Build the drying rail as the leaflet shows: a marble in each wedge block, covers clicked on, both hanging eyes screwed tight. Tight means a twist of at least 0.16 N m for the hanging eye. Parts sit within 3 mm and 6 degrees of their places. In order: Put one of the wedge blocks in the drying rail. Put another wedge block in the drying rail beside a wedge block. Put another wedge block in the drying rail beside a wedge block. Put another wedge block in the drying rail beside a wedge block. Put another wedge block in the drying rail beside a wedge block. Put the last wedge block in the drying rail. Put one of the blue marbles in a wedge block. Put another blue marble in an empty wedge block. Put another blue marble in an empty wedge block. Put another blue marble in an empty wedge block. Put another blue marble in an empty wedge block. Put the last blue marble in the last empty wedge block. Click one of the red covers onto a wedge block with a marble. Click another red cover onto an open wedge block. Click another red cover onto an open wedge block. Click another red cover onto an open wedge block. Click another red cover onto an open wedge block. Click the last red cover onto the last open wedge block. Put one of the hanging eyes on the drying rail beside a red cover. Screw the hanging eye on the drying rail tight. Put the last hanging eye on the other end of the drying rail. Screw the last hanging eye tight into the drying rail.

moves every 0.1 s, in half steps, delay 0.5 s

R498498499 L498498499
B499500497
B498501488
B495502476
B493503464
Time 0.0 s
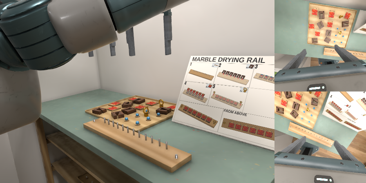C514 R508517436500600500584500445128e557463368 L455519511500600500583500445128e372465515

B491504453
B489505442
B487506433
B486506427
B485507422
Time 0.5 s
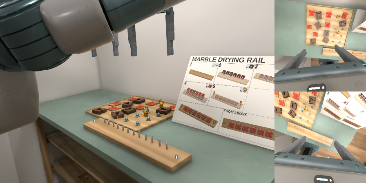C514 R511517428500600500580500440128e556463357 L463520507500600500580500440128e379465515

B485507419
B485507417
B485507418
B485507421
B486507427
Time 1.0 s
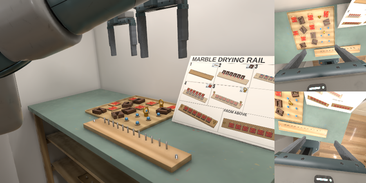C514 R516517395500600500564500423128e543463316 L488519483500600500563500423128e409465512

B487506434
B489505442
B491504451
B493503462
B495502474
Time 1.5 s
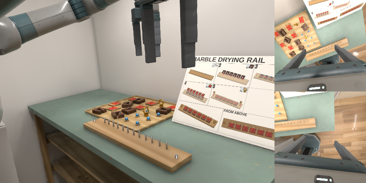C514 R513517360499600500542501409128e521463280 L509519452500600500541501409128e437465502

B497501487
hold
hold
hold
hold
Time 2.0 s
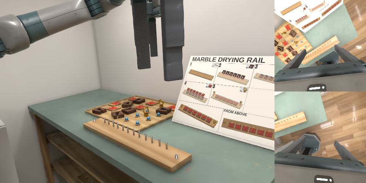C514 R505517336500600500524501403128e495463253 L518519427500600501523501403128e459465487

hold
hold
hold
hold
hold
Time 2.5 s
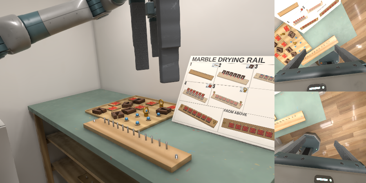C514 R504517335500600500523500403128e493463252 L518519426500600500523500403128e460465487

hold
L496498500
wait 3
L495502513500494500500
L492510529500484500460
L486524563500468500460
L480538593500452500460
L475550626500436500469
L471560647500426500500e425540587
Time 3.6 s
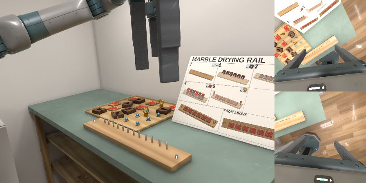C514 R504517335500600500523500403128e494463252 L518519426500600500523500403128e459465487

L470564657500420500500e416540587
L468568661500418500500e415538580
L468568661500416500500
L468568661500416500500
L468566661500416500500
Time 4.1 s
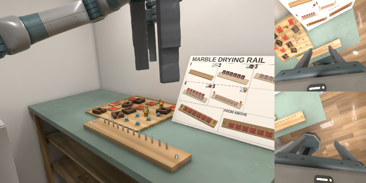C514 R504517335500600500523500403128e493463252 L515526442500600500549500413064e450470499

L468566661500416500500
L468566661503418499500
L468568661503416499500e435534536
L468568661503418499500e440530530
L468566661500416500500
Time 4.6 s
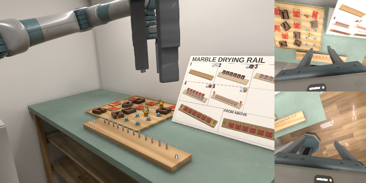C514 R504517336500600500523500403128e493463252 L509540474500600499588500453064e432479515

L468566661500416500500
L468566661502416501500
L470566657503418499500
L471564651503422499500
L474558632503432499500
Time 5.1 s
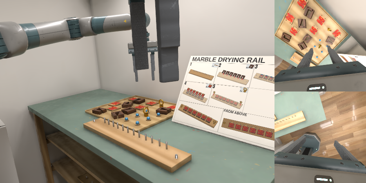C514 R504517336500600500523500403128e493463252 L503553506500600499600500509064e418486522

L479552608503444499500
L486548572503462499500
L493544541503478499500e513516497
L496536516e513512497
L498526504e511506496
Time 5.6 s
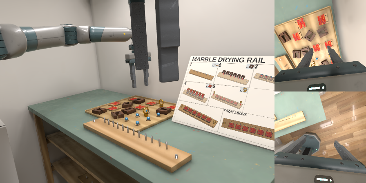C514 R504517336500600500523500403128e493463252 L497567538500600499579501562064e413493525

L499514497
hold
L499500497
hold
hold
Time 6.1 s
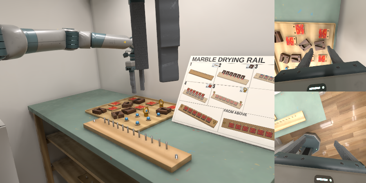C514 R504517336500600500523500403128e494463252 L495577550500600499563500578064e414496524

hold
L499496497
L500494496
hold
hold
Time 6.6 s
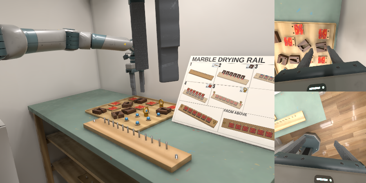C514 R504517336500600500523500403128e494463252 L495578550500600500563500577064e414496524

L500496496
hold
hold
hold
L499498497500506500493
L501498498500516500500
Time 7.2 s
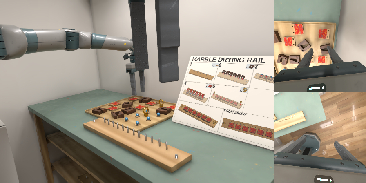C514 R504517336500600500523500403128e494463252 L495578550500600500563500577064e414496524

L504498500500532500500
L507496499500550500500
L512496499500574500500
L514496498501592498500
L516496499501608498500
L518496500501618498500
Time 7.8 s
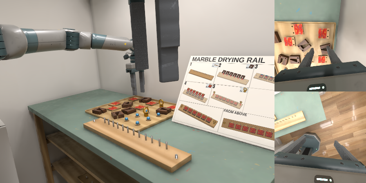C514 R504517336500600500523500403128e494463252 L495578550500600500567500574057e415496524

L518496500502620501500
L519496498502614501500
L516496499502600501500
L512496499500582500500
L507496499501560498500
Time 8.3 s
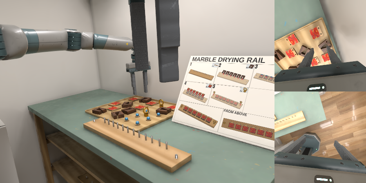C514 R504517336500600500523500403128e494463252 L498578550500600500596500528057e418497523

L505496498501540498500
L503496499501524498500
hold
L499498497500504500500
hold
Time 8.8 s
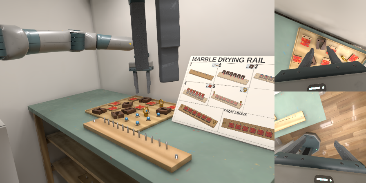C514 R504517336500600500523500403128e494463252 L502578550500600500591500458057e422498521

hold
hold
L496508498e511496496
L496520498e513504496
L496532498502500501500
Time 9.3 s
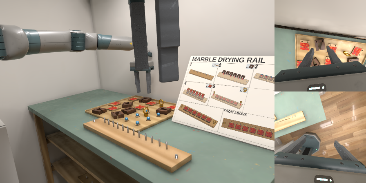C514 R504517336500600500523500403128e494463252 L502578550500600500584500445057e422498521

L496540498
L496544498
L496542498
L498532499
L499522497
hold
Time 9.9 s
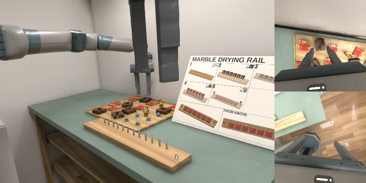C514 R504517336500600500523500403128e494463252 L502582550500600500584500446057e423499521

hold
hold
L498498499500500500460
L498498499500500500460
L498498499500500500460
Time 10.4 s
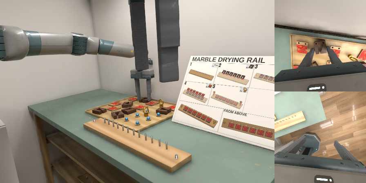C514 R504517336500600500523500403128e494463252 L502589550500600500584500446057e424503520

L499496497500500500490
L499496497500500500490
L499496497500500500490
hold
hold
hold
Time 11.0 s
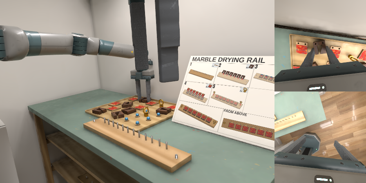C514 R504517336500600500523500403128e494463252 L502589550500600500584500446049e424503520

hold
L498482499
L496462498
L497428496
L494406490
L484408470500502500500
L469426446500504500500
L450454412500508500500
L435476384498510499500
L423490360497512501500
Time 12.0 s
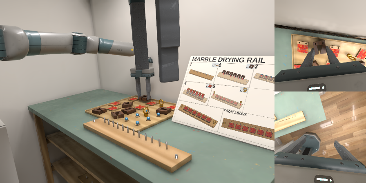C514 R504517336500600500523500403128e494463252 L502583550500600500584500445049e423499521

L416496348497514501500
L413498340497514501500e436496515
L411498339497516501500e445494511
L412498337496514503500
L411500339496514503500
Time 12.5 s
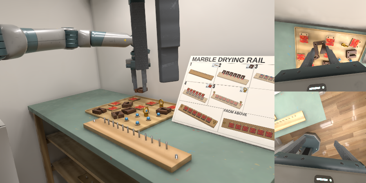C514 R504517336500600500523500403128e494463252 L495572537501600501582500442049e408494526

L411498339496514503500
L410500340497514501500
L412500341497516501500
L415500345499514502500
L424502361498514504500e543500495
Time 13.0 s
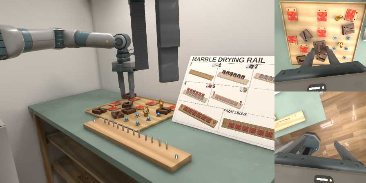C514 R504517336500600500523500403128e493463252 L478572506501600501575500434049e396494529

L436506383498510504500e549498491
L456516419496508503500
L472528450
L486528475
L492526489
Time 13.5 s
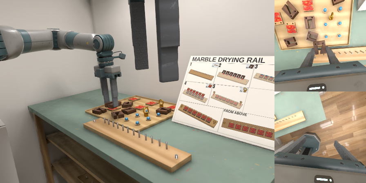C514 R504517336500600500523500403128e494463252 L461572475501600501569500427049e398494529

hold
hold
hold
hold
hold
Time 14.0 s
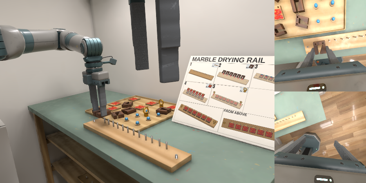C514 R504517336500600500523500403128e494463252 L454576462500600500566500424049e403496528

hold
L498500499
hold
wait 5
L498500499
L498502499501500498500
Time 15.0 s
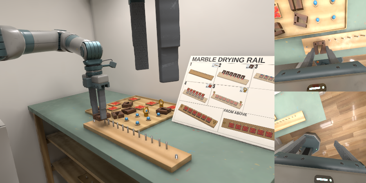C514 R504517336500600500523500403128e494463252 L454578461500600500565500424049e403496528

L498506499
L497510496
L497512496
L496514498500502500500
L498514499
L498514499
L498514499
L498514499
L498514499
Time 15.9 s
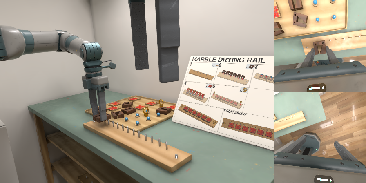C514 R504517336500600500523500403128e494463252 L454579461500600500565500424049e403498528

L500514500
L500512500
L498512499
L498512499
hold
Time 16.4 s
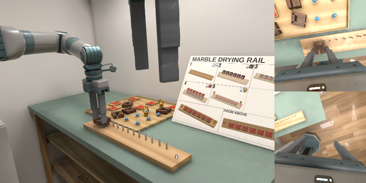C514 R504517336500600500523500403128e494463252 L454583461500600500565500424049e403499527

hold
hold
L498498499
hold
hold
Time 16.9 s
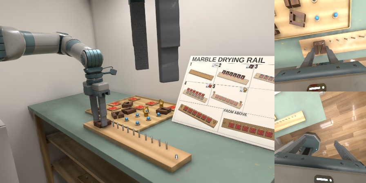C514 R504517336500600500523500403128e494463252 L454585461500600500565500424049e404500527

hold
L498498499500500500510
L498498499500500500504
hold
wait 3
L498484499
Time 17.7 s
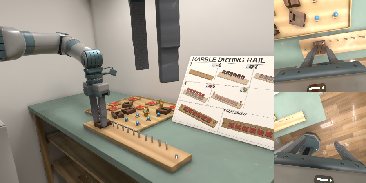C514 R504517336500600500523500403128e494463252 L454585461500600500565500424054e404500527

L500466500
L502438501500496500500
L504422506500490500510
L517430524500474500500
L530452547500452500500
L550476579500422500500
L567488608500396500500e476494503
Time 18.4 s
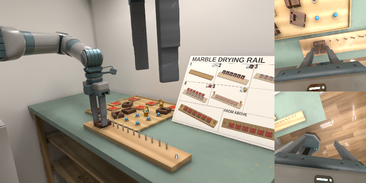C514 R504517336500600500523500403128e494463252 L454583461500600500565500424053e403499528

L579494627500376500500e483494503
L585496637500366500500e496492500
L587498638501364498500
L584498634503368499500
L573500617503384499500
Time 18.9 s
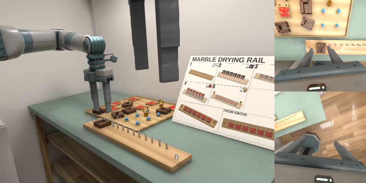C514 R504517336500600500523500403128e494463252 L460572470500600500584500446063e398495529

L559504597503406499500
L539516565503436499500
L524528537504462497500
L512532517
L504526504501492498500
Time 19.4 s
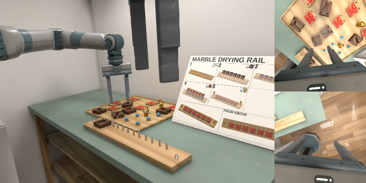C514 R504517336500600500523500403128e493463252 L476572496500600499595501533063e399495528

L502516501501498498500
hold
L498500499
hold
hold
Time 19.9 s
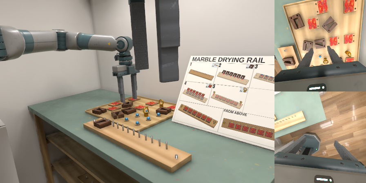C514 R504517336500600500523500403128e493463252 L483576508500600500576500565063e401497528

hold
L499508497
L499520497
L499536497499500502500
L499544497
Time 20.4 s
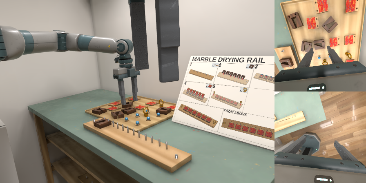C514 R504517336500600500523500403128e493463252 L483578508500600500576499565063e401497528

L499546497e515510496
L499542497
L498532499
L498522499
L498512499
hold
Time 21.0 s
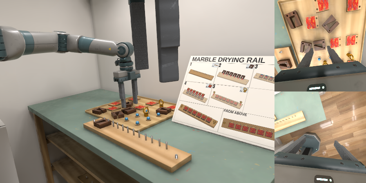C514 R504517336500600500523500403128e493463252 L483584508500600500576500565063e403499528

hold
L498498499500500500460
L498498499500500500460
L498498499500500500460
L499498497500500500490
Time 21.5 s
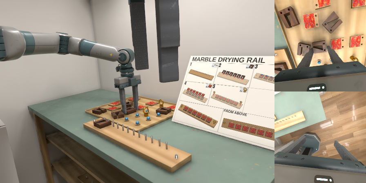C514 R504517336500600500523500403128e494463252 L483589508500600500576500565063e403500527

L499496497500500500490
L499496497500500500490
hold
L498498499
hold
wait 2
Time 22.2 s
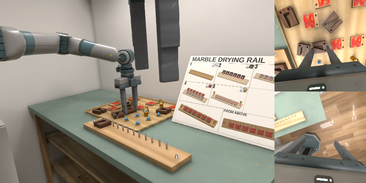C514 R504517336500600500523500403128e493463252 L483590507500600500576501565055e404500527

hold
L498480499
L497460496
L498426495501500498500
L496406487
L490408466
L482430437
Re502504501 L473458399e515482496
L463480365
L458492340
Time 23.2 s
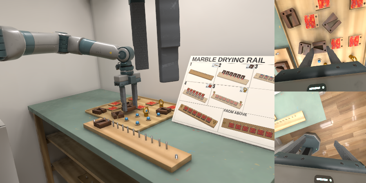C514 R504517336500600500523500403128e494463252 L483583507500600500576500565055e402498528

L453496326
L452498324
L453500326e589498471
L458502344e590498469
L463506369e588502464
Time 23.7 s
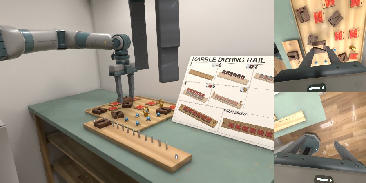C514 R504517336500600500523500403128e494463252 L479572491501600501576499565055e404494527

L473516408e565506473
L482526442e547516479
L490530470e526516488
L495526488
L496516496
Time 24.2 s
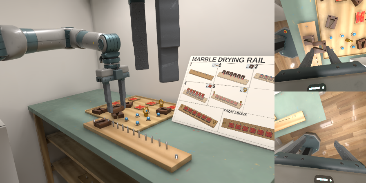C514 R504517336500600500523500403128e494463252 L472572461501600501576499565055e416494524

hold
hold
hold
hold
hold
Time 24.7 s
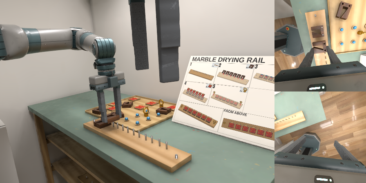C514 R504517336500600500523500403128e494463252 L468577448500600500576500565055e425497520

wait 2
L500500500
L502504501500502500500
L502508501
L500510500
L498512499
L498514499
L498514499
L498514499
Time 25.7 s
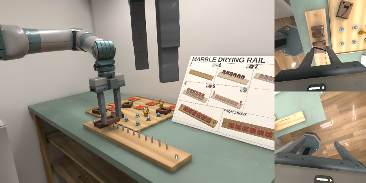C514 R504517336500600500523500403128e494463252 L468578448500600500576500565055e425497520

L498514499
L498514499
L498514499
L498514499
L498514499
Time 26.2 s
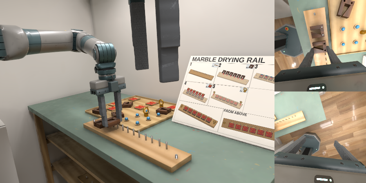C514 R504517336500600500523500403128e494463252 L468581448500600500576500565055e425499520

L498514499
L500512500
hold
hold
hold
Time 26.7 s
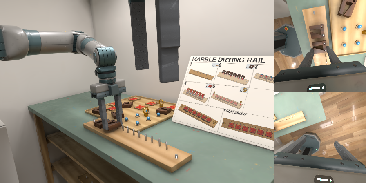C514 R504517336500600500523500403128e494463252 L468584448500600500576500565055e425501520

hold
L500498500500500500500
hold
hold
hold
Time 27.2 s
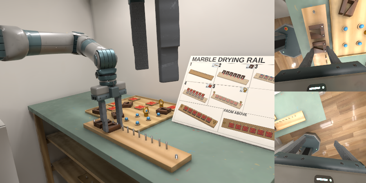C514 R504517336500600500523500403128e494463252 L468586448500600500576500565055e425501520

L498498499
hold
hold
hold
L498498499500500500510
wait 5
L498484499
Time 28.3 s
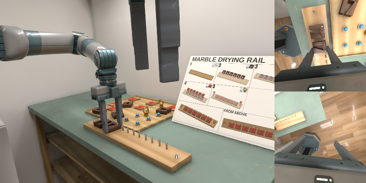C514 R504517336500600500523500403128e494463252 L468586448500600500576501565065e425501520

L499466502501500498500
L500438504501498498500
L498420513501492498500
L498428539500472500500
L498450571500450500500
L499476614500420500500e403488536
L499490648500396500500e384496538
L498496669500380500500e375498535
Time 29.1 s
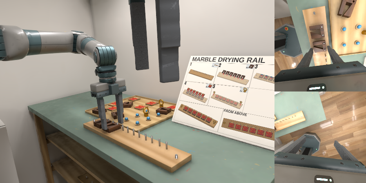C514 R504517336500600500523500403128e494463252 L469580449500600500576500565065e424498520

L497498675502376501500e388502526
L496500659502388501500
L498504633502406501500
L498516593503434499500
L499528555503460499500
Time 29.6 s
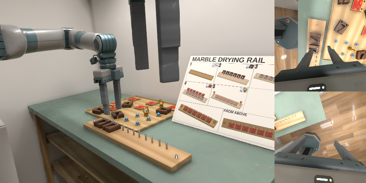C514 R504517336500600500523500403128e494463252 L469572467500600500540500592065e405495527

L498532526503480499500
L500526509
L499516502
hold
hold
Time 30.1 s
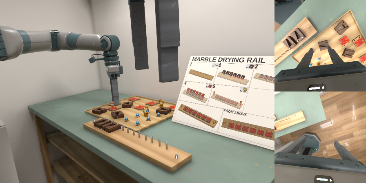C514 R504517336500600500523500403128e494463252 L468574495500600499473500596065e391496530

hold
L498508499
L499520497
L499534497
L501544498
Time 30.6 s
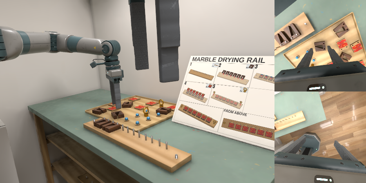C514 R504517336500600500523500403128e494463252 L468578497500600500468500595065e391497530

L499546497
L499542497
L498532499
L498522499
L498512499
hold
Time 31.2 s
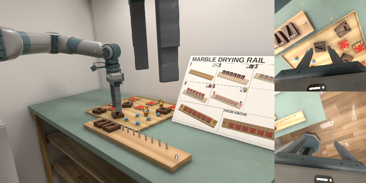C514 R504517336500600500523500403128e494463252 L469584497500600500468500595065e392499529

hold
L498498499498500499460
L498498499498500499460
L498498499500500500460
L499498497500500500490
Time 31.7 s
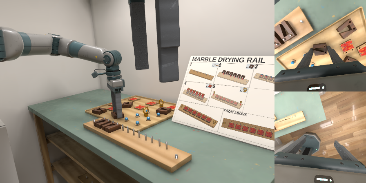C514 R504517336500600500523500403128e494463252 L468590497500600500468500595065e393501529

L499498497500500500490
L499496497500500500490
hold
hold
hold
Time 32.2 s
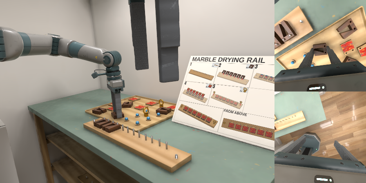C514 R504517336500600500523500403128e494463252 L468590497500600500468500595055e392501529

hold
L498482499
L498462499e502482501
L499430497501502498500
L499406488500506500500
L502408465502518501500
L506428438501534503500
L513458399501558503500
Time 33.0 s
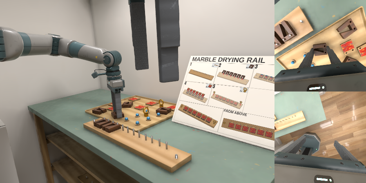C514 R504517336500600500523500403128e494463252 L468589497500600500468500595055e392500529

L518480366499576502500
L520492340500592500500e616492474
L520496327500600500500e635492463
L520498322498602499500e646492450
L521498325497600501500e653498436
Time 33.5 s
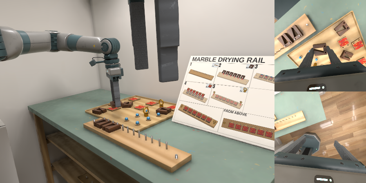C514 R504517336500600500523500403128e494463252 L469574492500600500479500598055e395496529

L518502344497588501500e638498435
L515506369497574501500
L509514411498552499500
L506524445498532499500
L502528474
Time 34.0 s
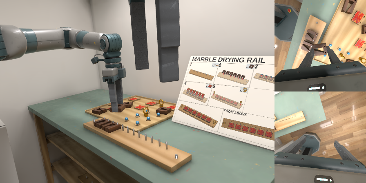C514 R504517336500600500523500403128e494463252 L474572460500600501541499591055e421494522

L499526488
L499516497500502500500
hold
hold
hold
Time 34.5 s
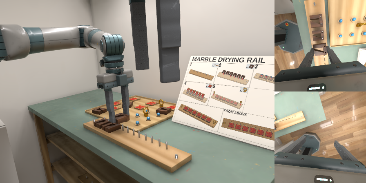C514 R504517335500600500523500403128e493463252 L477575439500600500575500566055e438496513

hold
hold
L497498501
hold
hold
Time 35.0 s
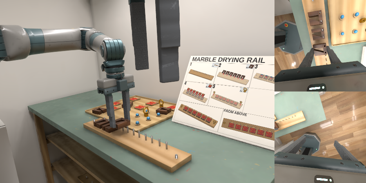C514 R504517336500600500523500403128e493463252 L477578438500600500576500565055e439497512

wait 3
L497500501
L497504501
L497508501
L500510500
L500512500
L498514499
L498514499
L498514499
L498514499
L497514501
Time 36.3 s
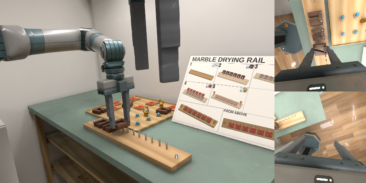C514 R504517336500600500523500403128e493463252 L477579439500600500576500565055e438498512

L497514501
L497514501
L498514499
L498514499
L498512499
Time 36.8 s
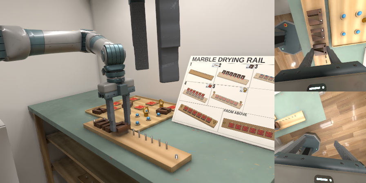C514 R504517336500600500523500403128e493463252 L477582438500600500576500565055e438500512

hold
hold
hold
L498502499500500500510
hold
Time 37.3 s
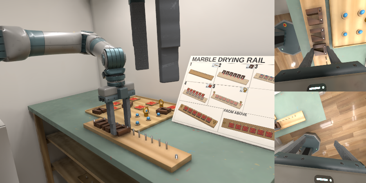C514 R504517336500600500523500403128e493463252 L477586438500600500576500565055e439502512

hold
hold
hold
hold
L498482499
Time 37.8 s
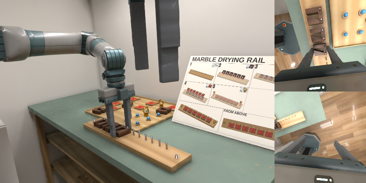C514 R504517336500600500523500403128e493463252 L477586439500600500576500565065e439503512

L497464501
L498436504
Re504502502 L495420511500504500500e486450511
L484428532500516500500
L473448558500530500500
L458474597500548500500
L444488629500562500500
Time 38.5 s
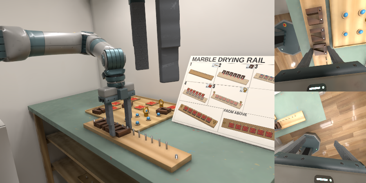C514 R504517336500600500523500403128e493463252 L477583438500600500576500565065e438500513

L435496651500574500500
L431498660500580500500e320502559
L429498663500582500500e318500545
L430498666502584501500
L430500666502584501500
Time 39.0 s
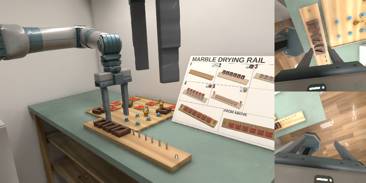C514 R504517335500600500523500403128e494463252 L473573449500600500586500550065e423494521

L428500665502584501500
L429498663503582499500
L431498658503580499500
L439502639503572499500
L450506613503558499500
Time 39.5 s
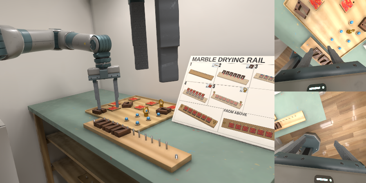C514 R504517336500600500523500403128e494463252 L459572481500600499600500498065e386495530

L466518577504540502500
L480528544504524502500
L490530520
L496526507
hold
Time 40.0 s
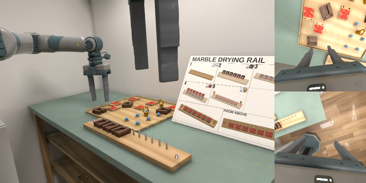C514 R504517336500600500523500403128e494463252 L446573512501600499585499447065e361497529

hold
L499500497
hold
hold
hold
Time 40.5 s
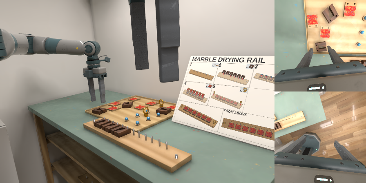C514 R504517336500600500523500403128e494463252 L443578520500600500576500435065e359498528

hold
L500496496
hold
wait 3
L498508495
L499520493501498498500
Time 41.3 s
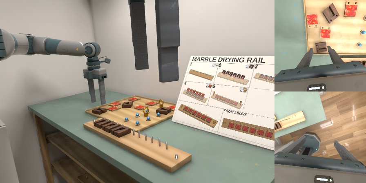C514 R504517336500600500523500403128e494463252 L443579520500600500576500435065e359498528

L498534490
L500540491500496500500
L500542491
L498540495
L499532497
L499522497501500498500
hold
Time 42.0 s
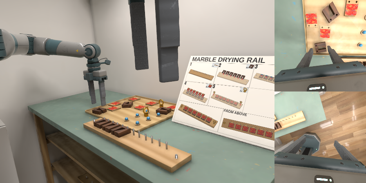C514 R504517336500600500523500403128e494463252 L443582519500600500577500436065e360498529

L499504497
hold
L499498497500500500460
L499498497500500500460
L499498497500500500460
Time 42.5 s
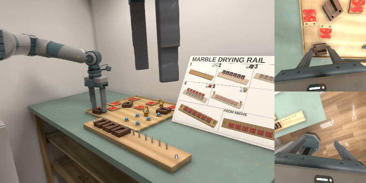C514 R504517336500600500523500403128e494463252 L443589518500600500577500437065e362499529

L498498499500500500490
L498496499500500500490
L498496499500500500490
hold
hold
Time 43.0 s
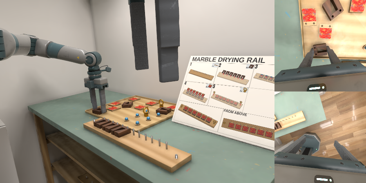C514 R504517336500600500523500403128e494463252 L443590518500600500577500437055e362499529

hold
L499498497
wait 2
L499482497
L499462497
L500428496500502500500
L503406490500504500500
L510408471500516500500
L523428446500528500500
L540458408500548500500
Re502502501 L557478379500566500500e599490512
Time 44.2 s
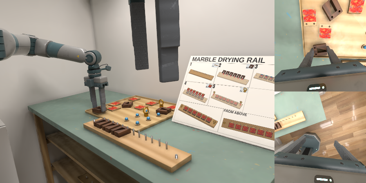C514 R504517336500600500523500403128e494463252 L443585518500600500577500436055e361498529

L567492354499578502500
L572494344500584500500
L573496337500588500500
L574498336500588500500e672484484
L574498336498590499500
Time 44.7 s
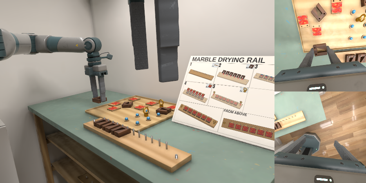C514 R504517336500600500523500403128e494463252 L449573506501600500561500421055e367497530

L574498336498588499500
L574496336498588499500
L574496336498588499500e682490428
L573498337500588500500
L570498343500586500500
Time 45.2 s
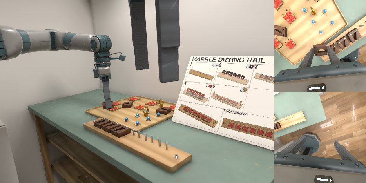C514 R504517336500600500523500403128e494464253 L464572475500600501506501400055e399494528

L564500360500576500500
L552504383498562499500
L534516419498542499500
L520526452499526497500
L509528478e523514480
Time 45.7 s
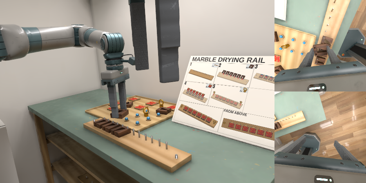C514 R504517336500600500523500403128e494464253 L479572443500600501447500415055e435492514

L502524492
L499514497498502499500
hold
hold
hold
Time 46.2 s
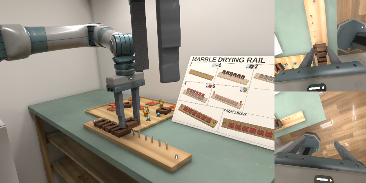C514 R504517335500600500523500403128e494464252 L487576427500600501424500435055e451495502

hold
hold
L497498501
hold
L496498503
hold
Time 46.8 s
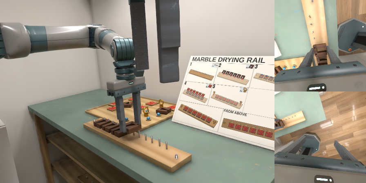C514 R504517335500600500523500403128e494463252 L487578426500600500424500435055e451495502

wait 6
L500502500
L503504499500498500500
L503510499
L501512498
L498514499
L498514499
L498514499
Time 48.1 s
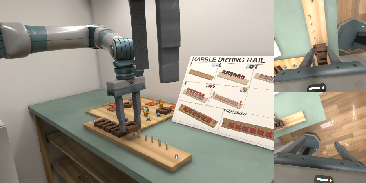C514 R504517335500600500523500403128e494463252 L487578427500600500424500435055e451495502

L498514499
L498512499
L497512501
L499514502
L499514502
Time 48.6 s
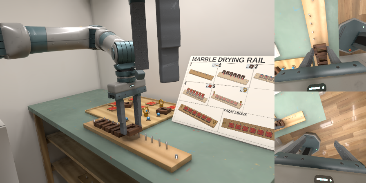C514 R504517335500600500523500403128e494463252 L487581427500600500424500435055e452498502

L499514502
L498514499
L498512499
L498508499
hold
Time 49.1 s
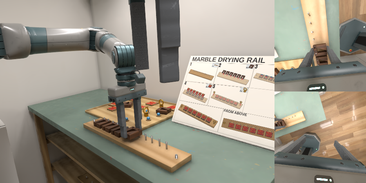C514 R504517335500600500523500403128e494463252 L487584427500600500424500435055e452499502

hold
L498498499
hold
hold
hold
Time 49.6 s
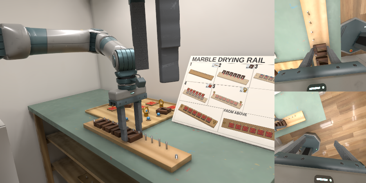C514 R504517335500600500523500403128e494463252 L487586427500600500424500435055e452501502

L497498501500500500510
hold
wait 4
L498486499
L498470499
L499442502500498500500
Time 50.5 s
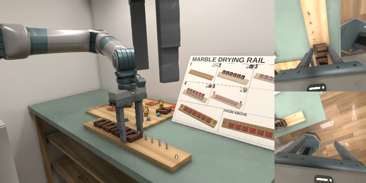C514 R504517335500600500523500403128e494463252 L487586427500600500424500435065e452501502

L500424509500494500500
L505428530500480500500
L512448555500464500500
L520472593500440500500
L529486624500420500500e426492557
L534494649500404500500e419494558
L540498661500396500500
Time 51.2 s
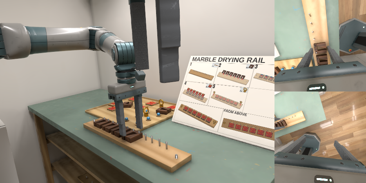C514 R504517335500600500523500403128e494463252 L488577427500600500425500433065e450495503

L548498663500392500500
L558498659501390498500
L573498653503390499500
L588498645503390499500
L600498635502392501500e531502482
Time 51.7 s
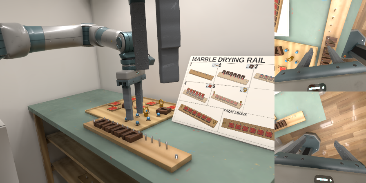C514 R504517336500600500523500403128e494463252 L493572448500600500464500407065e436493514

L603498624503398499500e548500472
L591502604503412499500
L573508582503430499500
L549520554503452499500
L529528531
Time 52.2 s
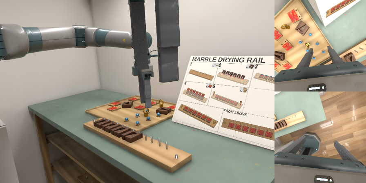C514 R504517336500600500523500403128e494463252 L506572479500600499538499408065e431494517

L514530512502488496500
L505524503
L501514498
hold
hold
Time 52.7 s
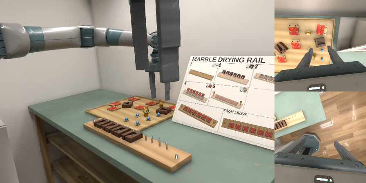C514 R504517336500600500523500403128e494463252 L522574498499600499580500440065e439496512

hold
L498498499
hold
L498504499
L498514499
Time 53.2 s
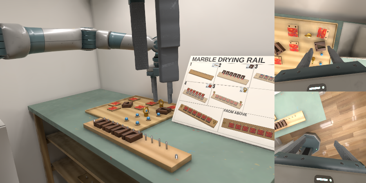C514 R504517336500600500523500403128e494463252 L523578499500600500582500442065e439497512

L498528499502500501500
L500538500
L500544500
L499544502
L497536501500500500500
L497528501
L498518499
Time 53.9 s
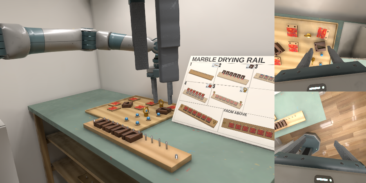C514 R504517336500600500523500403128e494463252 L523581499500600500582500442065e440499511

hold
hold
hold
L496498498500500500460
L496498498500500500460
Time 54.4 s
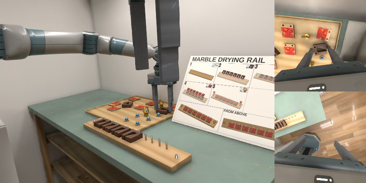C514 R504517336500600500523500403128e494463252 L523589499500600500582500442065e441503510

L498498499500500500490
L498496499500500500490
L498496499500500500490
hold
hold
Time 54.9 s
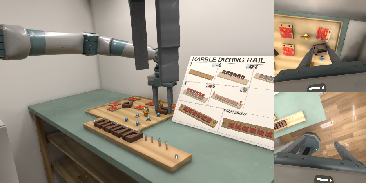C514 R504517336500600500523500403128e494463252 L523590499500600500582500442055e441503510

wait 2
L498482499
L498462499
L497428496
L494404490500506500500
L480408470500518500500
Re503502504 L464428446500536500500e482462513
L441458412500560500500e479474514
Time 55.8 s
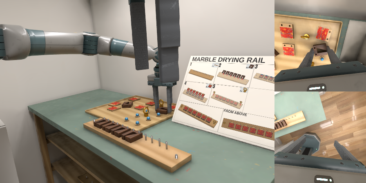C514 R504517336500600500523500403128e494463252 L523589499500600500582500442055e441503510

L424480383499580502500e474482516
L414492360499594502500
L415498345499602502500
L425500334499606502500
L440500326498608504500
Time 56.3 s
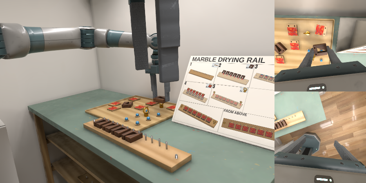C514 R504517336500600500523500403128e494463252 L519573492501600501571500430055e437494513

Re500502500 L456500321498608504500e573498449
L467500317499606502500
L474498317499606502500
L476498322499602502500
L480500340497592501500
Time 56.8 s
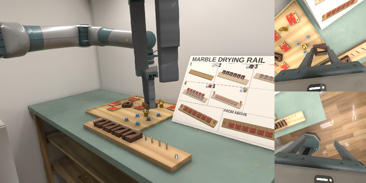C514 R504517336500600500523500403128e494463252 L504572462501600501511501401055e437493513

L482506368497576501500e576506420
Re504506502 L487516406498554499500
L490526444498534499500
L494530472
L496524489
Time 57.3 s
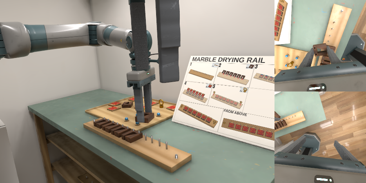C514 R504517335500600500523500403128e494463252 L499572427500600501443501418055e455493498

L497516496
hold
hold
L499498502
hold
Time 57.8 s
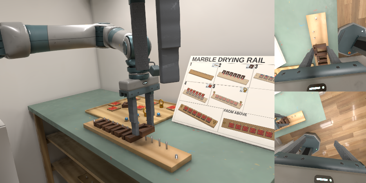C514 R504517335500600500523500403128e494463252 L498577414500600500424500435055e463496490

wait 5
L497500501
L497502501
L497506501500502500500
L499510502
L499512502
L497514501
L497514501
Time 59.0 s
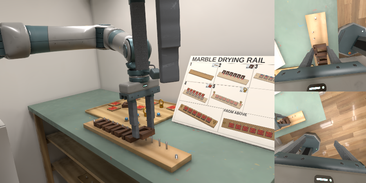C514 R504517335500600500523500403128e494463252 L498578414500600500424500435055e462497491

L497514501
L497514501
L497514501e501506498
L497514501e502506496
L497514501e504504496
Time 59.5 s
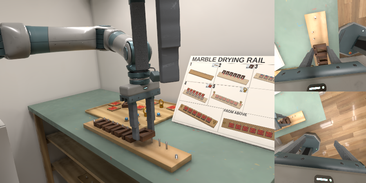C514 R504517335500600500523500403128e494463252 L498581415500600500423500436055e462499490

L497514501
L497514501
L497510501
hold
hold
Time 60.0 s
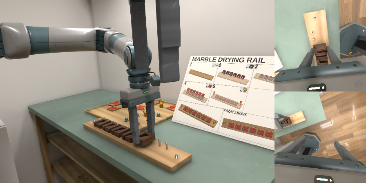C514 R504517335500600500523500403128e494463252 L498584415500600500423500436055e463500490

hold
L497502501500500500510
hold
hold
hold
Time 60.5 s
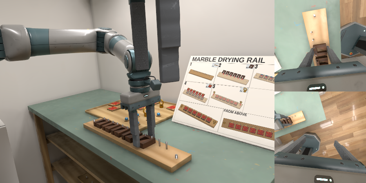C514 R504517335500600500523500403128e494464252 L498586415500600500423500436055e463501490

hold
hold
L500482500
L500462500
L499434502500498500500
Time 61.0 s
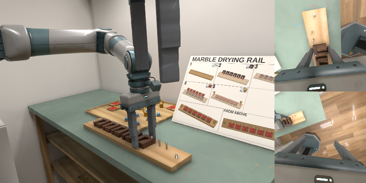C514 R504517335500600500523500403128e494464252 L498587415500600500423500436065e463501490

L495418509500492500500
L494426526500476500500
L490448551500456500500
L485474582500426500500
L480488611500402500500e425494577
L477496634500382500500e410496585
L475498647500370500500e398498587
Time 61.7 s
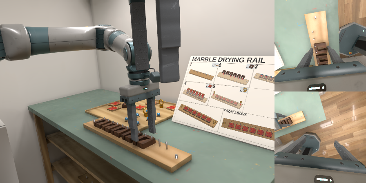C514 R504517335500600500523500403128e494464252 L498577415500600500425500434065e462495492

L475498651500364500500e390500585
L474500653500362500500e390506577
L474496653500362500500e390502568
L474498653500362500500
L474498653500362500500
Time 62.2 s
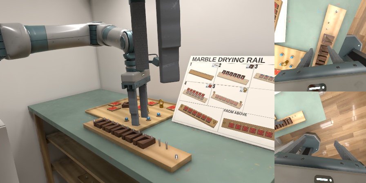C514 R504517336500600500523500403128e494463252 L495572434500600500473500404065e447493506

L474498653500362500500
L474496653502362501500
L474498653502362501500e412504532
L474498653502362501500e420500525
L474498653500362500500e427496519
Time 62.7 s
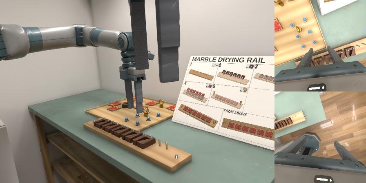C514 R504517336500600500523500403128e494464252 L490572464500600500563499423065e424494521

L474500653500362500500
L475498651500362500500
L474496648502366501500
L476498640503372499500
L479500622503390499500
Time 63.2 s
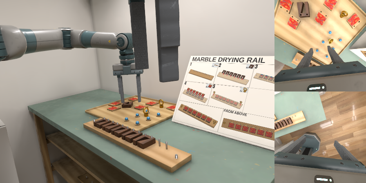C514 R504517336500600500523500403128e494463252 L485572495500600500600500507065e405494527

L483506597503410499500
L488516563503440499500
L493526537502466501500
L496528516502484501500
L497524505
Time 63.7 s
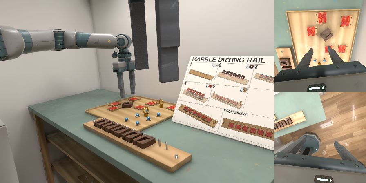C514 R504517336500600500523500403128e494464252 L481572525500600499554501584065e395496529

L500514500
hold
L499500497
hold
hold
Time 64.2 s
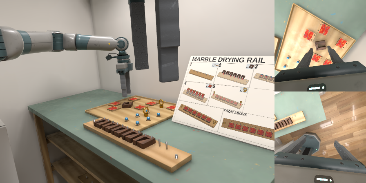C514 R504517336500600500523500403128e494464252 L479577536500600500521500598065e395497529

hold
hold
L500496496
hold
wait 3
L497508496
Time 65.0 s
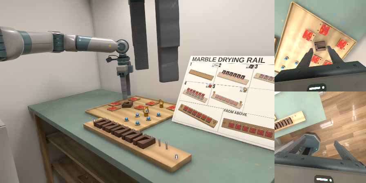C514 R504517336500600500523500403128e494464252 L479578536500600500521500598065e395498529

L496520498501500498500
L496536498e504502500
L496544500e505506498
L498544499
L498542499
L499532497
L499522497
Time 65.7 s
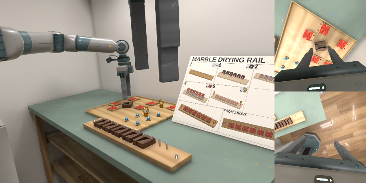C514 R504517336500600500523500403128e494464252 L479580536500600500521500598065e395498529

L497512496
hold
hold
L498496499500502500460
L498496499500502500460
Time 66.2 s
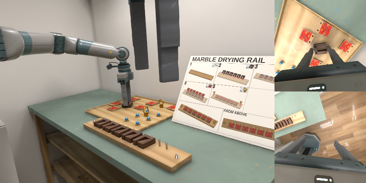C514 R504517336500600500523500403128e494464252 L479589536500600500521500598065e396500529

L498496499500500500460
L499496497500500500490
L499498497500500500490
L499498497500500500490
hold
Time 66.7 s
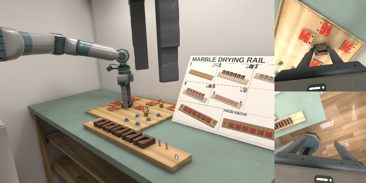C514 R504517336500600500523500403128e494464252 L478590536500600500521500598055e396500529

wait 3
L498480499
L499460497
L500428496500502500500
L501406489500506500500
L504408470500522500500
L508426448500542500500
L516456412500570500500
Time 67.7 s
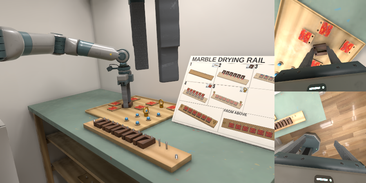C514 R504517336500600500523500403128e494464252 L478589536500600500521500598055e396500529

L524478382502594501500e538488492
L531492354502616501500
L534496340500628500500
L534498331499634502500
L533498328499636502500e588498477
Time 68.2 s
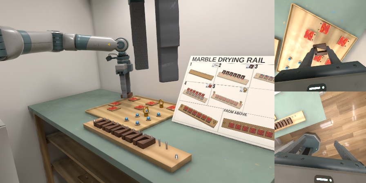C514 R504517336500600500523500403128e494464252 L480574531501600500534499594055e395496529

L533498328499638502500e598494471
L535498329499638502500e606492464
L535498329499638502500e615494455
L535496329499638502500e618498448
L535496329500638500500e620494440
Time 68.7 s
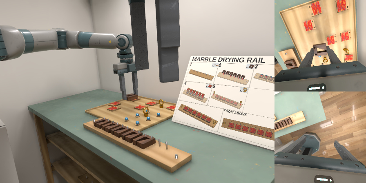C514 R504517336500600500523500403128e494464252 L486572502501600501592499539055e407495527

L532498330498636499500
L532498330498636499500
L534498331500636500500
L535498329500638500500
L535498329500638500500e622502387
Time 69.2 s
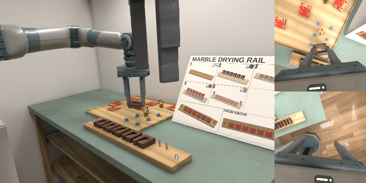C514 R504517336500600500523500403128e494464252 L494572468500600501585501447055e429493518

L533498333500636500500e610498383
L532498339498630499500e602498381
L527502361498614499500
L521504387498592499500
L514518424498564499500
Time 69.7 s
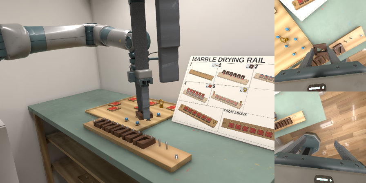C514 R504517336500600500523500403128e494464252 L501572435500600501506501400055e454494500

L507528454498538499500
L502528479
L499524493
hold
hold
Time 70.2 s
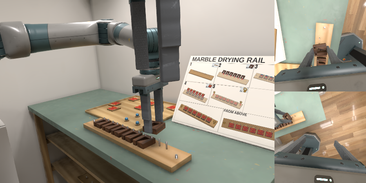C514 R504517335500600500523500403128e494463252 L507573406500600501432500426055e470494480

hold
hold
hold
L497498501500502500500
hold
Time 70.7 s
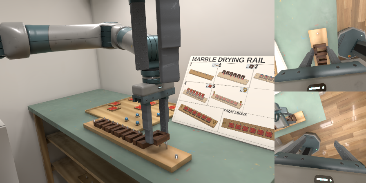C514 R504517335500600500523500403128e494463252 L508578402500600500424500435055e471497478

hold
hold
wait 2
L499498502
L498500504
hold
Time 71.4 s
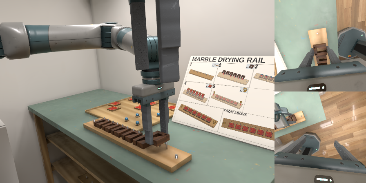C514 R504517335500600500523500403128e494463252 L508578402500600500424500435055e471497478

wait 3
L499500502501498498500
L500502504
L499506506
L500508504500498500500
L498512504
L499512502
L497514501
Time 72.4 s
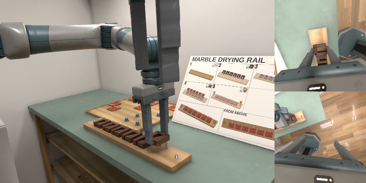C514 R504517335500600500523500403128e494463252 L508578402500600500424500435055e471497478

L496516503
L496520503
L498518504
L498516504
L498516504
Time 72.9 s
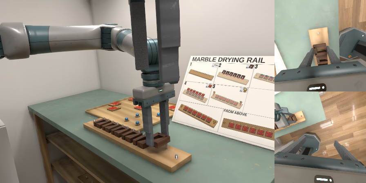C514 R504517335500600500523500403128e494463252 L508580403501600500424501434055e471498478

L498516504
L498516504
L498512504
L498508504
hold
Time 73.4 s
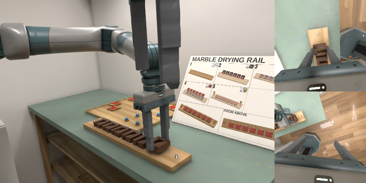C514 R504517335500600500523500403128e494463252 L508584403500600500424500435055e471501478

hold
L497498501500500500500
hold
hold
hold
L497498501500500500510
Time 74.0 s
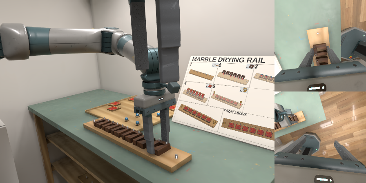C514 R504517335500600500523500403128e494463252 L508586403500600500424500435055e471502478

hold
hold
L499498502
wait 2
L497496501
L497484501
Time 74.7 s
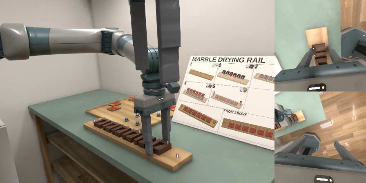C514 R504517335500600500523500403128e494463252 L508586403500600500424500435065e471502477

L498466504
L497438505501498498500
L497420514501496498461
L495428536500488500500
L493450568500480500500
L492474608500468500500
L491488643500458500500
L490494667500452500500e410492607
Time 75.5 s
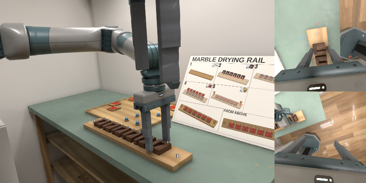C514 R504517335500600500523500403128e494463252 L508580403500600500425500434065e471497479

L489498678500448500500
L487498682500446500500
L487498682500446500500
L487498682500446500500
L488498675502446501500
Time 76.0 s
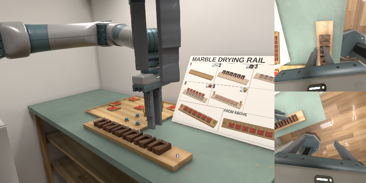C514 R504517335500600500523500403128e494463252 L507572421501600500438501421026e459494494

L489502656502452501500e423502551
L491506628502462501500e442502536
L493518586500474500500e462502521
L494528551e483514512
L497530523501492498500e494514504
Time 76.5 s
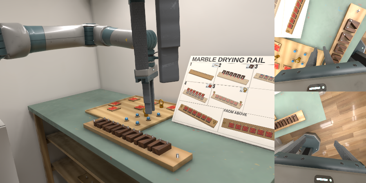C514 R504517336500600500523500403128e494463252 L505572457501600500471500404026e438494513

L498524508
L499514502
hold
hold
hold
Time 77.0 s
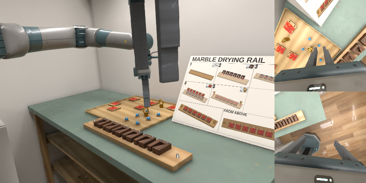C514 R504517336500600500523500403128e494463252 L504575478500600499492499400026e429495518

hold
L498498499
hold
L499498497
hold
hold
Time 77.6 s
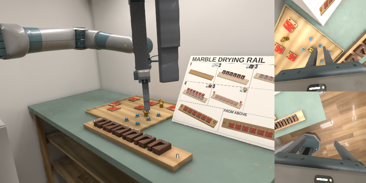C514 R504517336500600500523500403128e494463252 L504578478501600500493500400026e429496518

L499508497
L499522497501500503500
L500536496
L502546496
L502546496500502500500
L499542497
L498534499
L498524499
hold
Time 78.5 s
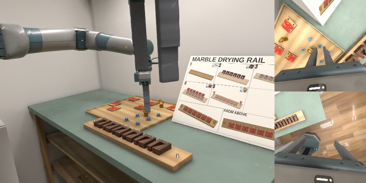C514 R504517336500600500523500403128e494463252 L504582478500600500493500400026e431498517

hold
hold
L498498499500500500474
hold
hold
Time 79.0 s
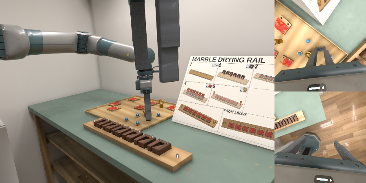C514 R504517336500600500523500403128e494463252 L504589477500600500492500400026e432501516

hold
hold
hold
L498484499
L498464499
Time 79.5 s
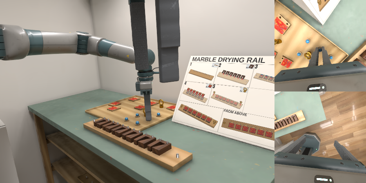C514 R504517336500600500523500403128e494463252 L504590477500600500492500400014e432502516

L496432498
L492410498500496500500
L475408492500488500500
L449424486500476500500
L413452476500460500500e450474524
L382476467500446500500
L356490461500434500500
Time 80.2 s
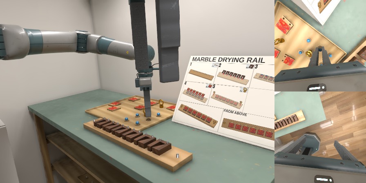C514 R504517336500600500523500403128e494463252 L504582477500600500493500400014e430498517

L343498457499428502500
L343500457499426502500
L351502458496430503500
L377506465496442503500e436506515
L403514474499456502500
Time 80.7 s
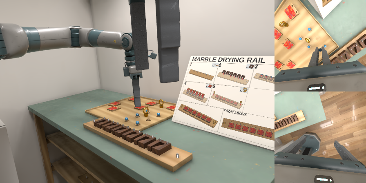C514 R504517336500600500523500403128e494463252 L488572473501600501520501402014e419494522

L439526483499472502500
L467536490
L487534495
L496526498
L498514499
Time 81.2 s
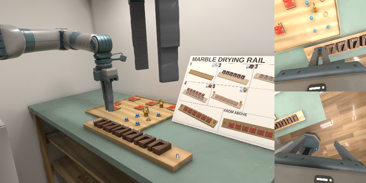C514 R504517336500600500523500403128e494463252 L461573465501600500560500420014e404495527

hold
hold
hold
hold
hold
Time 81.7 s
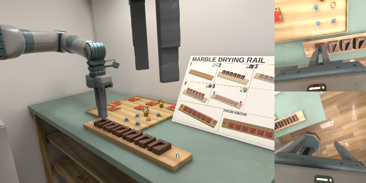C514 R504517336500600500523500403128e494463252 L457579464500600500565500424014e402498528

hold
L499502497
L499506497
L497512496
L497514496500498500500
L497514496
L499510497500498500510
L499506497500500500509
L499502497500500500500
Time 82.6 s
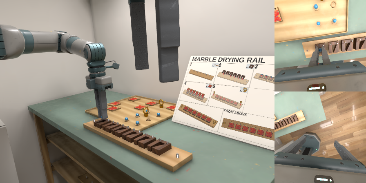C514 R504517336500600500523500403128e494463252 L457580464500600500565500424014e403498528

hold
hold
hold
L498486499
L500470500
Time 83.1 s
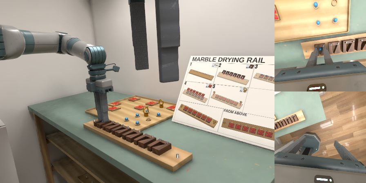C514 R504517336500600500523500403128e494463252 L457583464500600500566500425023e403499527

L504448504
L512436511500500500503
L534446526
Re502504501 L556464544e511480496
L581484561e523486494
L597494574e530492493
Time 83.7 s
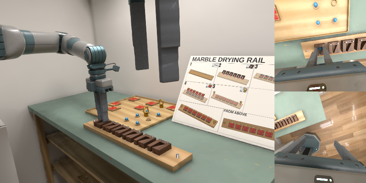C514 R504517336500600500523500403128e494463252 L457581464500600500566500425023e403499528

L594502572e534496490
L577508561
L549518540
L529526523
L511528510
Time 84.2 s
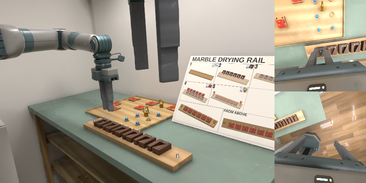C514 R504517336500600500523500403128e494463252 L467572471500600500566500425026e404495527

L504524502
L500514500
hold
hold
hold
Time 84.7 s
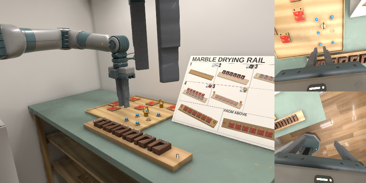C514 R504517336500600500523500403128e494463252 L479575481499600500566500425026e408496526

L499510497
L499522497
L497536496501502498500
L497544496
L497546496
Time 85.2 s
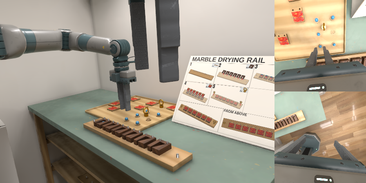C514 R504517336500600500523500403128e494463252 L480578482500600500566500425026e409496526

L498544499
L498534499500500500500
L500522500
L498512499
hold
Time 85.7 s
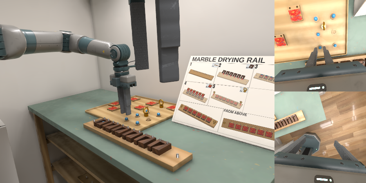C514 R504517336500600500523500403128e494463252 L480585481500600500565500424026e409499526

hold
L498498499500500500474
hold
L498500499
hold
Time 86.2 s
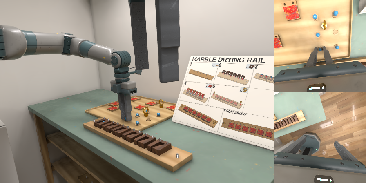C514 R504517336500600500523500403128e494463252 L480590481500600500565500424026e410501526

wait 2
L498480499
L499460497
L498424495
L493402487e498460504
L481408461
L470432431
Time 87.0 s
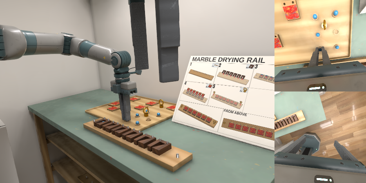C514 R504517336500600500523500403128e494463252 L479590481500600500565500424014e410501526

L453462393
L443484368499498502500
L443498368e563502478
L449510387e561504477
L465522422
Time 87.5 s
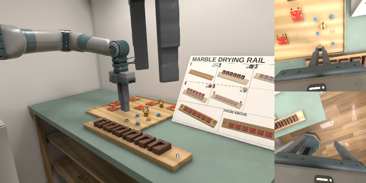C514 R504517336500600500523500403128e494463252 L478576478501600500565500424014e409495526

L480534456
L489536481
L496530494
L496518498
hold
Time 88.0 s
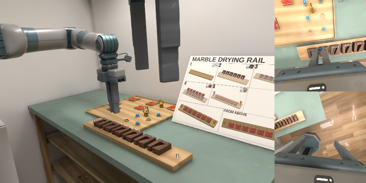C514 R504517336500600500523500403128e494463252 L469573455500600501566500425014e420495522

L498502499501500498500
hold
hold
hold
hold
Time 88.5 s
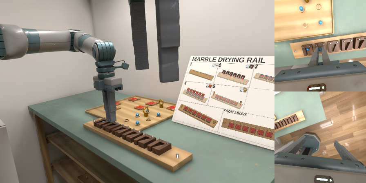C514 R504517336500600500523500403128e494463252 L467579452500600500566500425014e421498522

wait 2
L498500499
L498504499
L498508499
L500514500
L500512500499500502500
L500510500499500502510
L498504499500500500509
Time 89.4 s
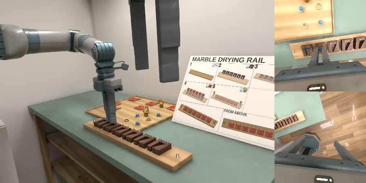C514 R504517336500600500523500403128e494463252 L467580452500600500566500425014e421498522

L498502499
hold
hold
hold
hold
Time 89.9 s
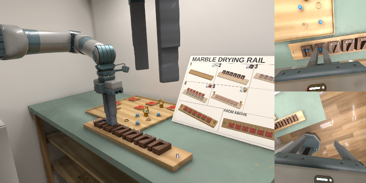C514 R504517336500600500523500403128e494463252 L467582452499600500566500425024e422500521

hold
L498484499
L500468500
L505448503
L515440510500500500503
L536450522
L562466538e509478496
L587484555e518488491
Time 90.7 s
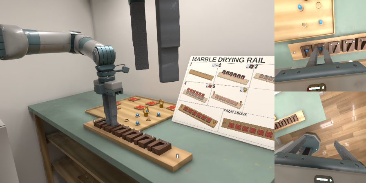C514 R504517336500600500523500403128e494463252 L467582452500600500566500425023e421499522

L604492564e527490487
L601502562e529500488
L583508553e527504487
L554520534e521510490
L529530519
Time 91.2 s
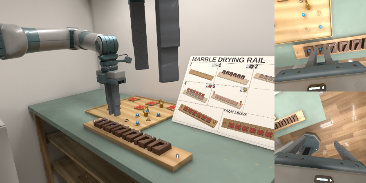C514 R504517336500600500523500403128e494463252 L474573456500600500566500425026e422494521

L512530508
L503522504
L500512500
L498506499
hold
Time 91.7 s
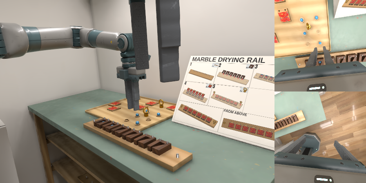C514 R504517336500600500523500403128e494463252 L491574466499600500566500425026e426495519

hold
hold
L498510499501502498500
L498522499
L498536499
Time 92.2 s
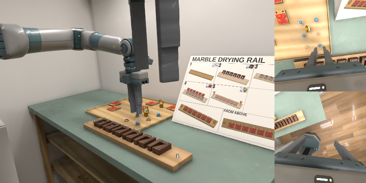C514 R504517336500600500523500403128e494463252 L492578467500600500566500425026e426497519

L500542500
L498544499
L498542499
L498532499
L498524499
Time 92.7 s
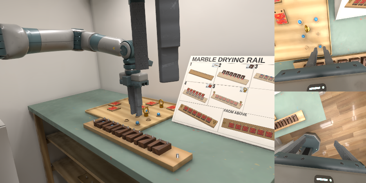C514 R504517336500600500523500403128e494463252 L492581467500600500565500424026e426498519

hold
hold
hold
L498498499500500500474
hold
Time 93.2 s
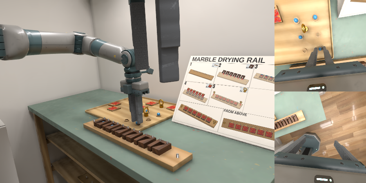C514 R504517336500600500523500403128e494463252 L492589467500600500565500424026e427502519

hold
hold
hold
hold
L498480499
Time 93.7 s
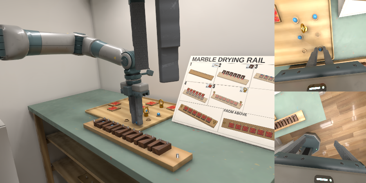C514 R504517336500600500523500403128e494463252 L492590467500600500565500424015e427502519

L498460499
Re501500503 L497426496e499464502
L493404487e498454504
L480408463e505458498
L464432437e519470489
L447462401e533484483
L434484377e549494473
L434498377499500502500e556500468
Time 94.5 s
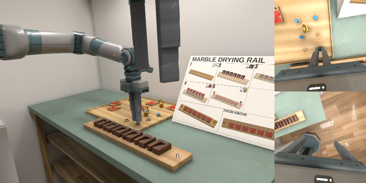C514 R504517336500600500523500403128e494463252 L492585467501600500565500424014e426500519

L443508395
L461522431
L477534461
L488536483
L495530493
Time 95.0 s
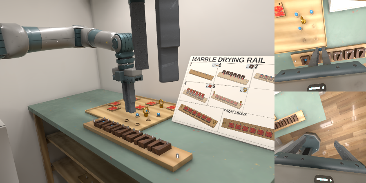C514 R504517336500600500523500403128e494463252 L484573451501600501565500424014e432494516

hold
L498508499
hold
hold
hold
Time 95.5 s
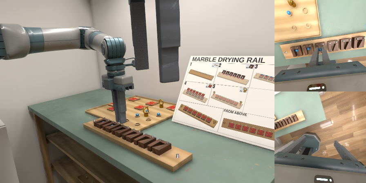C514 R504517336500600500523500403128e494463252 L478578440500600500565500424014e438497513

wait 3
L498500499500498500500
L498504499
L500510500
L499514502
L499514502
L497512501500498500510
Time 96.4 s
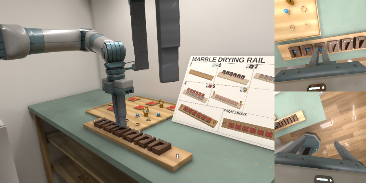C514 R504517336500600500523500403128e494463252 L478580440500600500565500424014e438498513

L497508501500498500509
hold
hold
hold
L498498499
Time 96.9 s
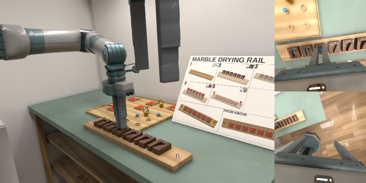C514 R504517336500600500523500403128e494463252 L478582440500600500566500425014e438499513

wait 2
L498482499
L500466500
L505446507
L513438518500502500503
L533448541
L553468569e478480513
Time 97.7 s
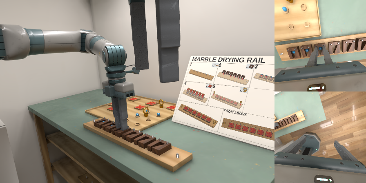C514 R504517336500600500523500403128e494463252 L478583440500600500567500425023e438500513

L577486597e475488514
L593494618e474494516
L602498630e484500510
L606498636e494500504
L606498636
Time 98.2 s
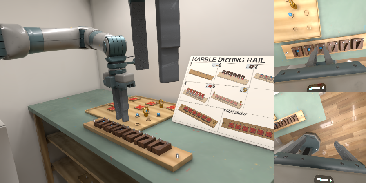C514 R504517335500600500523500403128e494463252 L481573443500600500566500425026e435495515

L601500632
L590500615502502496500
L572506592
L547518562
L527528536
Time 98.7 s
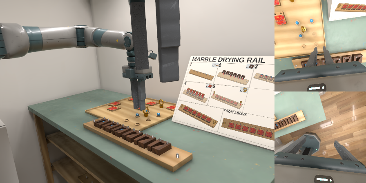C514 R504517336500600500523500403128e494463252 L500572467499600499566500425026e432494517

L512530515
L504526504503500499500
hold
hold
L498500499
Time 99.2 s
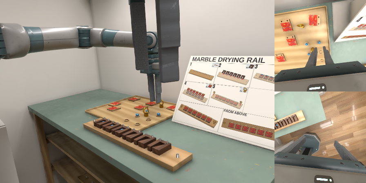C514 R504517336500600500523500403128e494463252 L515574487500600499565499424026e435496515

hold
hold
L498510499
L498522499
L498536499
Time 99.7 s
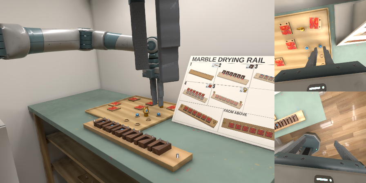C514 R504517336500600500523500403128e494463252 L516578488500600500565500424026e436498514

L498544499
L498546499
L498542499
L498532499
L498522499
hold
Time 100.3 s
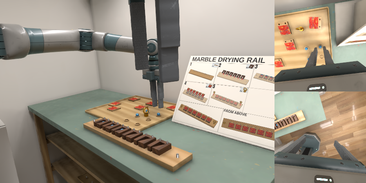C514 R504517336500600500523500403128e494463252 L516581488500600500565500424026e436499514

L498504499
hold
L498500499500500500474
hold
L498498499
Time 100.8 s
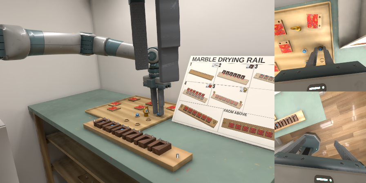C514 R504517336500600500523500403128e494463252 L516590488500600500565500424026e437503513

hold
hold
hold
L498482499
L498464499e505480498
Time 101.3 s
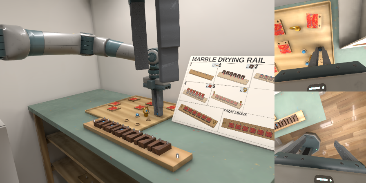C514 R504517336500600500523500403128e494463252 L516590488500600500565500424014e437503513

L497430496
L496408491
L485408472
L474426449
L456456413
L445478383
Re501502503 L433492358e517492488
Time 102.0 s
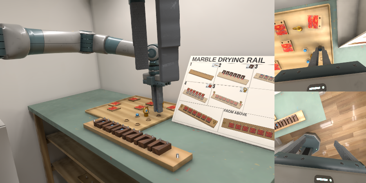C514 R504517336500600500523500403128e494462252 L516582488500600500565500424014e436499514

L427496347
L424498341
L423498338
L425498343497498501500
L429500352e563504451
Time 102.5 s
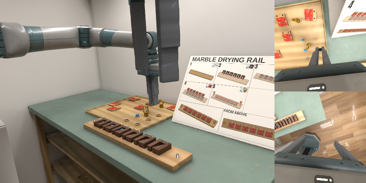C514 R504517336500600500523500403128e494462252 L509573471501600501565500424014e435495514

L440506375e557504455
L452512404
L470524440499500502500
L484534470
L493536487
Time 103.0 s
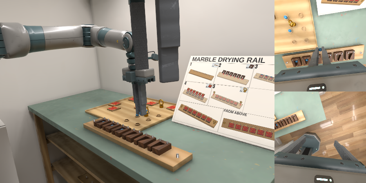C514 R504517336500600500523500403128e494462252 L494572441501600501566500425014e444494508

L497528496
L496516498
hold
hold
hold
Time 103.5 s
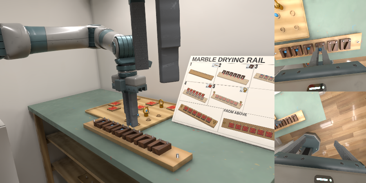C514 R504517335500600500523500403128e494463252 L488577428500600501566500425014e451497503

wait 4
L499500502
L499504502
L499510502
L499514502
L499514502
L497512501498500499510
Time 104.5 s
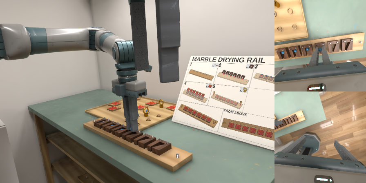C514 R504517335500600500523500403128e494463252 L488580428500600500566500425014e451498502

L498506499498500499509
hold
L498500499500500500500
hold
hold
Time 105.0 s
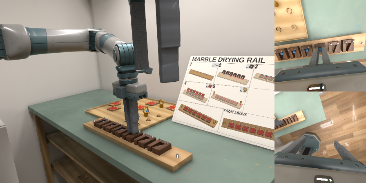C514 R504517335500600500523500403128e494463252 L489582428500600500566500425019e451500503

hold
L497484501
L499466502
L502446510
L503436524500500500503
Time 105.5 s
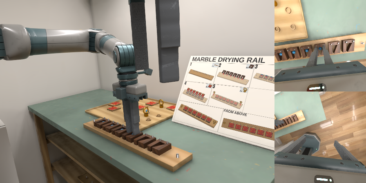C514 R504517335500600500523500403128e494463252 L489583428500600500566500425023e451500503

L509448554
L515468586e447476543
L524486622e431486553
L531494648e419492558
L533496665e416498556
L534498672e422502548
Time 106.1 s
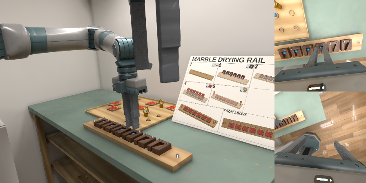C514 R504517335500600500523500403128e494463252 L489575430500600500566500425026e448495505

L533500674e431502539
L535500675
L534498672
L533498665503502499500
L529502642
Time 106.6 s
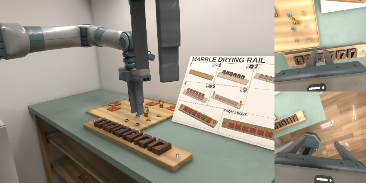C514 R504517336500600500523500403128e494463252 L495572455500600499566500425026e433494516

L523506615
L515518577
L509528545
L504530520
L502524505
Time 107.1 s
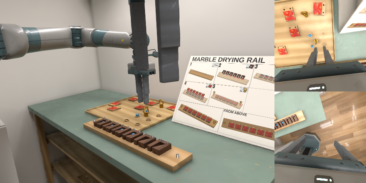C514 R504517336500600500523500403128e494463252 L501572490499600499566500425026e423494521

L500514500
hold
hold
hold
L499508497
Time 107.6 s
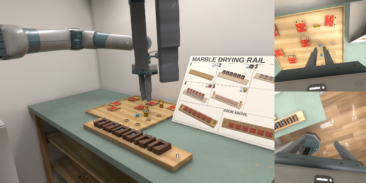C514 R504517336500600500523500403128e494463252 L504577503500600500565500424026e422497521

L497520496
L497534496e506510496
L497542496e509512496
L496546498501498498500
L496542498
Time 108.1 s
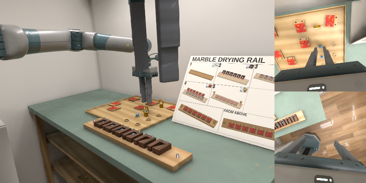C514 R504517336500600500523500403128e494463252 L504579503500600500565500424026e422497521

L498532499
L498522499
L499512497
hold
hold
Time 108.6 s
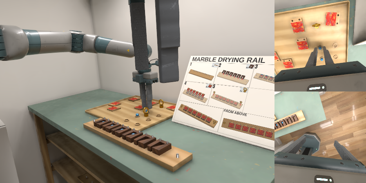C514 R504517336500600500523500403128e494463252 L504587502500600500566500425026e423500521

L498498499500500500474
hold
hold
hold
hold
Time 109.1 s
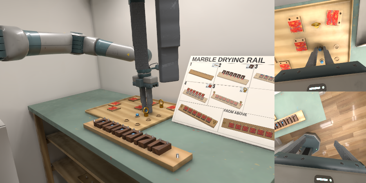C514 R504517336500600500523500403128e494463252 L504590502500600500566500425026e423501521

hold
L498480499
L499460497
L498426495
L497406487
L496410464
L495430435
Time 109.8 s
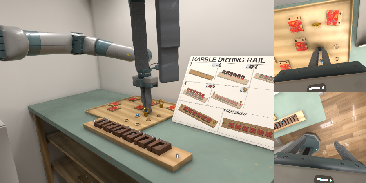C514 R504517336500600500523500403128e494463252 L504590502500600500566500425014e423501521

L491460393
L491480359e547484477
L487492334
L487496321
L485498317497500501500
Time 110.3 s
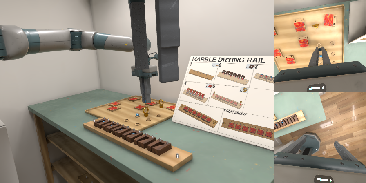C514 R504517336500600500523500403128e494463252 L504575498501600500566500425014e422496521

L485498316
L485498316e596498434
L487498317
L487498321
L485498329
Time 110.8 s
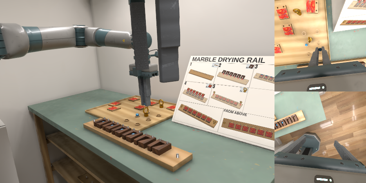C514 R504517336500600500523500403128e494463252 L502573467501600501566500425014e433494516

L486504354
L491510385
L494524428
L495532462
L496534485
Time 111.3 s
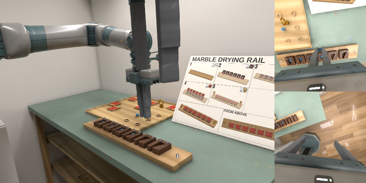C514 R504517336500600500523500403128e494463252 L500573435500600501566500425014e449493504

L497528496
L498518499
hold
hold
hold
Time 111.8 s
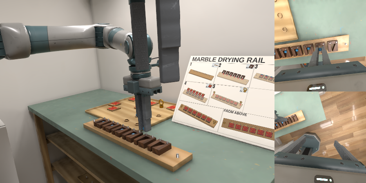C514 R504517335500600500523500403128e494463252 L499577416500600500566500425014e462497491

hold
hold
hold
hold
L496498503
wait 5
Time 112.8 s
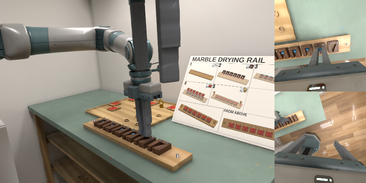C514 R504517335500600500523500403128e494463252 L499580416500600500566500425014e462499491

hold
hold
L500500500
L500504500
L498510499
L498514499
L497514501
L497512501500500500510
L497506501500500500509
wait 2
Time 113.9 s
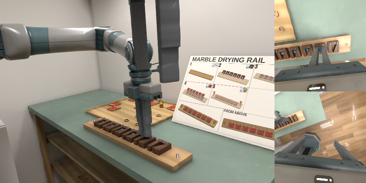C514 R504517335500600500523500403128e494463252 L499581416500600500566500425014e462500491

hold
hold
L497484501
L499466502
L497446510e496462507
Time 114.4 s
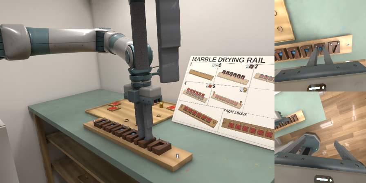C514 R504517335500600500523500403128e494463252 L499583416500600500566500425023e462501491

L495438524500498500500
L493448555500494500500
L489468589500492500500
L488486626500488500500
L483494653500486500500
L481498670500484500500
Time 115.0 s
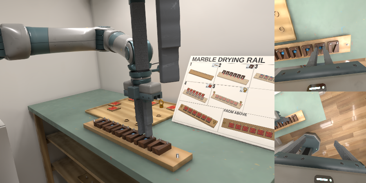C514 R504517335500600500523500403128e494463252 L499578417500600500566500425023e461496492

L481498676500482500500e382500588
L481498676500482500500e383496577
L481498676502482501500
L481500674502484501500
L482500668502484501500
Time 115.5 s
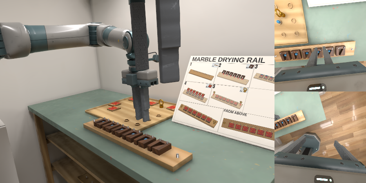C514 R504517335500600500523500403128e494463252 L497572437500600500571500430023e445494508

L484502647502486501500
L485506618503488499500
L490518578
L494528546
L497530519
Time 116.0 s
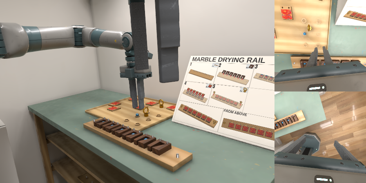C514 R504517336500600500523500403128e494462252 L494572472500600499579500439023e422494521

L498524508
L497514501500498500500
hold
hold
hold
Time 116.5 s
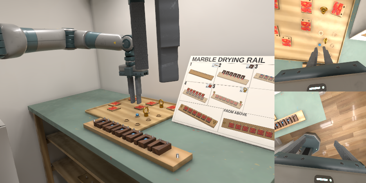C514 R504517336500600500523500403128e494462252 L492576492500600500583500444023e414496525

hold
hold
L499498497
L500496496
hold
hold
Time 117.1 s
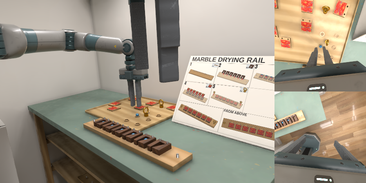C514 R504517336500600500523500403128e494462252 L491578492500600500583500444023e414497525

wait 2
L498510499e508500497
L498522499e508502497
L499536497
L499544497501502498500
L499546497
L498542499
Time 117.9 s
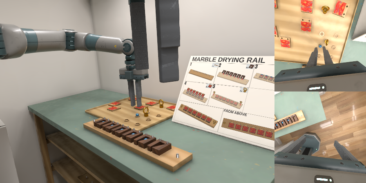C514 R504517336500600500523500403128e494462252 L492578492500600500583500444023e414497524

L498532499500500500500
L498522499
L499512497
hold
hold
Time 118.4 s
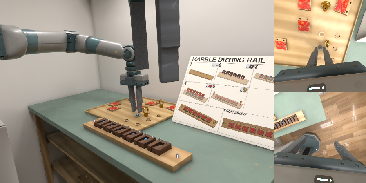C514 R504517336500600500523500403128e494463252 L492587492500600500583500444023e415499524

L498498499500500500477
hold
hold
hold
hold
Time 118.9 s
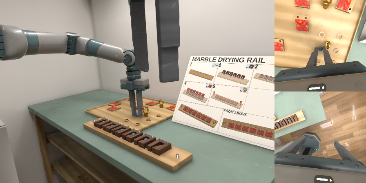C514 R504517336500600500523500403128e494463252 L492590492500600500583500444023e416501524

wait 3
L498480499
L498460499
L500426496
L500404487
L506408461500504500500
L511430429500506500500e539470484
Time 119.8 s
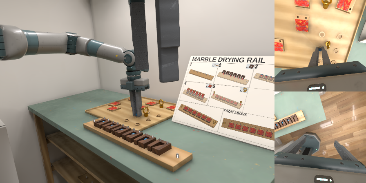C514 R504517336500600500523500403128e494463252 L492590492500600500583500444014e415501524

L520462389499510502500
L528482355500512500500
L531494332500514500500
L533496319500514500500e625496431
L533498315500514500500
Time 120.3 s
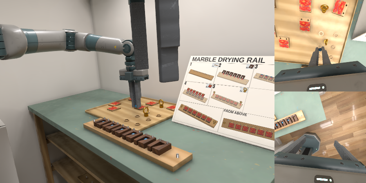C514 R504517336500600500523500403128e494463252 L492576489501600500582499443014e416495524

L533498315500516500500
L533498315500516500500
L533498315498516499500
L532498317498514499500e618506381
Re504504500 L530498325498514499500e607502377
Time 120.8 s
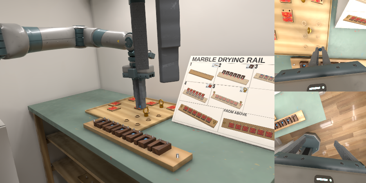C514 R504517336500600500523500403128e494463252 L498573463500600501578500437014e432494516

L526502350498512499500e589504386
L519510382498510499500e565510407
L513522426
L506532461498504499500
L501534485
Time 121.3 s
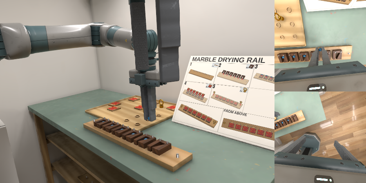C514 R504517336500600500523500403128e494462252 L506573423500600501570501429014e462494491

L498528495
L498518499
hold
hold
hold
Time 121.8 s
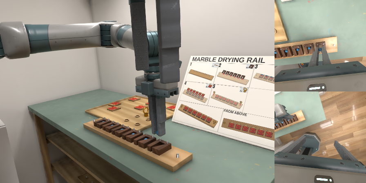C514 R504517335500600500523500403128e494463252 L510576404500600501566501425014e471497478

hold
hold
hold
L496498503
hold
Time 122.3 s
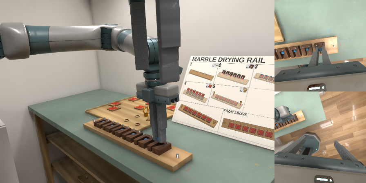C514 R504517335500600500523500403128e494463252 L510580404500600500566500425014e471498478

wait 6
L499500502
L499504502
L499510502
L499514502
L499514502
L499512502500500500510
L497506501500500500509
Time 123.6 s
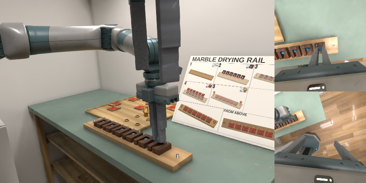C514 R504517335500600500523500403128e494463252 L510580404500600500566500425014e471499478

L497502501
hold
hold
hold
hold
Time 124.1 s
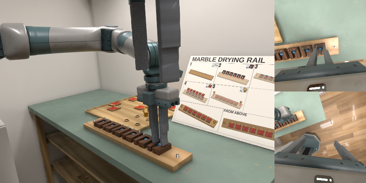C514 R504517335500600500523500403128e494463252 L510582404500600500566500425023e471500478

L497484501
L496466503
L495446511499496497500
L488436523500492500500
L478448552500482500500
L468466582500472500540
L452488617500460500540
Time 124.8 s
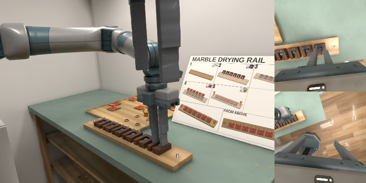C514 R504517335500600500523500403128e494463252 L510582404500600500566500425023e471500478

L443494644500450500529e403494617
L436498658500444500500e388494620
L433498663500442500500e376494617
L432500665499442502500e365500611
L432498665499442502500e363504599
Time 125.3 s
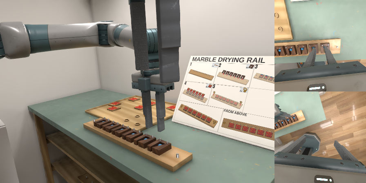C514 R504517335500600500523500403128e494463252 L506572415500600500575500434063e464494489

L432498665501442503500e358504590
L433498663502442501500e355502579
L433500663502442501500e359502566
L433500663502440501500
L434498666502440501500
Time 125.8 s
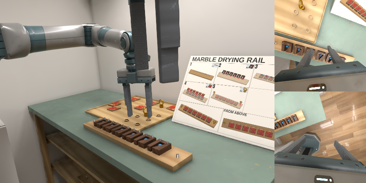C514 R504517335500600500523500403128e494463252 L494572444501600500593499464067e444493508

L432500665502442501500
L432498665500442500500
L433498663500442500500
L434496662500442500500
L438498655502444501500
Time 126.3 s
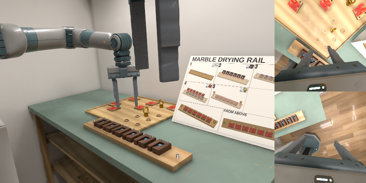C514 R504517336500600500523500403128e494463252 L480572480500600500600500509067e409494526

L444502633502452501500
L455506607502462501500
L468518571503474499500
L483526543
L491528518503492499500
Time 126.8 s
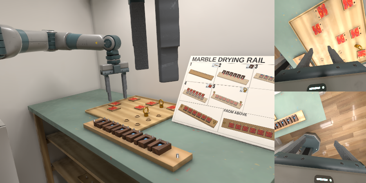C514 R504517336500600500523500403128e494463252 L467572513500600499588500547067e384496530

L495524506
L498514499
hold
hold
hold
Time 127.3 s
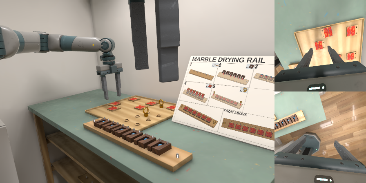C514 R504517336500600500523500403128e494463252 L461576528500600500578500562067e376497530

hold
hold
hold
L500496496
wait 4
L498508495
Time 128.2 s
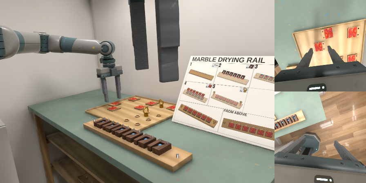C514 R504517336500600500523500403128e494463252 L461578528500600500578500563067e376497530

L498522495
L497538492
L498548495499500502500
L498548495
L499546497
L499534497e515502501
L499524497
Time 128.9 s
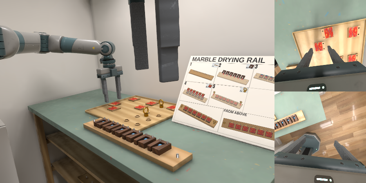C514 R504517336500600500523500403128e494463252 L461580527500600500578500563067e377498530

hold
L499504497
hold
L498498499501500498460
L498498499501500498460
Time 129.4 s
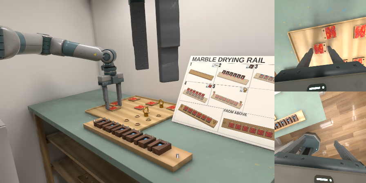C514 R504517336500600500523500403128e494463252 L461590527499600499578501563067e379499530

L498498499500500500460
L499496497500500500490
L499496497500500500490
L499496497500500500490
hold
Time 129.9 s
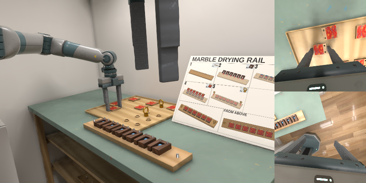C514 R504517336500600500523500403128e494463252 L461591527500600500578500563055e379499530

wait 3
L498480499
L497460496
L498426495
L498404486
L497408462
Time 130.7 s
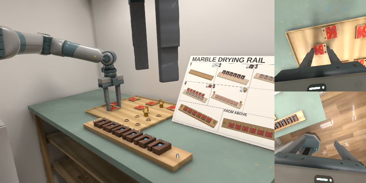C514 R504517336500600500523500403128e494463252 L461591527500600499578501563055e379499530

L495430430500498500500
L491460390
L488480355
Re500502500 L487492330500498500500e543496499
L486496318e564496498
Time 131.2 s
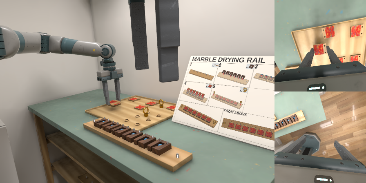C514 R504517336500600500523500403128e494463252 L461578525500600500578500563055e376497530

L487498312499496502500e583494495
L485498316e600496492
L486502332497496501500e606498489
L487504357
L490516396
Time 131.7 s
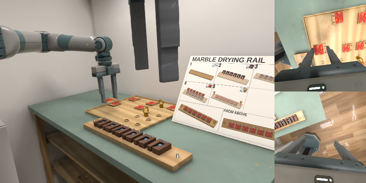C514 R504517336500600500523500403128e494463252 L459573498501600501577499564055e381496530

L493526434
L495530466
L496526485
L498516495
hold
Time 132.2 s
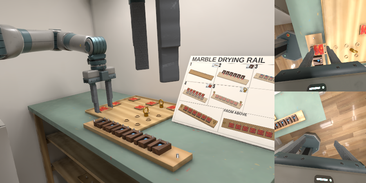C514 R504517336500600500523500403128e494463252 L457574467500600501575499566055e400496528

hold
hold
hold
hold
L498500499
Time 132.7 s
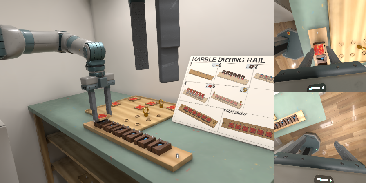C514 R504517336500600500523500403128e494463252 L457579463500600500575500566055e403498528

L497500501
hold
hold
L498498499
hold
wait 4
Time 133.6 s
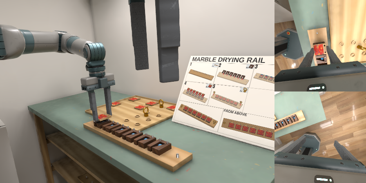C514 R504517336500600500523500403128e494463252 L457579463500600500575500566055e403498528

L497500496
L496502496
L494506495
L496508496
L497512496
L499512497
L498510499
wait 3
L498506499
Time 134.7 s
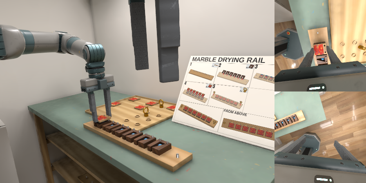C514 R504517336500600500523500403128e494463252 L456581462500600500575500566055e403499527

L498512499
L498516499
L498520499
L498522499
L499518497
L498510499
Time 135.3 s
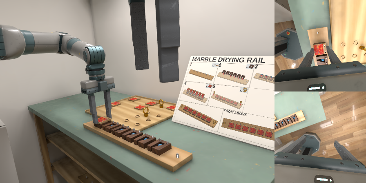C514 R504517336500600500523500403128e494463252 L456582462500600500575500566055e403500527

L498502499
L498500499
hold
hold
hold
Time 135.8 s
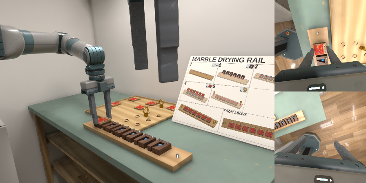C514 R504517335500600500523500403128e494463252 L456582463500600500575500566055e403500527

hold
L499498497500500500510
hold
hold
hold
hold
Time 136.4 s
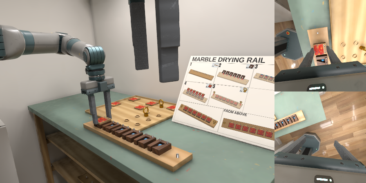C514 R504517336500600500523500403128e494463252 L456582463500600500575500566055e403500527

hold
L498484499
L500468500
L504448506
L510438516e494470504
L527448540e486474502
L544468567e483482503
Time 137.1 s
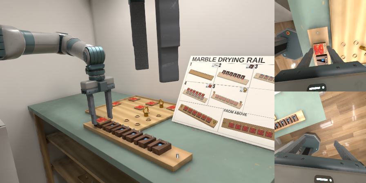C514 R504517336500600500523500403128e494463252 L456582462500600500575500566065e403500527

L564486595e483490503
L579494618
L590496633
L593496639
L594498642503502499500
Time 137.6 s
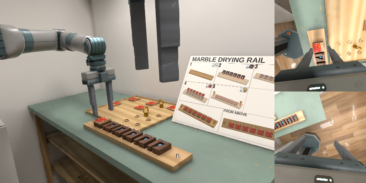C514 R504517336500600500523500403128e494463252 L460573468500600500575500566065e401495528

L594498642
L593498639
L590498633e557498484
L577502613e557498484
L561508591e550500485
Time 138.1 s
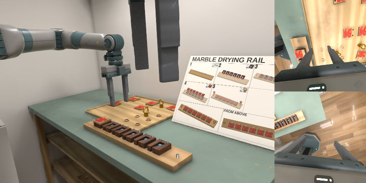C514 R504517336500600500523500403128e494463252 L477572493500600499575501566065e400495528

L539518560
L521528533
L509530513
L503524504
L502514501
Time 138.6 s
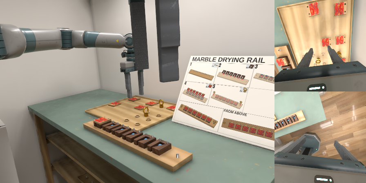C514 R504517336500600500523500403128e494463252 L494573518499600499576501565065e410495526

hold
hold
hold
hold
L496510498
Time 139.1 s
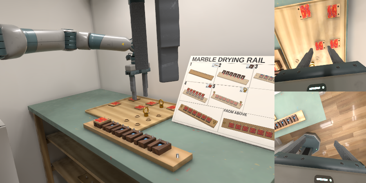C514 R504517336500600500523500403128e494463252 L497578523500600500576500565065e412497525

L496522498500502500500
L496538500
L498546499
L498550499
L498546499
L500534500
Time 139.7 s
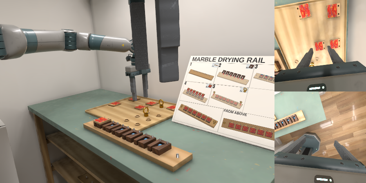C514 R504517336500600500523500403128e494463252 L497580523500600500576500565065e413497525

L498524499
hold
L499504497
hold
L499498497500500500460
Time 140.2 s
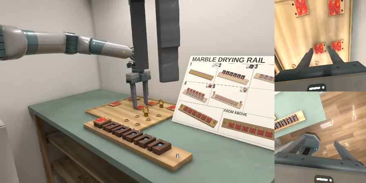C514 R504517336500600500523500403128e494463252 L497588523500600500576500565065e413500524

L498498499500500500460
L498498499500500500460
L498498499500500500490
L498498499500500500490
L499498497500500500490
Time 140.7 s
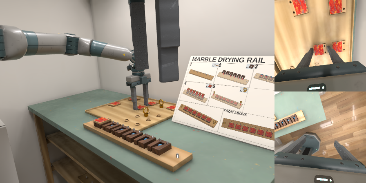C514 R504517336500600500523500403128e494463252 L497591523500600500576500565055e414502524

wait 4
L498480499
L496460498
L497426496
L493402487
L484406465e486462506
L472428436e480470508
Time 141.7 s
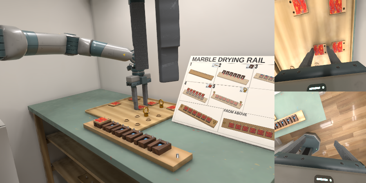C514 R504517336500600500523500403128e494463252 L497591523500600500576500565055e414502524

L456460397e477482506
L444482367e477494506
L433492345e483496503
L427496333499498502500e497498501
L425498328e507498499
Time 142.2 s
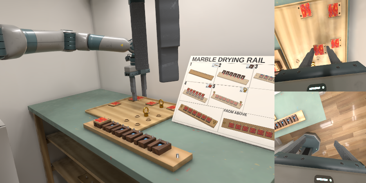C514 R504517336500600500523500403128e494463252 L495575519500600500576500565055e410496526

L425500325e529500492
L426500326497498501500e542504488
L426500331e556504481
L432500347e563504478
L442504370
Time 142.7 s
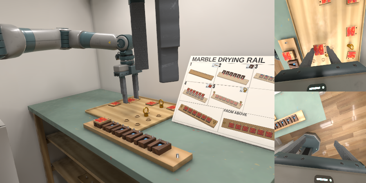C514 R504517336500600500523500403128e494463252 L483573490500600501576499565055e407495527

L458516405
L472526439
L487530469
L493526487
L496516496
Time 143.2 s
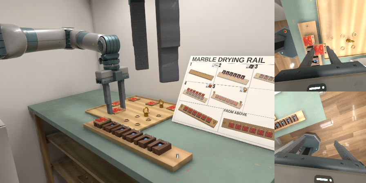C514 R504517336500600500523500403128e494463252 L471574461501600501575499566055e414495524

hold
hold
hold
hold
hold
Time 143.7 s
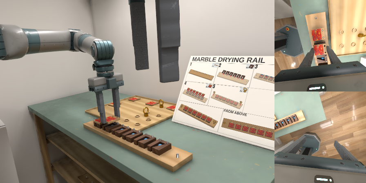C514 R504517336500600500523500403128e494463252 L466579451500600500575500566055e422498522

hold
L500500500
L501504498
L501508498
L500512500
L500514500
L498514499
L498510499
L498498499
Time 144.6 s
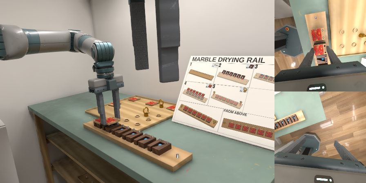C514 R504517336500600500523500403128e494463252 L467580451500600500575500566055e422499521

hold
hold
hold
hold
hold
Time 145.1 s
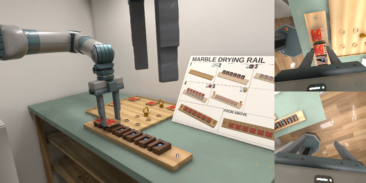C514 R504517336500600500523500403128e494463252 L467581451501600500575499566055e422499521

hold
L498502499
L498504499
L498506499
L499506497
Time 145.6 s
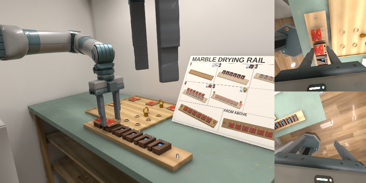C514 R504517336500600500523500403128e494463252 L467581451500600500575500566055e422499521

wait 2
L499500497
L498502499
L498504499
hold
L498504499
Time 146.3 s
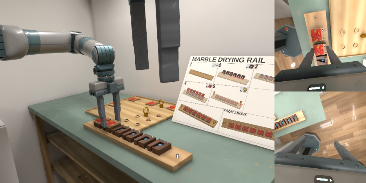C514 R504517336500600500523500403128e494463252 L467582451500600500575500566055e422500521

hold
hold
L501504498
L499504497
L496504498
hold
L497504501
hold
L499504502
L500504500
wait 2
L503504499
L502504496
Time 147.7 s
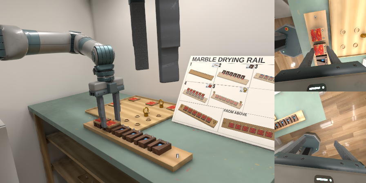C514 R504517335500600500523500403128e494463252 L467582451500600500575500566055e422500521

L500504496
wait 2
L497504496
L496504494
L496502496
L495504497
L493504496
hold
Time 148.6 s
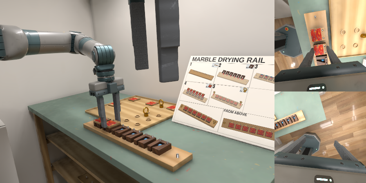C514 R504517336500600500523500403128e494463252 L467582451500600500575500566055e422500521

L496504500
L495504502
hold
hold
L497504505
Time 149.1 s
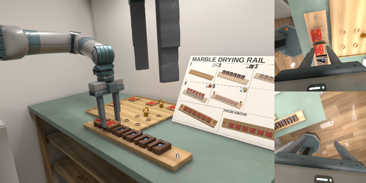C514 R504517336500600500523500403128e494463252 L467582451500600500575499566055e422500521

hold
L500504504
L501506503
L503506504
L504504502
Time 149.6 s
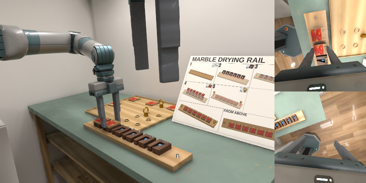C514 R504517335500600500523500403128e494463252 L466582451500600500575500566055e421500522

hold
L506504501
L505504498
L506504496
hold
L506504496
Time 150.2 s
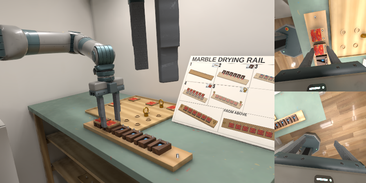C514 R504517335500600500523500403128e494463252 L467582451500600500575500566055e421500521

L505504494
L504504493
L502504492
L499504493498498499500
L496502496
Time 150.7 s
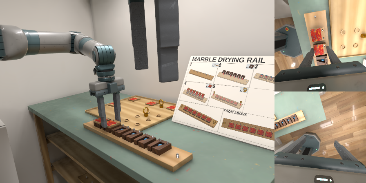C514 R504517336500600500523500403128e494463253 L467582451499600500575500566055e422500521

L495502497498496499500
L493504501498496499500
L492504503500496500500
hold
L494504504
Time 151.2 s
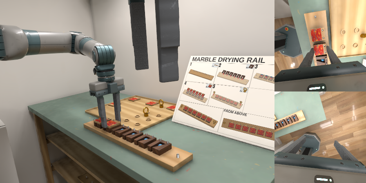C514 R504517336500600500523500403128e494463252 L467582451500600500575500567055e423501521

L494504504
L492504503
L491504500
L490506502
L489506504
L487506504
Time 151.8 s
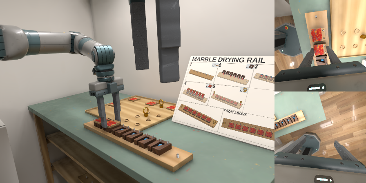C514 R504517335500600500523500403128e494463252 L467582451501600500574500568055e421501521

L484506505
hold
L486506506
L500498500500500500500
hold
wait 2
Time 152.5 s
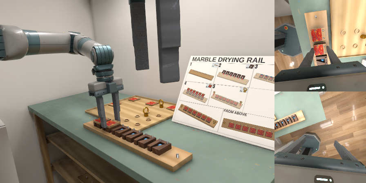C514 R504517335500600500523500403128e494463252 L466582451501600500574499568055e420501522

hold
L497506501
L497514501
L497520501
L500522500
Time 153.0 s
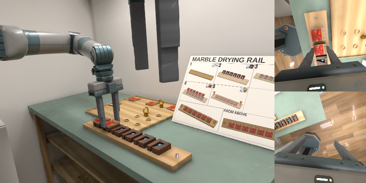C514 R504517336500600500523500403128e494463252 L466582451501600500574499567055e420501522

L500522500
L500520500
L500512500
L500504500
L500502500
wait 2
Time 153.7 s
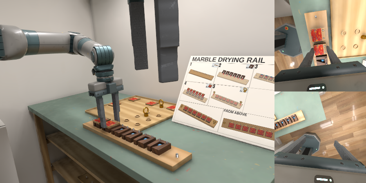C514 R504517335500600500523500403128e494463252 L466582451500600500574500568055e421501522

hold
L500502500
hold
L498498499500500500500
hold
hold
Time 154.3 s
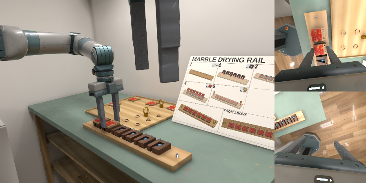C514 R504517336500600500523500403128e494463252 L466582451500600500574500568055e421501522

hold
L498498499500500500510
hold
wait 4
L498484499501500498500
L499468502
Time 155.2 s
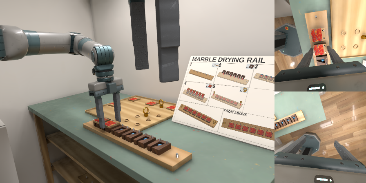C514 R504517336500600500523500403128e494463252 L466582451500600500574500568065e421501522

L499448511
L497438528
L494450560
L493468595499498502500
L489488633
L486496661500496500500e371496534
L487498677e370496526
L487498682503496499500e381496518
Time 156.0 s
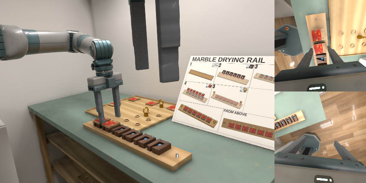C514 R504517336500600500523500403128e494463252 L466575453501600500574499568065e416497524

L487498682502496501500e398500511
L486498683502496501500e416500507
L486498683503496499500
L486496683503496499500
L487496682503496499500
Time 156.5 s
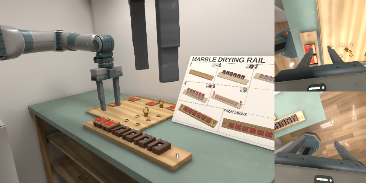C514 R504517336500600500523500403128e494463252 L464572481501600499573500569065e392496530

L488498675
L489500656503496499500
L490506627
L494516587
L497526550
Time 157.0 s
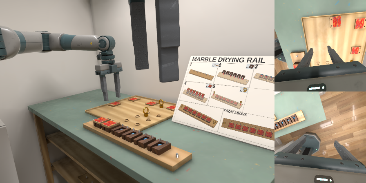C514 R504517336500600500523500403128e494463252 L462572518500600499571500571065e377496530

L500528522
L501526507
hold
hold
hold
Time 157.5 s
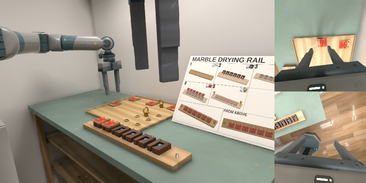C514 R504517336500600500523500403128e494463252 L459574545500600499569500572065e376497530

hold
hold
hold
hold
hold
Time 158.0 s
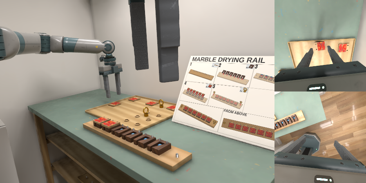C514 R504517336500600500523500403128e494463252 L460578547501600500569500572065e377498530

hold
L497508496
L497522496500502500500
L497538496500504500500
L497548496
L499548497502504501500
L497544496
L499534497
L499524497500500500500e511500501
hold
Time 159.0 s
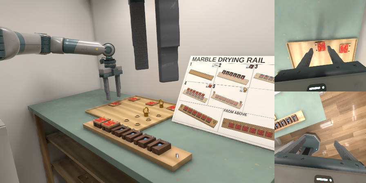C514 R504517336500600500523500403128e494463252 L460583547500600500570500571065e377499530

hold
hold
L498498499500500500460
L498498499500500500460
L498498499500500500460
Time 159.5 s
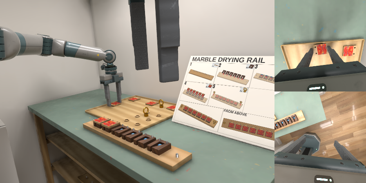C514 R504517336500600500523500403128e494463252 L459591547500600500571500570065e379500530

L499498497500500500490
L499498497500500500490
L499498497500500500490
hold
hold
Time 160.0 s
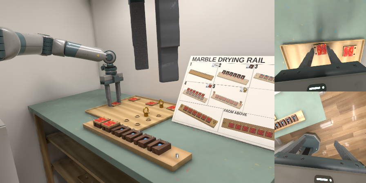C514 R504517336500600500523500403128e494463252 L460591547500600500571500570055e379500530

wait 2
L499480497
L499460497
L500424496500502500500
L499402488500508500500
L503406468500524500500
L506430443500546500500
L513460408500578500500
L517480377500604500500
L521492352500624500500
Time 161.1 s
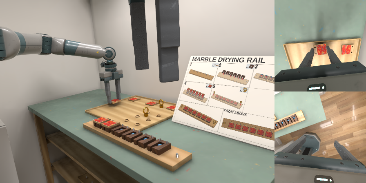C514 R504517336500600500523500403128e494463252 L460582546500600500572500570055e377498530

L524496337500634500500e544496502
L524498333499640502500e556496499
L525498331499642502500e571494498
L523498330499642502500e583498495
L524498328499642502500e597498491
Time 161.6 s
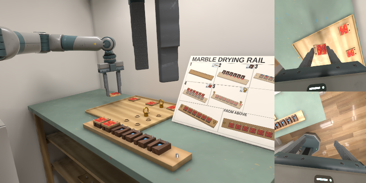C514 R504517336500600500523500403128e494463252 L463573529501600501597499524055e377497530

L524498328499642502500e607498487
L526498329499644502500e621498478
L525498331497644501500e631498467
L525498331497642501500e637494459
L524498333497640501500
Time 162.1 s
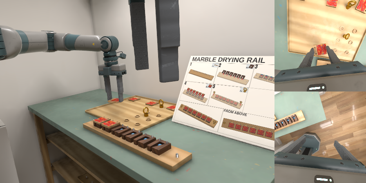C514 R504517336500600500523500403128e494463252 L468573496500600501574501433055e391496530

L524498337500636500500
L519500355500622500500
L517506378500602500500
L509516415498570499500
L506526449498544499500e546514472
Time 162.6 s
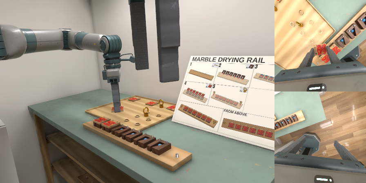C514 R504517336500600500523500403128e494463252 L474573462500600501485501401055e416495524

L501528476e524512483
L498526490
L499516497
hold
hold
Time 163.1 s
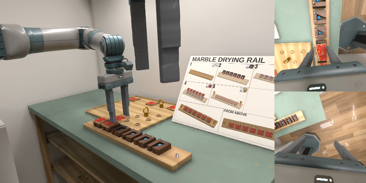C514 R504517335500600500523500403128e494463252 L477575440500600501427501431055e437497513

hold
hold
hold
hold
L497500501
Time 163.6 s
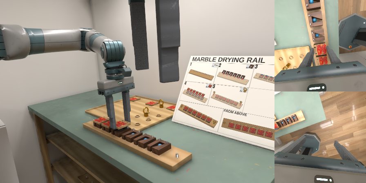C514 R504517336500600500523500403128e494463252 L477579439500600500425500434055e438498513

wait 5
L497498501
L496500503500502500500
L496504504
L496510504
L496512503
L497514501
L498510499
hold
hold
L497500501
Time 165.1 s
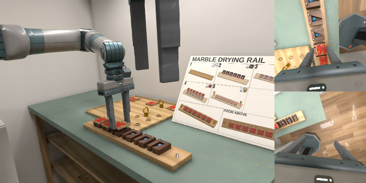C514 R504517336500600500523500403128e494463252 L477580439500600500424500435055e437499513

hold
hold
L497506501
L497514501
L497518501
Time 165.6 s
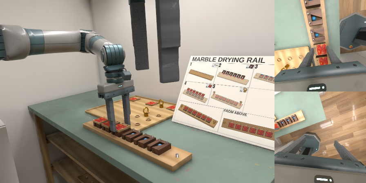C514 R504517335500600500523500403128e494463252 L477582439500600500424500435055e437500513

L497522501
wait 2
L497510501
L496502503
L496500503
hold
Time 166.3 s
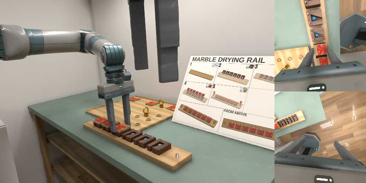C514 R504517335500600500523500403128e494463252 L477582439501600500424501435055e437500513

hold
hold
hold
L497498501500500500500
hold
hold
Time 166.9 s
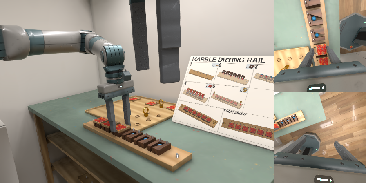C514 R504517335500600500523500403128e494463252 L477582439501600500424500435055e437500513

hold
L497498501500500500510
hold
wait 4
L498484499
L499466502
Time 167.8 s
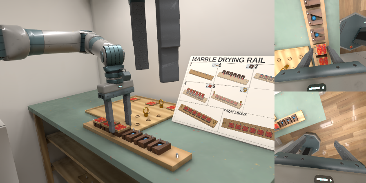C514 R504517336500600500523500403128e494463252 L477582439501600500424500435065e437500513

L504446509502496501500
L512438522501488503500
L528450550499474502500
L544470581500460500500
L564488613500444500500
L577496635500434500500
L586498649500426500500e461496520
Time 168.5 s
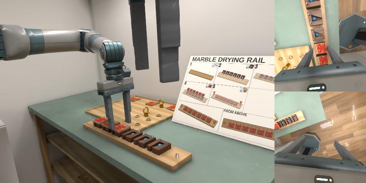C514 R504517336500600500523500403128e494463252 L477577440500600500425500434065e436497514

L591498653501424498500
L597498650503422499500
L607498643503422499500
L620498630503422499500
L632498620503422499500
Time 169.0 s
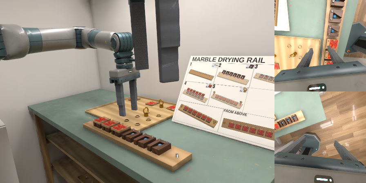C514 R504517336500600500523500403128e494463252 L488572459499600499450499414065e428496519

L636498609503424499500e591504443
L636498600504426497500e604504432
L621500584504436497500
L602506569504446497500
L570518547504462497500
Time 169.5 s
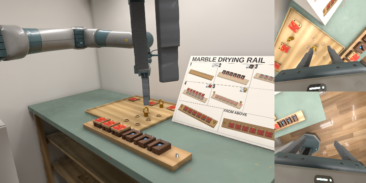C514 R504517336500600500523500403128e494464252 L506572485499600499496499400065e429496518

L542528528504478497500
L521530513504490497500
L507526504
hold
L499508497
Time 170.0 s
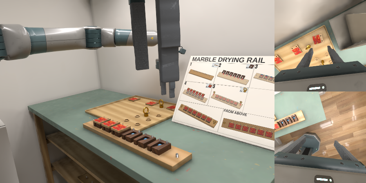C514 R504517336500600500523500403128e494463252 L533573506499600499545499411065e450497503

hold
L498500499
hold
hold
L496510498
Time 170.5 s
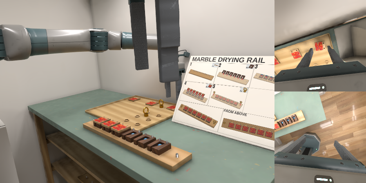C514 R504517336500600500523500403128e494463252 L537578509500600500551500414065e453500501

L496522498
L496538500
L497546501
L497550501
L496546500
L497534501
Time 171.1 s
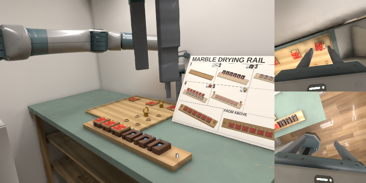C514 R504517336500600500523500403128e494463252 L538579509500600500551500414065e453501501

L498524499
hold
hold
hold
L496498498500500500460
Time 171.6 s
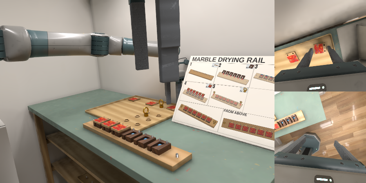C514 R504517336500600500523500403128e494463252 L537588509500600500551500414065e453506500

L496498498500500500460
L496498498500500500460
L498498499500500500490
L498498499500500500490
L498498499500500500490
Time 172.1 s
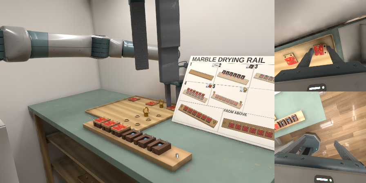C514 R504517336500600500523500403128e494463252 L537591509500600500551500414065e454507499

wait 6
L496498498
hold
hold
hold
L496482498
L497464496
L497430496
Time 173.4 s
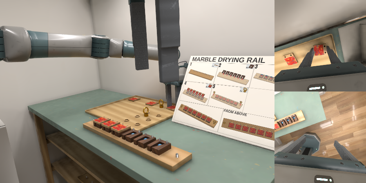C514 R504517336500600500523500403128e494463252 L537591509500600500551500414055e454507499

L492408494500496500500
L475408483500486500500
L454424468500472500500
L423454443500452500500
L398476422499436502500e422478561
L386492398497422501500e422486557
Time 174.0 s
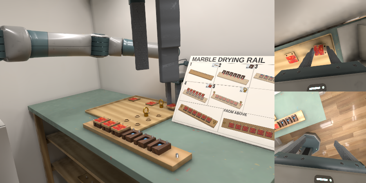C514 R504517336500600500523500403128e494463252 L537585509500600500551500414055e453503501

L386496380497414501500e436488542
L395500362497410501500e461490525
L408500349496410503500e484494510
L417500340496410503500
L423500338496410503500
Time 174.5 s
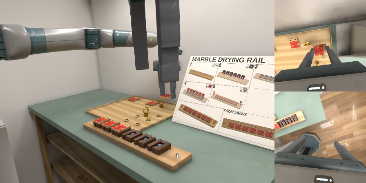C514 R504517336500600500523500403128e494463252 L526573500501600501572500431055e439496512

L424498336497408501500
L425498337497408501500
L425500337497410501500
L427502342497414501500
L436504360499424502500e567506451
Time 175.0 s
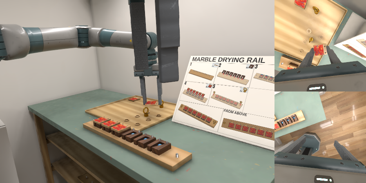C514 R504517336500600500523500403128e494464252 L507573472501600501599500485055e435494515

L448508386499436502500e562508453
L464516421497456501500e543510463
L477528453497474501500
L487528478
L493524492
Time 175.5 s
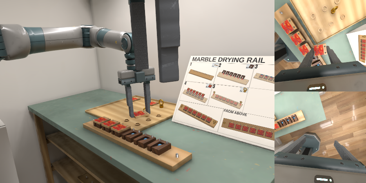C514 R504517336500600500523500403128e494463252 L493573440501600501589499545055e445495508

L496514498500498500500
hold
hold
hold
hold
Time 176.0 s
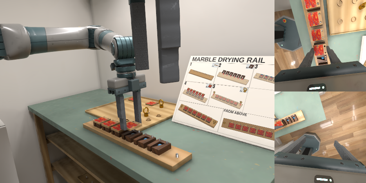C514 R504517335500600500523500403128e494463252 L487578427500600500575500566055e451498503

hold
hold
hold
L499500502
hold
hold
L497498501
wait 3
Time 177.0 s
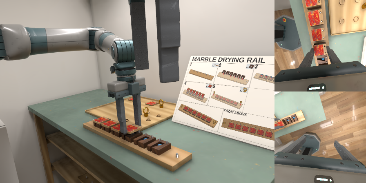C514 R504517335500600500523500403128e494463252 L487579427500600500575500566055e451498503

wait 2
L500500500
L500502500
L500506500
L500510500
L500512500
L498514499
L498510499
hold
L498506499
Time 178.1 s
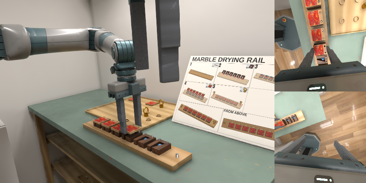C514 R504517335500600500523500403128e494463252 L487580427500600500575500566055e451499503

hold
hold
L498506499
L498514499
L498518499
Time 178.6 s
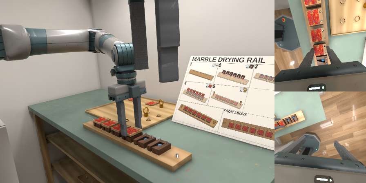C514 R504517336500600500523500403128e494463252 L487582428500600500575500566055e451500503

L498522499
hold
L498520499
L498510499
L498502499
L498500499
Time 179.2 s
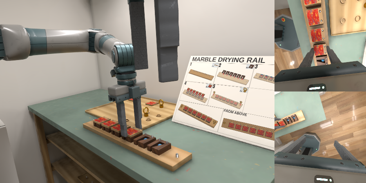C514 R504517335500600500523500403128e494463252 L487582428500600500575499566055e451501503

hold
L499500497498500499500
hold
hold
hold
L498498499500500500500
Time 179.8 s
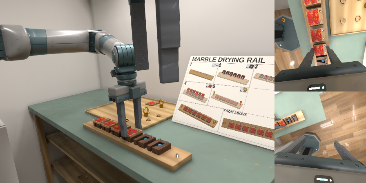C514 R504517336500600500523500403128e494464252 L487582428500600501575500566055e451501502

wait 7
L498498499500500500510
hold
hold
hold
hold
hold
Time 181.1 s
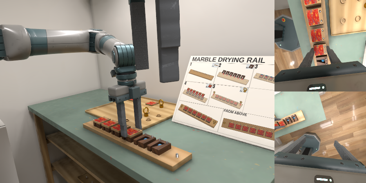C514 R504517336500600500523500403128e494463252 L487582428500600501575500566065e451501502

L498484499498500499500
L499466502
L499446511
L498438526
L498450557
L499468591
L499488631e408492568
L499496658e389494574
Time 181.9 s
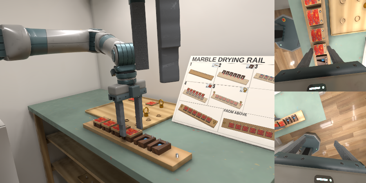C514 R504517335500600500523500403128e494463252 L488580428500600500575500566065e450499503

L498498676e381498572
L497498680e383502562
L498498681e392498551
L498500681
L498500681503502499500
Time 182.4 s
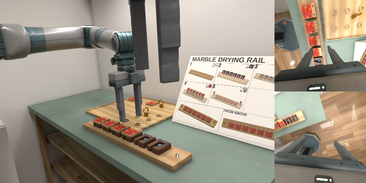C514 R504517335500600500523500403128e494463252 L488572443500600500575500566065e436495514

L498498682
L498498682
L498498681
L498498681e467502508
L498498681e479500505
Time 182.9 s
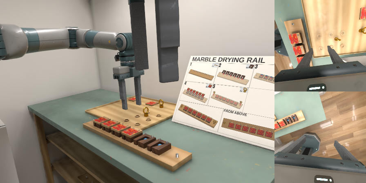C514 R504517336500600500523500403128e494464252 L488572479500600499575501566065e414495524

L498498681e493498501
L498498681e510500498
L500498677503502499500
L501498671
L500500650
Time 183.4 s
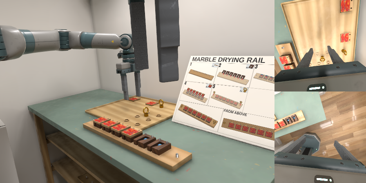C514 R504517336500600500523500403128e494463252 L487573515500600499576501565065e403496528

L500504623
L499516582
L501526547
L501530521
L502524505
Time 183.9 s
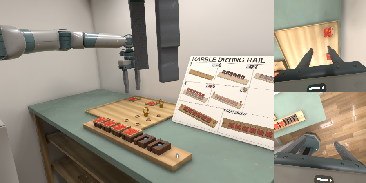C514 R504517336500600500523500403128e494463252 L487573551500600499576501565065e407496527

L500514500
hold
hold
hold
hold
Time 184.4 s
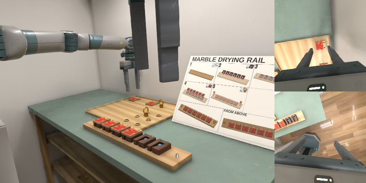C514 R504517336500600500523500403128e494463252 L487577565500600499576500565065e413499525

hold
L500496496
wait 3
L497508496
L497520496
L497536496500498500500
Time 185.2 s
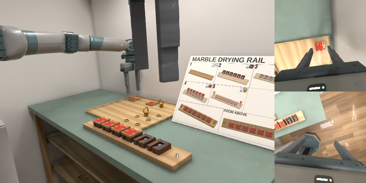C514 R504517336500600500523500403128e494463252 L487579565500600500576500565065e413499525

L497546496
L497548496
L499544497
L499534497
L499522497
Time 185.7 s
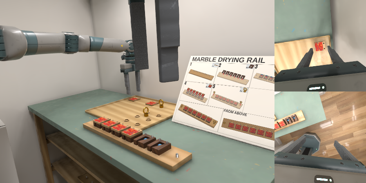C514 R504517336500600500523500403128e494463252 L487581565500600500576500565065e413501525

L499512497
hold
hold
L499496497500500500460
L497496496500500500460
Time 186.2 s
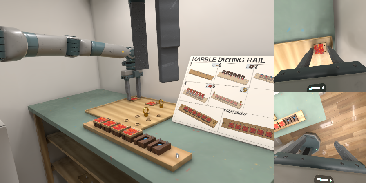C514 R504517336500600500523500403128e494463252 L487590565500600500576500565065e414505524

L497496496500500500460
L499496497500500500490
L498496499500500500490
L498496499500500500490
hold
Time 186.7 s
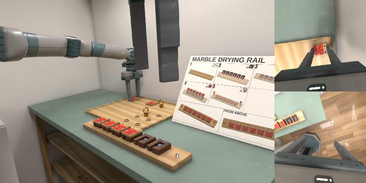C514 R504517336500600500523500403128e494463252 L487591565500600500576500565055e414505524

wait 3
L499480497
L499460497
L499426493
L498404486
L499408462
L502428434e472462511
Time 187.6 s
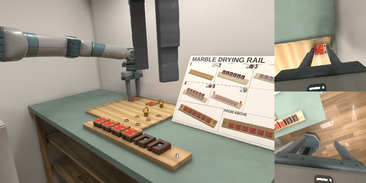C514 R504517336500600500523500403128e494463252 L487591565500600500576500565055e414505524

L506458391
L509478359
L509492332
L510496319
L511498315
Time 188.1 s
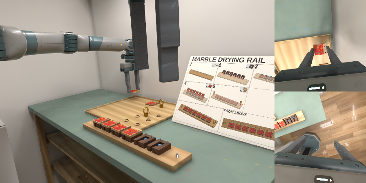C514 R504517336500600500523500403128e494463252 L488576560500600500576500565055e410498526

L511498313
L512498311e538496490
Re502498501 L511498310e553494484
L511498310e564494479
L511498310e579498473
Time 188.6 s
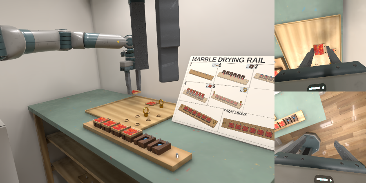C514 R504517336500600500523500403128e494463252 L490573530500600501576499565055e405496527

L512498311e589502466
L511498313497498501500e597500459
L511498313e606500450
L510498312e613498440
L510498312
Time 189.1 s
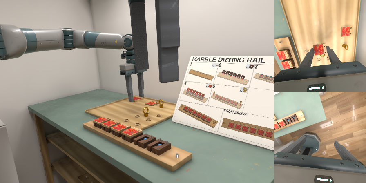C514 R504517336500600500523500403128e494463252 L493573493500600501576499565055e414495524

L509498314
L511498315
L510498319
L508500338e609506400
L506504364e590506411
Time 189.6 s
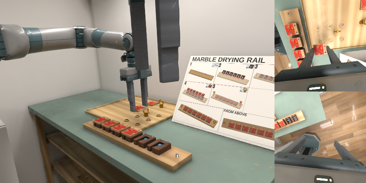C514 R504517336500600500523500403128e494463252 L496573456500600500575500566055e435495515

L504516403e563508433
L503526441e539516455
L501530471e518522478
L498524490
hold
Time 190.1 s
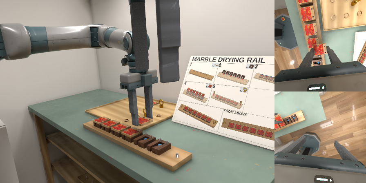C514 R504517335500600500523500403128e494463252 L498573422500600500575500566055e458495496

L497506501
hold
hold
hold
hold
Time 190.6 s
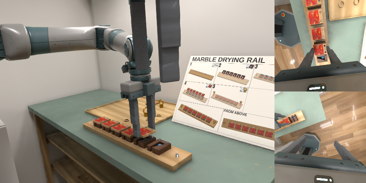C514 R504517335500600500523500403128e494463252 L499578415500600500575500566055e462498491

L497500501
L496500503
hold
hold
hold
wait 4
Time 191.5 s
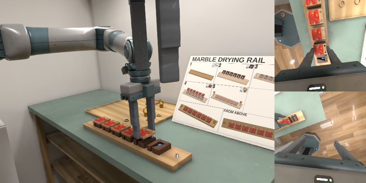C514 R504517335500600500523500403128e494463252 L498579415500600500575500566055e462499491

L499500502
L499504502
L499508502501500498500
L499512502
L497512501
L497514501
L497510501
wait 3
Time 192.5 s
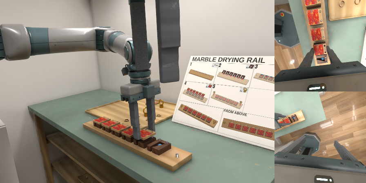C514 R504517335500600500523500403128e494463252 L499580415500600500575500566055e462499491

hold
L498498499
L498500499
L498508499
L498514499
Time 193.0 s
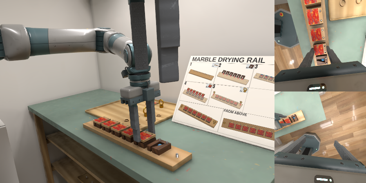C514 R504517335500600500523500403128e494463252 L498582415500600500575500566055e462501491

L498518499500500500500
L498522499
hold
L500518500
L500508500
L500502500
L500500500
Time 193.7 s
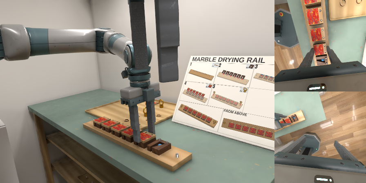C514 R504517335500600500523500403128e494463252 L498582415501600500575499566055e462501491

hold
hold
hold
hold
L498498499
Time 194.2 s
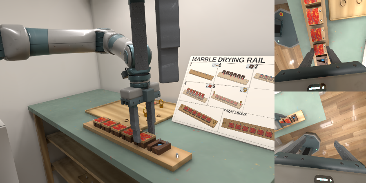C514 R504517335500600500523500403128e494463252 L498582415501600500575499566055e462501491

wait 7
L497498501500500500510
hold
L497498501
hold
hold
hold
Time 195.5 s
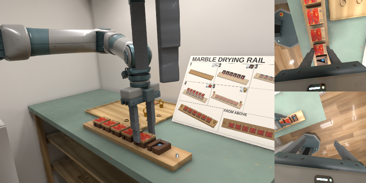C514 R504517335500600500523500403128e494463252 L498582415501600500575499566065e462501491

L500484500
L500466500
L502446510500504500500
L501438525500510500495
L504450558500522500500
L509470594500534500500
L512488632500548500500
L516494658500558500500
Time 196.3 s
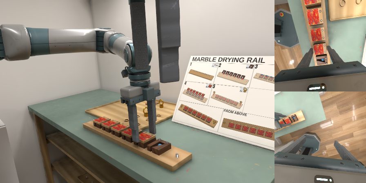C514 R504517335500600500523500403128e494463252 L499580415501600500575499566065e462499491

L518496673500564500500e408496579
L518498677502566501500e410494571
L517498679502568501500e415496562
L517498679503568499500e422500552
L519498680503568499500e428500544
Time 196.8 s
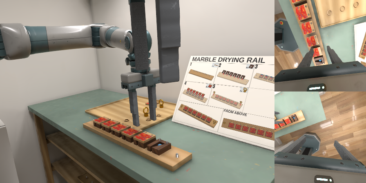C514 R504517335500600500523500403128e494463252 L500572428501600500585499553060e455495499

L519498680501568498500
L519498680502568501500
L517498679502570501500
L517498679503570499500
L517498679503568499500
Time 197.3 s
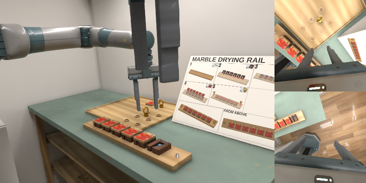C514 R504517336500600500523500403128e494463252 L504572466500600500600500506060e433495516

L518496677503568499500
L519498671503566499500
L516500649503558499500e526502488
L513506621503546499500
L509516581503532499500
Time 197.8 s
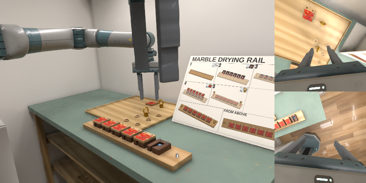C514 R504517336500600500523500403128e494463252 L508572502500600499592500460060e425496520

L506526546503520499500
L502530519
L501526507
hold
hold
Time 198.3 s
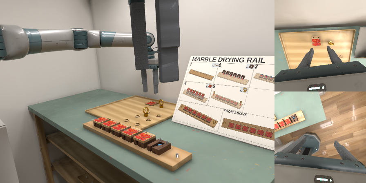C514 R504517336500600500523500403128e494463252 L511573533500600499569500428060e428497518

L499500497
hold
hold
hold
hold
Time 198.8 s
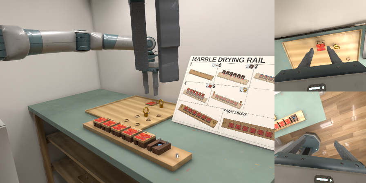C514 R504517336500600500523500403128e494463252 L512578537500600500564500423060e429499518

L498496495
hold
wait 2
L497510496
L498522495501498498500
L498540495
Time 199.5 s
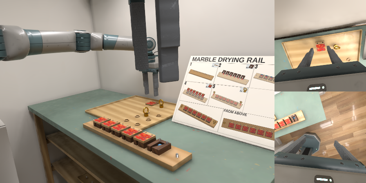C514 R504517336500600500523500403128e494463252 L512578537500600500564500423060e430499518

L500548496
L500550496500498500500
L500546496
L499534497
L499524497
L498512499
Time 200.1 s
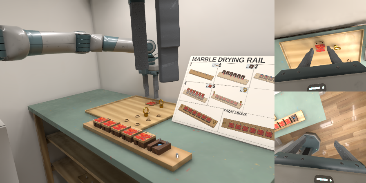C514 R504517336500600500523500403128e494463252 L512583536500600500565500424060e429502518

hold
hold
L496498498500500500460
L496498498500500500460
L499498497500500500460
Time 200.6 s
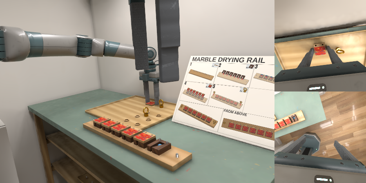C514 R504517336500600500523500403128e494463252 L512590536500600500565500424060e431505517

L499496497500500500490
L499496497500500500490
L498496499500500500490
hold
hold
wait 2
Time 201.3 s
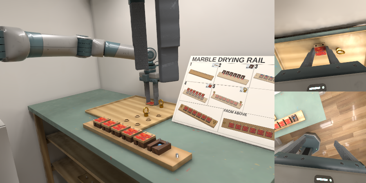C514 R504517336500600500523500403128e494463252 L512591536500600500565500424049e431505517

hold
L497482496
L497462496
L498428495
L499404488
L497406467
L496426437
L494456396
L493478362e496484503
L493490335e508490497
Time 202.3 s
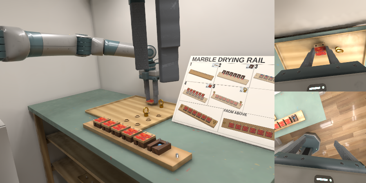C514 R504517336500600500523500403128e494463252 L512585536500600500565500424049e429502518

L493496324e518492491
L492498317e529496483
L492498317e540496478
L491498314
L491500314
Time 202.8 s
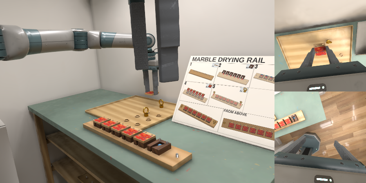C514 R504517336500600500523500403128e494463252 L512573520500600501565501424049e427496519

L491500314
L493500315
L492498317e585502438
L492498317e590496429
L492498317
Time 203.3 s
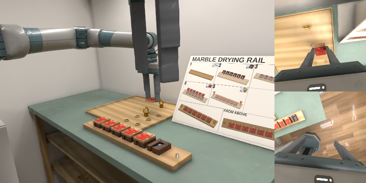C514 R504517336500600500523500403128e494463252 L511573484501600501565500424049e434495515

L492498317
L492498317
L491500323498502499500
L491502341
L492506368
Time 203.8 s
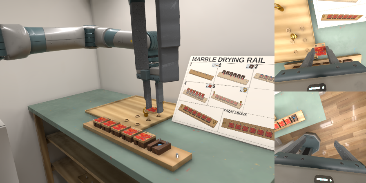C514 R504517336500600500523500403128e494463252 L510573448500600501565500424049e450495503

L493516407
L495526444
L497528474e514514476
L498524490
L499514497
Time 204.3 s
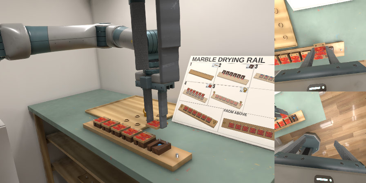C514 R504517335500600500523500403128e494463252 L509574413500600501565500424049e468496484

hold
hold
hold
hold
hold
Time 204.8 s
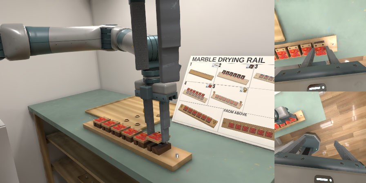C514 R504517335500600500523500403128e494463252 L509578403500600500565500424049e471499478

L496498503
hold
L497498505
hold
hold
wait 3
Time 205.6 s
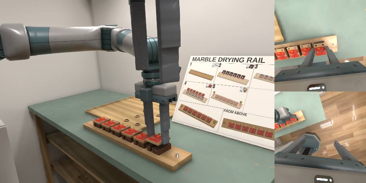C514 R504517335500600500523500403128e494463252 L509579403501600500565500424049e471499478

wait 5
L498500499
L498504499499500502500
L498508499
L497510501
L497512501
L497512501
L497510501
hold
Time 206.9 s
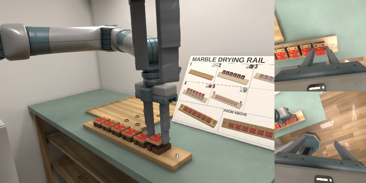C514 R504517335500600500523500403128e494463252 L509580403500600500565500424049e471499478

hold
hold
hold
L497506501
L497514501
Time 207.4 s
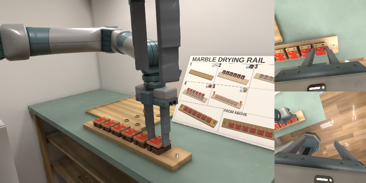C514 R504517335500600500523500403128e494463252 L509582403500600500565500424049e471501478

L497518501
L497520501
L497522501
L497518501
L496510500
L496502500
L496500500
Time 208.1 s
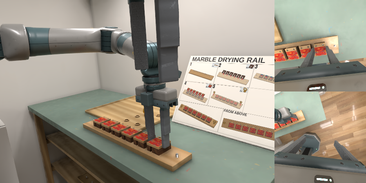C514 R504517335500600500523500403128e494463252 L509582403500600500565500424049e471501478

hold
hold
hold
hold
L496500498499502502510
L496500498500502500504
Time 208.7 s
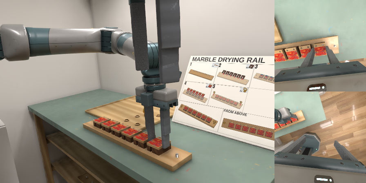C514 R504517335500600500523500403128e494463252 L509583403500600500565500424049e471501478

hold
L496498503500500500500
hold
L499498502
hold
hold
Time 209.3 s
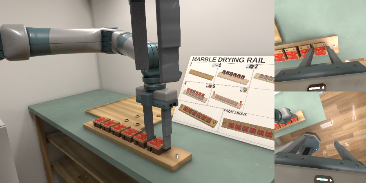C514 R504517335500600500523500403128e494463252 L509583403500600500564500423053e471501478

hold
L497482501
L498466504
L497446510
L497438523500500500469
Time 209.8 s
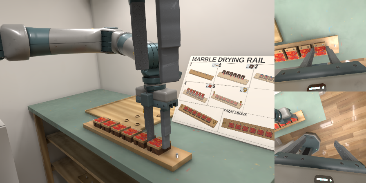C514 R504517335500600500523500403128e494463252 L509583403500600500564500423053e471501478

L494450553
L493468586500502500500
L488486622
L488494648500504500500
L486496665500506500500e410496603
L486498674e402496601
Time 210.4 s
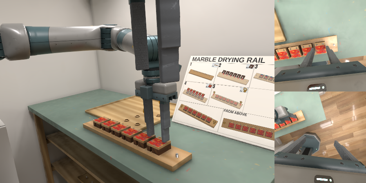C514 R504517335500600500523500403128e494463252 L509575405500600500564500423024e469496481

L485498676500506500500e399496593
L485498676e400500584
L486498674502504501500e402500574
L484498673502504501500e408500563
L486498670502506501500e415500553
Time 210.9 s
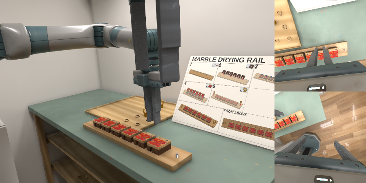C514 R504517336500600500523500403128e494463252 L507572431500600500562500422022e454495500

L485498663e421500545
L487502641
L490508614501502498500
L493518575
L496528543503502499500
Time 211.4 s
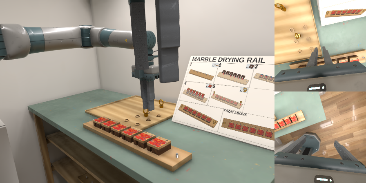C514 R504517336500600500523500403128e494463252 L504572466500600500560500420022e433495516

L495530518
L497524505
L497514501
hold
hold
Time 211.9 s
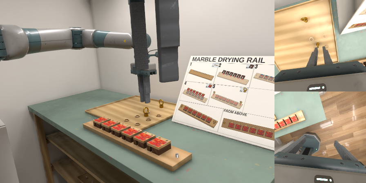C514 R504517336500600500523500403128e494463252 L502574490500600499558499419022e423496521

hold
hold
hold
hold
L499498497
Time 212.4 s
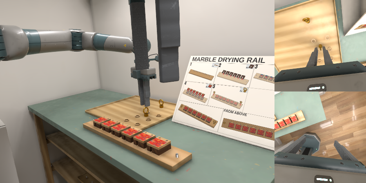C514 R504517336500600500523500403128e494463252 L502578492500600500558501418022e423498521

hold
hold
L499496497
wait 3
L500512500498504499500
L500526500498506499500
L500540500
L500542500
L498538499
L498528499
L498516499
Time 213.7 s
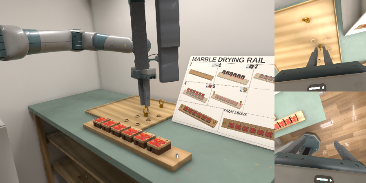C514 R504517336500600500523500403128e494463252 L502579491500600500557500418022e423498521

hold
hold
L498498499500500500478
hold
hold
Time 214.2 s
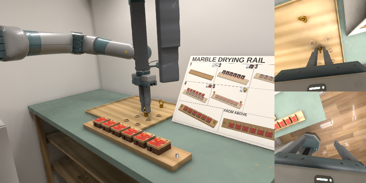C514 R504517336500600500523500403128e494463252 L502587491500600500555500417022e424502520

hold
hold
hold
L498480499
L499458497
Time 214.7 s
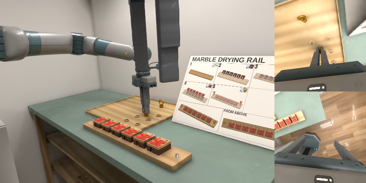C514 R504517336500600500523500403128e494463252 L502587491500600499555500417006e424502520

L500424496
L500402487502496501500e507458499
L506408461502484501500e518458491
L509432428502468501500e536466482
L517462387500448500500
L525482353500432500500
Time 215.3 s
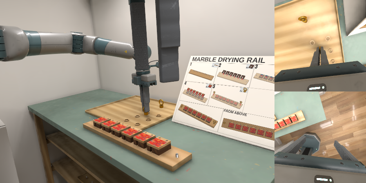C514 R504517336500600500523500403128e494463252 L502583491500600500555500417006e423500521

L527492330499422502500
L529496318499416502500e611496426
L529498313500414500500
L529498313498412499500
L529496313498412499500
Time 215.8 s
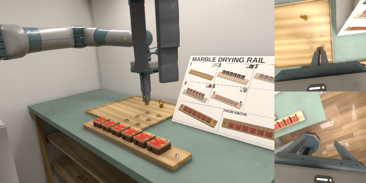C514 R504517336500600500523500403128e494463252 L504570480500600500570500429006e427494519

L529498313498412499500
L529498313500412500500
L530498316501412498500e600498369
L528498319499416497500
L527498332499422497500
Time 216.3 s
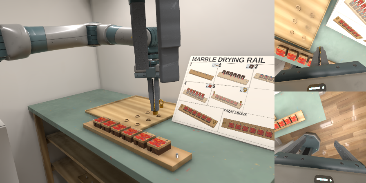C514 R504517335500600500523500403128e494464252 L512570440499600500599501485006e453493501

L521506361498434499500
L515514395498450499500
L509528437498468499500
L502538470
L500538491
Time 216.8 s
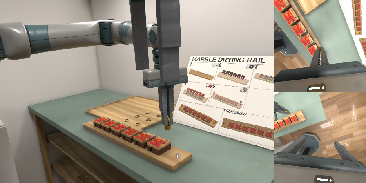C514 R504517335500600500523500403128e494463252 L518570404499600501591500542006e473493475

L498530499
L497518501
hold
hold
hold
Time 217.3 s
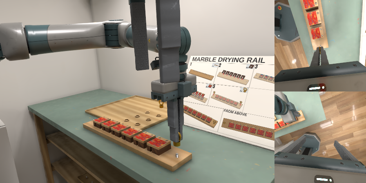C514 R504517335500600500523500403128e494463252 L521575390499600500578501562006e479497463

hold
hold
hold
L498498504
hold
hold
L496498503
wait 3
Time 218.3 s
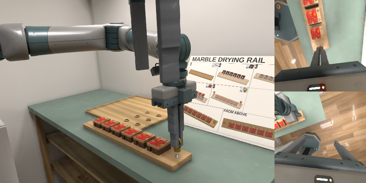C514 R504517335500600500523500403128e494463252 L521578390499600500579501562006e479499463

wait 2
L497500501
L497504501501500498500
L497508501
L497512501
L499514502
L499514502
L497514501
L497512501
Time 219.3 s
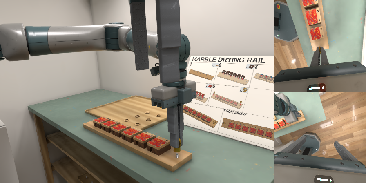C514 R504517335500600500523500403128e494463252 L520579390500600500579500562006e479499463

hold
hold
L498500499500544500500
L498500499500588500500
L498500499500624500500
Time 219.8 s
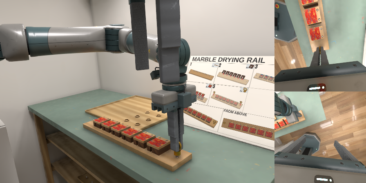C514 R504517335500600500523500403128e494463252 L521582391500600500579500562006e479501463

L498500499500638500500
L497500501500644500500e502492496
L497500501500646500500
L497500501500646500500
L497500501500644500500
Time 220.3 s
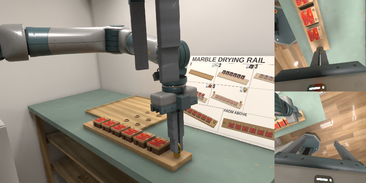C514 R504517335500600500523500403128e494463252 L520582391500600500592500540006e479501463

L497500501500644500500
L497500501500644500500
L497502501500644500500
L496502500500644500500
L497502501500644500500
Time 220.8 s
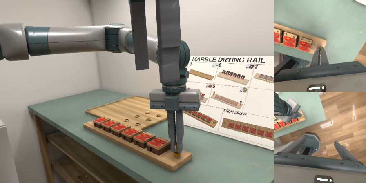C514 R504517335500600500523500403128e494463252 L521582391500600500589500454006e479500463

L497502501500644500500
L497502501500644500500
L496502503500636500500e503494495
L496502503500600500500
hold
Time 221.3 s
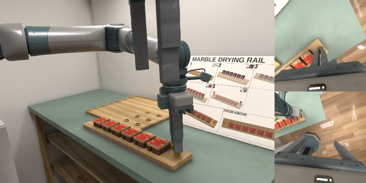C514 R504517335500600500523500403128e494463252 L521582390500600500500500400006e479500463

hold
hold
hold
hold
L497498501
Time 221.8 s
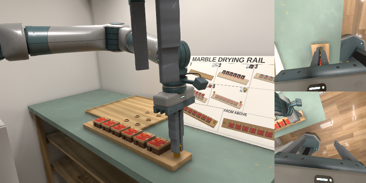C514 R504517335500600500523500403128e494463252 L521582390500600500423500436006e479498463

hold
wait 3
L497498501500500500500
hold
hold
L497498501500500500539
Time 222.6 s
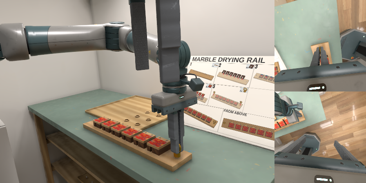C514 R504517335500600500523500403128e494463252 L521582390500600500420500440006e479498462

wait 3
L499498502500490500500
L498498504500450500500
L496498503500404500500
L496498503500370500500
L497498501501356498500
L497498501501352498500
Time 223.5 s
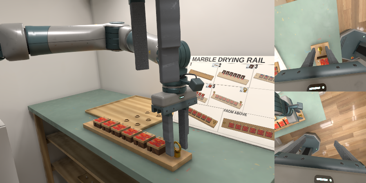C514 R504517335500600500523500403128e493463252 L521582390500600500420500440045e479498462

L497498501498350499500
L497498501498348499500e499502502
L499498502498348499500
L497498501500348500500
L497498501500350500500
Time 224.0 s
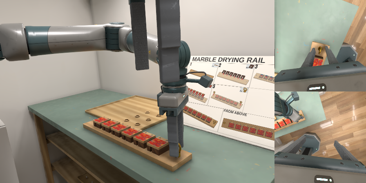C514 R504517335500600500523500403128e494463252 L521582390500600501477501403045e479499462

L497498501500350500500
L497498501498350499500
L497498501498350499500e500502500
L497498501500348500500
L497498501500348500500
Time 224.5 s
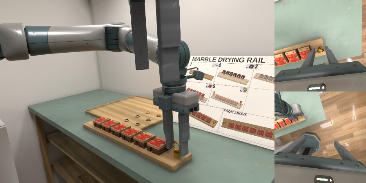C514 R504517335500600500523500403128e494463252 L521582390500600500573500431045e479499463

L497498501500348500500
L497498501500350500500
L499498502500350500500
L499498502500350500500e502500496
L497498501501350498500
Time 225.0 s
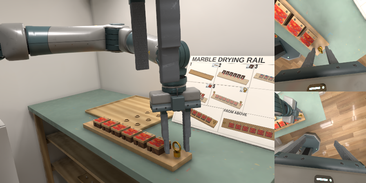C514 R504517335500600500523500403128e494463252 L520582390500600500596500528045e479499463

L497498501501350498500
L497498501501348498500
L499498502500348500500
L497498501498348499500
L497498501498350499500
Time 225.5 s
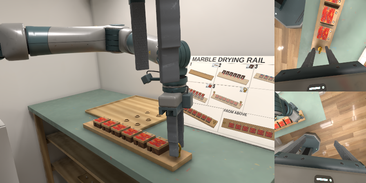C514 R504517335500600500523500403128e494463252 L521582390500600500525500597045e479500463

L497498501500350500500
L497498501500350500500
L499498502500360500460e502500496
L497498501500400500460
L497498501500444500460
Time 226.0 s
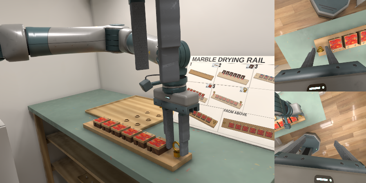C514 R504517335500600500523500403128e493463252 L521582390500600500429500570045e479501463

hold
L497498501500494500467
hold
L496498503500510500500
L496498503500550500500
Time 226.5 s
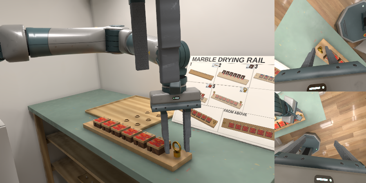C514 R504517335500600500523500403128e493464252 L521582390500600500401500487045e479501463

L496498503500596500500
L496500503500630500500
L499500502500644500500
L499500502500648500500
L499500502500650500500
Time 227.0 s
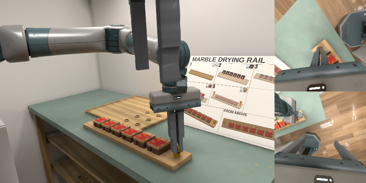C514 R504517335500600500523500403128e493464252 L521582390500600500401500484006e479501463

L499500502500652500500e499496497
L499500502500652500500
L499500502500652500500
L499500502500652500500
L499500502500652500500
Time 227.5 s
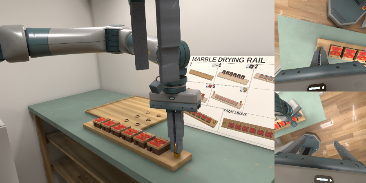C514 R504517335500600500523500403128e493464253 L520582390500600500425500566006e479501463

L499500502500650500500
L499500502500650500500
L499500502500650500500
L497500501500652500500
L497500501500652500500
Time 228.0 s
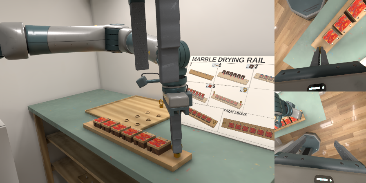C514 R504517335500600500523500403128e494463252 L520582390500600500520500598006e479500463

L498500499500652500500
L498500499500650500500
L498500499500650500500
L497500501500652500500
L497500501500652500500
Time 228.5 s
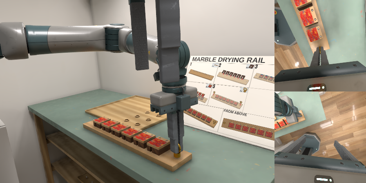C514 R504517335500600500523500403128e494463252 L520582391500600500594500533006e479500463

L497500501500652500500
L497500501500650500500
L497500501500650500500
L497500501500652500500e501496498
L497500501500652500500
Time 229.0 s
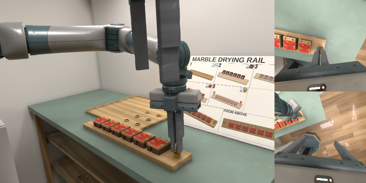C514 R504517335500600500523500403128e494463252 L521582390500600500576500435006e479500463

L497500501500652500500
L497500501500640500500
L497500501500600500500
L497500501500556500500
hold
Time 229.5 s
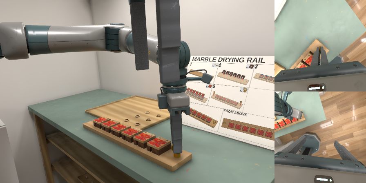C514 R504517335500600500523500403128e494463252 L521582390500600500482500402006e479499463

hold
hold
L496500503500500500539
hold
hold
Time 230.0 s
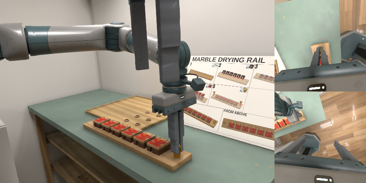C514 R504517335500600500523500403128e494463252 L521582390500600500420500439006e479499463

hold
hold
L497496501501470498500
L499496502501426498500
L499498502500384500500
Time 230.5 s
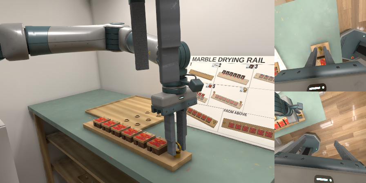C514 R504517335500600500523500403128e494463252 L520583390500600500419500441045e479499463

L498498499498360499500e501500498
L497498501498352499500
L497498501498350499500
L497498501500350500500
L497498501500350500500
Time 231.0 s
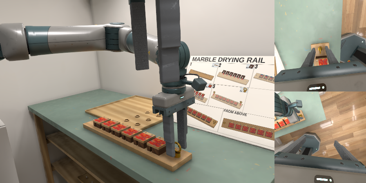C514 R504517335500600500523500403128e494463252 L521583391500600501441501419045e479499463

L497498501500350500500
L497498501500350500500
L497498501498348499500e500504500
L499498502498348499500
L499498502498348499500
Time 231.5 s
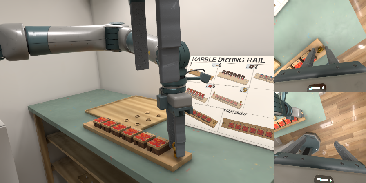C514 R504517335500600500523500403128e494463252 L520583390500600501538500408045e479499463

L497498501500350500500
L497498501500350500500
L497498501500350500500e502498496
L497500501500350500500
L497498501500348500500
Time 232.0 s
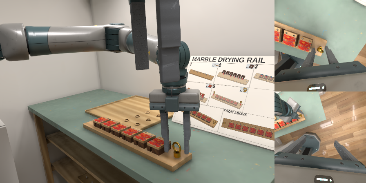C514 R504517335500600500523500403128e494463252 L521583390500600500599500487045e479500463

L497498501500348500500
L499496502501348498500
L499498502501350498500
L497498501501350498500
L497498501500350500500
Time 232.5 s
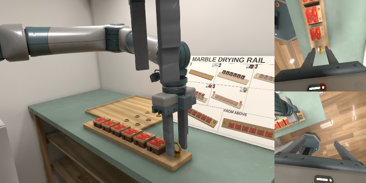C514 R504517335500600500523500403128e493464252 L520583390500600500570500572045e479500463

L497498501498350499500
L497498501500348500500
L497500501500348500500
L497500501500348500500
L497500501500350500460e502500496
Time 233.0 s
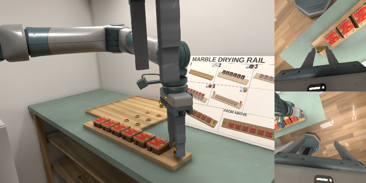C514 R504517335500600500523500403128e493464252 L521583390500600501463500593045e479500463

L497498501500378500460
L499496502500424500464
L497496501
hold
L497496501500526500500
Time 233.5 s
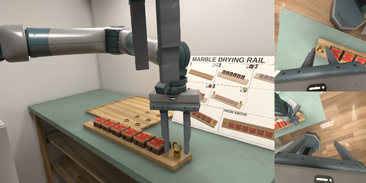C514 R504517335500600500523500403128e493464252 L520583390500600500401500515036e479502463

L497496501500572500500
L497496501500616500500
L497498501500640500500
L497498501500648500500
L497498501500650500500
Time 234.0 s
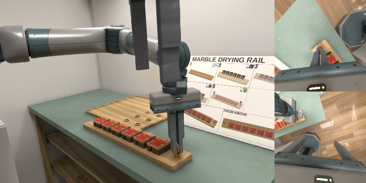C514 R504517335500600500523500403128e493464253 L521583390500600500402500482006e479501463

L497498501500650500500e499496497
L497498501500650500500
L497498501500650500500
L497498501500652500500
L497498501500652500500
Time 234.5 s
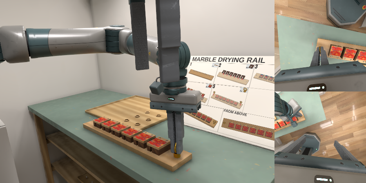C514 R504517335500600500523500403128e493464253 L521583390500600500425500566006e479501463

L497498501500652500500
L497498501500650500500
L497498501500650500500
L497498501500652500500
L497498501500652500500
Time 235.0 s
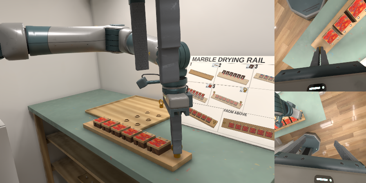C514 R504517335500600500523500403128e494463252 L521583390500600500519500598006e479500463

L497498501500652500500
L497498501500650500500
L497498501500650500500
L497498501500652500500
L497498501500652500500e501496498
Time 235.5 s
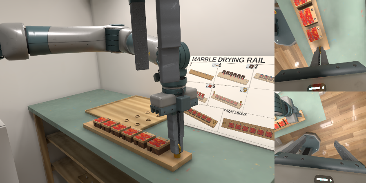C514 R504517335500600500523500403128e494463252 L521583390500600500594500533006e479500463

L497498501500652500500
L497498501500650500500
L497498501500650500500
L497498501500650500500
L497498501500652500500
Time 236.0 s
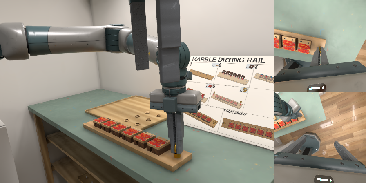C514 R504517335500600500523500403128e494463252 L521583390500600500576500435006e479500463

L497498501500652500500
L497498501500652500500e503494495
L497498501500622500500
L497498501500578500500
hold
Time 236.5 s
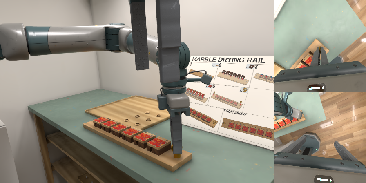C514 R504517335500600500523500403128e494463252 L521583390500600500493500400006e479499463

hold
hold
hold
L497498501500500500539
hold
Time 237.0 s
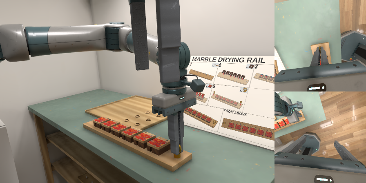C514 R504517335500600500523500403128e493464252 L521583390500600500420500440006e479498463

hold
hold
L499498502500490500500
L499498502500450500500
L497498501500404500500
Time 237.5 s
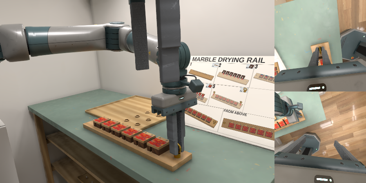C514 R504517335500600500523500403128e493464252 L520583390500600500420500441044e479498462

L497498501501370498500
L496498503501356498500
L496498503500350500500
L497498501498350499500
L499498502498348499500
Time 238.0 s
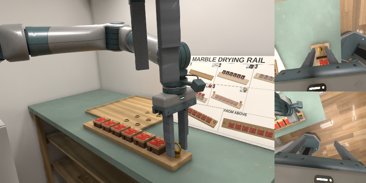C514 R504517335500600500523500403128e493464252 L521583390500600500428500431045e479498462

L499498502500350500500
L497498501500348500500
L497498501500350500500
L497498501500350500500e502498496
L497498501498350499500
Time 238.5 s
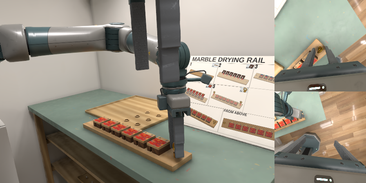C514 R504517335500600500523500403128e493464252 L520583390500600500528500404045e479499463

L499496502498348499500
L497498501500348500500
L497498501500348500500
L497500501500350500500
L497498501501350498500
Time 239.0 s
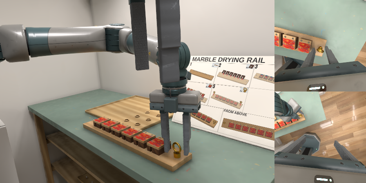C514 R504517335500600500523500403128e493464252 L521583390500600500597500476045e479499463

L497498501500350500500
L497498501500350500500
L499498502500348500500
L499498502501348498500
L499498502501348498500
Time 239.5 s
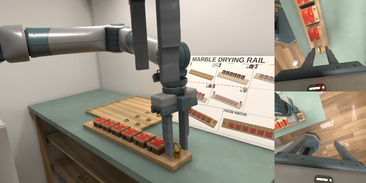C514 R504517335500600500523500403128e493464253 L520583390500600500570500572045e479500463

L497498501500350500500
L497498501500350500500
L497498501500350500500
L497498501500350500500
L497498501500350500500e499502497
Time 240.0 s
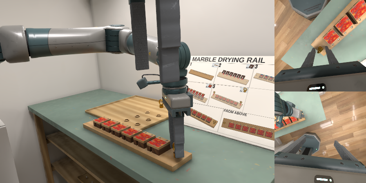C514 R504517335500600500523500403128e493464253 L521583390500600500483500599045e479501463

L497498501500360500460
L497498501500400500460
L497500501501444498473
hold
L497500501500504500500
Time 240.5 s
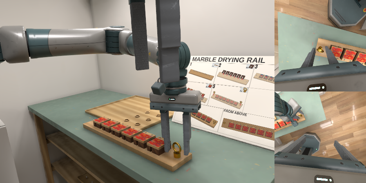C514 R504517335500600500523500403128e493464252 L521583390500600500403500526045e479502463

L497500501500550500500
L497500501500596500500
L497500501500630500500
L497500501500646500500
L497500501500652500500
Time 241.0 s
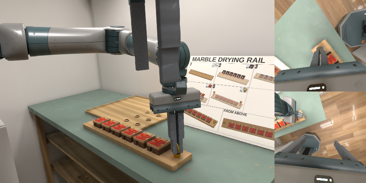C514 R504517335500600500523500403128e494463252 L521583390500600500402500482006e478502463

L497500501500654500500
L497500501500654500500
L497500501500652500500
L497500501500652500500
L497500501500654500500e501496498
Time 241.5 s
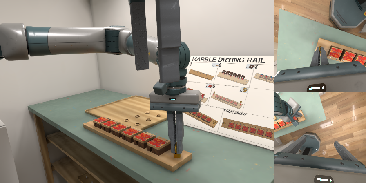C514 R504517335500600500523500403128e494463252 L521583390500600500418500557006e479501463

L497500501500654500500
L497500501500654500500
L497500501500652500500
L497500501500650500500
L497500501500650500500
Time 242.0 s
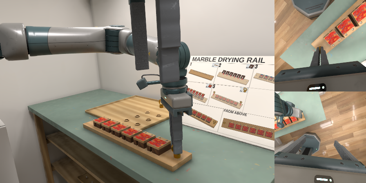C514 R504517335500600500523500403128e494463252 L521583390500600500508500600006e479501463

L497500501500652500500
L497500501500652500500
L497500501500652500500e503494495
L497500501500650500500
L497500501500650500500
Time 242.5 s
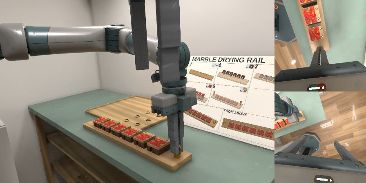C514 R504517335500600500523500403128e494463252 L521583390500600500590500543006e479500463

L497500501500652500500
L497500501500652500500
L497500501500652500500
L497500501500650500500
L497500501500650500500
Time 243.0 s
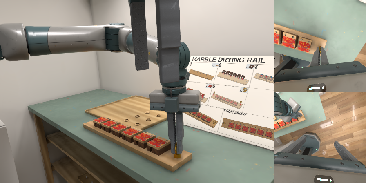C514 R504517335500600500523500403128e494463252 L521583390500600500583500444006e479499463

L497500501500652500500
L497500501500652500500e503494495
L497500501500642500500
L497500501500600500500
L497500501500556500500
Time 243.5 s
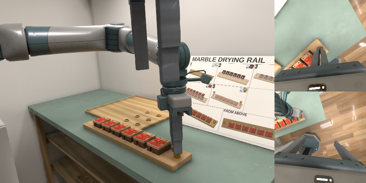C514 R504517335500600500523500403128e494463252 L521583390500600500503500400006e479499463

hold
hold
hold
L497500501500500500539
hold
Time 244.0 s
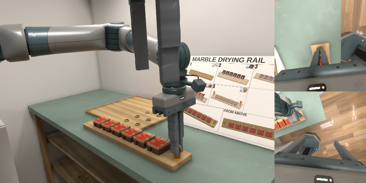C514 R504517335500600500523500403128e493464252 L521583390500600500421500438006e479498462

hold
hold
hold
L499498502500470500500
L499498502500426500500
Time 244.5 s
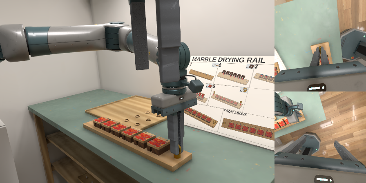C514 R504517335500600500523500403128e493464252 L520583390500600500419500441023e479498462

L497498501500384500500
L497498501501360498500
L497498501501352498500
L497498501500350500500
L497498501498350499500
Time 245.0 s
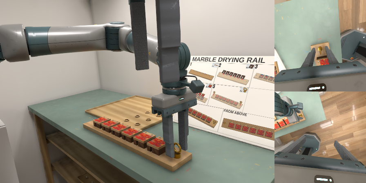C514 R504517335500600500523500403128e493464252 L521583390500600500428500431045e479498462

L499498502498348499500
L498498504500348500500
L497498501500348500500
L497498501500350500500
L498498499500350500500
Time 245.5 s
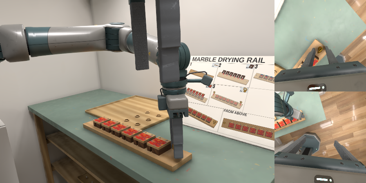C514 R504517335500600500523500403128e493464252 L520583390500600500518501402045e479499462

L497498501499350497500e502498496
L499498502499350497500
L497498501501350498500
L497498501500348500500
L497498501500348500500
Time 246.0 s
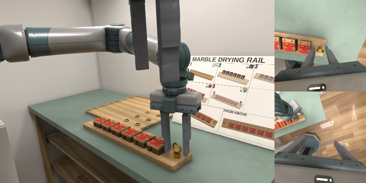C514 R504517335500600500523500403128e493464252 L520583390500600501594500466045e479500463

L497498501498348499500
L497498501498350499500
L497498501498350499500
L497498501500350500500
L499498502500350500500e503500495
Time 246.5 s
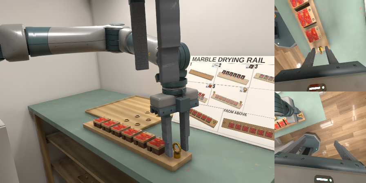C514 R504517335500600500523500403128e493464252 L521583390500600501577500564045e479500462

L499498502500350500500
L499498502500348500500
L497498501500348500500
L497498501500348500500
L496498503500350500500
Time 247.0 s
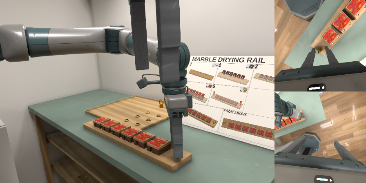C514 R504517335500600500523500403128e493464252 L520583390500600500494500600045e479501463

L497498501500350500460
L497498501500378500460
L497498501500422500473
hold
hold
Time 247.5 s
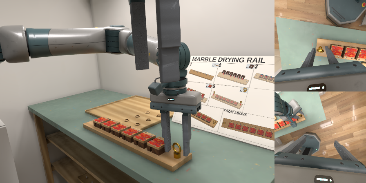C514 R504517335500600500523500403128e493464253 L521583390500600500406500535045e479502463

L496500503500526500500
L496500503500572500500
L496500503500612500500
L497500501500634500500
L497500501500642500500e500494496
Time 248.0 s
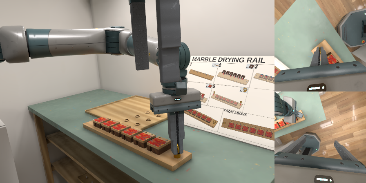C514 R504517335500600500523500403128e493464252 L521583390500600500402500482006e479502463

L499500502500646500500
L499500502500646500500
L500500500500646500500
L500500500500646500500
L500500500500646500500
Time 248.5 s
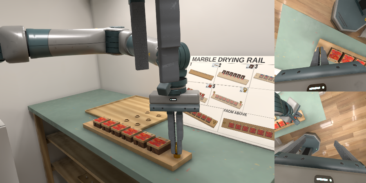C514 R504517335500600500523500403128e493464253 L520583390500600500408500538006e479502463

L501500498500638500500
L501500498500626500500
L501500498500606500500
L502500496500588500500
L502500496500570500500
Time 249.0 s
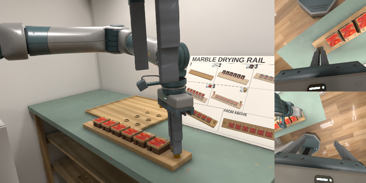C514 R504517336500600500523500403128e494463252 L520583391500600501493499600006e479501463

L500500496500558500500
L500500496500542500500
hold
hold
hold
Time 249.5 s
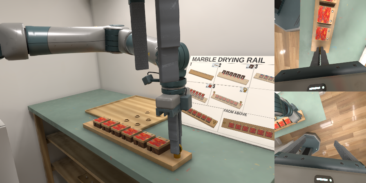C514 R504517336500600500523500403128e494463252 L520583391500600501557499582006e478501463

L498498499500500500500
hold
hold
hold
L498498499
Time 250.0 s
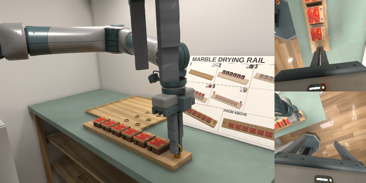C514 R504517335500600500523500403128e494463252 L520583391500600501574500567006e479501463

L498498499500498500519
hold
hold
L497498501500500500500
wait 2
L499482502
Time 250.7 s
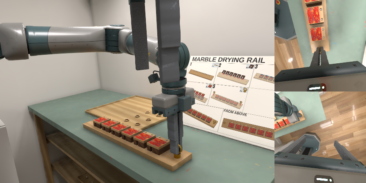C514 R504517335500600500523500403128e494463252 L520583391500600501574500568024e479501463

L499462502
L498432504
L496414507
L494418526498500499500
L492438552498500499497
L486466594
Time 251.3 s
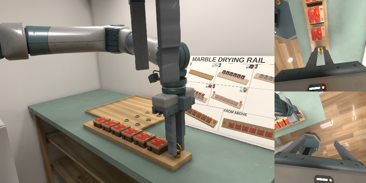C514 R504517335500600500523500403128e494463252 L520582391500600501573500568025e479499463

L483484628
L480494656
L477496670
L476498676e415500616
L475498678e408498611
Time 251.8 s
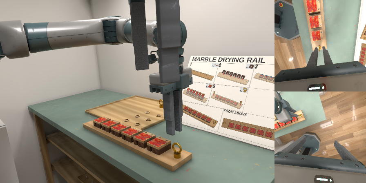C514 R504517335500600500523500403128e494463252 L519568397501600500573500568022e475492470

L477498679e407496601
L477498679
L483498680
L492498680
L506498680
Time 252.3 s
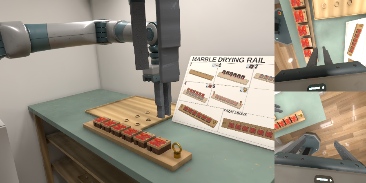C514 R504517335500600500523500403128e494463252 L516568430501600500573500568022e459491494

L517500679
L525500676e463500524
L530498676
L531496675
L532496668
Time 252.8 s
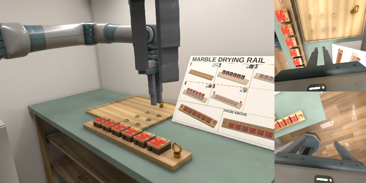C514 R504517336500600500523500403128e494463252 L513567462500600499574500568022e444492509

L525500649
L523506624
L516518584
L511530550
L505542521
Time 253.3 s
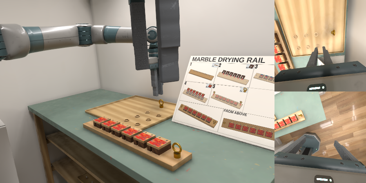C514 R504517336500600500523500403128e494463252 L519568501500600499573501568022e435493515

L501548507
L500542500
L498532499
L499518497
hold
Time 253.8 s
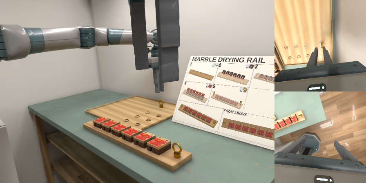C514 R504517336500600500523500403128e494463252 L522572519500600499573501568022e437496513

hold
hold
hold
hold
hold
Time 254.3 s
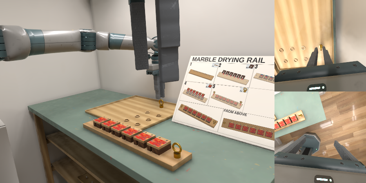C514 R504517336500600500523500403128e494463252 L522578519500600500573500568022e438499513

L497496496
hold
hold
L499498497
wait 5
L499508502500508500500
L501520503502514501500
L501534503502516501500
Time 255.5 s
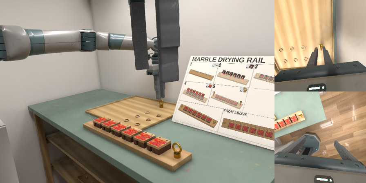C514 R504517336500600500523500403128e494463252 L522578518500600500573500568022e438499513

L501542503
L500538500
L500528500
L498516499
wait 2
L498498499501500498479
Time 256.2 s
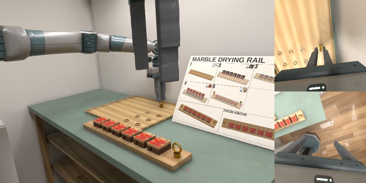C514 R504517336500600500523500403128e494463252 L523584519499600500578500562022e439502512

hold
hold
hold
hold
hold
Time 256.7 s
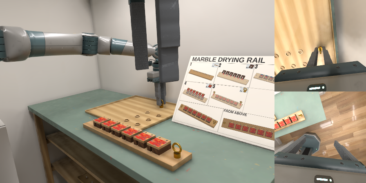C514 R504517336500600500523500403128e494463252 L523587519500600500578500562017e439503512

L499480497
L497458496
L497420496
L491394495
L475394487
L452412476497500501500
L417446456
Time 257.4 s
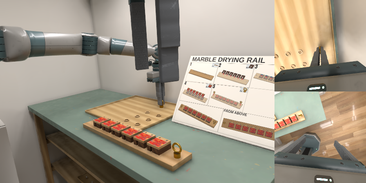C514 R504517336500600500523500403128e494463252 L523586519500600501578499562006e439502512

L386470438
L357490423e388490553
L341496415
L335498410
L331500408
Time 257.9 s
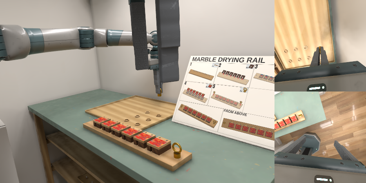C514 R504517336500600500523500403128e494463252 L519569517501600501578499562006e431494517

L331500408
L331500408
L333498409498498504500
L337500411
L352502421
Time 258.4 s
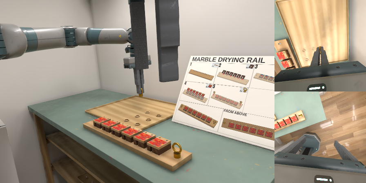C514 R504517336500600500523500403128e494463252 L491567502501600501579498562006e406493527

L373506432
L411518450
L445530468
L472546484499500502500
L487552491
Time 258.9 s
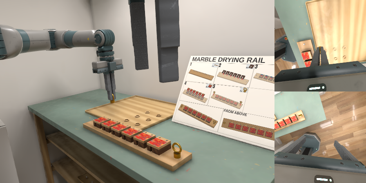C514 R504517336500600500523500403128e494463252 L459567484501600501578499562006e385495530

L495546497
L496534498
hold
hold
L499500497
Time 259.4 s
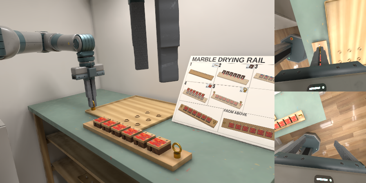C514 R504517336500600500523500403128e494463252 L444572476500600500578500563006e379497530

hold
hold
hold
L498498499
hold
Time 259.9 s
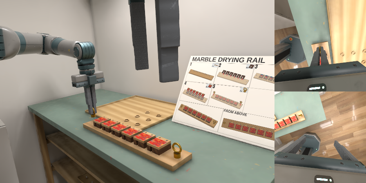C514 R504517336500600500523500403128e494463252 L444578476500600500578500563006e379499530

hold
L498500499
L498506499
L496510498
L496512498
L498512499
L498512499
L498514499
L498512499
L498508499
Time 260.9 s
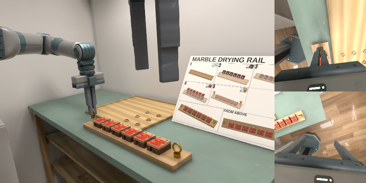C514 R504517336500600500523500403128e494463252 L444579476500600500578500563006e380499530

L498504499
hold
hold
L498502499500546500500
L498502499500590500500
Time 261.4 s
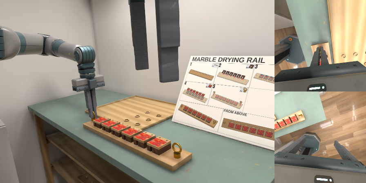C514 R504517336500600500523500403128e494463252 L444582476500600500578500562006e380500530

L498502499500628500500
L498502499500642500500
L498502499500646500500
L498502499500646500500e507498499
L498502499500646500500
L498502499500648500500
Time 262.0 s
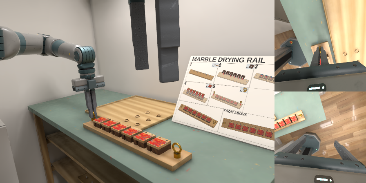C514 R504517336500600500523500403128e494463252 L444582476500600500588500547006e380500530

L498502499500648500500
L499502497500648500500
L499502497500648500500e509498500
L499502497500648500500
L499502497500648500500
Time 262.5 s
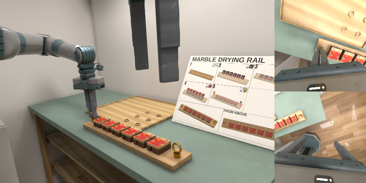C514 R504517336500600500523500403128e494463252 L444582476500600500583500445006e380500530

L499502497501640498500
L498502499501602498500
L498502499500558500500
L498502499500524500500
hold
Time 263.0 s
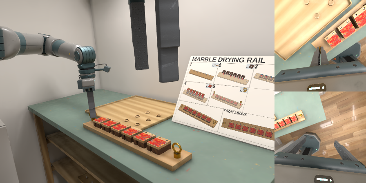C514 R504517336500600500523500403128e494463252 L444582476500600500497500400006e380500530

hold
hold
L498498499
hold
hold
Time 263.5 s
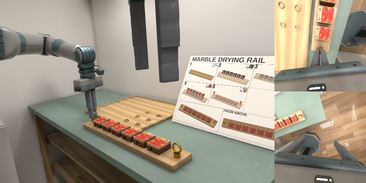C514 R504517336500600500523500403128e494463252 L444582476500600500446500416006e380500530

hold
L498498499500500500539
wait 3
L499498497500482500500
L499498497500440500500
L498500499500396500500
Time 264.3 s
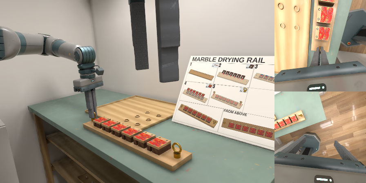C514 R504517336500600500523500403128e494463252 L444582476500600500445500416017e380500530

L498500499501368498500
L498500499500354500500
L498498499500350500500
L499498497500350500500e504498502
L498498499500350500500
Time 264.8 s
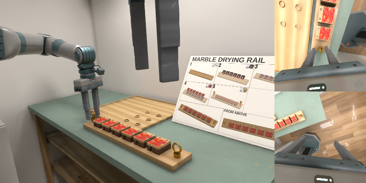C514 R504517336500600500523500403128e494463252 L444582476500600500460500409045e380500530

L499498497500350500500
L499498497500348500500
L498498499500348500500
L498498499500350500500
L498498499500350500500
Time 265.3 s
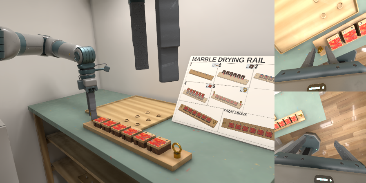C514 R504517336500600500523500403128e494463252 L444582476500600500555500416045e380500530

L498498499500350500500e502498501
L499498497501348498500
L499498497501348498500
L499498497500350500500
L498498499500350500500
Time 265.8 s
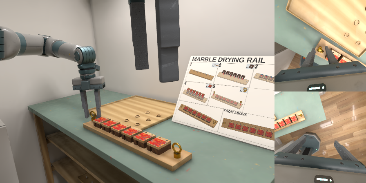C514 R504517336500600500523500403128e494463252 L444582476500600500600500505045e380501530

L498498499500350500500
L498498499500348500500e502498501
L498498499500348500500
L498498499500348500500
L498498499500350500500
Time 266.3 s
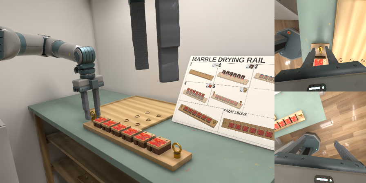C514 R504517336500600500523500403128e494463252 L444582476500600500546500589045e380501530

L498498499500350500500
L498498499500350500500
L499498497500350500500e507500499
L499498497500350500500
L501498498500350500500
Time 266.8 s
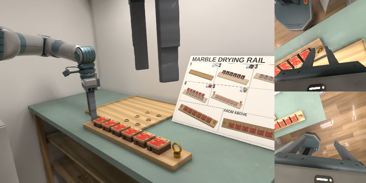C514 R504517336500600500523500403128e494463252 L444582476500600500446500584045e379501530

L498498499500366500460
L498498499500408500460
L498498499502452501464
hold
L498500499500512500500
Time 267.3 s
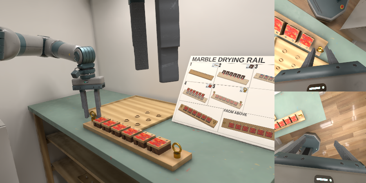C514 R504517336500600500523500403128e494463252 L444582476500600500400500497045e379502530

L498500499500558500500
L498500499500604500500
L498500499500634500500e507496499
L498500499500646500500
L498500499501650498500
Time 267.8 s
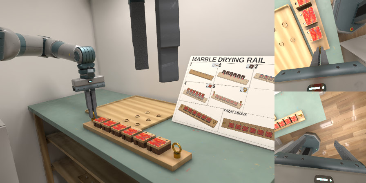C514 R504517336500600500523500403128e494463252 L444582476500600500414500449006e379502530

L498500499501652498500
L498500499501652498500
L499500497500652500500
L499500497500650500500e505494503
L499500497501650498500
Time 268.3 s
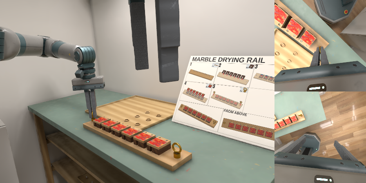C514 R504517336500600500523500403128e494463252 L444582476500600500402500520006e379502530

L499500497501650498500
L498500499500652500500
L498500499500652500500
L498500499500652500500
L499500497500650500500
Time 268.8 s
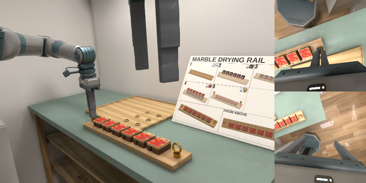C514 R504517336500600500523500403128e494463252 L444582476500600500468500595006e380501530

L499500497500650500500e504496502
L499500497500652500500
L499500497500652500500
L499500497500652500500
L499500497500650500500
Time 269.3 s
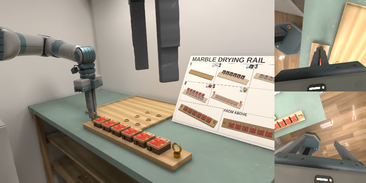C514 R504517336500600500523500403128e494463252 L444582476500600500566500575006e380501530

L499500497500650500500
L499500497500652500500e506492501
L499500497500652500500
L498500499500652500500
L498500499500650500500
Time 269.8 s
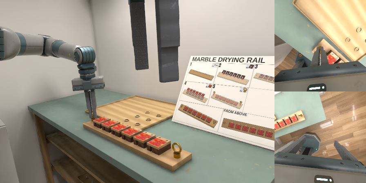C514 R504517336500600500523500403128e494463252 L444582476500600500598500481006e380501530

L498500499500650500500
L498500499500650500500
L498500499500634500500
L499500497500592500500
hold
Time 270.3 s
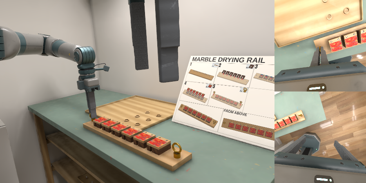C514 R504517336500600500523500403128e494463252 L444582476500600500534500406006e380500530

hold
hold
hold
L498500499500500500539
hold
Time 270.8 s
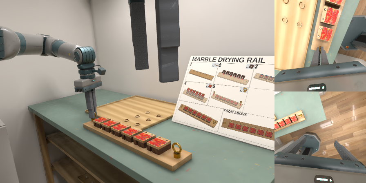C514 R504517336500600500523500403128e494463252 L444582476500600500449500414006e380500530

hold
hold
hold
hold
L499496497500496500500
L499498497500462500500
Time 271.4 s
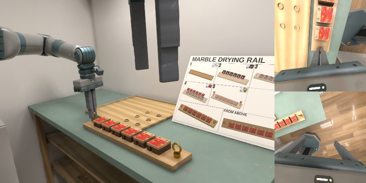C514 R504517336500600500523500403128e494463252 L444582476500600500445500416006e380500530

L499498497500418500500
L498498499500378500500e504498500
L498498499500358500500
L498498499500352500500
L498498499500350500500
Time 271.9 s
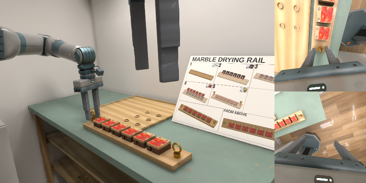C514 R504517336500600500523500403128e494463252 L444583476500600500445500416045e380500530

L498498499500350500500
L498498499500350500500
L499498497500348500500e506496501
L499498497500348500500
L501498498500348500500
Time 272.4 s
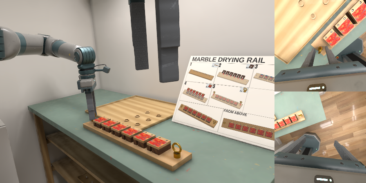C514 R504517336500600500523500403128e494463252 L444583476500600500527500404045e380500530

L498498499500350500500
L498498499500350500500
L498498499500350500500
L498498499500350500500
L498498499501348498500
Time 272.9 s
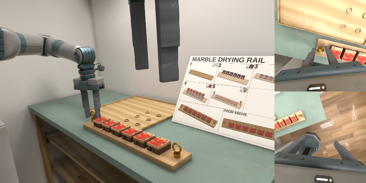C514 R504517336500600500523500403128e494463252 L444582476500600500597500474045e380500530

L498498499501348498500e503500499
L499498497501348498500
L499498497500350500500
L499498497500350500500
L498498499500350500500
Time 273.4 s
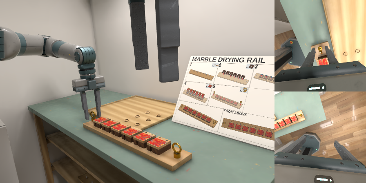C514 R504517336500600500523500403128e494463252 L444583476500600500578500562045e380501530

L498498499500350500500
L498500499500350500500e502500501
L498498499500348500500
L498498499500348500500
L499498497500348500500
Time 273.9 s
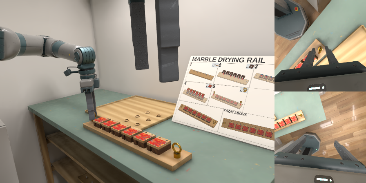C514 R504517336500600500523500403128e494463252 L444582476500600500475500597045e380502530

L499498497500350500500
L498498499500352500460e504498500
L498498499500388500460
L498498499500432500473
hold
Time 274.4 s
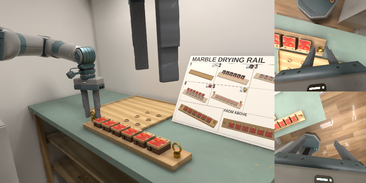C514 R504517336500600500523500403128e494463252 L444583476500600500404500527045e379502530

L499498497500494500500
L499498497500536500500
L499498497500582500500
L499498497500622500500
L498498499500642500500
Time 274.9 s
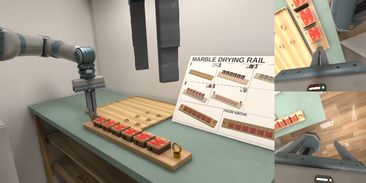C514 R504517336500600500523500403128e494463252 L444583476500600500413500450006e379502530

L498498499500648500500
L498498499501650498500e505496498
L498498499501650498500
L499498497501650498500
L499498497500652500500
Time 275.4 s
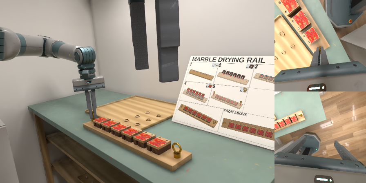C514 R504517336500600500523500403128e494463252 L444583476500600500402500480006e380502530

L499498497500652500500
L499498497500652500500
L499498497501650498500e504494500
L498498499500650500500
L498498499500652500500
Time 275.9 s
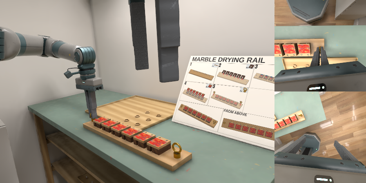C514 R504517336500600500523500403128e494463252 L444583476500600500440500580006e380502530

L498498499500652500500
L498498499500652500500
L498498499500650500500
L499498497500650500500
L499498497500650500500e504494502
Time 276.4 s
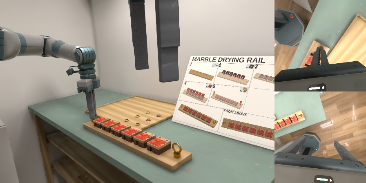C514 R504517336500600500523500403128e494463252 L444583476500600500539500592006e380501530

L499498497500652500500
L499498497500652500500
L498498499500652500500
L498498499500652500500
L498498499500650500500
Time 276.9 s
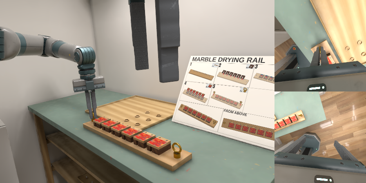C514 R504517336500600500523500403128e494463252 L444583476500600500597500523006e380501530

L498498499500650500500
L498498499500650500500e504496500
L499498497500652500500
L499498497500648500500
L499498497500614500500
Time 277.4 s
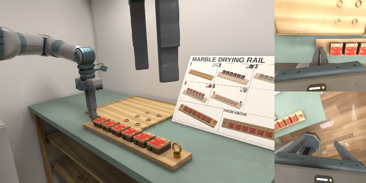C514 R504517336500600500523500403128e494463252 L444583476500600500561500421006e380501530

L499498497500568500500
L498498499500530500500
hold
hold
hold
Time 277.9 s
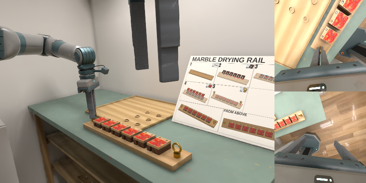C514 R504517336500600500523500403128e494463252 L444583476500600500464500407006e380500530

hold
L499498497500500500539
hold
hold
hold
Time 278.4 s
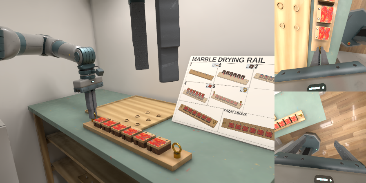C514 R504517336500600500523500403128e494463252 L444583476500600500445500416006e380500530

L498498499500482500500
L498498499500440500500
L498498499500396500500
L498500499500366500500e504498500
L498498499500354500500
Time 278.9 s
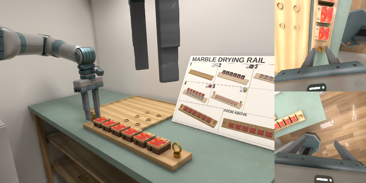C514 R504517336500600500523500403128e494463252 L444583476500600500445500416045e380500530

L498498499500350500500
L498498499500350500500
L498498499500350500500
L499498497500350500500
L499498497500350500500e506498501
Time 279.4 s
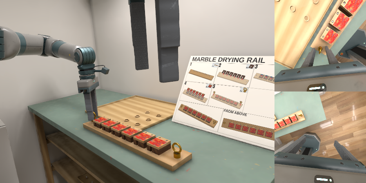C514 R504517336500600500523500403128e494463252 L444583476500600500506500400045e380500530

L499498497500348500500
L498498499500348500500
L498498499500348500500
L498498499500350500500
L498498499500350500500
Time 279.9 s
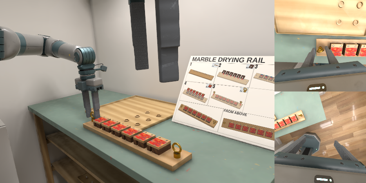C514 R504517336500600500523500403128e494463252 L444583476500600500589500455045e380501530

L499498497500350500500
L499498497500350500500e504500500
L499498497501348498500
L500498500501348498500
L498498499501348498500
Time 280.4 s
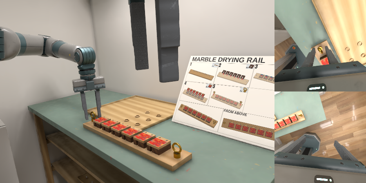C514 R504517336500600500523500403128e494463252 L444583476500600500584500554045e380501530

L498498499500350500500
L498498499500350500500e504498500
L498498499500350500500
L499498497500350500500
L499498497500350500500
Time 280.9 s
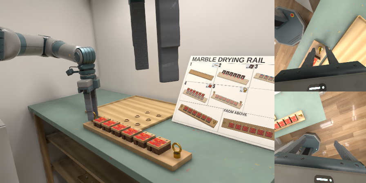C514 R504517336500600500523500403128e494463252 L444583476500600500495500600045e380502530

L499498497500348500500
L498498499500348500500
L498498499500348500500
L498500499500366500460e504498500
L498498499500410500460
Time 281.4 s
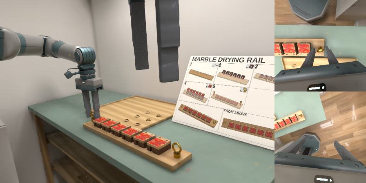C514 R504517336500600500523500403128e494463252 L444583476500600500417500556045e380501530

L498498499500454500476
hold
L499498497500512500500
L499498497500558500500
L499498497500604500500
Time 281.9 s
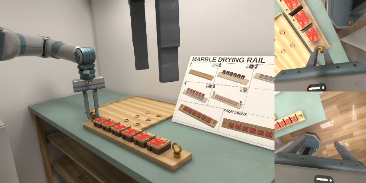C514 R504517336500600500523500403128e494463252 L444583476500600500411500455006e379502530

L499498497500634500500
L499498497500646500500
L499498497501650498500
L499498497501650498500
L498498499500652500500e504492502
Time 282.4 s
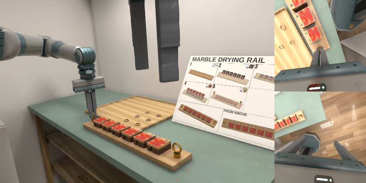C514 R504517336500600500523500403128e494463252 L444583476500600500404500471006e380502530

L498498499500650500500
L498498499500652500500
L498498499500650500500
L498498499500652500500
L498498499500652500500
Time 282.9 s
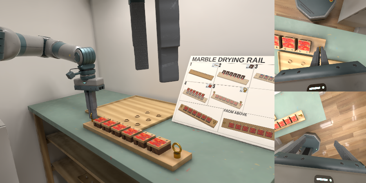C514 R504517336500600500523500403128e494463252 L444583476500600500425500566006e380502530

L498498499500652500500
L498498499500650500500
L498498499500650500500e504494502
L498498499500650500500
L498498499500652500500
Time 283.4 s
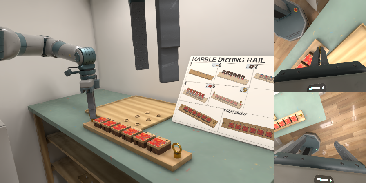C514 R504517336500600500523500403128e494463252 L444583476500600500520500598006e380502530

L498498499500652500500
L498498499500652500500
L498498499500650500500
L498498499500650500500e501492503
L500498500500650500500
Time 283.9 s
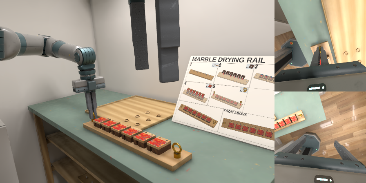C514 R504517336500600500523500403128e494463252 L444583476500600500594500533006e380501530

L500498500500652500500
L500498500500652500500
L500498500500652500500
L500498500500652500500
L500498500500650500500
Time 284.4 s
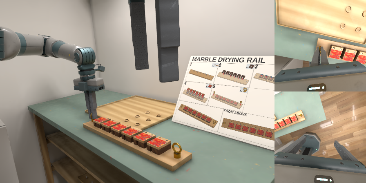C514 R504517336500600500523500403128e494463252 L444583476500600500576500435006e380500530

L498498499500634500500
L498498499500590500500
L499498497500548500500
hold
hold
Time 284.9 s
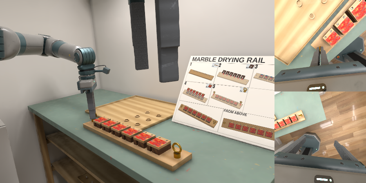C514 R504517336500600500523500403128e494463252 L444583476500600500493500400006e380500530

hold
L499498497500500500539
hold
hold
L498498499
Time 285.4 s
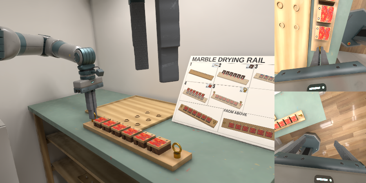C514 R504517336500600500523500403128e494463252 L444583476500600500445500416006e380501530

L498498499500496500500
L498498499500462500500e504492502
L498498499500418500500
L498498499500378500500
L498498499500358500500
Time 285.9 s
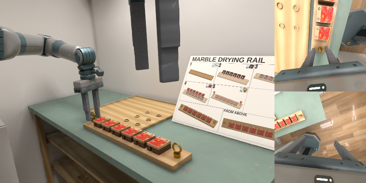C514 R504517336500600500523500403128e494463252 L444583476500600500445500416045e380501530

L498498499500352500500
L498498499500350500500
L498498499500350500500
L498498499500350500500
L499498497500350500500e506496501
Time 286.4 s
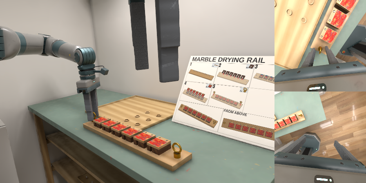C514 R504517336500600500523500403128e494463252 L444583476500600500496500400045e380500530

L499498497500350500500
L499498497500348500500
L498498499500348500500
L498498499500348500500
L498498499500350500500
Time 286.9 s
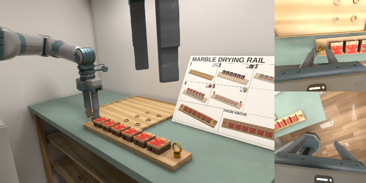C514 R504517336500600500523500403128e494463252 L444583476500600500584500446045e380501530

L498498499500350500500
L499498497500350500500
L499498497501348498500e504498500
L499498497501348498500
L498498499501350498500
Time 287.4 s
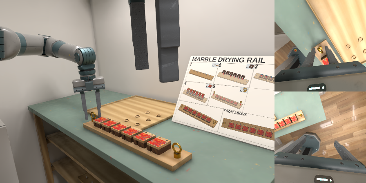C514 R504517336500600500523500403128e494463252 L444583476500600500589500545045e380501530

L498498499500350500500
L498498499500350500500
L498498499500348500500
L498498499500348500500
L498498499500350500500e504498500
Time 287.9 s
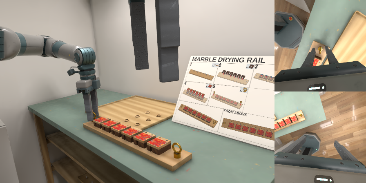C514 R504517336500600500523500403128e494463252 L444583476500600500506500600045e380501530

L498498499500350500500
L499498497500350500500
L499498497500348500500
L499498497500352500460
L498498499500386500460
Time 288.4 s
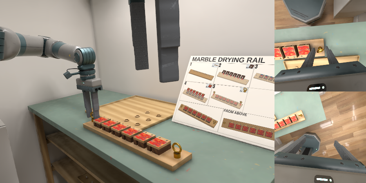C514 R504517336500600500523500403128e494463252 L444583476500600500417500556045e379502530

L498498499500432500470
hold
L498500499500494500500
L498500499500534500500
L498500499500578500500
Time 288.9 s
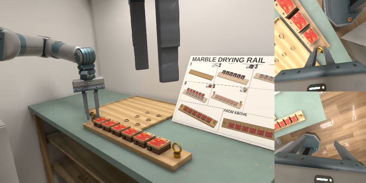C514 R504517336500600500523500403128e494463252 L444583476500600500408500460006e379502530

L498500499500616500500e506492501
L498500499500634500500
L498500499500642500500
L498500499500644500500
L498500499501644498500
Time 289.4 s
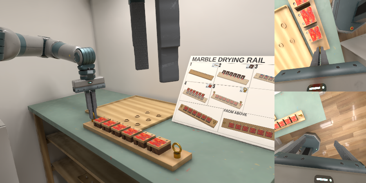C514 R504517336500600500523500403128e494463252 L444583476500600500407500462006e379503530

L498500499501644498500
L498500499500642500500
L498500499500642500500
L498500499500642500500
L498500499501642498500e504492500
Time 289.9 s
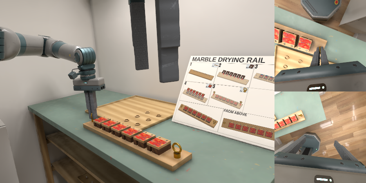C514 R504517336500600500523500403128e494463252 L444583476500600500415500553006e380502530

L498500499500634500500
L498500499500620500500
L498500499500600500500
L498500499500582500500
L498500499500568500500
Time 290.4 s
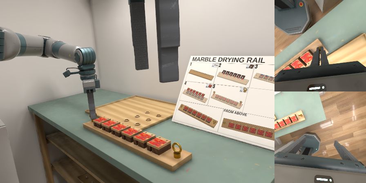C514 R504517336500600500523500403128e494463252 L444583476500600500497500600006e380502530

L498500499500556500500
L498500499500538500500
L498500499500522500500
hold
hold
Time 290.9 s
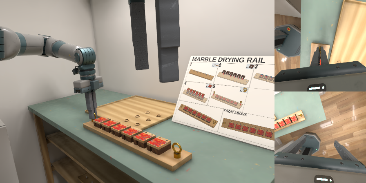C514 R504517336500600500523500403128e494463252 L444583476500600500562500579006e380501530

hold
L498500499500502500519
hold
hold
hold
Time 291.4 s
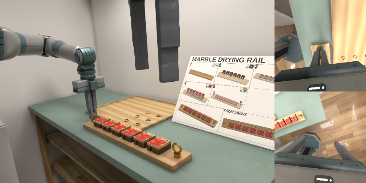C514 R504517336500600500523500403128e494463252 L444583476500600500574500567006e380501530

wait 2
L499482497
L499462497
L499428497
L498400499
L498382499
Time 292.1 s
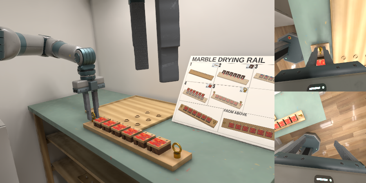C514 R504517336500600500523500403128e494463252 L444584476500600500575500567025e380501530

L498374499
L499374497500500500500
L497380496
L497400496
L498426499
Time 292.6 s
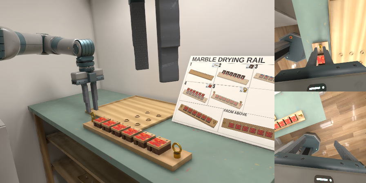C514 R504517336500600500523500403128e494463252 L444570476500600500574500567025e378498530

L498456499
hold
hold
hold
hold
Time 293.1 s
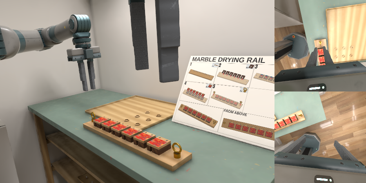C514 R504517336500600500523500403128e494463252 L444548476501600500574499567025e379493530

hold
hold
hold
hold
hold
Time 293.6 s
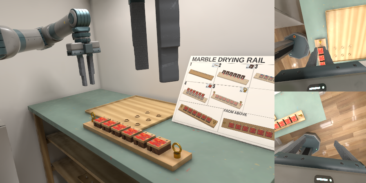C514 R504517336500600500523500403128e494463252 L444546476500600500574500567025e380492530

hold
hold
hold
hold
hold
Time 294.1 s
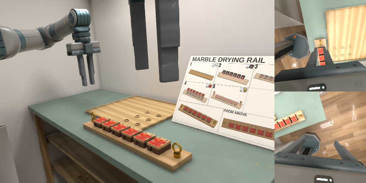C514 R504517336500600500523500403128e494463252 L444546476500600500574500567025e380492530

done
